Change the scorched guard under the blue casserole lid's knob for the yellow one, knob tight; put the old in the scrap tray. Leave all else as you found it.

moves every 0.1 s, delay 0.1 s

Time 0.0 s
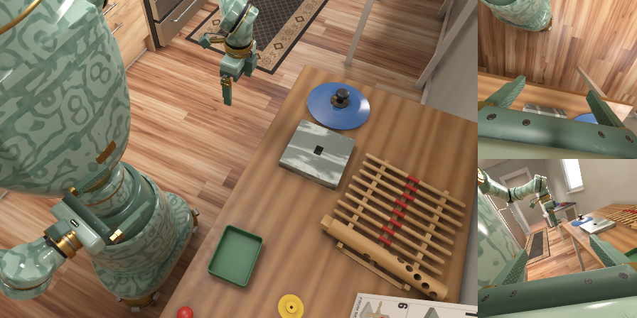C558 R438651330563507577576511437110e332657301 L493671414499600500546500589110e469608482

hold
B500502499
B501506497
B502512494
B503518491
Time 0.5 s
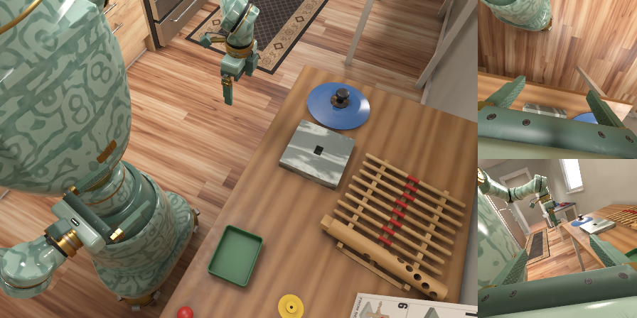C558 R438651331564507577576511436110e333657302 L494671415500600500546500589110e470608483

B504524488
B505529485
B506535482
B507540479
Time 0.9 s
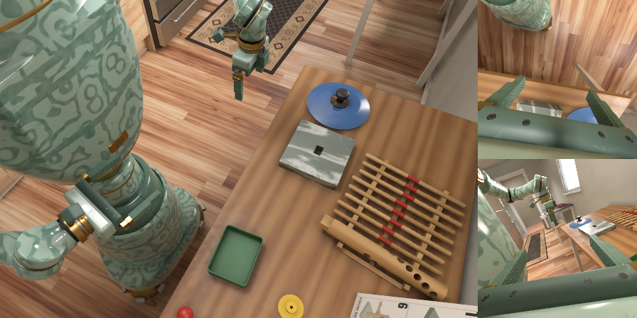C558 R443651338566507574574511433110e336657312 L503671419499600500550500587110e480608488

B508545477
B509549475
B510551474
B510554472
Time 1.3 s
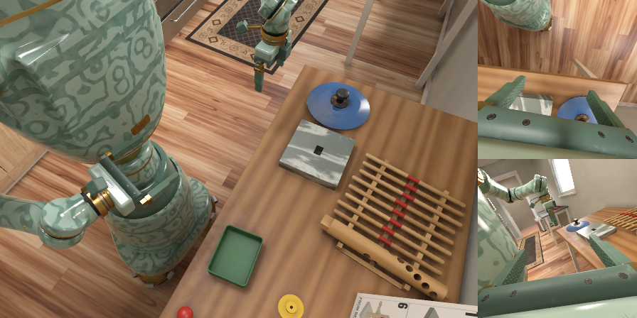C558 R453651350571507570569511428110e344657330 L518671427499600500555500583110e499608496

B511557471
B511559469
B511560469
L500500500 B511561469
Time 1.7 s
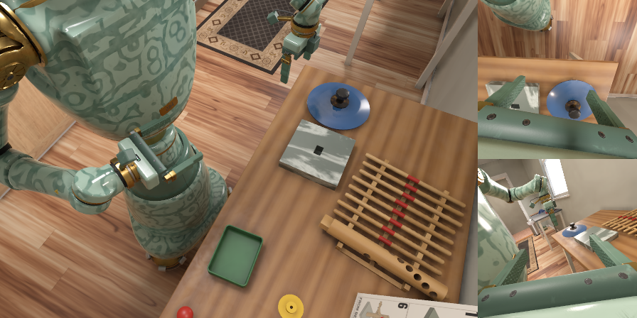C558 R466651363577507563562511423110e356657352 L537671434499600500562500578110e524608504

B512560469
B511559470
B511557471
B510555471
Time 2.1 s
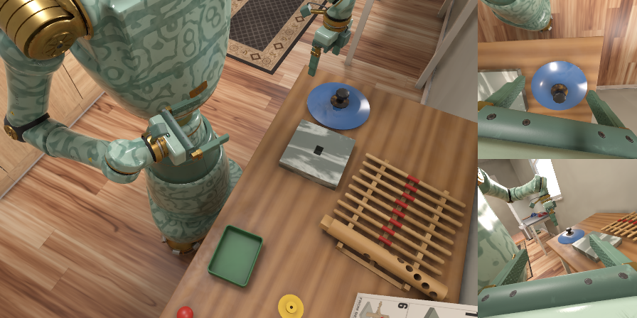C558 R479651374582507557556511418110e370657375 L556671440499600500568500573110e551608511

B510552473
B509550475
B508545477
B507541479
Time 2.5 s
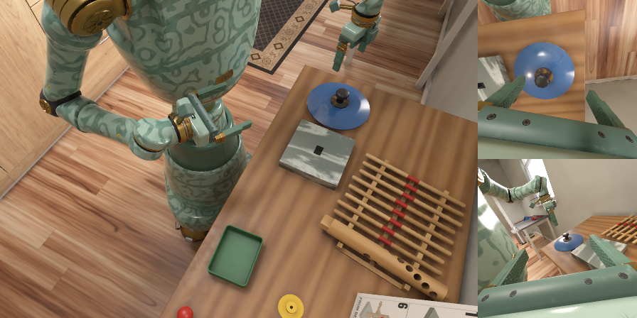C558 R495651385587507550549511413110e384657394 L577671444499600500574500567110e576608515

B506536481
B505530484
B505525487
B504519491
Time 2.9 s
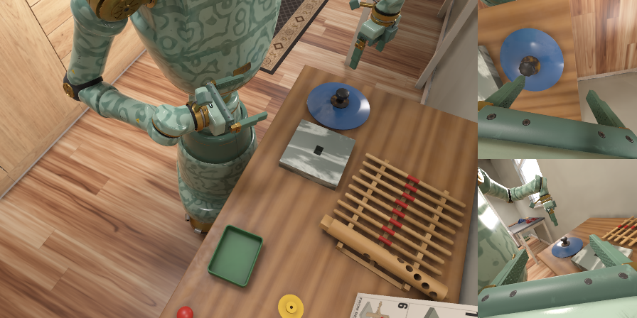C558 R504651391589507545544511411110e395657406 L589671445499600500578501563110e593608517

B502513494
B501507497
hold
hold
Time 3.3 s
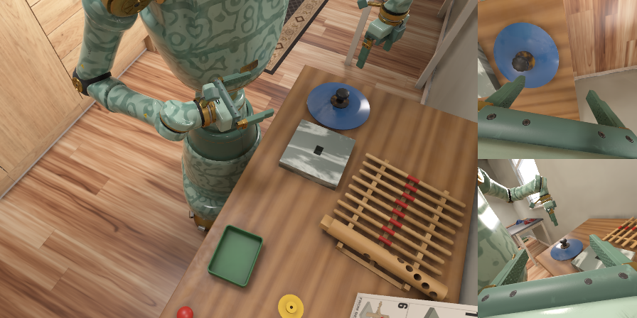C558 R508651393590507544543511410110e400657411 L593671446499600500579501562110e600608518

hold
hold
R501501501500500500460 L500500500500501500460
R508506504498499502460 L498500499500509500500
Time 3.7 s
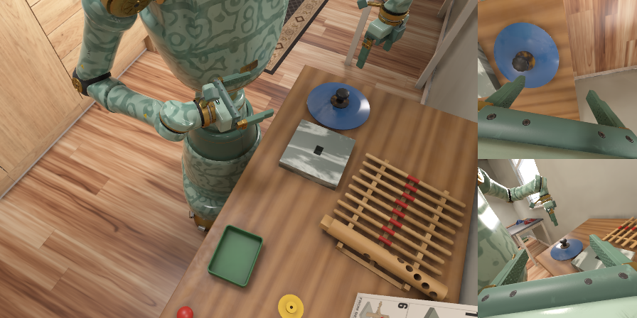C558 R508651393590507544543511410110e400657411 L593671446499600500579500561110e600608518

R517512507496497505460 L497501498500519500500
R528521512493496508469 L496503496500532500500
R537528516491495510500 L495504495500542500500
R542532518489494511500e539515480 L493504494500549500500
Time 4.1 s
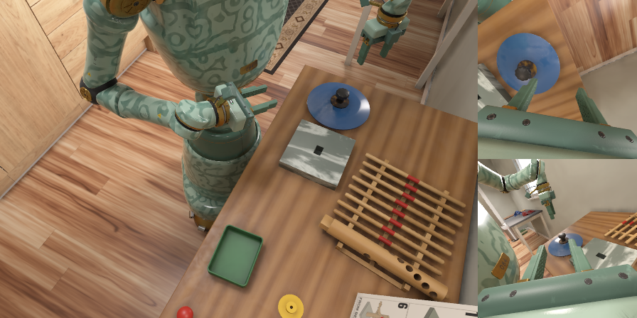C558 R517658396587517547546508411041e404659406 L592672444499600500595501531070e600610517

R542533518489493512500e544514481 L493504494500552500500
R543534518489493513500e547512482 L492505494500553500500
R543533518488493513500e549509483 L492505494500553500500
R542533517488494513500e550505486 L492504494500552500500
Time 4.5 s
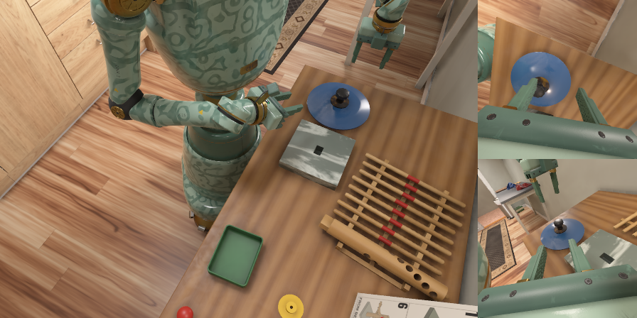C558 R535672404577538551553504415041e422665398 L589674442499600500591501458070e599616514

R542533517489494513500e553502488 L493504494500553500500
R542532517489494512500e553497484 L493504494500553500500
R539530516489494511500e551492477 L493505494499553500500
R531524512491495509500e542489476 L492505494499553500500
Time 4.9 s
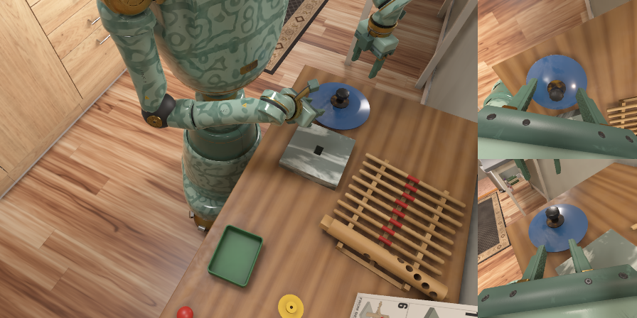C558 R551684410566556550560501420041e444666392 L586676440499600501545501411070e597622511

R522517508494497507500e532490482 L492505494500553500500
R511509504497499504500e517494491 L492504494500552500500
L492504494500552500500
R499500500499500500500 L492504494500553500500e494514493
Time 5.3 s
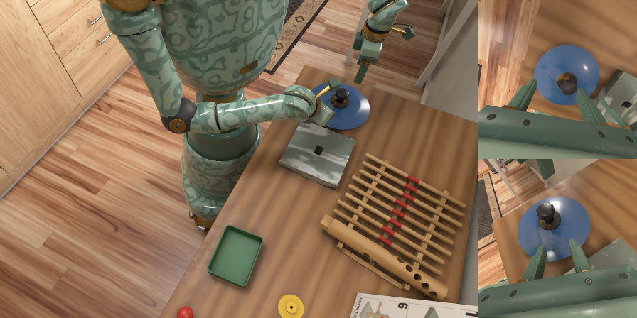C558 R561692414557567547564501423041e457662385 L583678437499600500461500408070e596628508

L492504494500553500500e493515493
L493504494500552500500e493514493
L493505494500553499500e494512493
R500499500 L492505494500552500500e494512493
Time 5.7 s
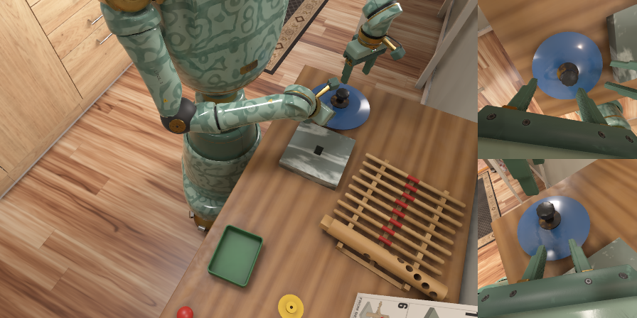C558 R561692414557567547564500423041e457662385 L580680434499600500408500461070e593634505

L492504494500553500500e493512493
L493504494500550500500e493511494
L494504494500547500500e493510494
L495503496500538500500e495508495
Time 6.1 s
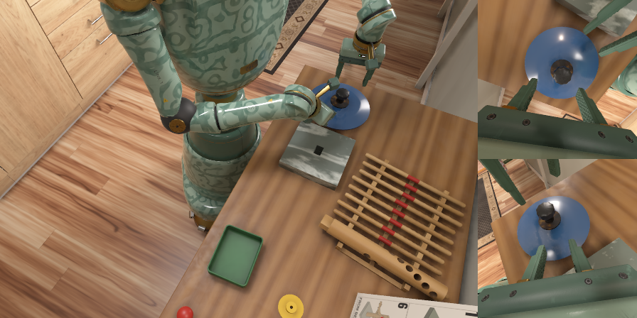C558 R561692414557567547564500423041e457662385 L577682432500600500406500534070e590639502

L496502497500527500500
L497501499500514500500
hold
L499499500
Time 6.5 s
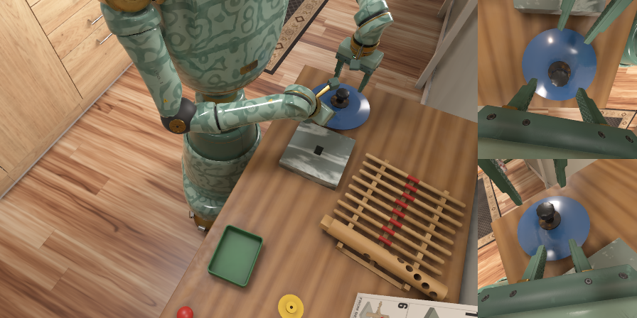C558 R561692414557567547564500423041e457662385 L575683431500600500423500563070e589641500

hold
R501501501 L500500500500499500490
R506505503e506498498 L498506500500494500500
R511511506e511496497 L496512500499488500500
R509516505 L496519500499487500500
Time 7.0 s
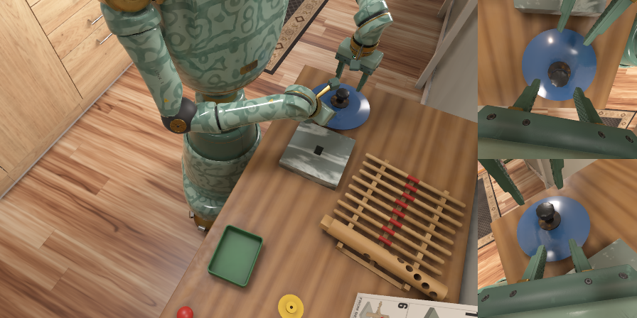C558 R562693415557567547564500423041e458662385 L575684430500600500420500561060e588642500

R504519503 L498522501500490500500
R500519501 L498522501500494500500
R499517500 L499518500
R499511500 L499511500
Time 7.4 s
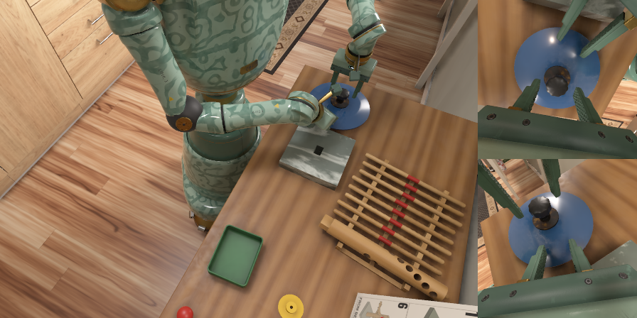C558 R564700416557567547564500423041e460662386 L574692431500600500412500548060e583646502

R499506500 L500505500500500500460e495504500
L501501500500500500460e497503500
L501500500500500500460
L500499500500500500490
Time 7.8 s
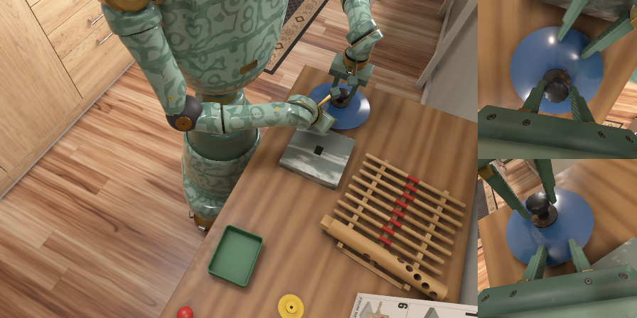C558 R564701416557567548564500423041e460662386 L574696431500600500412500548039e580648502

L500499500500497500490
L500499500500477500490
L500499500500455500500e494504500
L499499500500444500500
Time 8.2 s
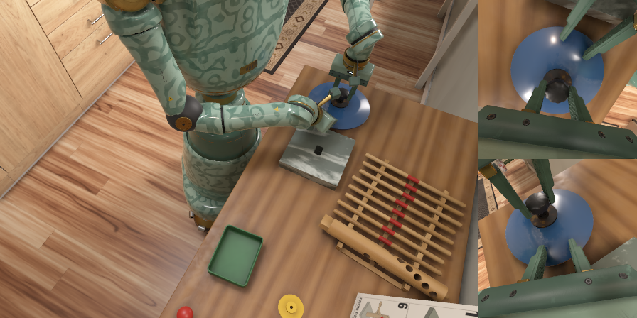C558 R564701416557566548564501423041e460662386 L574696431500600500407500536038e580648502

L499499500499442500500e492506500
L499499500499441500500
L499499500500442500500e492506499
L498499500500441500500
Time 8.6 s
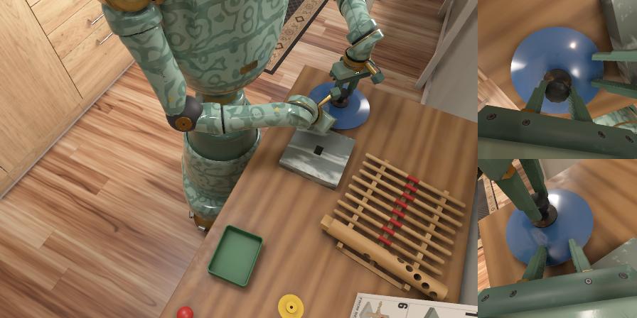C558 R564701416557566548564501423041e460662386 L574696431500600500410500456038e578650503

L498499500500441500500e491506499
L498499499500441500500
L498499499499442500500e491507498
L498499499499441501500
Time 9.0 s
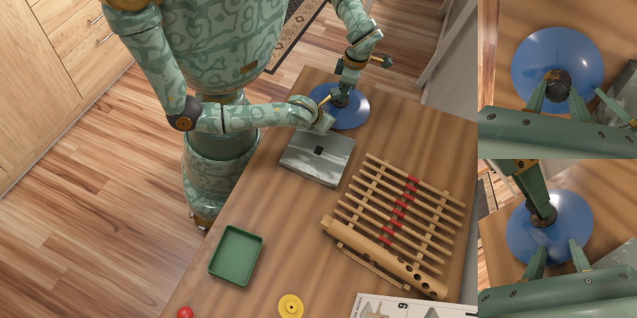C558 R564701416557567548564501423041e460662386 L574696431500600500474500403038e574652502

L497499499499442501500e489507498
L497499498499442501500
L498499498499441500500e488507498
L498499498498441500500
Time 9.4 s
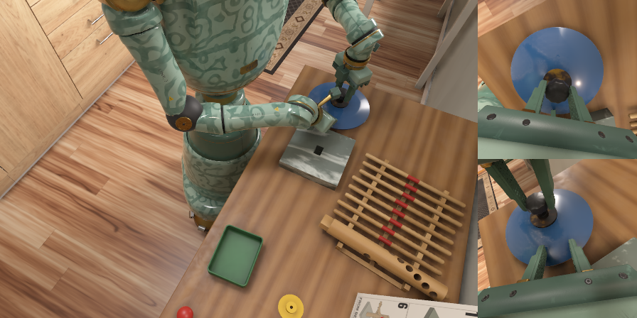C558 R564701416557567548564501423041e460662386 L574695431500600501555501416038e571655502

L498499497498441500500e487508498
L498499497498442500500
L498499497498442499500e485508497
L499499497499441499500
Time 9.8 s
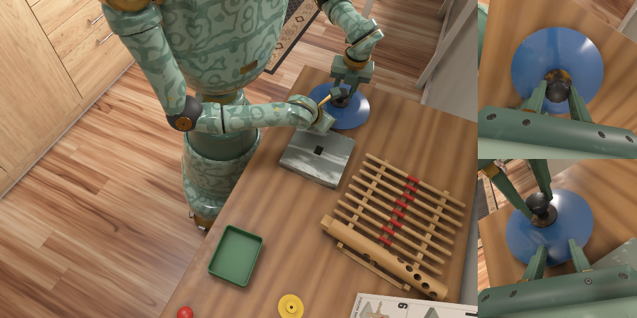C558 R564701416557567548564501423041e460662386 L574695431499600501599501486038e567657501

L499499497499441499500e495502499
L499499498499441499500
L499499498499441499500
L500499499500442499500e503499500
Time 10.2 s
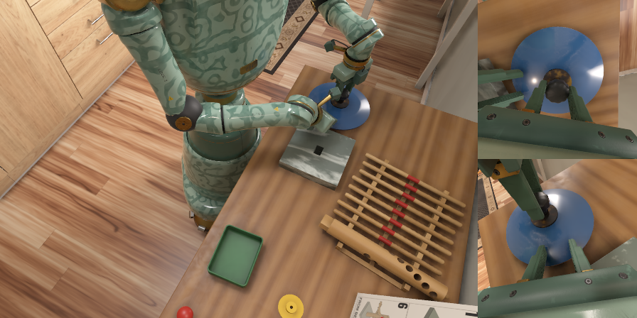C558 R564701416557567548564501423041e460662386 L574695431500600500576500565038e564658500

L500499499500442500500
L500499499500441500500
L500499499500445500500e491505497
L500499500500465500500
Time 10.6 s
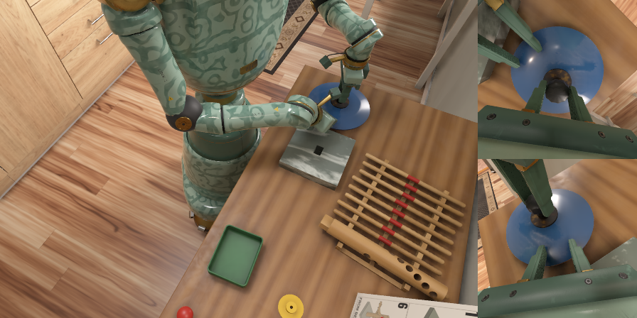C558 R564701416557567548564501423041e460662386 L573695431500600500501500600038e564658500

hold
L500499500500498500500
hold
L500499500500501500514
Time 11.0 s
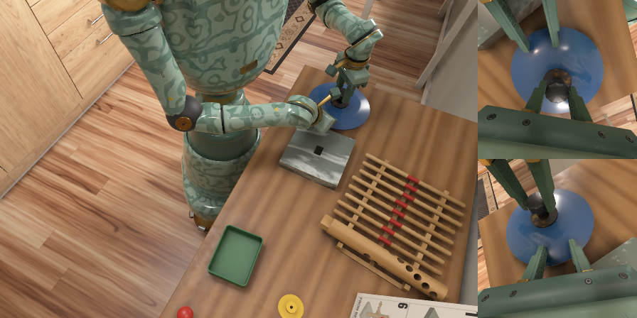C558 R564701416557567548564501423041e460662386 L573695431500600500470500595038e562659499

L500499500500509500500
L500499500500520500500
L500500500500537500500e507497503
L501500500500552500500
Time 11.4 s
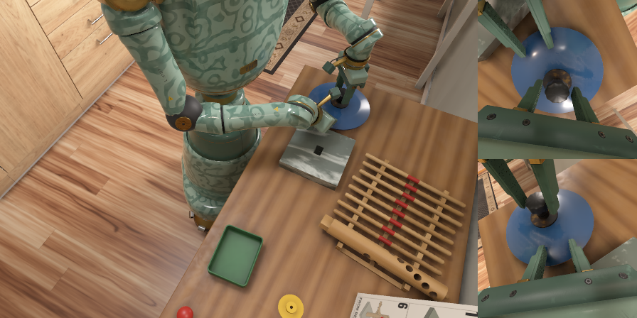C558 R564701416557567548564501423041e460662386 L573695430500600500483500599052e563659500

L501500500500560500500e511494503
L501500501501562500500
L500500500501562500500e510494503
L500500500500562500500
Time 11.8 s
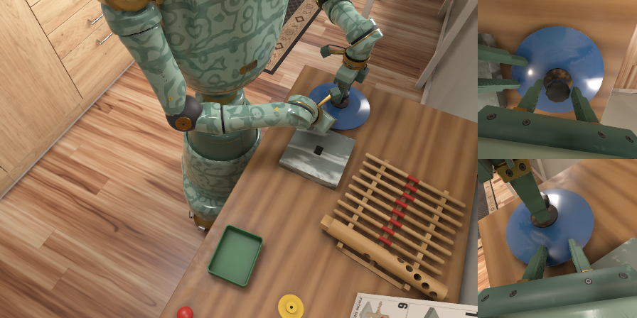C558 R564701416557567548564501423041e460662386 L573695431500600500560500580052e568656501

L501500500500561500500e509495503
L501500500500561500500
L500500500501561500500e509495501
L500500500501561500500
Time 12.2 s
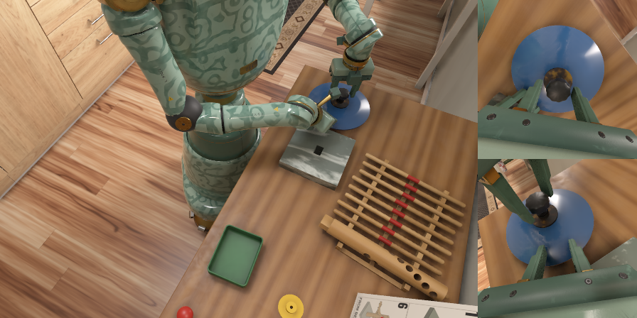C558 R564701416557566548564501423041e460662386 L574695431500600500600500503052e572654502

L500500500500562500500e507495501
L501500500500562500500
L500500501500561500500e507495501
L501500501501561500500
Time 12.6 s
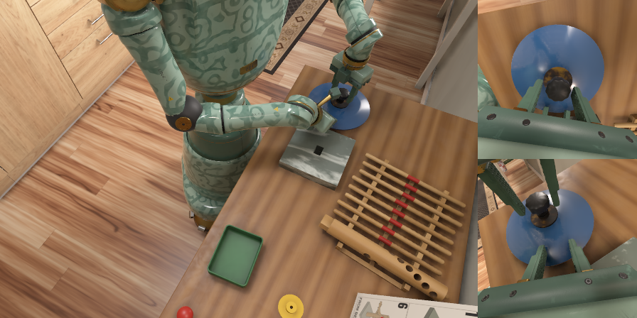C558 R564701416557567548564501423041e460662386 L574695431500600500557500418052e576651502

L500500500501562500500e506495500
L501500500500561500500
L500500500500562500500e506496501
L500500500500562500500
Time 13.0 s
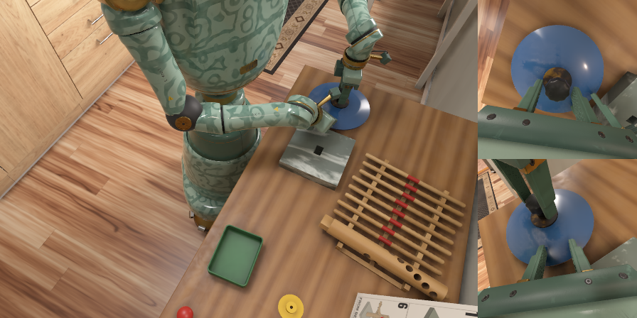C558 R564701416557566548564500423041e460661386 L573695431500600500471500404052e579649502

L500499500500561500500e506495500
L501499500500561500500
L501500500501561500500e505496500
L501500500501562500500
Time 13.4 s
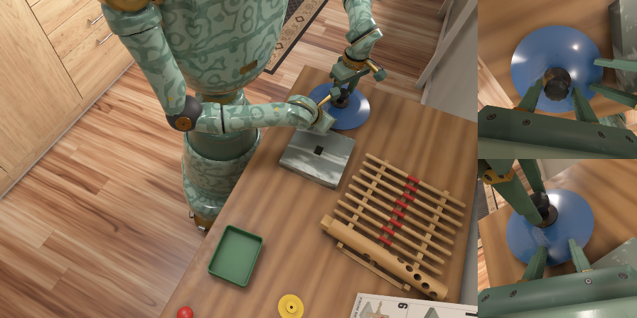C558 R564701416557567548564500423041e460662386 L574695431501600500407500462052e582647503

L500500500500562501500e505496500
L500500500500557501460
L500500500500536500460
L500500500500514500460
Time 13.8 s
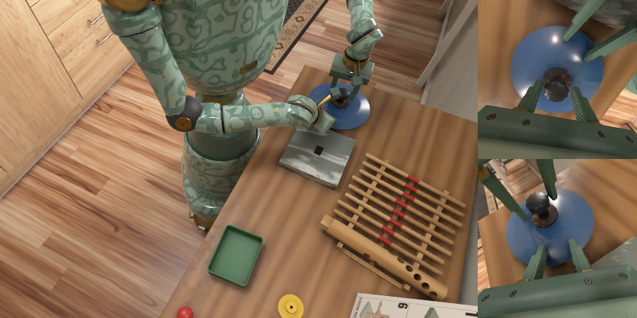C558 R564701416557567548564501423041e460662386 L574695431500600500410500543052e584645502

L500500500
hold
L501500500500500500460
L500500500500500500490
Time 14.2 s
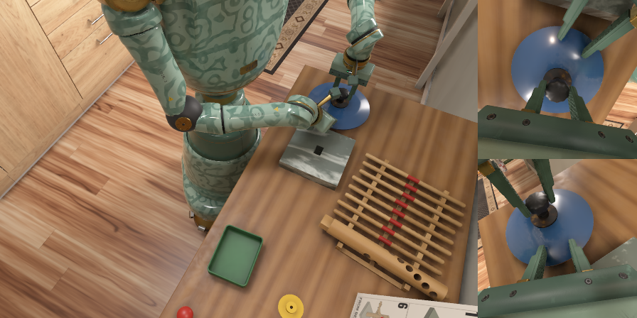C558 R564701416557567548564501423041e460662386 L574695431500600500412500548038e585644502

L500500500500500500490
L500500500500496500490
L500500500500476500500e496503500
L500500500500455500500
L500500500500444500500e493506501
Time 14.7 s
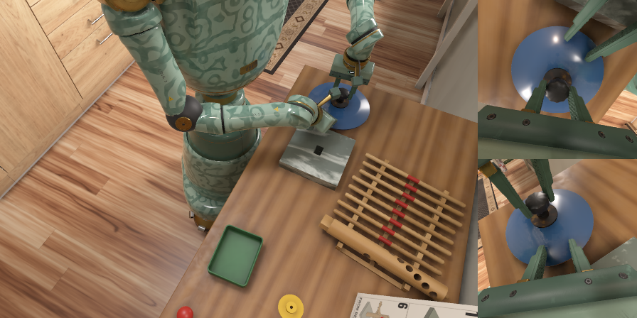C558 R564701416557567548564501423041e460662386 L574695431500600500404500527038e584645502

L499500500499442500500
L499500500499442500500e493505501
L499500500499442500500
L499500500500441500500e493506500
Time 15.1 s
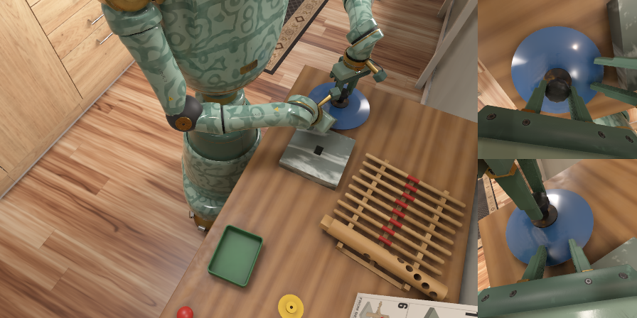C558 R564701416557567548564501423041e460662386 L574695431500600500415500447038e582647503

L499500500500441500500
L499500500499442500500e493506500
L499500500499442500500
L499500500499441501500e492506500
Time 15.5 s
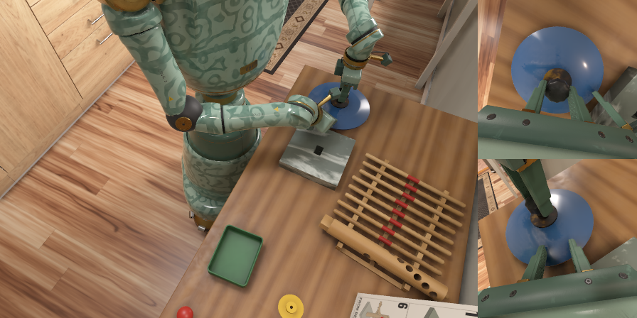C558 R564701416557567548564501423041e460662386 L574695431501600500485500401038e579649502

L499500499499442501500
L499500499499442500500e490506500
L499500499499441500500
L499500499499442500500e490507500
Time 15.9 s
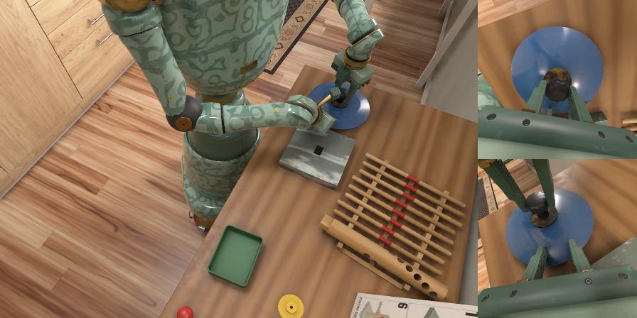C558 R564701416557567548564501423041e460662386 L574695431500600501564501423038e577651502

L499500499498442500500
L499500499498441499500e489507500
L499500499499442499500
L499500499499441499500e488507498
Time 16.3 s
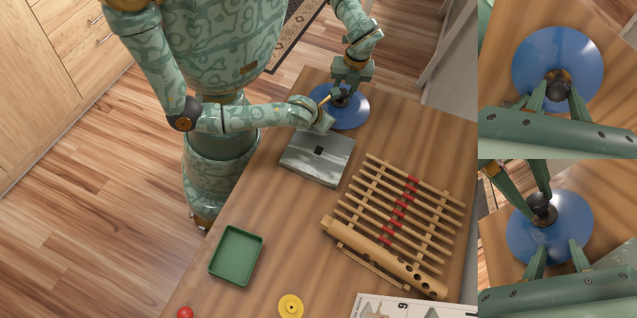C558 R564701416557567548564501423041e460662386 L574695431499600501600501497038e573653502

L499500499499441499500
L500500499499442499500e488507498
L500500499500441499500
L500500499500441499500e488507496
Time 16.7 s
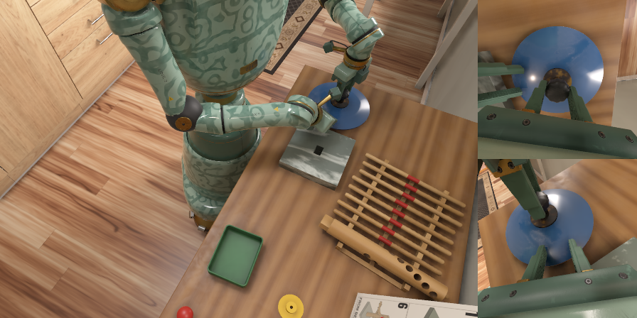C558 R564701416557567548564501423041e460662386 L574695431499600500568500573038e569655502

L500500499500442499500
L500500499500442499500e487507496
L500500499500445500500
L500500500500465500500
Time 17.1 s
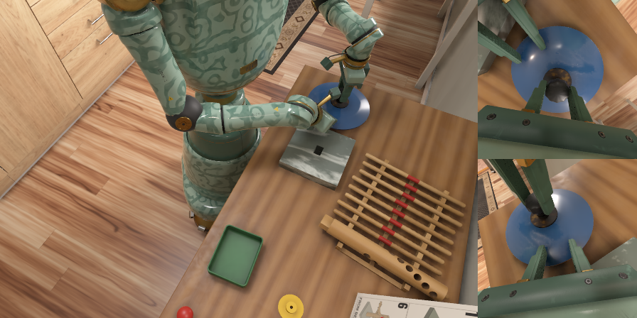C558 R564701416557567548564501423041e460662386 L574695431500600500491500600038e565658500

L500500500500486500500
hold
hold
L500500500500509500514
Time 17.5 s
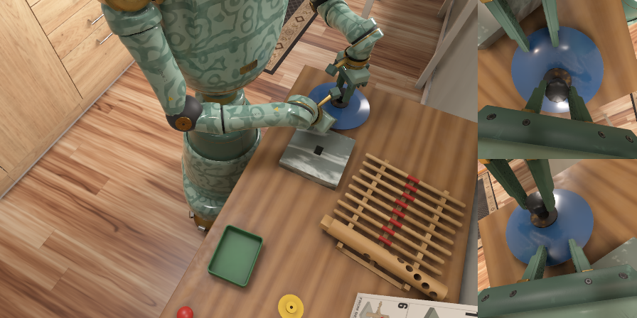C558 R564701416557567548564501423041e460662386 L574695431500600500470500595038e563659500

L500500500500520500500e501500500
L500500500500537500500
L500500500500552500500e509495502
L501500500500560500500
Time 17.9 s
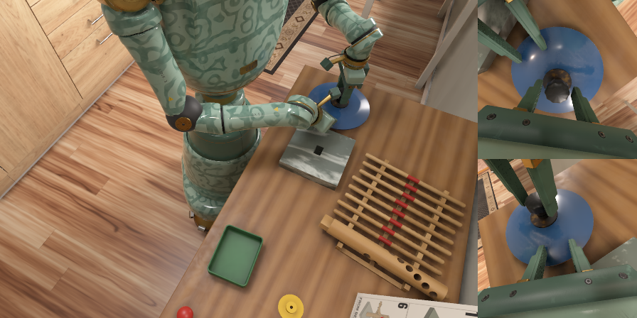C558 R564701416557566548564501423041e460662386 L573695431500600500509500600052e564658500

L501500500500562500500e511494502
L501500500501562500500
L500500500501562500500e509495501
L501500500500561500500
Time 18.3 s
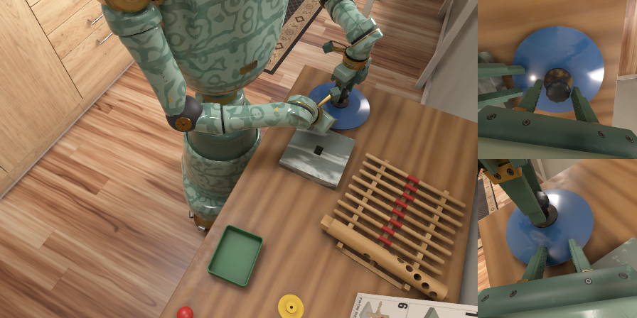C558 R564701416557566548564501423041e460662386 L573695431500600500576500564052e569655501

L500500500500561500500e508495502
L500500500500561500500
L500500500501561500500e508495501
L501499500501561500500
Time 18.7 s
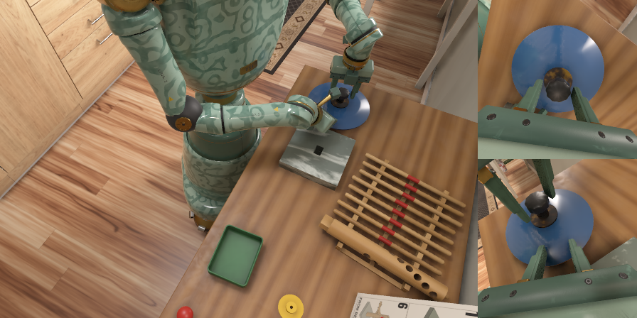C558 R564701416557566548564501423041e460662386 L573695431500600500596500471052e573653502

L500499500500562500500e507495501
L500500500500561500500
L500500501500561500500e506495501
L501500500500561500500
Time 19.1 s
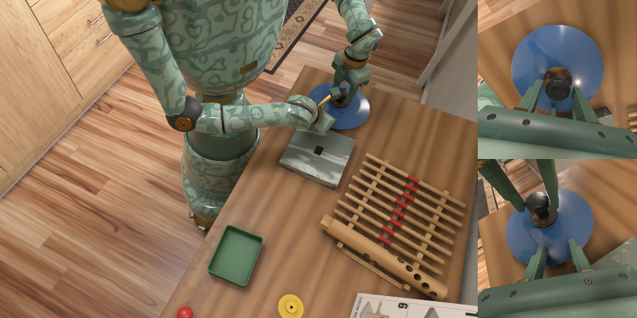C558 R564701416557566548564501423041e460662386 L573695431500600500537500407052e577651502

L501500500500561500500e506495501
L501500500500562500500
L500500500501562500500e505496500
L500500500501561500500
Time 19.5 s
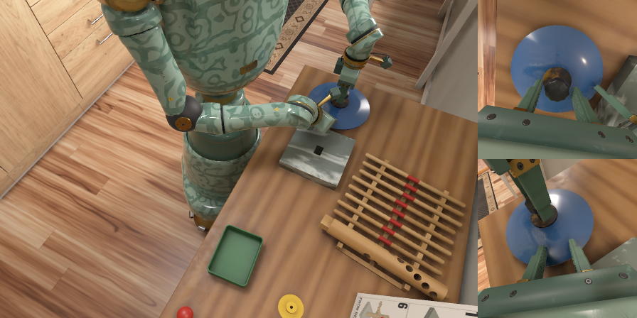C558 R564701416557566548564501423041e460662386 L574695431500600500451500413052e580648503

L499500500500561500500e505496500
L500500500500561500500
L500500501500562500500e505495501
L501500500500561501500
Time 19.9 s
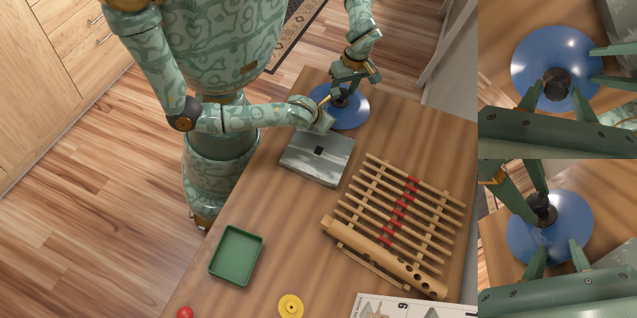C558 R564701416557566548564501423041e460662386 L573695431501600500404501473052e582646502

L500500500500557501460e504496500
L501500500500536500460
L500500500500514500460
hold
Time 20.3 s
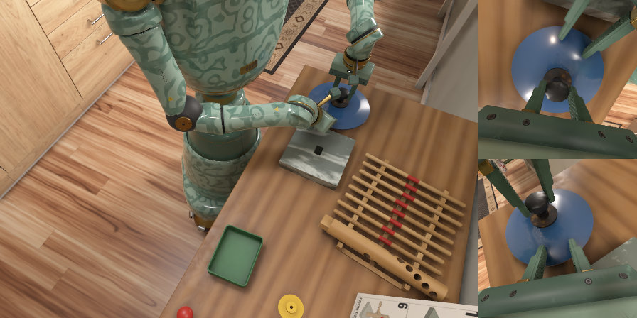C558 R564701416557567548564501423041e460662386 L574695431500600500412500547038e584645503

L499500500500496500500
L499500500500476500500
L499500500500455500500e495504500
L499500500500443500500
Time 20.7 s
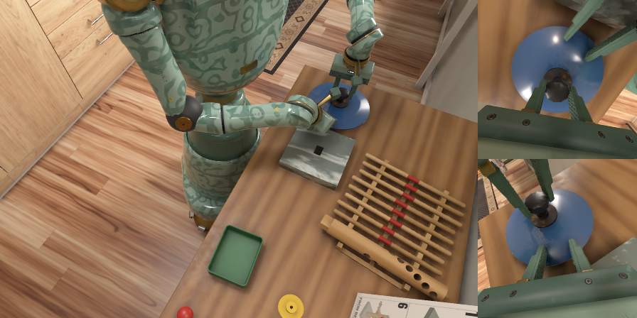C558 R564701416557567548564501423041e460662386 L574695431500600500404500528038e584645502

L499500500499441500500e493506501
L499500500499441500500
L499500500499440500500e493506500
L499500500500440500500
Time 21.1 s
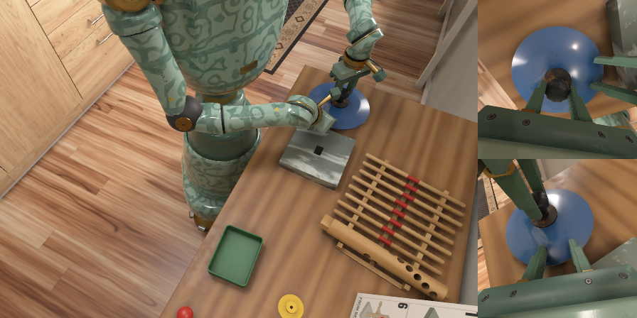C558 R564701416557567548564501423041e460662386 L574695431500600500415500447038e582647503

L499500500500441501500e492506500
L499500500499441501500
L499500500499441500500e492506500
L499500500499441500500
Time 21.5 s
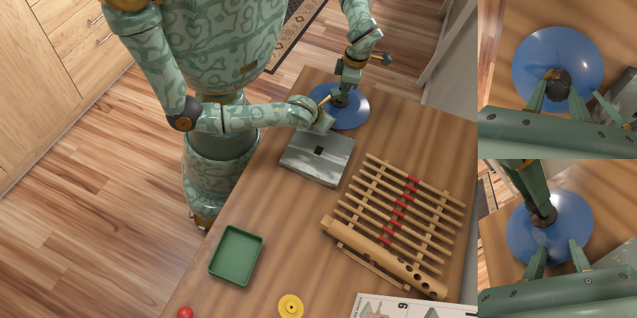C558 R564701416557567548564501423041e460662386 L574695431500600500483501401038e579649503

L499500500499440500500e491506500
L499500499499440500500
L499500499498441500500e490506500
L499500499498440500500
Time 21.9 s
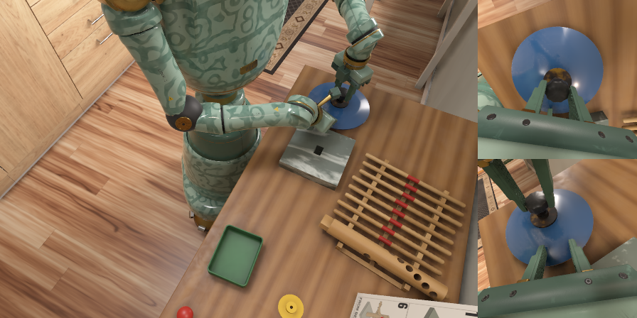C558 R564701416557567548564501423041e460662386 L574695431500600501564501423038e577650502

L499500499498441500500e489507501
L499500499499441499500
L499500499499441499500e489507499
L499500499499441499500
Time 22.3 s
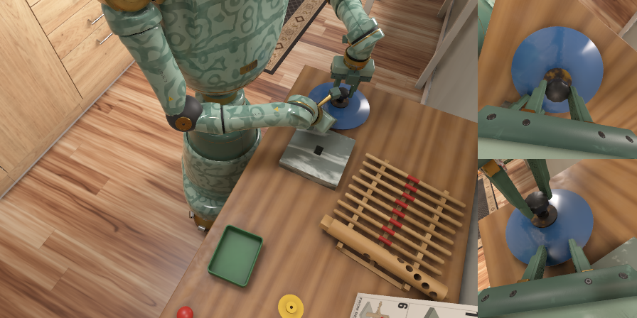C558 R564701416557567548564501423041e460662386 L574695431499600501600501497038e574653502

L500500499499441499500e488507499
L500500499499441499500
L500500499499441499500e488507498
L500500499500441499500
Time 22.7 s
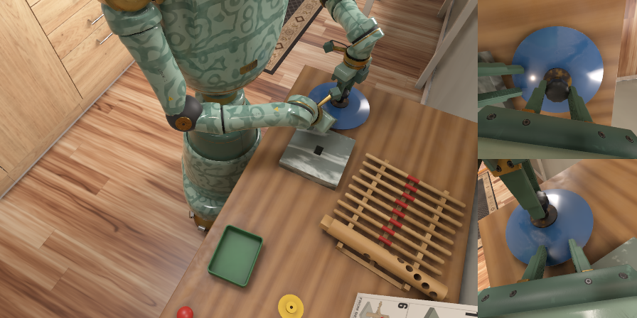C558 R564701416557567548564501423041e460662386 L574695431499600500569500573038e570655502

L500500499500441500500e488507496
L500500499500440500500
L500500499500445500500e489506496
L500500499500464500500
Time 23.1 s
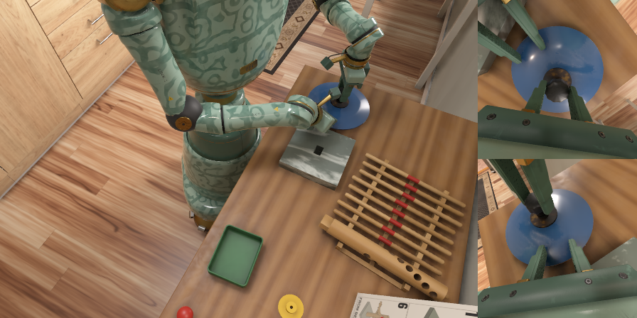C558 R564701416557567548564501423041e460662386 L574695431500600500491500600038e566657501

hold
L500500500500497500500
hold
L500500500500501500514
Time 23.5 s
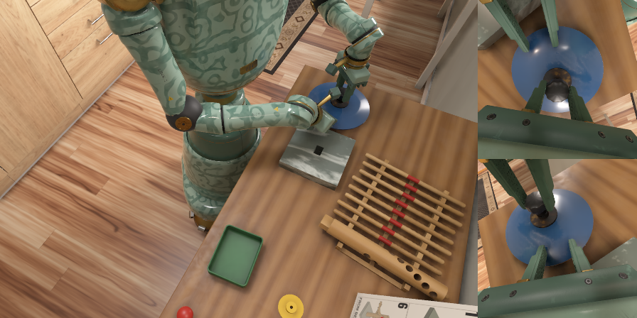C558 R564701416557567548564501423041e460662386 L574695431500600500470500596038e564658500

L500500500500508500500
L500500500500519500500
L501500500500537500500e506497501
L501500500500552500500
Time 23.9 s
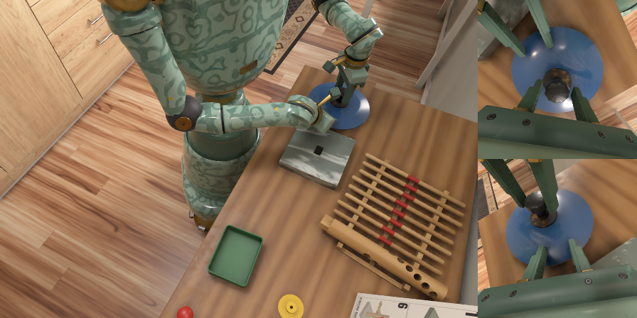C558 R564701416557566548564501423041e460662386 L573695431500600500489500599052e565658500

L500500500500560500500e509495502
L500500500500562500500
L500500500501561500500e509495501
L501500500501561500500
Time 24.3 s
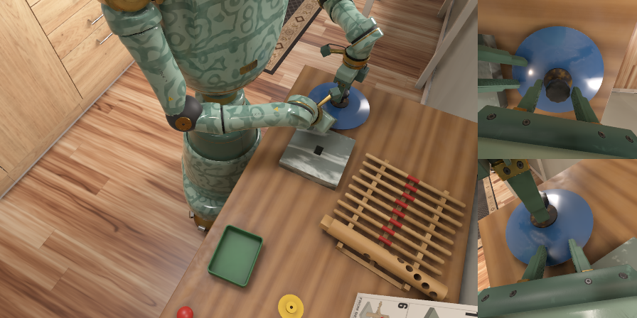C558 R564701416557566548564501423041e460662386 L573695431500600500569500572052e569656501

L501500500500561500500e508495502
L500500500500561500500
L500500500500561500500e508495502
L500499500500562500500
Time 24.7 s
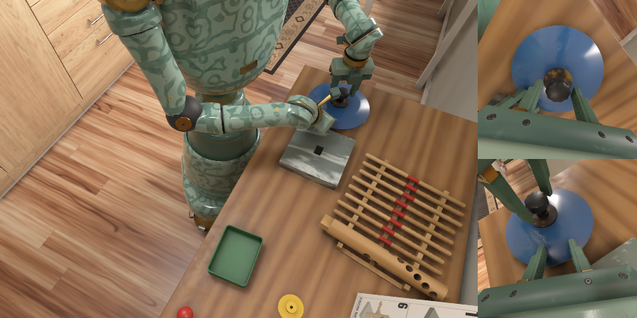C558 R564701416557567548564501423041e460662386 L573695431500600500600500492052e573653502

L500500500500561500500e507495501
L501500500500561500500
L501500500501561500500e506496500
L500500500501561500500
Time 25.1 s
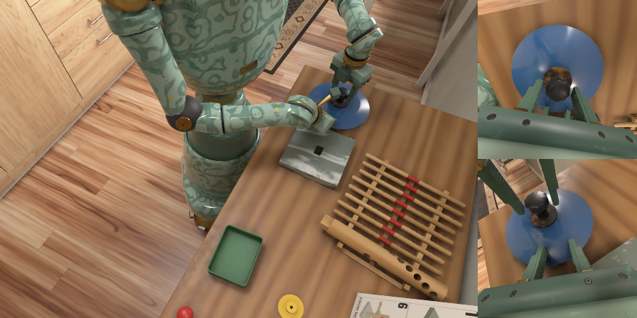C558 R564701416557566548564501423041e460662386 L574695431500600500557500418052e576651503

L499500500500562500500e506496501
L501500500500562500500
L500500500500562500500e506495501
L500500500500562500500
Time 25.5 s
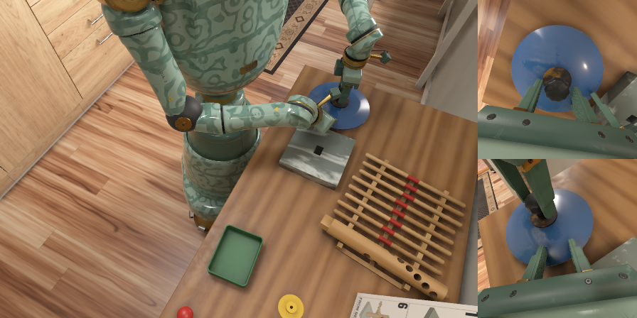C558 R564701416557567548564501423041e460662386 L573695431500600500471500404052e579649502

L500499500500561500500e505496501
L501500500500561500500
L501500500500561500500e505496501
L500500501501562500500
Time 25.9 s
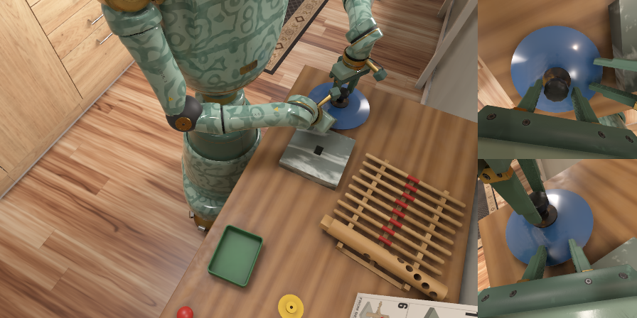C558 R564701416557566548564501423041e460662386 L573695431500600500407500462052e582647503

L499500500501561500500e504496500
L501500500500557501460
L501500500500537501460
L500500500500514500460
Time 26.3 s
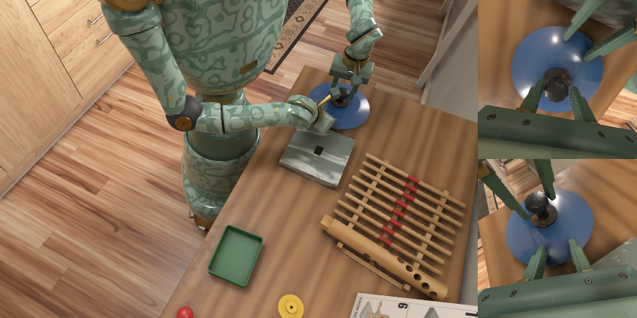C558 R564701416557566548564501423041e460661386 L573695431500600500407500537047e584645502

L499500500500502500490
L499500500500496500490
L499500500500476500490e496504501
L499500500499455500500
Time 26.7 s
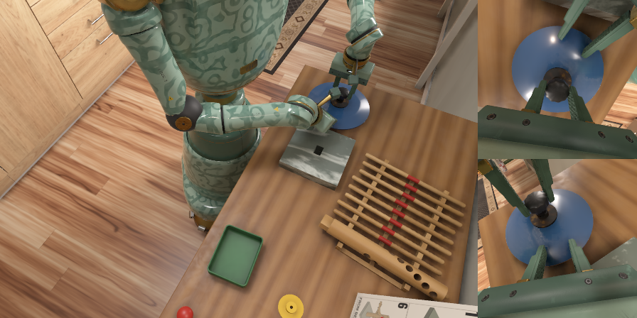C558 R564701416557567548564501423041e460661386 L574695431500600500410500543038e585644502

L499500500499443500500e494506501
L499500500499441500500
L499500500500441500500e493506500
L499500500500440500500
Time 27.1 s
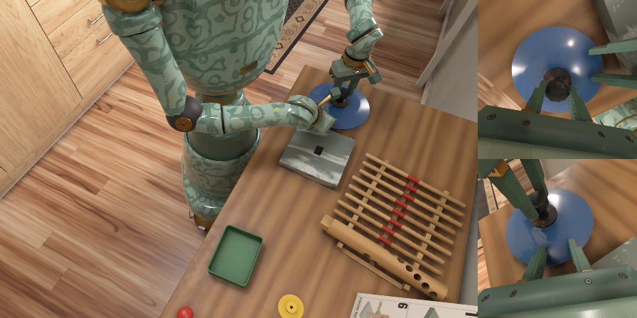C558 R564701416557567548564501423041e460662386 L574695431500600500403500476038e583646503

L499500500499440500500e492506500
L499500500499441500500
L499500500499441501500e493505500
L499500500499441501500
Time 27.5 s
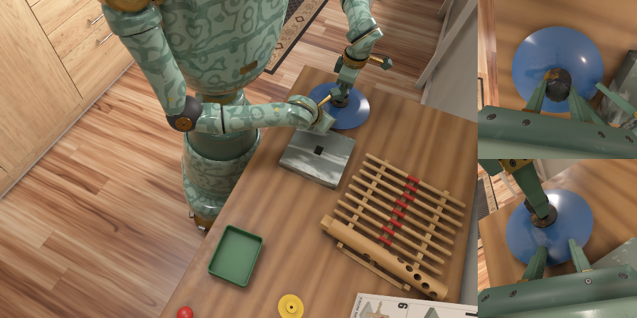C558 R564701416557567548564501423041e460662386 L574695431501600500463500407038e580648503

L499500499499440501500e492506500
L499500499499440500500
L499500499499440500500e490507500
L499500499498441500500
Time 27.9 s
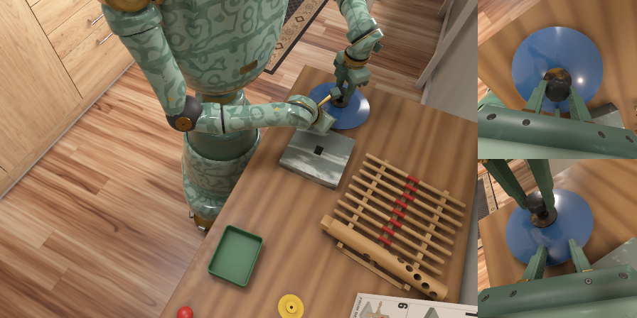C558 R564701416557567548564501423041e460662386 L574695431500600501546501411038e578650502

L499500499498441500500e490506501
L499500499498440500500
L499500499499440499500e489507500
L499500499499440499500
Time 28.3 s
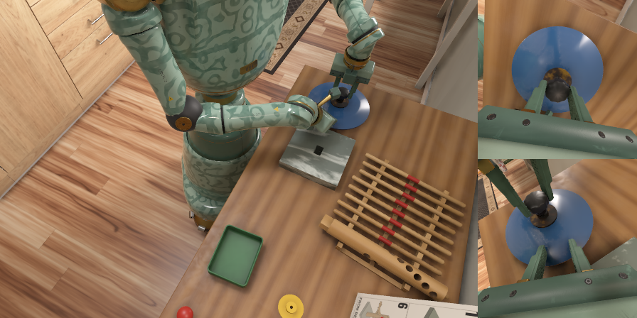C558 R564701416557567548564501423041e460662386 L574695431499600500597501475038e575652502

L499500499499440499500e489507499
L500500499499441499500
L500500499500441499500e489507498
L500500499500441499500
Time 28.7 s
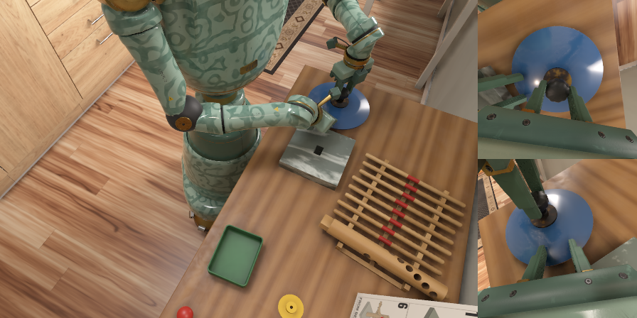C558 R564701416557567548564501423041e460662386 L574695431499600500583500556038e571654502

L500500499500441499500e489507497
L500500499500440499500
L500500499500440500500e489507497
L500500499500444500500
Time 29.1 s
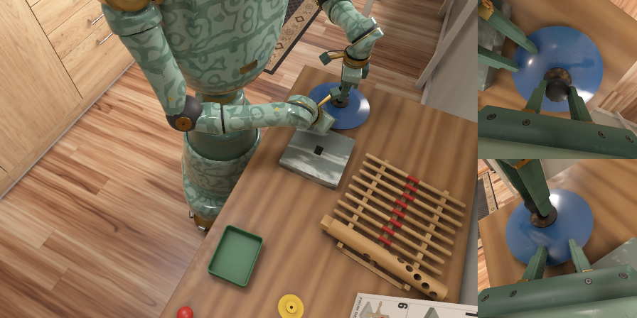C558 R564701416557567548564501423041e460662386 L574695431500600500523500597038e567656501

L500500499500464500500
L500500499500485500500
hold
hold
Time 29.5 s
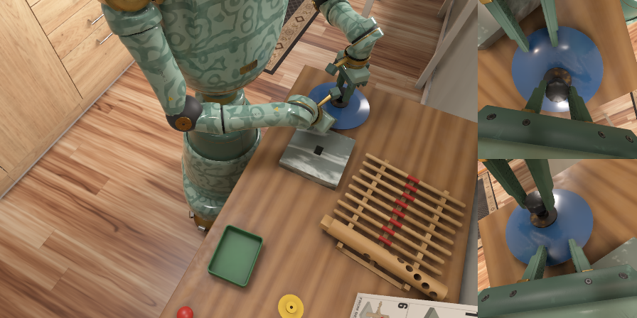C558 R564701416557567548564501423041e460662386 L574695431500600500471500596038e565658500

L500500499500508500514e498501500
L500500499500520500500
L500500499500537500500
L500500499500552500500e508496502
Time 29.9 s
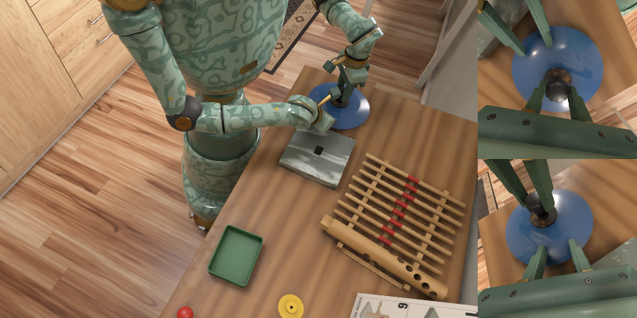C558 R564701416557567548564501423041e460662386 L574695431500600500490500599038e565658500

L500500499500560500500
L500500500501561500500e509495502
L500500501501562500500
L501500501500561500500e508495502
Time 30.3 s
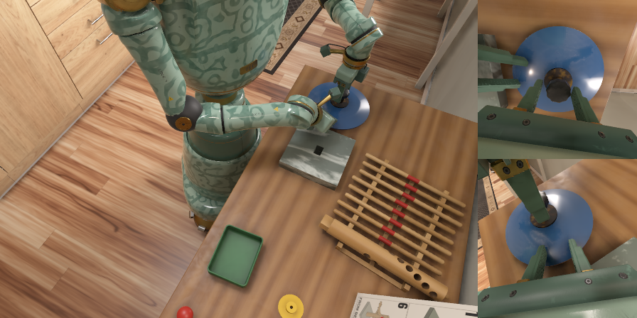C558 R564701416557567548564501423041e460662386 L573695431500600500568500573052e569655501

L501500500500562500500
L501500500500562500500e507495501
L500500500501561500500
L500500500501561500500e507496501
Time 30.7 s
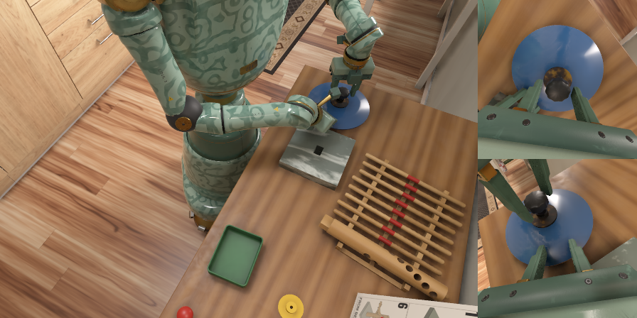C558 R564701416557567548564501423041e460662386 L573695431500600500600500493052e573653502

L500500500500562500500
L500500500500561500500e506496501
L501499500500561500500
L500500500500561500500e506495501
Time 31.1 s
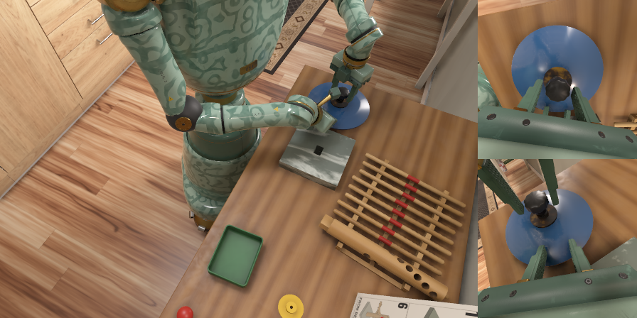C558 R564701416557566548564501423041e460662386 L573695431500600500557500418052e576651503

L500500500500562500500
L500500500500561500500e505496500
L501500500501561500500
L500500501501562500500e505496500
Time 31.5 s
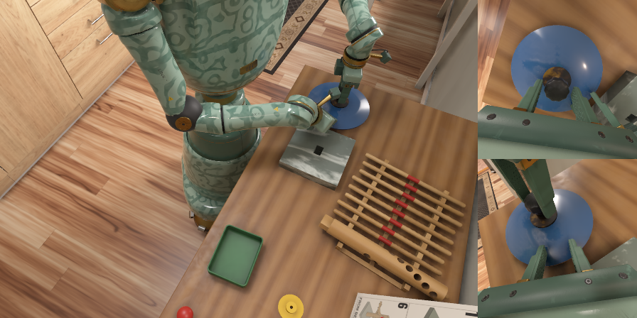C558 R564701416557566548564501423041e460662386 L573695431500600500471500404052e579649503

L501500501500561500500
L500500500500561500500e504496501
L500500500500561500500
L500500500500562500500e505496500
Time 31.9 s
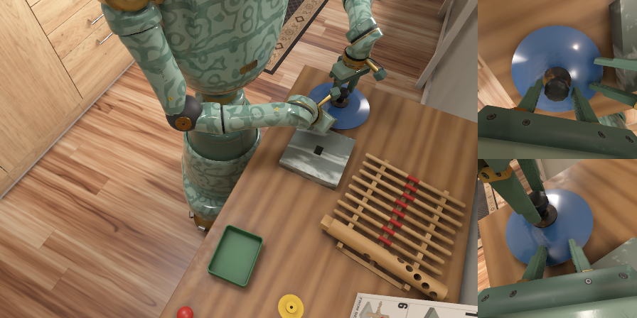C558 R564701416557567548564501423041e460662386 L573695431500600500407500462052e582647503

L500500500500562500500
L500499500500557501460e505496500
L501499500500536500460
L501500500500514500460
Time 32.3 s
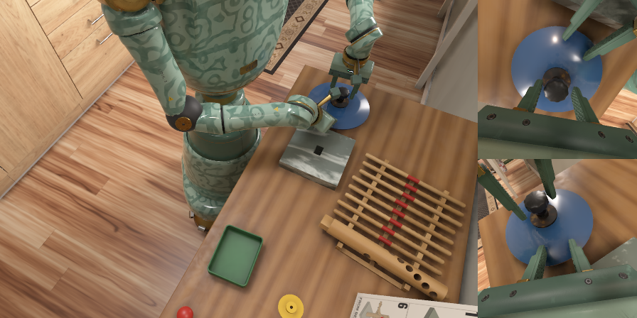C558 R564701416557566548564501423041e460662386 L573694431500600500407500537052e584645503

L499500500500502500490
L499500500500496500490
L499500500500476500490
L499500500500455500500e495504500
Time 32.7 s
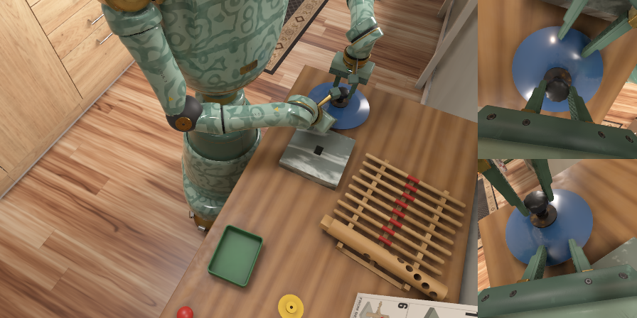C558 R564701416557567548564501423041e460662386 L574694431500600500410500543038e584645503

L499500500500443500500
L499500500499441500500e493506501
L499500500499441500500
L499500500499441500500e493506500
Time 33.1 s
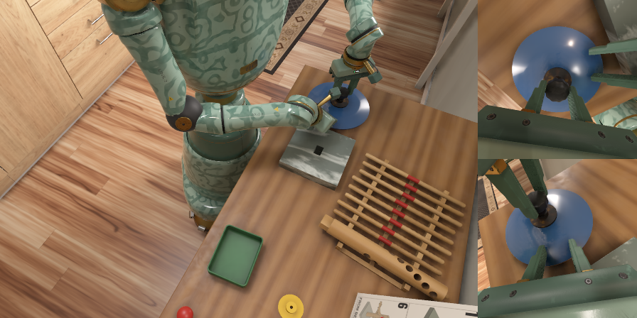C558 R564701416557567548564501423041e460662386 L574694431500600500406500466038e582646503

L499500500500441501500
L499500500499441501500e492506500
L499500500499440500500
L499500500499440500500e492506500
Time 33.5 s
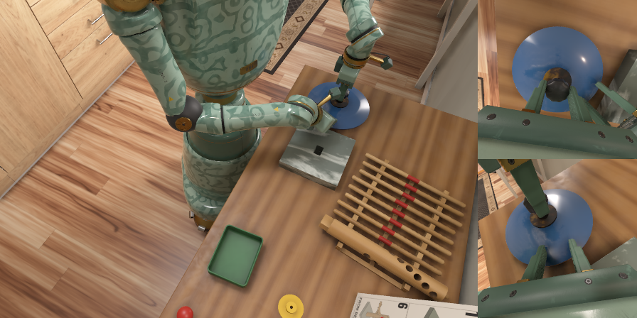C558 R564701416557566548564501423041e460662386 L574694431500600500463500407038e580648503

L499500500499441501500
L499500500499441501500e491505501
L499500499499440500500
L499501499499441500500e490506501
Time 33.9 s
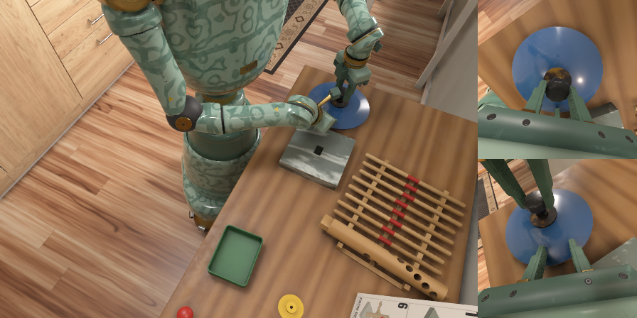C558 R564701416557567548564501423041e460662386 L574694431500600501546501411038e578650502

L499501499498442500500
L499500499499442499500e490507501
L499500499499441499500
L499500499499441499500e490507500
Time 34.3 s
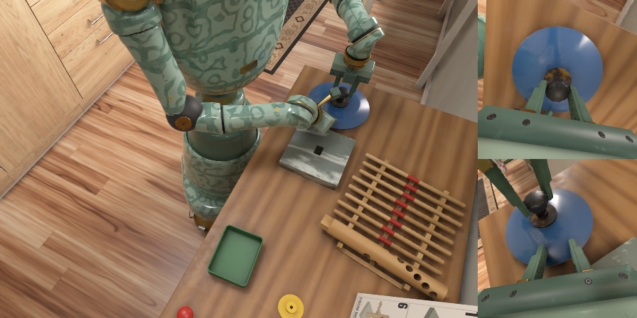C558 R564701416557567548564501423041e460661386 L574694431499600501597501475038e575652502

L499501499499441499500
L499501499499441499500e489507499
L500501500499442500500
L500501500499441500500e489507499
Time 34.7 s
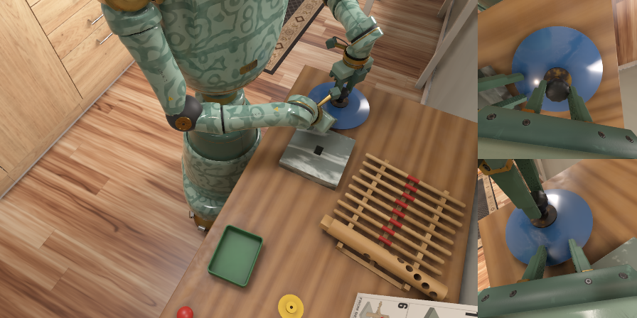C558 R564701416557567548564501423041e460662386 L573694431500600500588500548038e572654502

L500501499500441500500
L500501499500442500500e489506497
L500501500499442500500
L500500500499445500500e489506498
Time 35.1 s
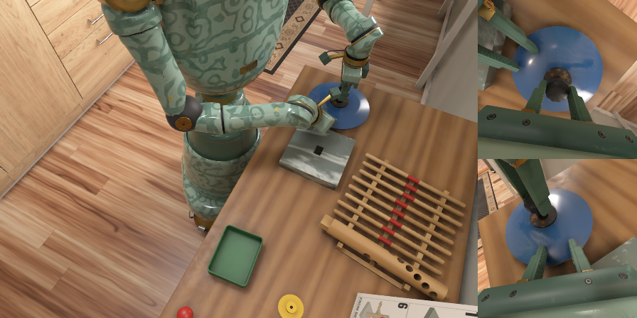C558 R564701416557567548564501423041e460662386 L573694431500600500522500598038e568656501

L500499500500465500500
L500497500
L500494500500498500500
L500492500e511494501
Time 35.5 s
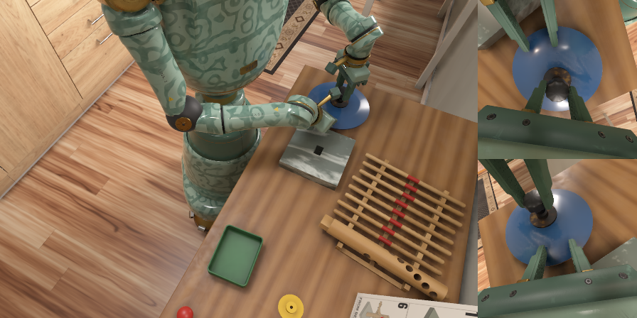C558 R564701416557566548564501423041e460662386 L573693431500600500470500596038e566657501

Le510494501
L501498500
hold
hold
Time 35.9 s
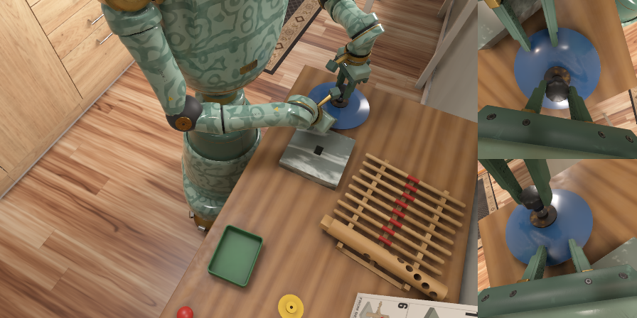C558 R564701416557566548564501423041e460662386 L573692431500600500470500595038e569656501

hold
hold
hold
L501500500
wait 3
L502490499500505500500e516491500
L506481497500510500500e533481499
L522481491500512501500e542474494
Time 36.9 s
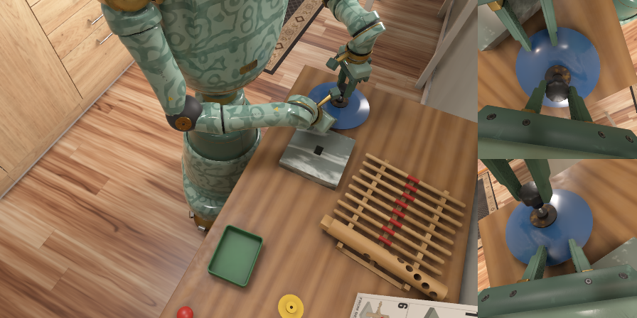C558 R564701416557566548564501423041e460662386 L574689431501600500475500597038e571654501

L538486485500512501500e540473489
L550490481500511501500
R500505500 L553493480500510500500
R499497500498500502500 L552495479499509500500
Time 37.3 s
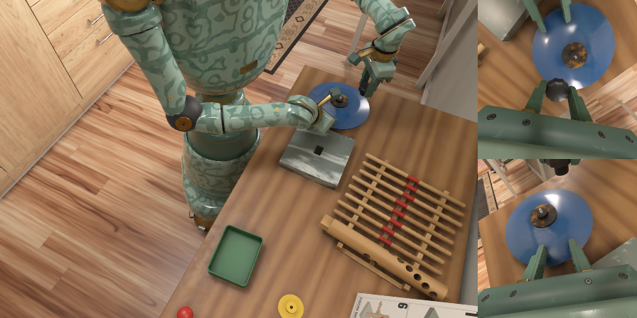C558 R564701416557567548564501423041e460662386 L587684425500600501490499599038e587644496

R500487501497499503500e505495489 L549496480499509499500e506500474
R507473508495499504500e518487478 L539496484499507499500e503501477
R513467516493499506500e533478473 L527497489500505499500
R520476527493498507500e546472483 L515498495500503499500
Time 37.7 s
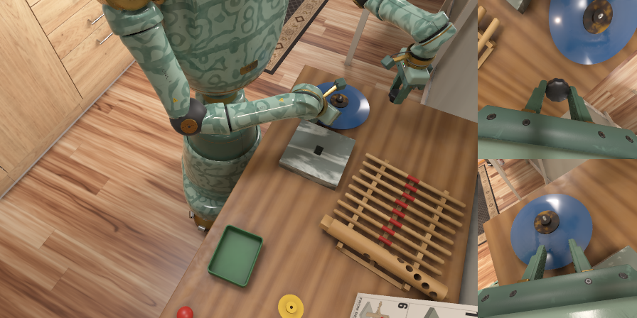C558 R566694418553572545564500424041e463659382 L608682417499600500503500600038e590643486

R525491533494498507500e550471498
R523498530496499505500e542475506
R516498522497500503500e530481506
R507499510499500502500
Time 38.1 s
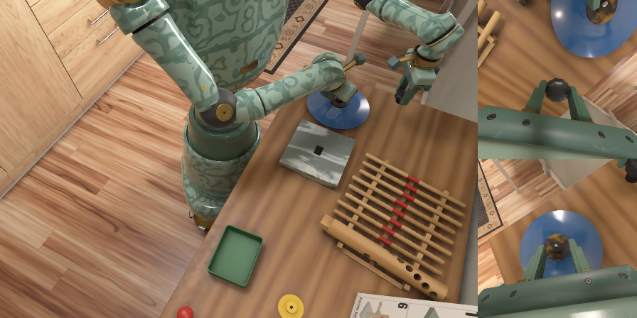C558 R575690430546579540566500425041e482648379 L611682416500600500505500600038e590643484

R502499503
hold
R500499501
hold
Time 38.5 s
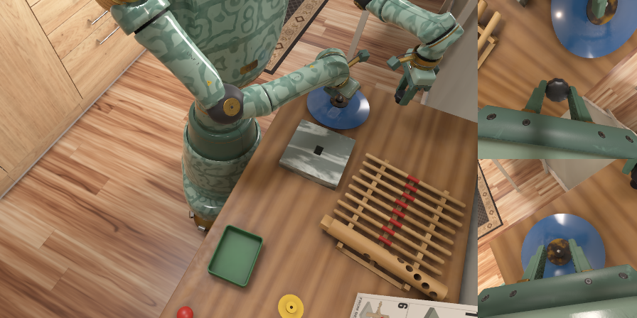C558 R577690432545580540566500425041e486646379 L611682416500600500505500600038e590643484

hold
L499500500
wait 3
R499508501e501499499
R499516501e501499498
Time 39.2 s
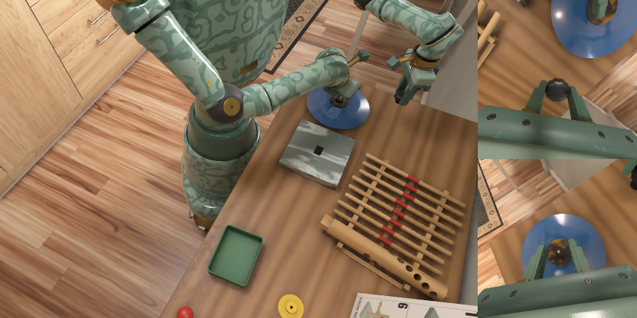C558 R577690432545580540566500425041e486646380 L610682416500600500505500600038e590643484

R499519501e502498498
R499516500e502497498
R500510500e502498499
R500504500
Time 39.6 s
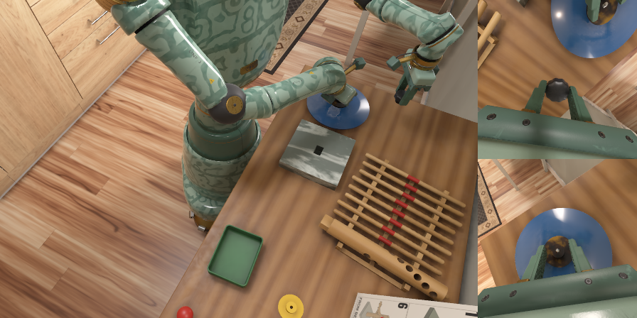C558 R576698432545580540566500425041e487645379 L611682416500600500505500600038e591643484

hold
hold
R499500500500500500460
hold
hold
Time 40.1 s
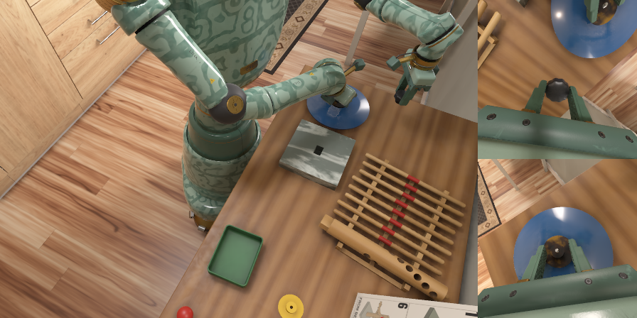C558 R577698432545580540566500425041e487645379 L610682416500600500505500600038e591643484

hold
hold
hold
R499488500
R499476499
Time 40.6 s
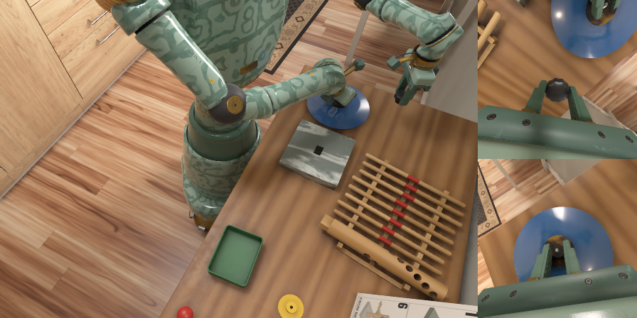C558 R576698432545580540566500425022e487645379 L610682416500600500505500600038e591643484

R498467491500502500500
R494468480499505500500
R488479463499509500500
R483492450500512501500
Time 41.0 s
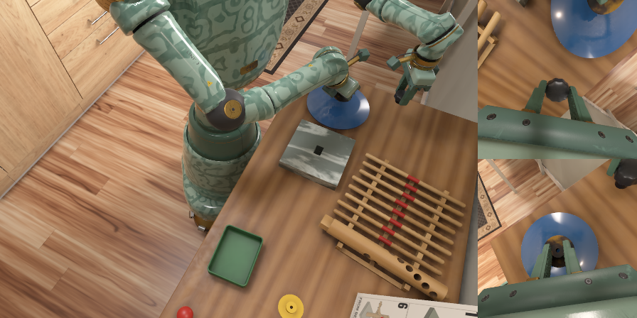C558 R575685427547580537562500422022e487641372 L611683416500600500505500600038e591643484

R480500444501514502500
R480501443500515501500
R479502443500515501500e463503477
R478501443500515501500
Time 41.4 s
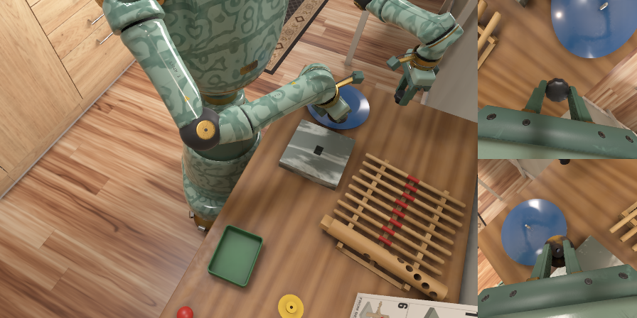C558 R567685407552581529548501412022e474641359 L610683416500600500505500600038e591643484

R476501444500515502500
R475501445499515502500
R474502446499515501500
R472502446500516501500
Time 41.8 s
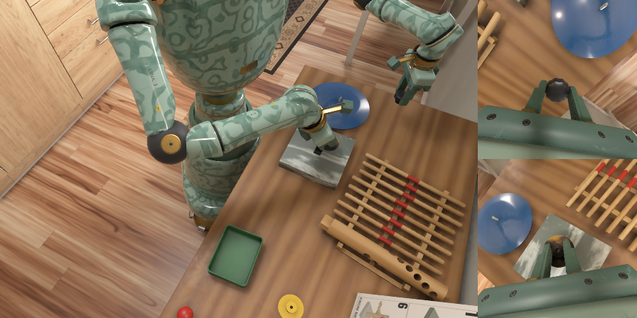C558 R556685380555582515525501403022e458641350 L610683416500600500505500600038e590643484

R470501448500516501500
R468501449499515501500
R467501450499515502500
R465501451500516502500
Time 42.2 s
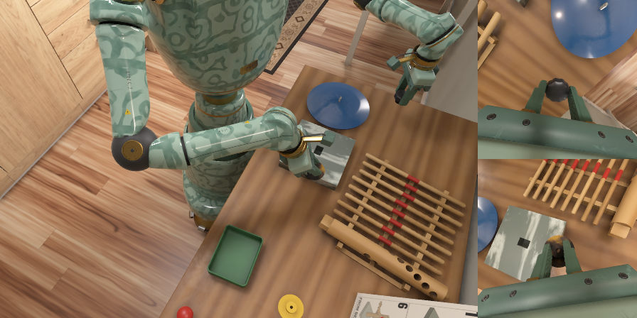C558 R543686358556582503502501400022e442639345 L610682416500600500505500600038e590643484

R462501453500517501500
R460501455500517501500
R458501456500517501500
R457501457500517502500
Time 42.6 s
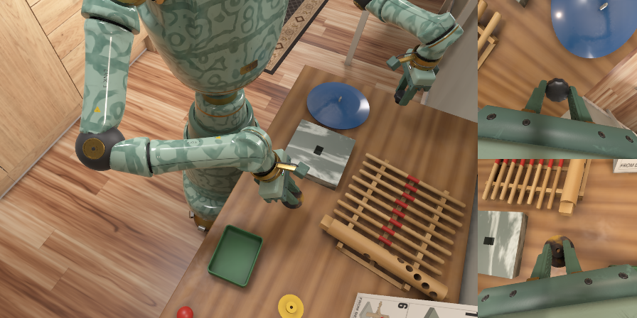C558 R527686338554583489478502402022e427636344 L610682416500600500505500600038e590643484

R456502458499517502500
R455502460499516502500
R454504461499516501500
R455505464500516501500
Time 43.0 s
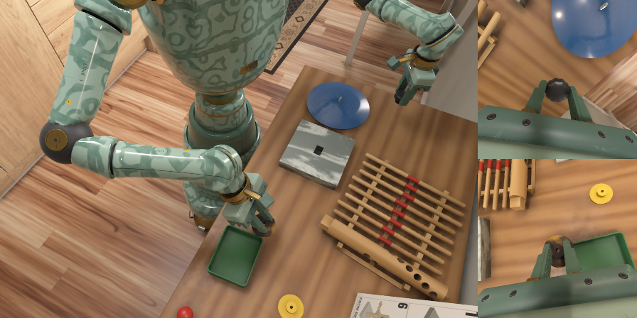C558 R508687321548585477455501410022e412630344 L610682416500600500505500600038e590643484

R462505471500513501500
R472504479499510501500
R486503489
hold
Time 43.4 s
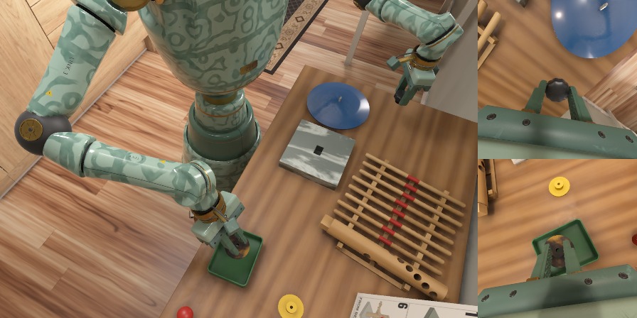C558 R494689310543585469441500420022e403626346 L610682416500600500505500600038e590643484

R499500500
hold
R500500500
R501506497
R502514495
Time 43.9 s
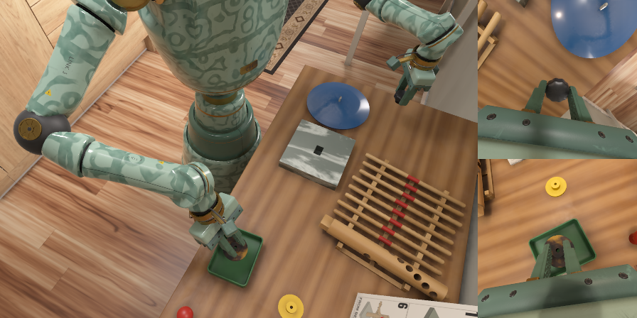C558 R494690309542585468440500420022e402626347 L610682416500600500505500600038e590643484

R502521496
R500523498
R500521500
R500517500
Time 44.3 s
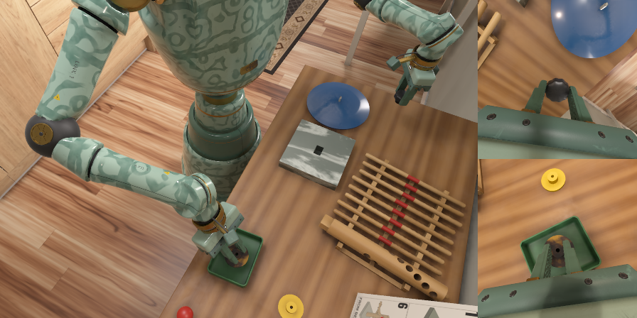C558 R494698308542585469440500420022e405630348 L610682416500600500505500600038e590643484

R500510501
R499504500500500500521
R499501500
hold
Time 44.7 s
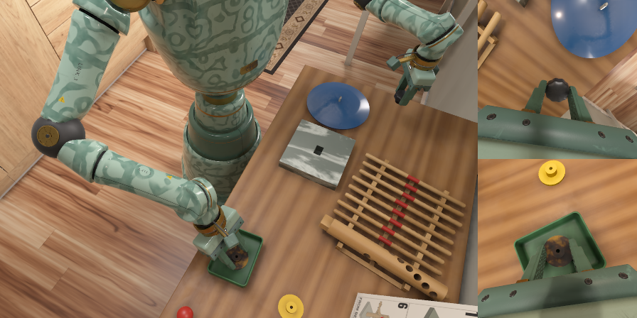C558 R494703308542585469440500420043e406632349 L610682416500600500505500600038e590643484

hold
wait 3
R500488500
R500476500
R501464499
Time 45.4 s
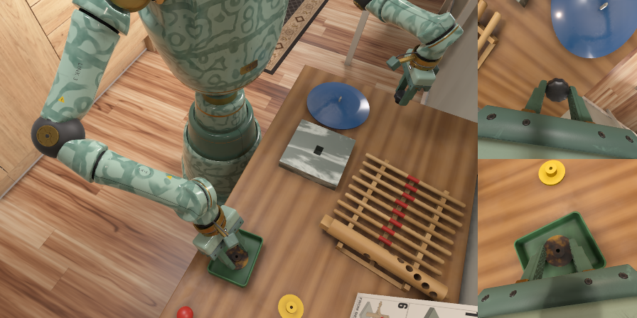C558 R494701308542585469440500420043e406632348 L610683416500600500505500600038e590643484

R505461496500501500500
R518470484499504499500
R532484471498507498500
R541498463498509498500
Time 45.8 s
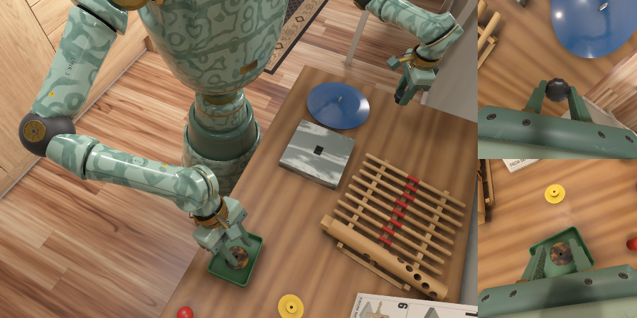C558 R496688306542585468439500420043e406627345 L610682416500600500505500600038e590643484

R543507461497510497500
R543515462497509497500
R539519464497509497500
R532517471497507498500
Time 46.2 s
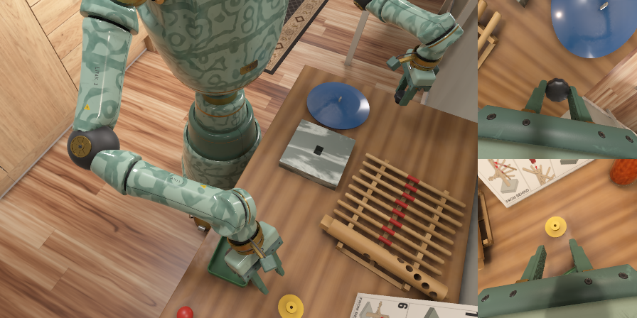C558 R515689289540582459429500430043e427634342 L610682416500600500505500600038e590643484

R522513481497505498500e534500500
R510506490498503499500
R503502497
hold
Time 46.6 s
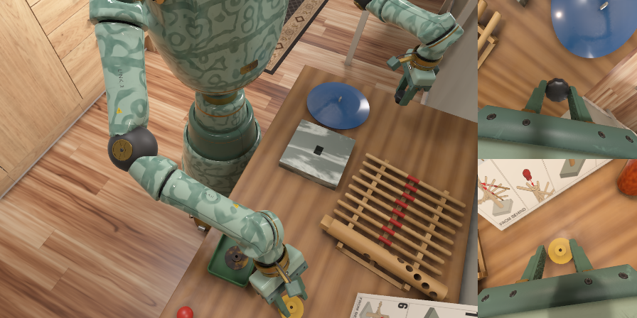C558 R525695280539580454424500435043e443635342 L611682416500600500505500600038e590643484

hold
R500506499
R500512499
R500516499
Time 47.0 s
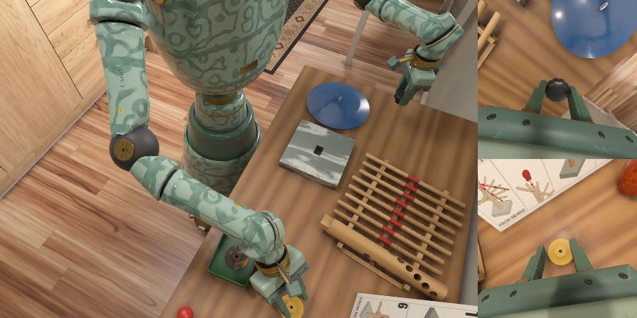C558 R525695280539580454424500436043e444635343 L610683416500600500505500600038e590643484

R499515499
R499513500
R500511501
R500507501
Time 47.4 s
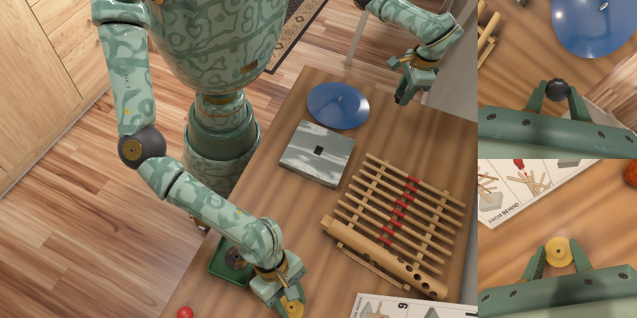C558 R525702279539580454424500436043e446637344 L610682416500600500505500600038e590643484

R500504500
hold
hold
R499500501500500500460
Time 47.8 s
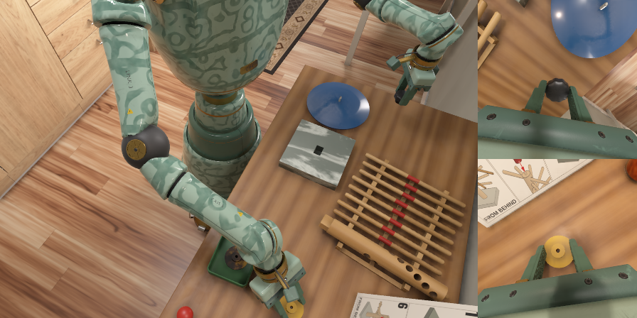C558 R525704279539580454424500436043e448638345 L610682416500600500505500600038e590643484

R499500501500500500460
R499500500500500500460
R500500500
hold
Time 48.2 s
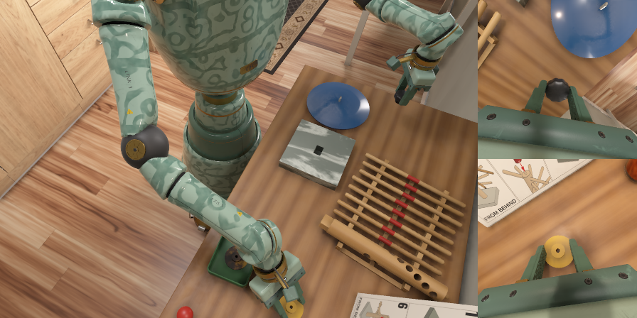C558 R525704279539580454424500436038e447638345 L610682416500600500505500600038e590643484

R500500500500500500477
hold
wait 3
R500487500
R500473500e487489489
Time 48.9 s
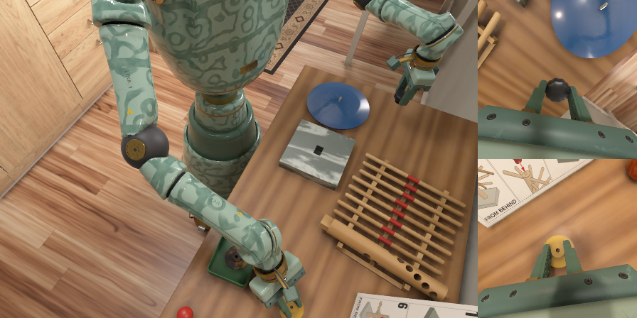C558 R525704279539580454424500436023e447638345 L610682416500600500505500600038e590643484

R501460501e484481484
R502457505500499500500
R510465521500493500500
R518478539501487500500
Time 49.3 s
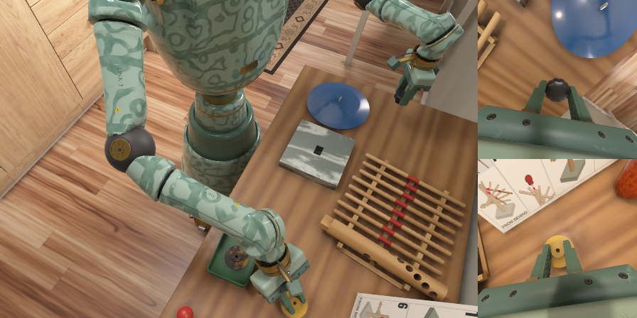C558 R525690280539579453424500435023e441632340 L610682416500600500505500600038e590643484

R524490552501483500500
R525497558500482500500
R526500562500481500500
R526501562501481500500
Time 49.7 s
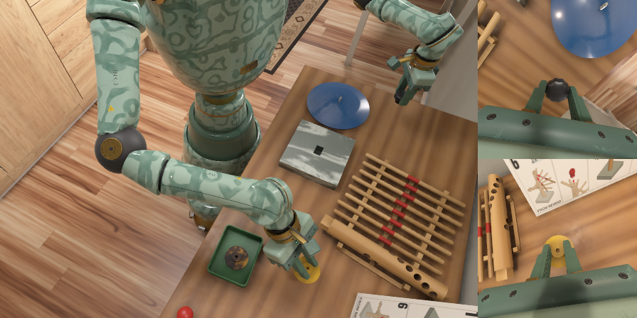C558 R534685299548580463439500421023e438632340 L610683416500600500505500600038e590643484

R525501561501482500500
R523501562500482500500
R521500562500482500500
R520500562501482500500
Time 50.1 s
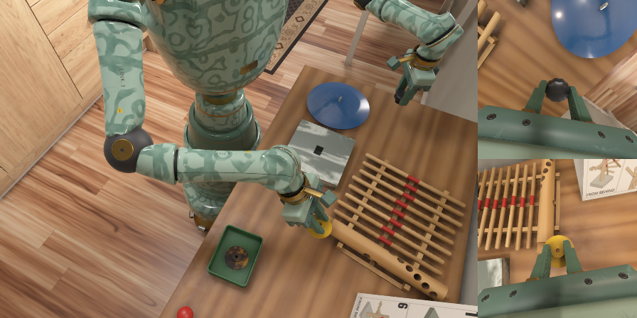C558 R544685325556580476462499408023e441635342 L610682416500600500505500600038e590643484

R519500562501483500500
R518501563501483500500
R517501563500483500500
R515500563500483500500
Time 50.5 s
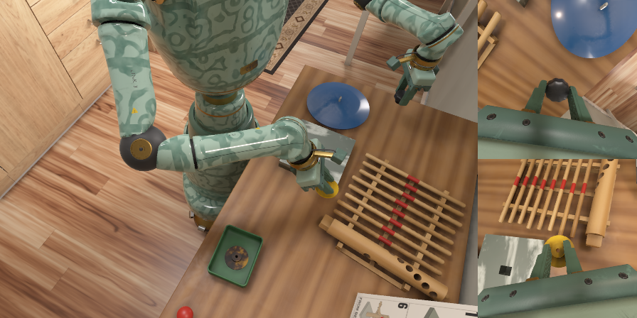C558 R553686351560580491486500401023e448638345 L610682416500600500505500600038e590643484

R514500564500483500500e523504509
R513500564501483500500e525503510
R512500563501484500500
R511501563501484500500
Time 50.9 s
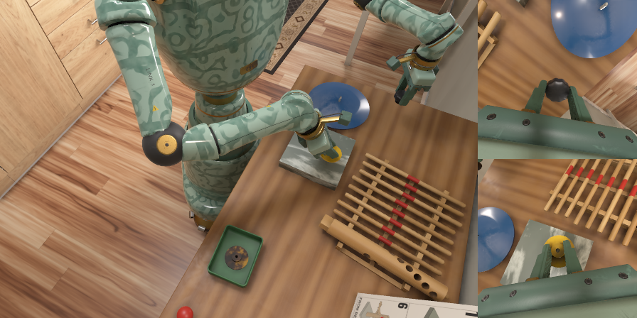C558 R558686374560580504507499400023e458640349 L610682416500600500505500600038e590643484

R511501563500484500500
R510502564500484500500
R509504564500485500500
R508506560501486500500
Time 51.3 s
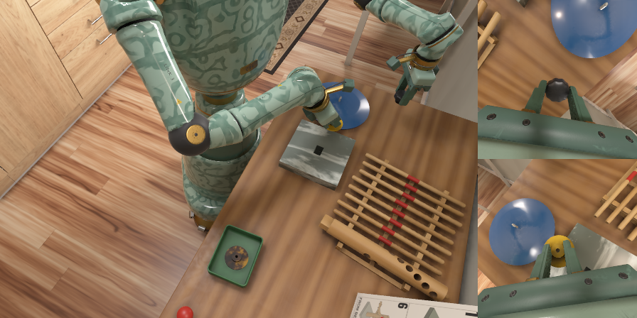C558 R564687404557580519533500406023e470642357 L610682416500600500505500600038e590643484

R507506549501488499500
R505505536501491499500
R502502519500495500500
R500500507
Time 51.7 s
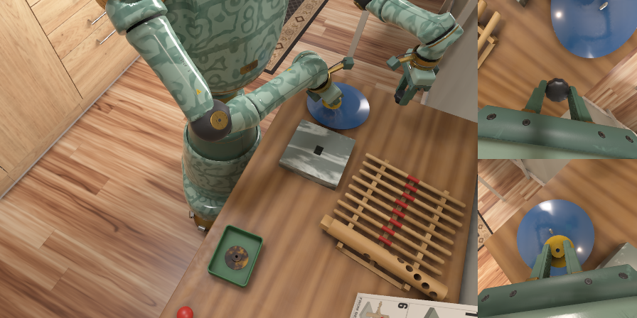C558 R567690425553580530549500413023e479643366 L611682416500600500505500600038e590643484

hold
hold
R509500505
R517501510
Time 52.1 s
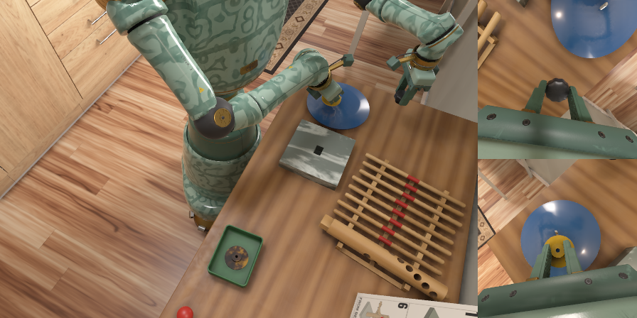C558 R567690427552580530550500414023e480643367 L610682416500600500505500600038e590643484

R522501513
R520501512
R512502507
R504503502
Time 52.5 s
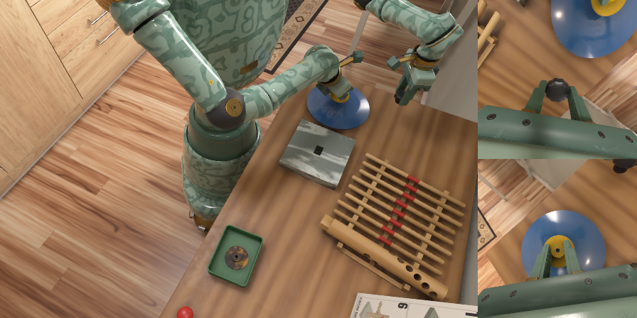C558 R575691432552580530550500414023e487642374 L611683416500600500505500600038e590643484

R500504500
R499505500
R499506500
R499506500
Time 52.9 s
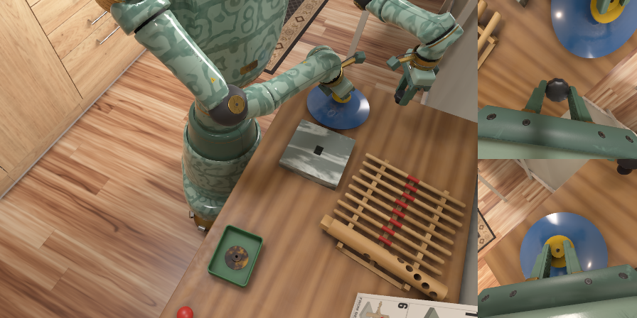C558 R577692432552580530550500413023e488643376 L610682416500600500505500600038e590643484

hold
hold
hold
R500506500
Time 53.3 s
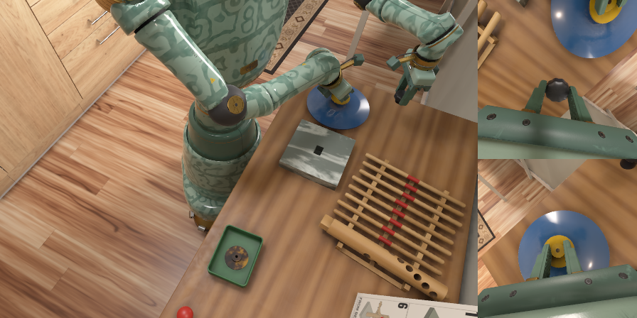C558 R576694432552580530550500414023e487643376 L610682416500600500505500600038e590643484

R500511500
R500509500
R500504500500500500518
hold
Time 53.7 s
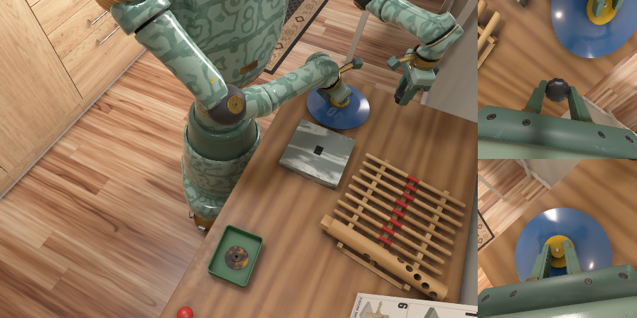C558 R577697432552580530550500413023e487644378 L610683416500600500505500600038e590643484

R499500501
hold
R500498500 L498498501
R500489500502499498500 L492490503
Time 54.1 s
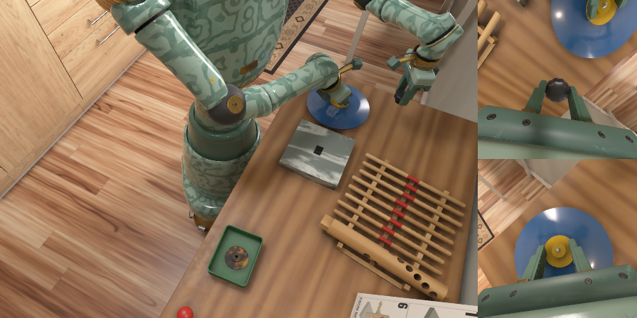C558 R576698432552580530550500414041e487644378 L610682416500600500505500600038e590643484

R498481499503498495500 L485479506500499500500
R485483490505498492500 L475466509500498500500e522471517
R471489482506497490500 L466460514e526462520
R465499477507497490500 L456471518500497501500e520466521
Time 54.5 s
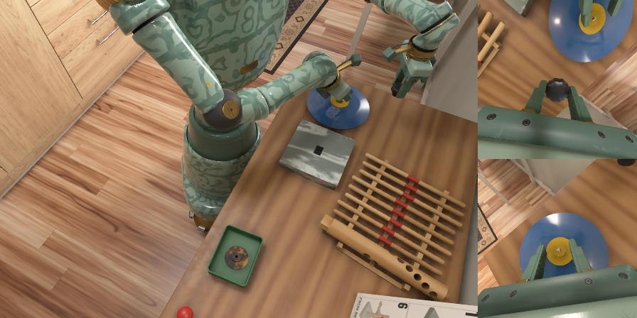C558 R574692431556575534552500415041e482645373 L605674418501600500503500600038e595637488

R467507479506497491500 L451491521501497502500e510478520
R477517485504498494500 L454517520501497502500e495500517
R488523492 L461537517501497501500e482520516
R496525498 L468545514500496500500
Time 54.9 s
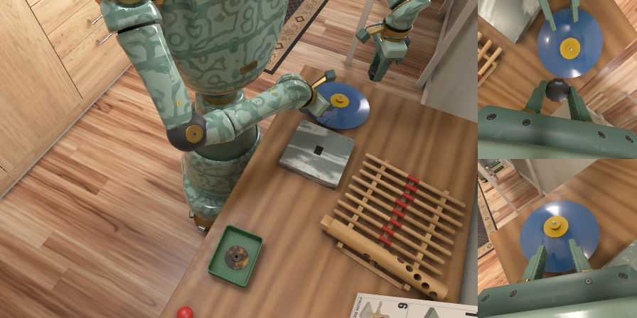C558 R562693423563565541555500416041e464650364 L589668425501600500500500600038e599629496

R498522500 L473542511500494500500
R499513500 L479534508500490500500
L486526506500487500500e480519508
L494515504499491500500e485514506
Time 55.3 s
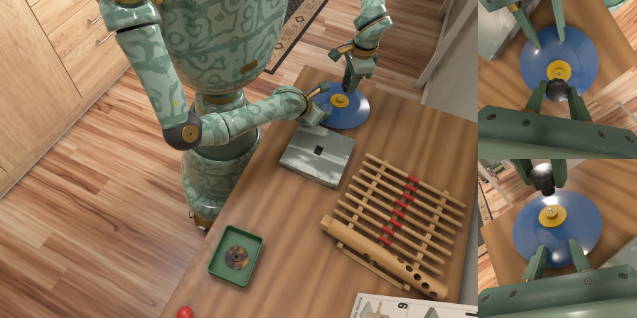C558 R561701422564564542555500417041e463652366 L576686431500600501492499600038e590639501

L498505501500496500500
L500500500
L500500500500500500500
L501500500
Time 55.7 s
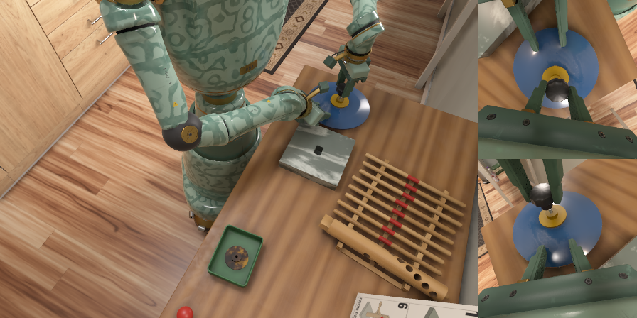C558 R561701422565563543555499417041e462652365 L573691432500600501481500598038e587642503

hold
hold
hold
L501502499
L501504498
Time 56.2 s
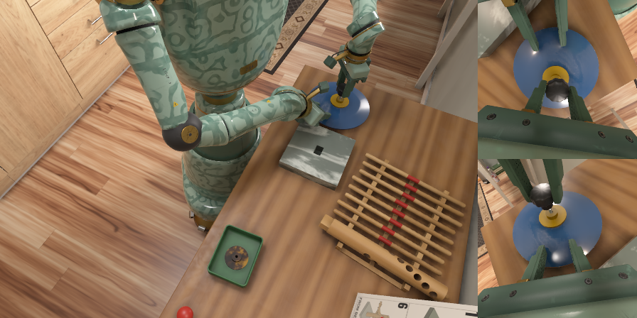C558 R561701422565563543555499417041e462652365 L573691432500600500481500598038e587642503

L501505498
L500504499
L500505500
L500505500
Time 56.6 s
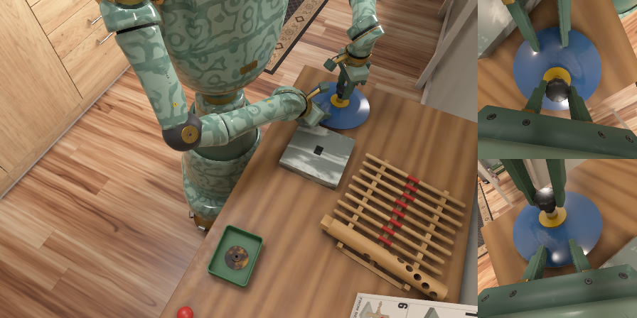C558 R561701422565563543555499417041e462652365 L573693431500600500481500598038e586643502

L501504500
L501503500500501500500
L500502500500510500500
L500502500500521500500
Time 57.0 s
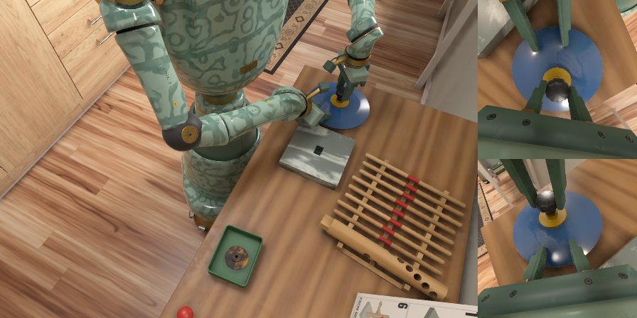C558 R561701422565563543555499417041e462652365 L574694431500600500483500599038e585644503

L500502500500538500500
L500502500500553500500e501498500
L499502500501561500500
L499502500501561500500
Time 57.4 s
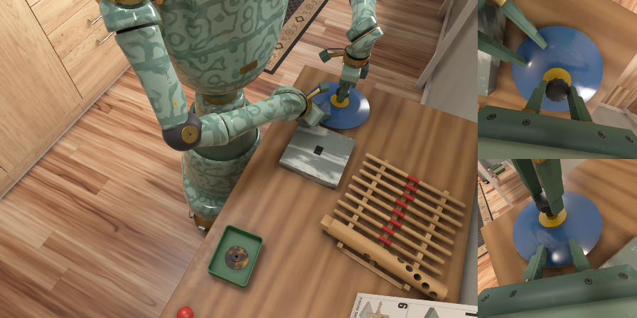C558 R561701422565563543555499417041e462652365 L574694431500600500542500591038e586643503

L499502500501562500500
L499502500501562500500e503498499
L499502500501561500500
L499502500501562500500
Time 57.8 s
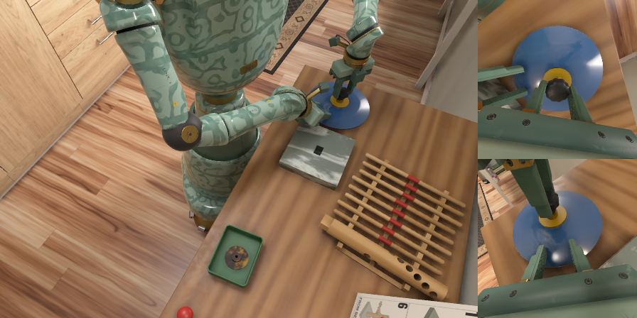C558 R561701422565563543555499417041e462652365 L574694431500600499597500525038e588641503

L499502500501563499500
L499502500501563499500e502498499
L499502500500562499500
L499502500500562500500
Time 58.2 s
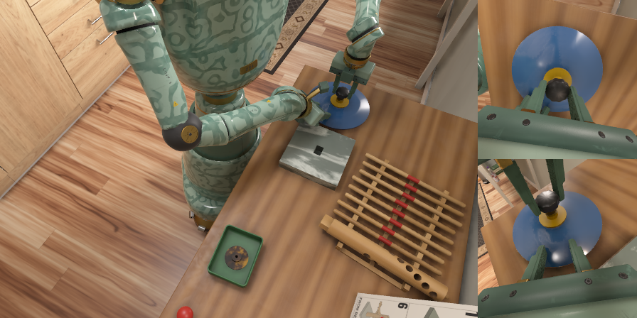C558 R561701422565563543555499417041e462652365 L574694431500600500580500440038e590639502

L499502500500561500500e502498500
L499502501500561500500
L499502501500562500500
L499502501500563500500
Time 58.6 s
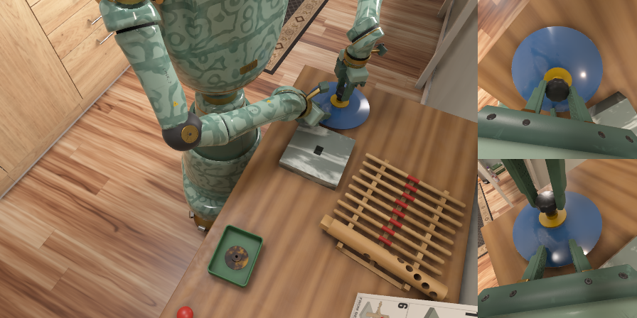C558 R561701422565563543555499417041e462652365 L574694431500600500516500401038e592637502

L499502501500562500500e502498499
L499502501500562500500
L500502501500562500500
L500502501501562500500
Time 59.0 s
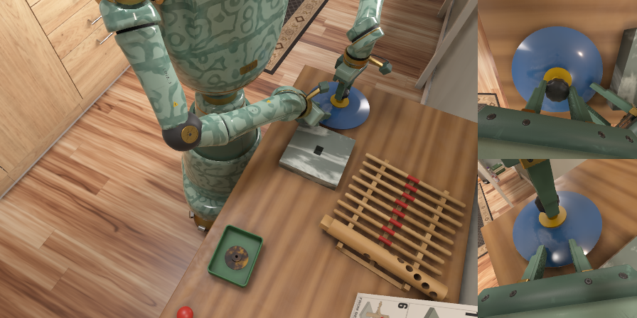C558 R561701422565563543555499417041e462652365 L574694431500600500425500434038e593636501

L500502501501562500500e501499499
L500502501501562500500
L500502501501563499500
L500502500501558499500
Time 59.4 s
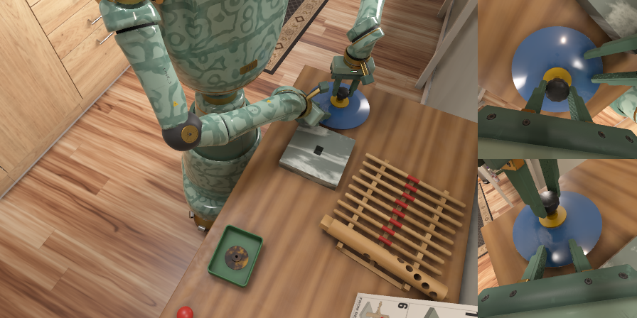C558 R561701422565563543555499417041e462652366 L574694431499600500401500517038e594634501

L500502500500537499500
L500502500500515500500
hold
hold
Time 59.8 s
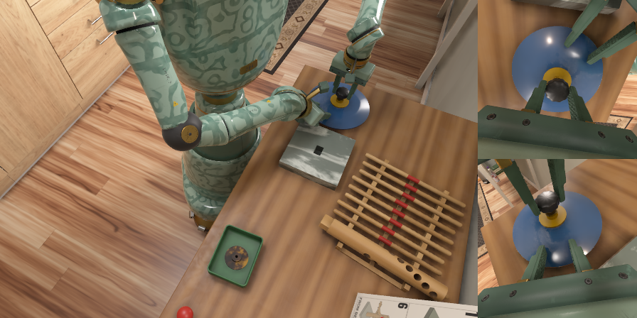C558 R561701422565563543555499417041e462652365 L574695431500600500418500557038e595633500

L500502500500500500512
hold
hold
hold
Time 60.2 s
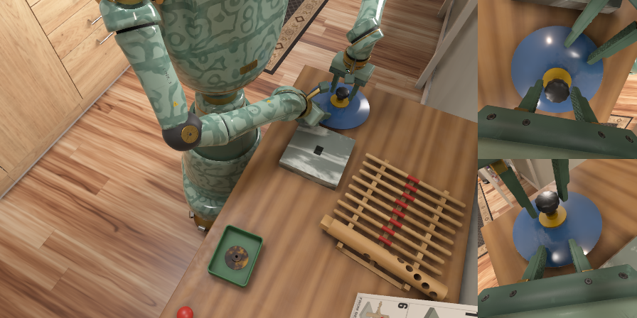C558 R561701422565563543555499417041e462652365 L574695431500600500418499557050e595633500

L501500500500497500500
L501500500500477500500
L500500500500455500500e496504502
L500499500500445500500
L500500500500442500500
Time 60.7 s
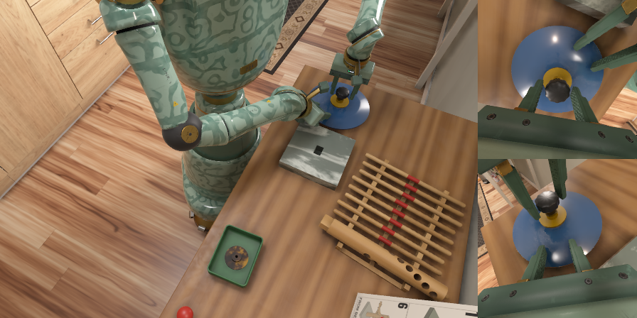C558 R561701422565563543555499417041e462652365 L574695431500600500408500538050e595634501

L500500500500442499500
L500500500500443500500e496505502
L500500500499442500500
L500500500500442500500
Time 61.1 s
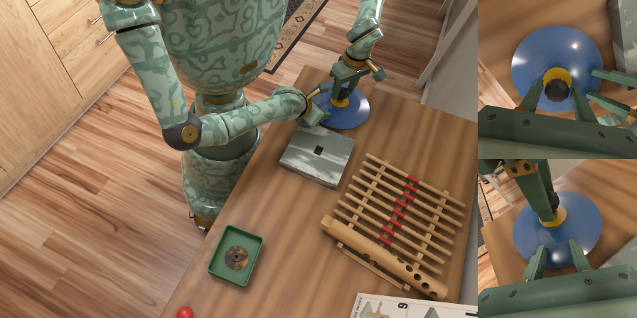C558 R561701422565563543555499417041e462652366 L574695431500600500415500448050e593635501

L500499500500443500500
L500500500500443500500e496505501
L500500500500442500500
L500500500500443500500
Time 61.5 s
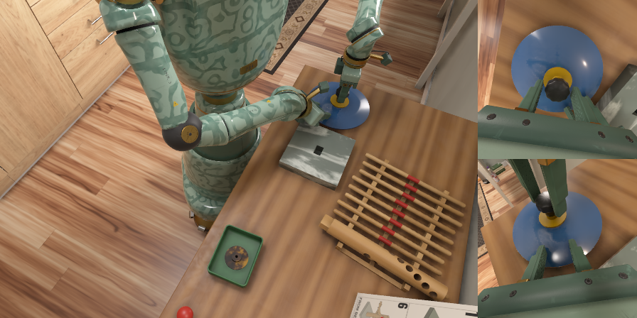C558 R561701422565563543555499417041e462652365 L574695431500600500482500402050e592637502

L501500500500442500500
L500500500500442500500e495505501
L500500500500443500500
L500500500500443500500
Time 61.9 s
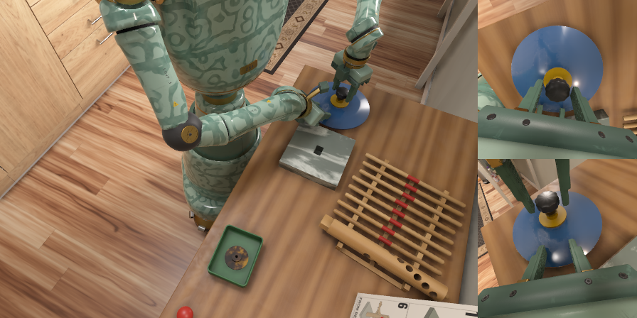C558 R561701422565563543555499417041e462652365 L574695431500600500561500421050e591638502

L501500500500442500500e495505500
L500500500500442500500
L500500500500442500500
L500500500499442500500
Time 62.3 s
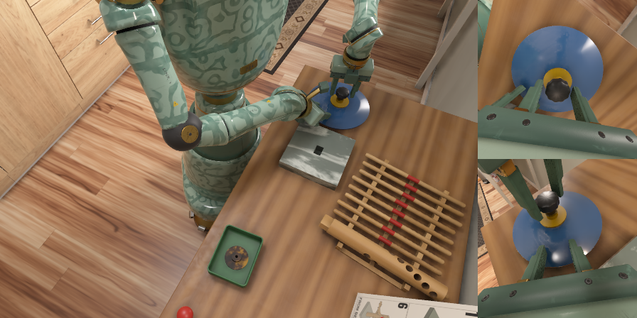C558 R561701422565563543555499417041e462652365 L573695431500600500600500492050e589640502

L500500500499442500500e494505501
L500500500500442500500
L500500500500442501500
L501500499499446500500e496505501
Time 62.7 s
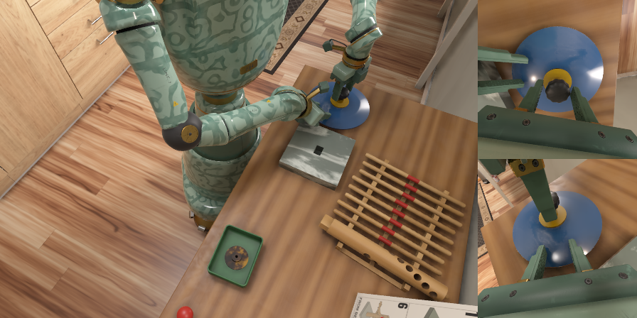C558 R561701422565563543555499417041e462652366 L573695431501600500572499569050e587642502

L500500500500462500500
L499500500500480500460
L500500500500492500460
L500500500500498500460
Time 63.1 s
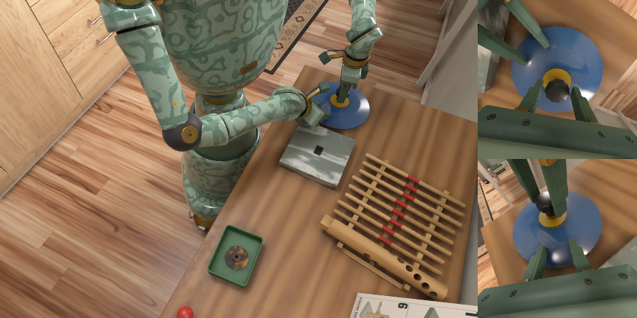C558 R561701422565563543555499417041e462652365 L573695431500600500524500597050e586643502

hold
hold
L501500500500500500460
L501500500500500500490
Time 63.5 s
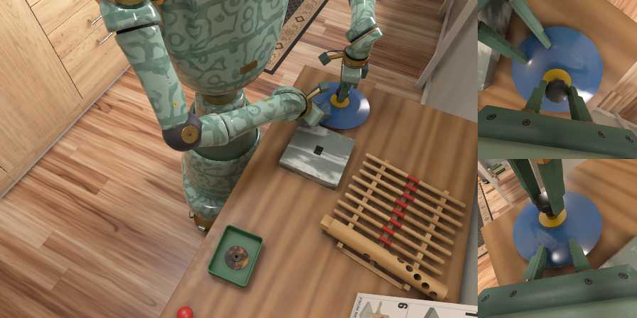C558 R561701422565563543555499417041e462652365 L573695431500600500522500598038e586643502

L501500500500500500490
L501500500500504500490
L501500500500523500500
L501500500500545500500
L500500500500556500500e502497500
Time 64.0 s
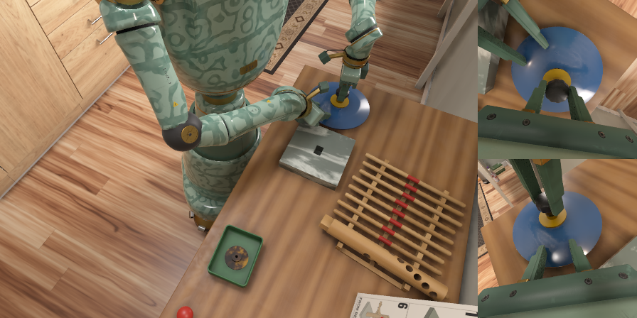C558 R561701422565563543555499417041e462652365 L573695431500600500527500596038e586643503

L500500499500558500500
L500500499501558500500
L500500499501559500500
L500500499500559500500e503497499
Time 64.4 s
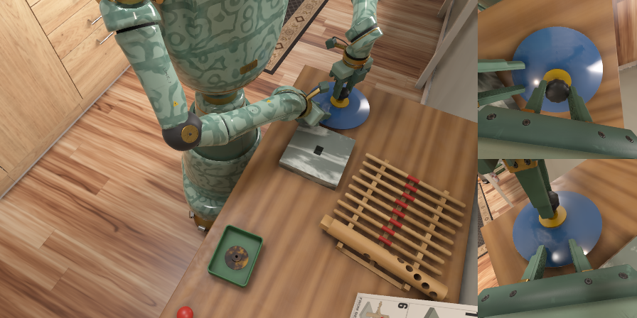C558 R561701422565563543555499417041e462652365 L573695432500600500588500548038e588641503

L499500499500559500500
L499500499500559500500
L499500499500559500500e503498498
L498500499500559500500
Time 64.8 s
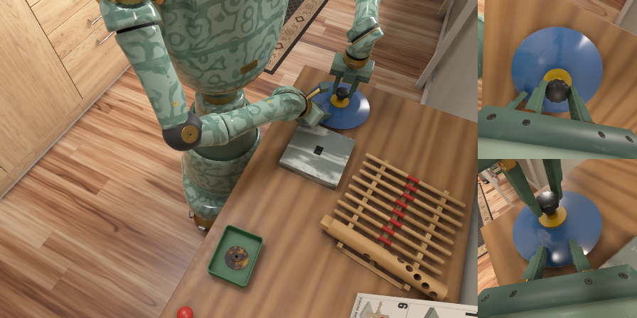C558 R561701422565563543555499417041e462652365 L574695432500600500594500466038e590639502

L498500499500559500500
L498500499500559500500
L498500499500559500500e501498499
L497500500500558501500
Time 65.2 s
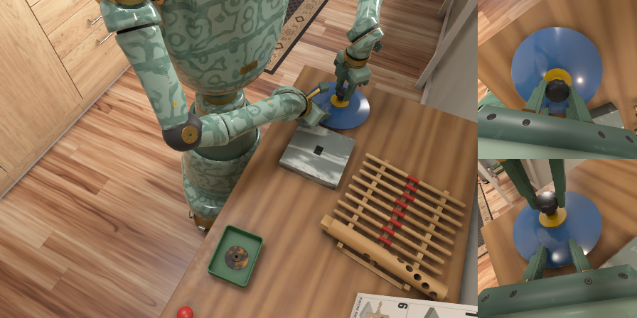C558 R561701422565563543555499417041e462652365 L574695431500600500525500403038e592637502

L497500500501558501500
L497500500501559501500
L497500501501559500500
L498500501501559500500e502499499
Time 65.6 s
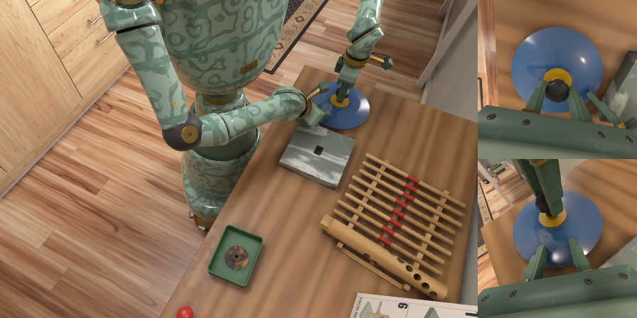C558 R561701422565563543555499417041e462652365 L574695431500600499444500417038e593636501

L498500501501559500500
L498500502502560500500
L498500502501559500500
L499500502501558499500
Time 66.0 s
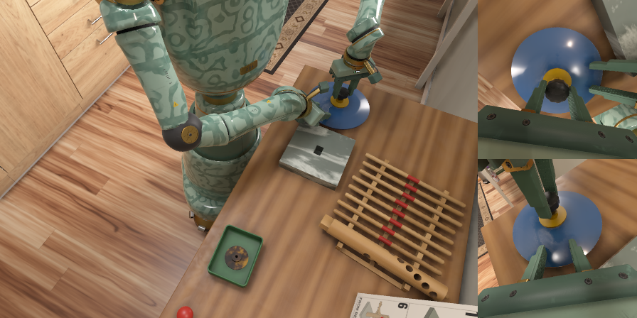C558 R561701422565563543556499417041e462652365 L574695431500600499401499488038e594635501

L499500502501555499500e501499499
L500500502501536499500
hold
hold
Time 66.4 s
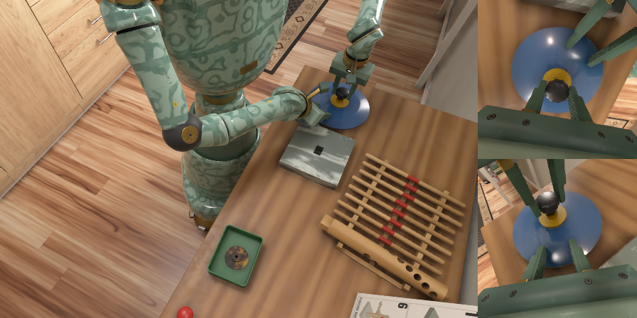C558 R561701422565563543556499417041e462652365 L573695431499600500417500556038e595634500

hold
L500500501500500499512
hold
hold
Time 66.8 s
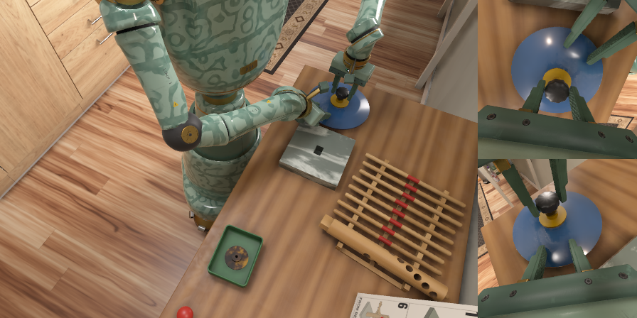C558 R561701422565563543556499417041e462652365 L573695431500600500418500558050e595634500

hold
L500500500500487500500
L500500500500465500500
L500500500500448500500
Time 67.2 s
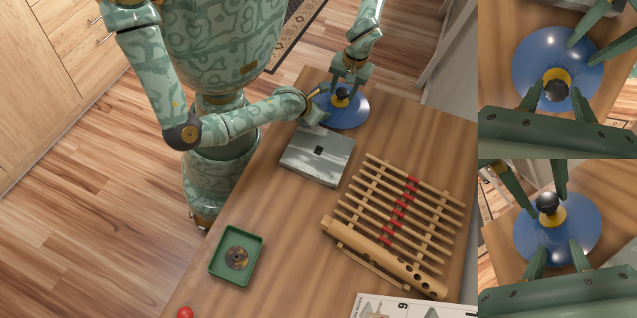C558 R561701422565563543556499417041e462652365 L573695431500600500411500546050e595634501

L501500500500443500500e496504502
L501500500500442500500
L500500500500442500500
L500500500499442500500
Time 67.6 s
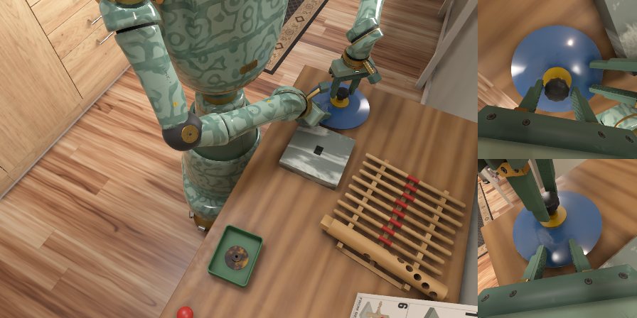C558 R561701422565563543556499417041e462652365 L573695431500600500403500477050e594635501

L500500500499442500500e496504502
L500500500500443500500
L500500500500442500500
L500500500500442500500e496504501
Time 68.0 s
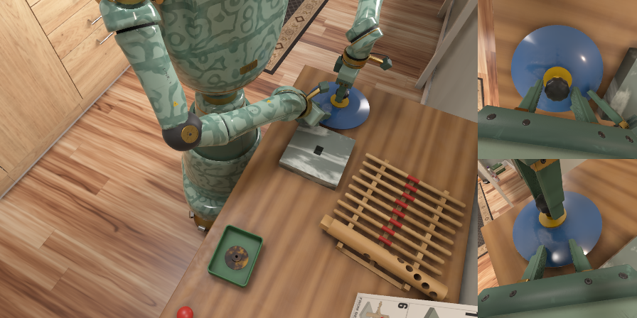C558 R561701422565563543556499417041e462652365 L573695431500600500462500408050e593636501

L500500500500443500500
L501500500500443500500
L501500500500442500500e496505501
L500500500500442500500
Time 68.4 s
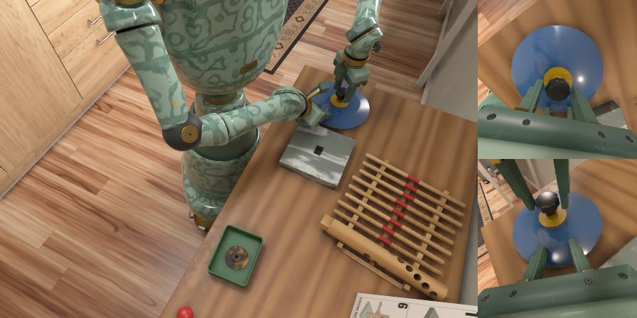C558 R561701422565563543556499417041e462652365 L573695431500600500533500406050e591638502

L500500500500442500500
L500500500499442500500e495504501
L500501500499443500500
L500500500500442500500
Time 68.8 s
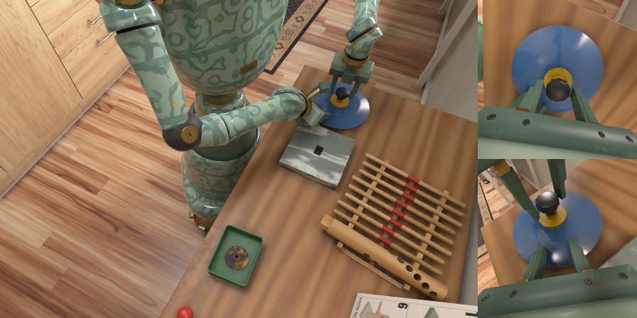C558 R561701422565563543556499417041e462652365 L573695431500600499596500472050e590640502

L501500500500442500500e496505500
L501500500500442500500
L500500500500442500500
L500500500500443500500e495504501
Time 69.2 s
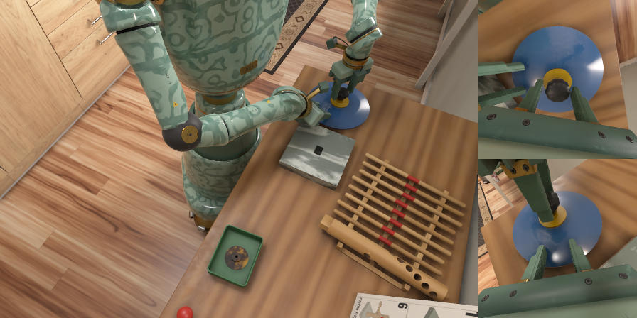C558 R561701422565563543556499417041e462652365 L573695431501600500585499553050e588641502

L500500500499443500500
L500500500499453500500
L500500500500471500500
L500500500500487500460
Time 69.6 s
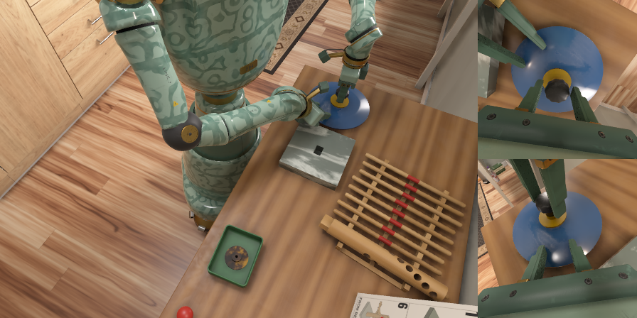C558 R561701422565563543556499417041e462652365 L573695431501600500528500596050e586643503

L500500500500496500460
L500500500500512500460e499501501
L500500500500536500490
L500500500500552500490
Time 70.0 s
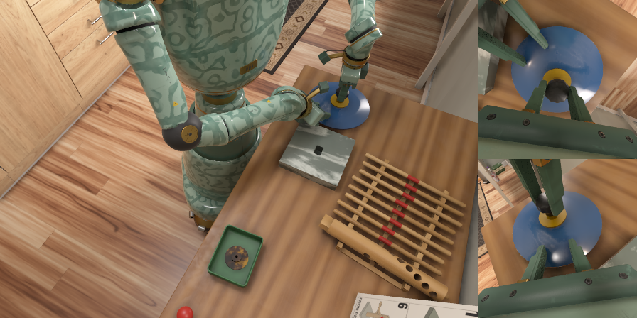C558 R561701422565563543556499417041e462652365 L573695431501600500534500594038e586643503

L500500499501558500490e504497499
L500501499501558500500
L500501499501559500500
L500501499501559500500e504497499
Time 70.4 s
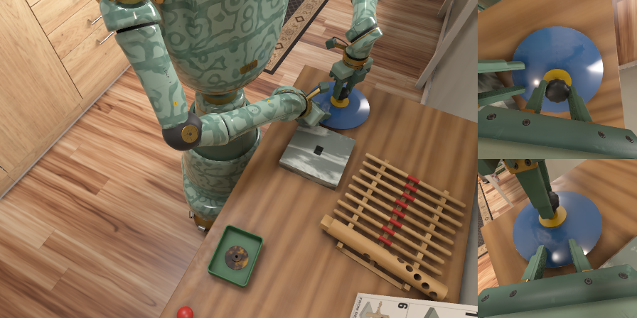C558 R561701422565563543556499417041e462652365 L573695431500600500588500548038e588641503

L500501499501559500500
L499501499500558500500
L499501499500559500500
L499501499500559500500e502499499
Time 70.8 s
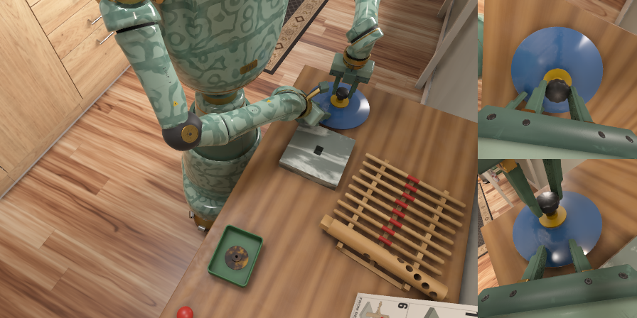C558 R561701422565563543556499417041e462652365 L574695432500600500594500466038e590639502

L498501499500559500500
L498501499500559500500
L498501499500558501500
L498501499500559501500e502498499
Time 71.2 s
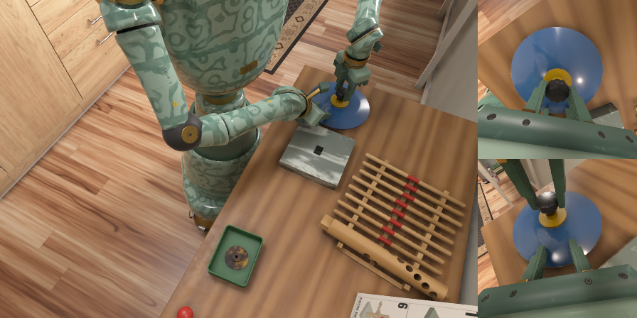C558 R561701422565563543556499417041e462652365 L574695431501600500526500403038e591638502

L498501500501559501500
L498501500501558500500
L498501500501559500500
L498501501501559500500
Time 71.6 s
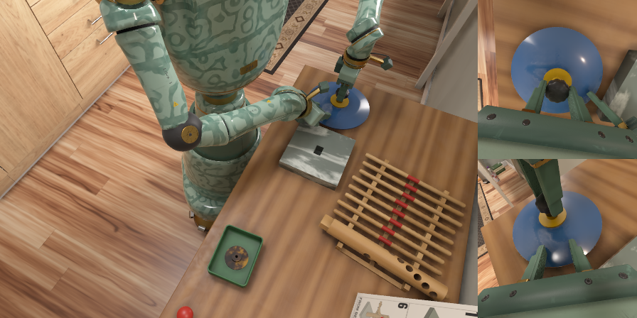C558 R561701422565563543556499417041e462652365 L574695431500600499444499417038e593636502

L498501501501559500500e501499498
L498501501502558500500
L498501501502559499500
L499501501501559499500
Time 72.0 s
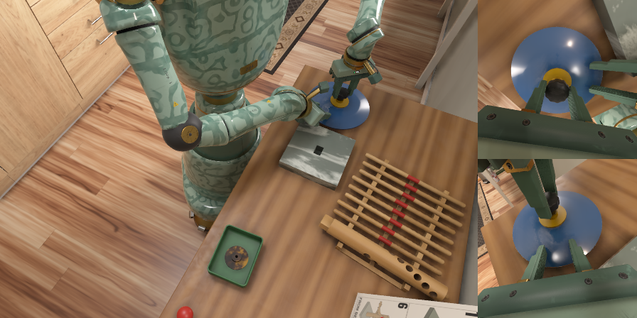C558 R561701422565563543556499417041e462652365 L574695431499600500401499488038e594635501

L499501501500558500500
L499501501500546500500e500500500
L500501501500524499500
hold
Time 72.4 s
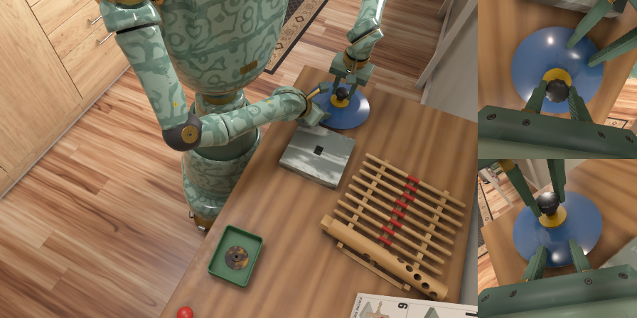C558 R561701422565563543556499417041e462652365 L573695431499600500415499553038e595634500

L500501501
hold
L500501501500500500512
hold
L500501501500499499500
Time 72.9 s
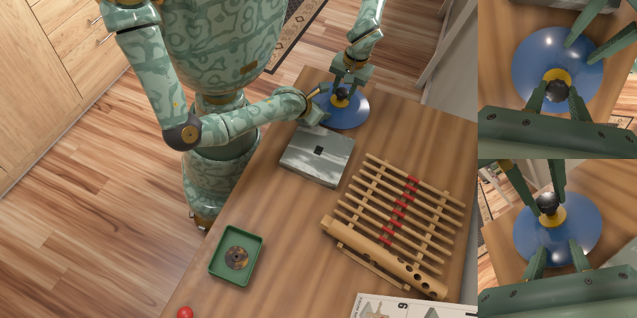C558 R561701422565563543556499417041e462652365 L573695431499600500419499558043e595634500

hold
L500500500500487500500
L500500500500465500500
L501500500500449500500
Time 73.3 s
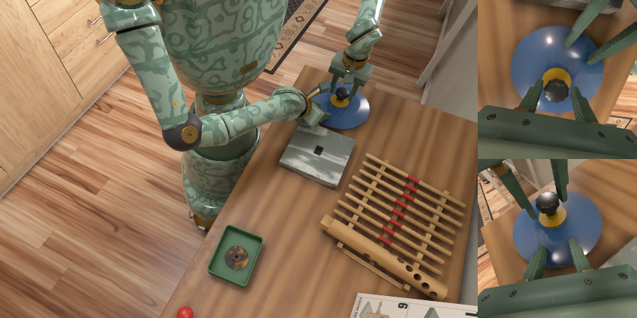C558 R561701422565563543556499417041e462652365 L573695431500600500417500556050e595634500

L501500500500443500500
L500500500500442500500e496504502
L500500500500442500500
L500500500500442500500
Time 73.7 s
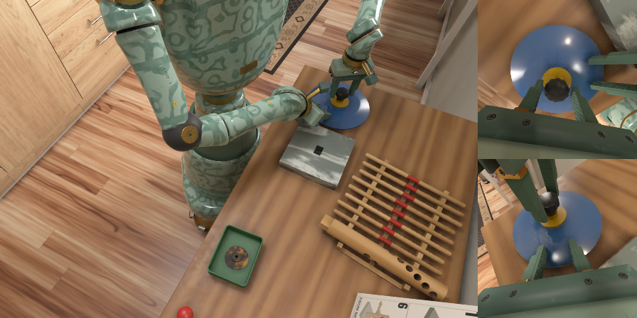C558 R561701422565563543556499417041e462652365 L573695431500600500401500487050e594635501

L500500500500442500500e496505502
L500500499500442500500
L500500500500443499500
L501500500500443499500
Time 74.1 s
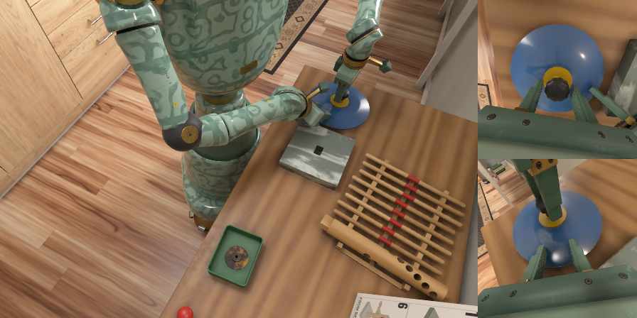C558 R561701422565563543556499417041e462652365 L573695431499600500452500412050e592637501

L500500500500442500500e495504502
L500500500500442500500
L501500500500442500500
L500500500499442500500e496505501
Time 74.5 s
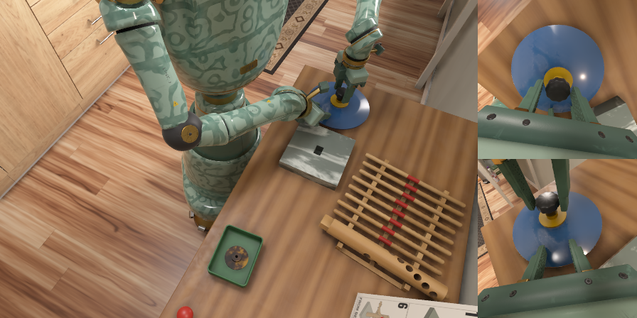C558 R561701422565563543556499417041e462652366 L573695431500600500523500403050e591638502

L500500500499442500500
L500500500500442500500
L501500500500442500500e495505500
L501500500500442500500
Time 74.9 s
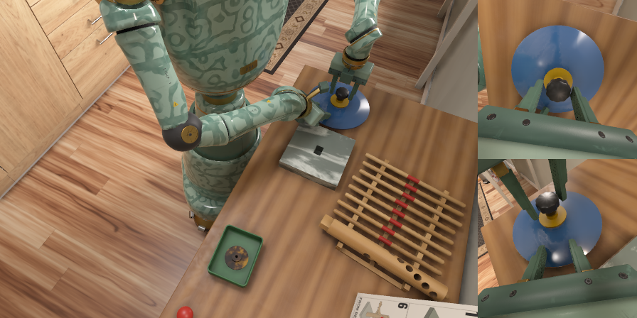C558 R561701422565563543556499417041e462652365 L573695431500600500593500462050e590639502

L500500500500442500500
L500500500500443500500e495505500
L500500500499442500500
L500500500499442500500
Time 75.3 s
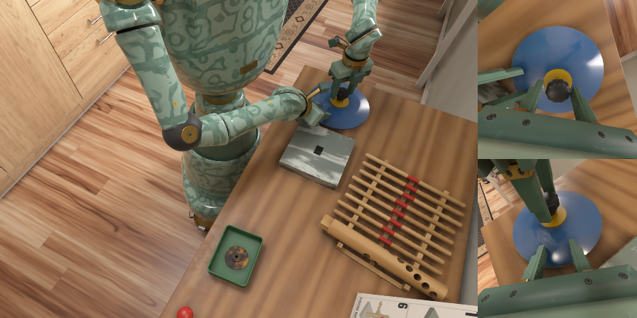C558 R561701422565563543556499417041e462652365 L573695431500600500590499543050e588641502

L500499499500443500500e495505500
L500500500500452501500
L500500500500471500500
L501500500500488500460
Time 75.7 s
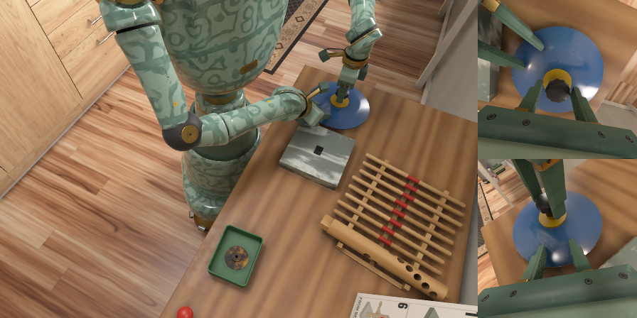C558 R561701422565563543556499417041e462652365 L573695431500600500539500592050e586643503

L501500499500496500460
L500500500500512500460
L500500500500536500490
L500500500500552500490e503497500
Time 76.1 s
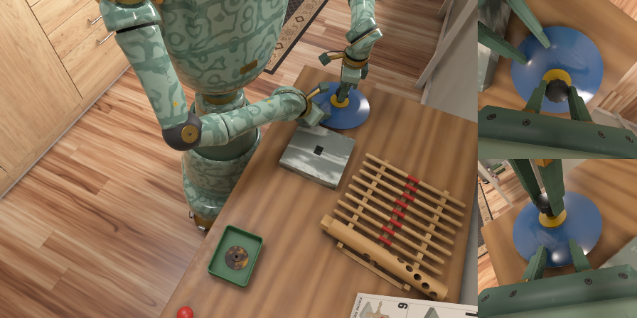C558 R561701422565563543556499417041e462652365 L573695431500600500528500596038e586643503

L500500500500558500490
L500500499500559500500
L500500499500559500500e504497499
L500500499500558500500
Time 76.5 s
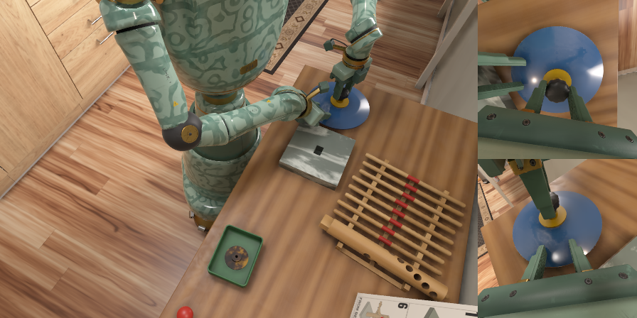C558 R561701422565563543556499417041e462652365 L573695431500600500583500556038e588641503

L499500499501559500500
L499500499501559500500
L499500499500559500500e502498499
L499500499500558500500
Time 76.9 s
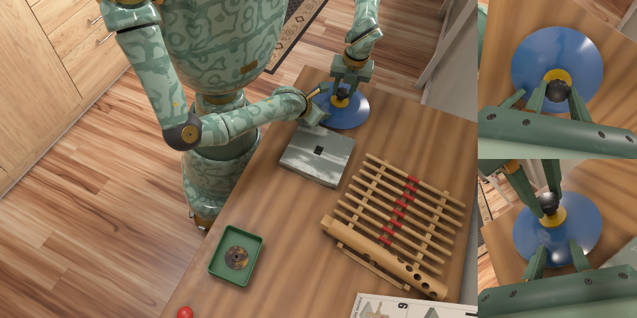C558 R561701422565563543556499417041e462652365 L574695431500600500594500465038e590639502

L498500499500559500500
L498501499500559500500
L498501499500559500500
L498501500500559501500e502498499
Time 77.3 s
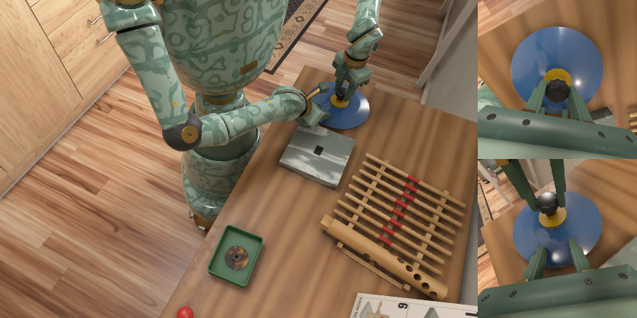C558 R561701422565563543556499417041e462652365 L574695431500600500545500411038e591638502

L498501500501559501500
L498501500501558500500
L498501500501558500500
L498501501501559500500e501498498
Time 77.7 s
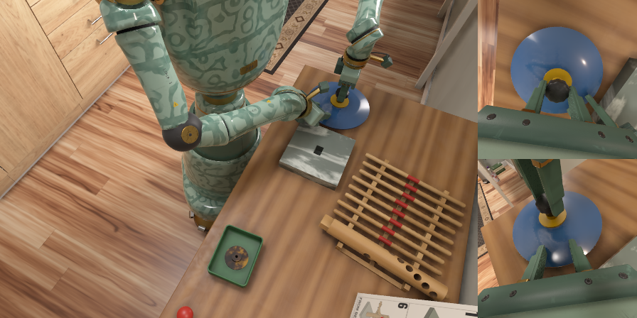C558 R561701422565563543556499417041e462652365 L574695431500600499453499412038e593636502

L498501501501559500500
L498501501502559500500
L498501501502558499500
L499501501501560499500
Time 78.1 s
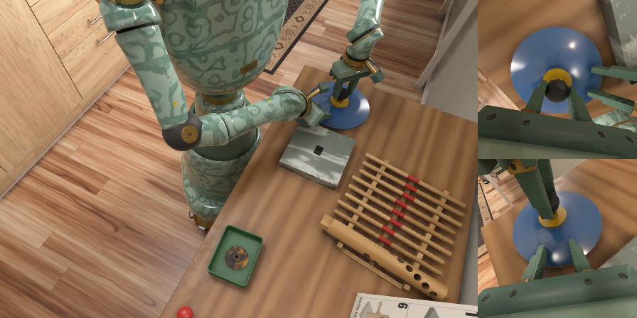C558 R561701422565563543556499417041e462652365 L574695431499600499403499476038e594635501

L499501501500559499500e501499500
L499501501500546499500
L500501501500524499500
hold
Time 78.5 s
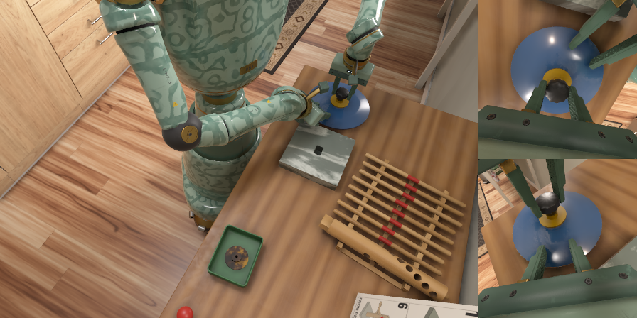C558 R561701422565563543556499417041e462652365 L573695431499600500412499548038e595634500

L500501501
hold
L500501501500500499512
hold
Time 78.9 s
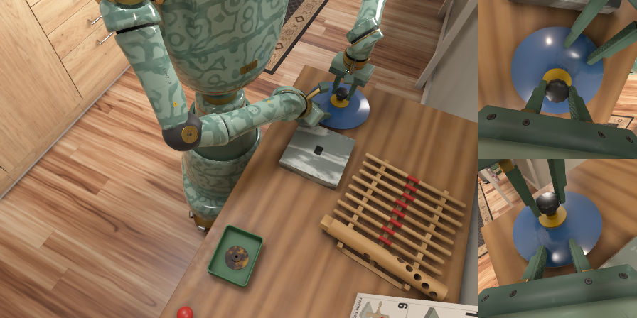C558 R561701422565563543556499417041e462652365 L573695431499600500419499558038e595634500

hold
L500500500500499500500
L500500500500487500500
L501500500500465500500
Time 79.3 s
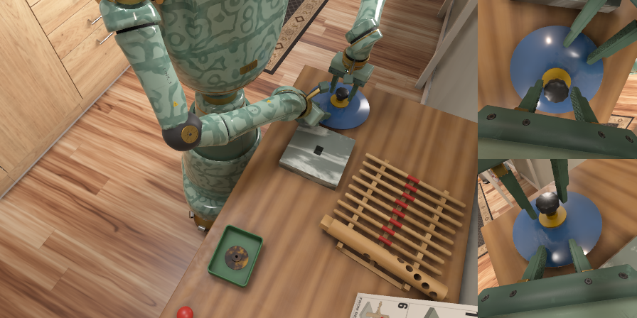C558 R561701422565563543556499417041e462652365 L573696431500600500418500558050e595634500

L501500500500449500500
L500500500500443500500e496505502
L500500500500442500500
L500500500500442500500
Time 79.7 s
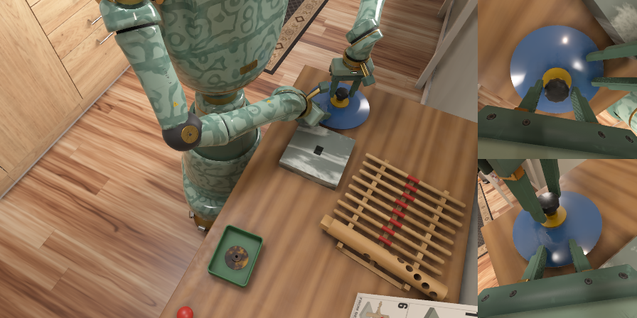C558 R561701422565563543556499417041e462652365 L573696431500600500400500498050e594635501

L500500500500442500500
L500500500500442500500e495505502
L500499500500443500500
L500500500500442499500
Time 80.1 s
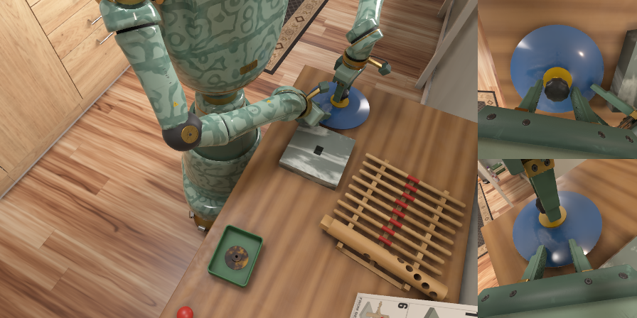C558 R561701422565563543556499417041e462652365 L573696431499600500443500418050e593636501

L501500500500442499500
L501500500500442500500e495505502
L500500500500443500500
L500500500500443500500
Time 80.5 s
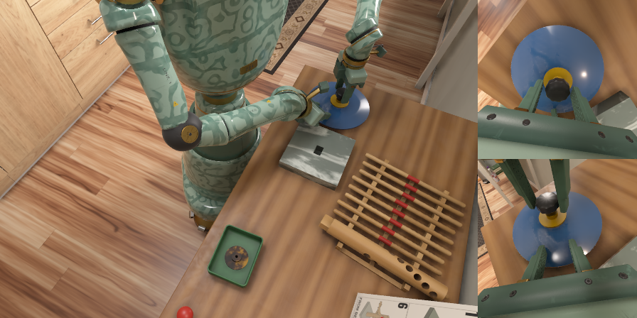C558 R561701422565563543556499417041e462652365 L573695431500600500514500401050e591638502

L500500500499442500500
L500500500499442500500e495505501
L500500500500443500500
L500500500500442501500
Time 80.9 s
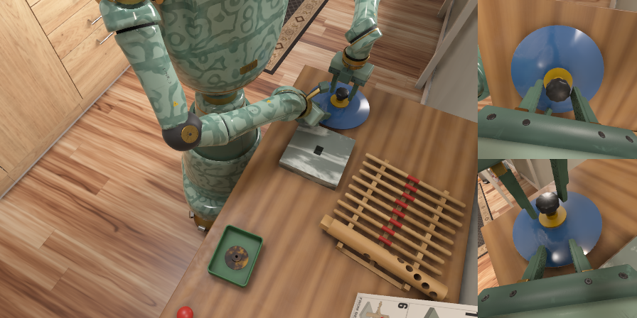C558 R561701422565563543556499417041e462652365 L573695431500600499588499452050e590639502

L501500500500442500500e495505500
L501500500500442500500
L500500500500442500500
L500500500500442500500e495505501
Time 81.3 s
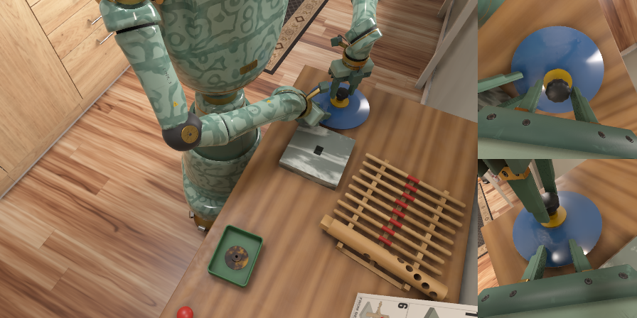C558 R561701422565563543556499417041e462652365 L573695431500600500594500534050e588641503

L500500500500443500500
L500500500499442500500
L500500500499442500500e494505501
L500500500500443500500
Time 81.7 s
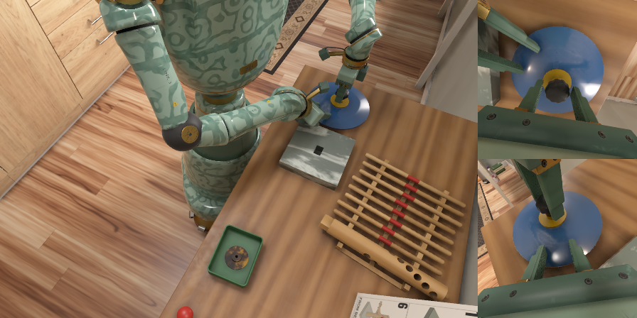C558 R561701422565563543556499417041e462652365 L573695431500600500538500593050e586643503

L501500500500452500500
L501500499500472500500
L500500500500487500460
L500500500500496500460
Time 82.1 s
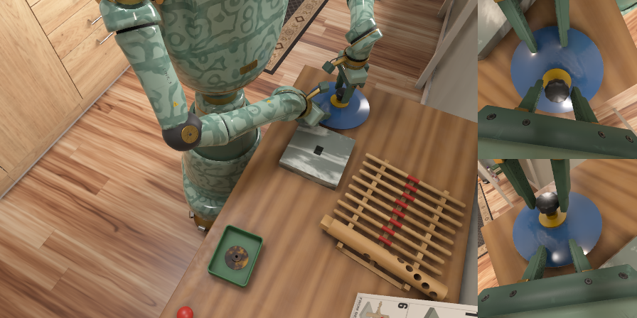C558 R561701422565563543556499417041e462652365 L573695431500600500482500598048e585644503

L500500500500499500461
hold
L500500500500514500500e498501501
L500500500500537500500
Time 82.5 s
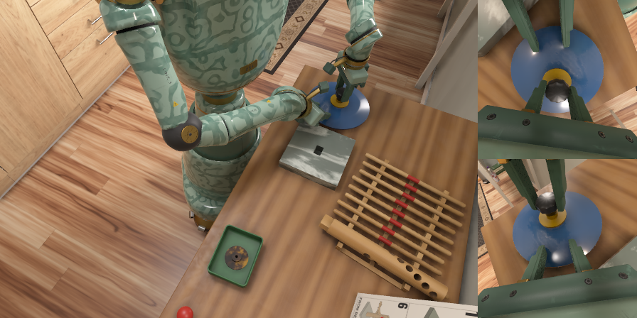C558 R561701422565563543556499417041e462652365 L573695431500600501481500598038e585644503

L500500500500555500500
L500500500500560500500e505496500
L500500500500560500500
L500501500501561500500
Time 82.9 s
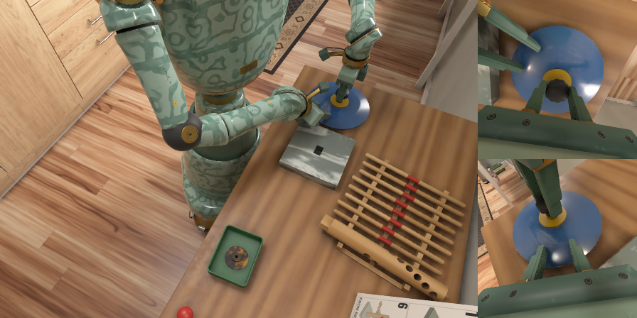C558 R561701422565563543556499417041e462652365 L573695431501600500545500589038e586643503

L500501500501561500500e504496499
L500501500501561500500
L500501499501561500500
L499501499501562500500
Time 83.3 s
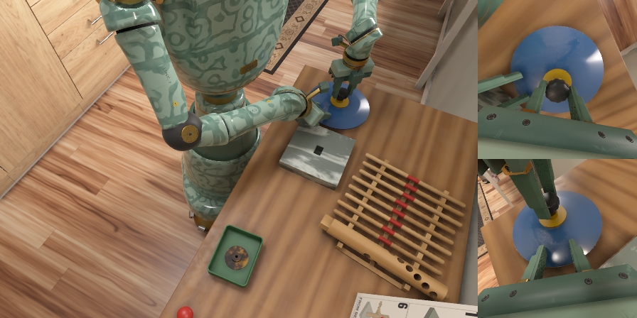C558 R561701422565563543556499417041e462652365 L574695431500600500599500511038e588641503

L499501499500561500500e503498499
L499501499500561500500
L499501499500560500500
L499501499500561500500
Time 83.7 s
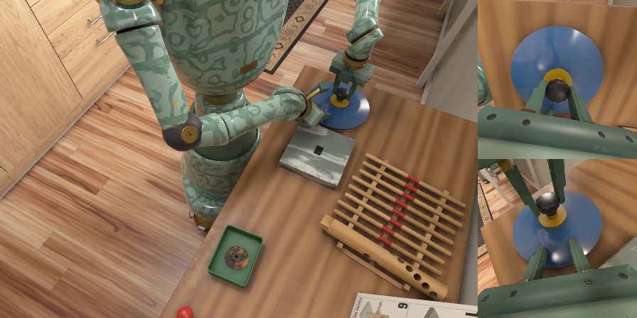C558 R561701422565563543556499417041e462652365 L574695431500600500579500438038e590639502

L498502499500561500500e502498500
L498502500500561500500
L498502500500562500500
L498502500501561501500
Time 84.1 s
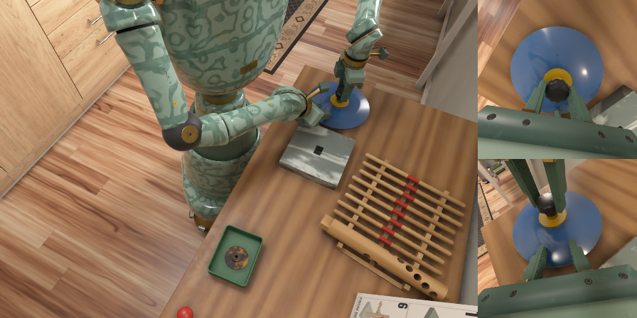C558 R561701422565563543556499417041e462652365 L574695431501600500491500400038e592637502

L498502500501561501500e501499499
L498502500501561500500
L498502501501561500500
L499502501501561500500
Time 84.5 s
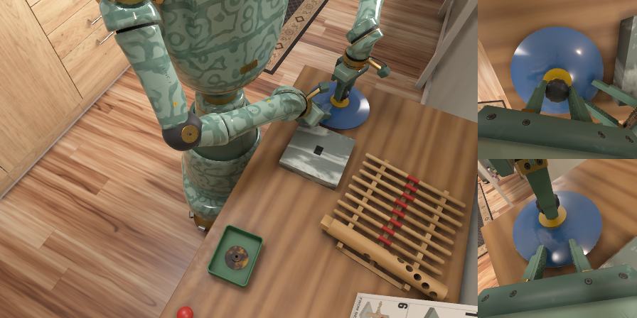C558 R561701422565563543556499417041e462652365 L574696431500600499424500435038e593636501

L499502501501555500500
L499503501501545500500
L499503501501531500500
L499502500501516500500
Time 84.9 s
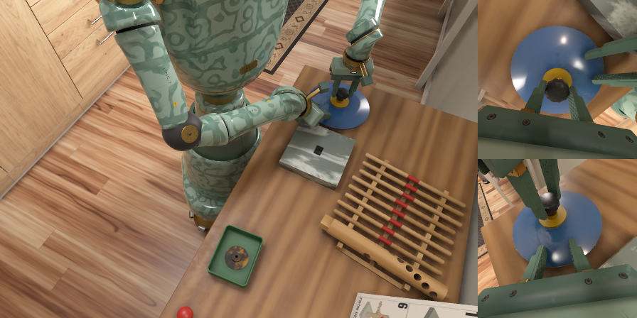C558 R561701422565563543555499417041e462652365 L574696431500600500401500511039e595634501

L499502500
Le497504501
hold
hold
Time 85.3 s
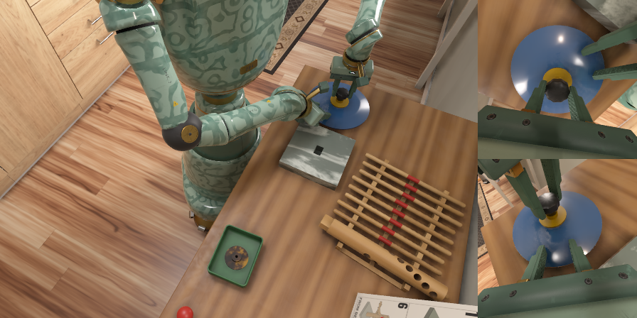C558 R561701422565563543555499417041e462652365 L574696431500600500402500518038e595634500

hold
L499502500500502501534
hold
hold
hold
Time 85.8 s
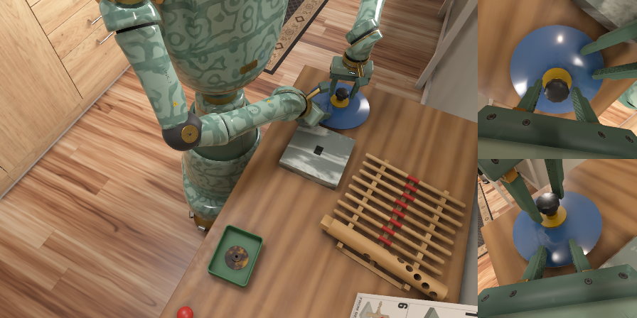C558 R561701422565563543555499417041e462652365 L573696431500600500402500519068e594634500

R499503500 L500494500
R499495499 L500484500
R496483494499502503500 L505476501498497498500
R493471485498506504500 L513472503495491496500
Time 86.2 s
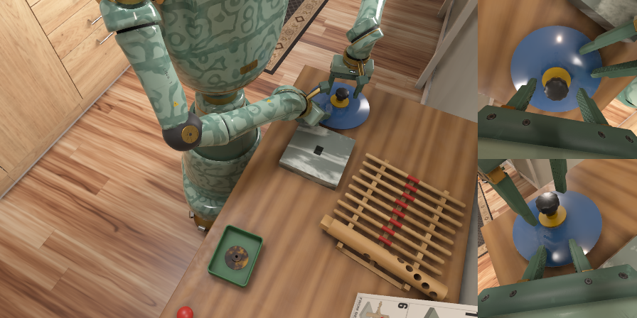C558 R561701422564564542555500417041e462652365 L573693431499600500402499520072e595633500

R489469478497510507500 L522475506493486494500
R488472474496512508500e496487480 L528483508491483492500
R488476474496512508500e510467466 L531489508490481491500
R490480476496510507500e520451459 L536489509488478490500
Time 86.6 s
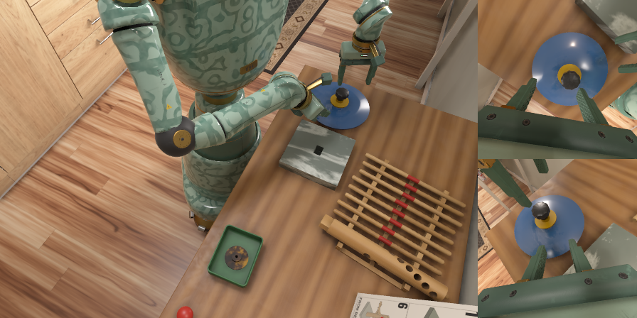C558 R557689414563571532545501411041e460648359 L582684433508599492400508502072e598624507

R492485480497508505500e521450466 L540488510487476489500
R494492488498505504500e513469481 L541487512486475488500
R497497495499502502500e506487493 L540486512486475487500
L534488510489479489500
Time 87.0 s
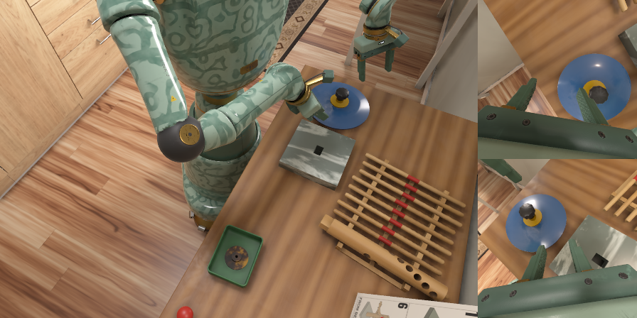C558 R553683406561576522534500406041e466631346 L598679437528594480408520466072e599611517

L526491508492484492500
L516495505495491496500
L506498502498496498500
hold
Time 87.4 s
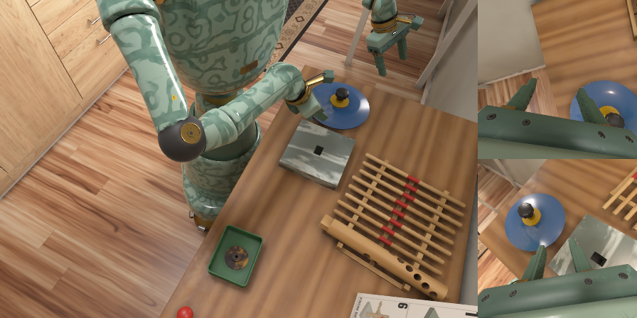C558 R553683406560577522534500406041e467631345 L609675441544587477422524442072e599603521

hold
hold
hold
hold
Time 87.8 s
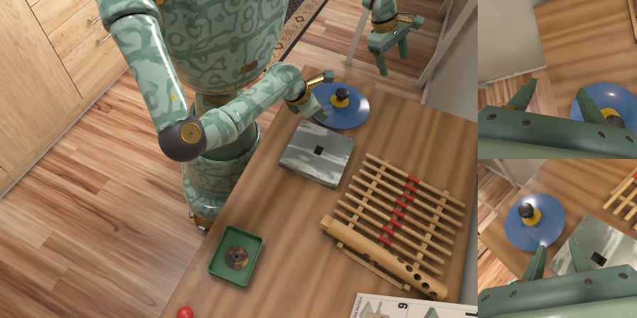C558 R553683406560577522534500406041e467631345 L609675441545587477423524441072e599604520

hold
hold
hold
hold
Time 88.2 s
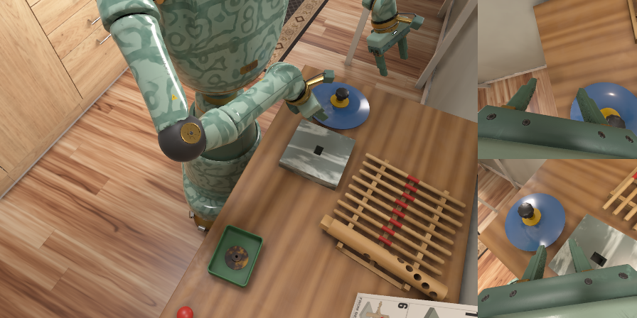C558 R553683406560577522534500406041e467631345 L609675441545587477423524441072e599604520

hold
hold
hold
hold
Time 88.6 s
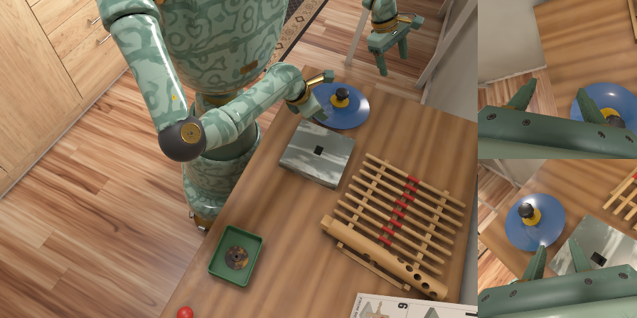C558 R553683406560577522534500406041e467631345 L609675441545587477423524441072e599604520

done
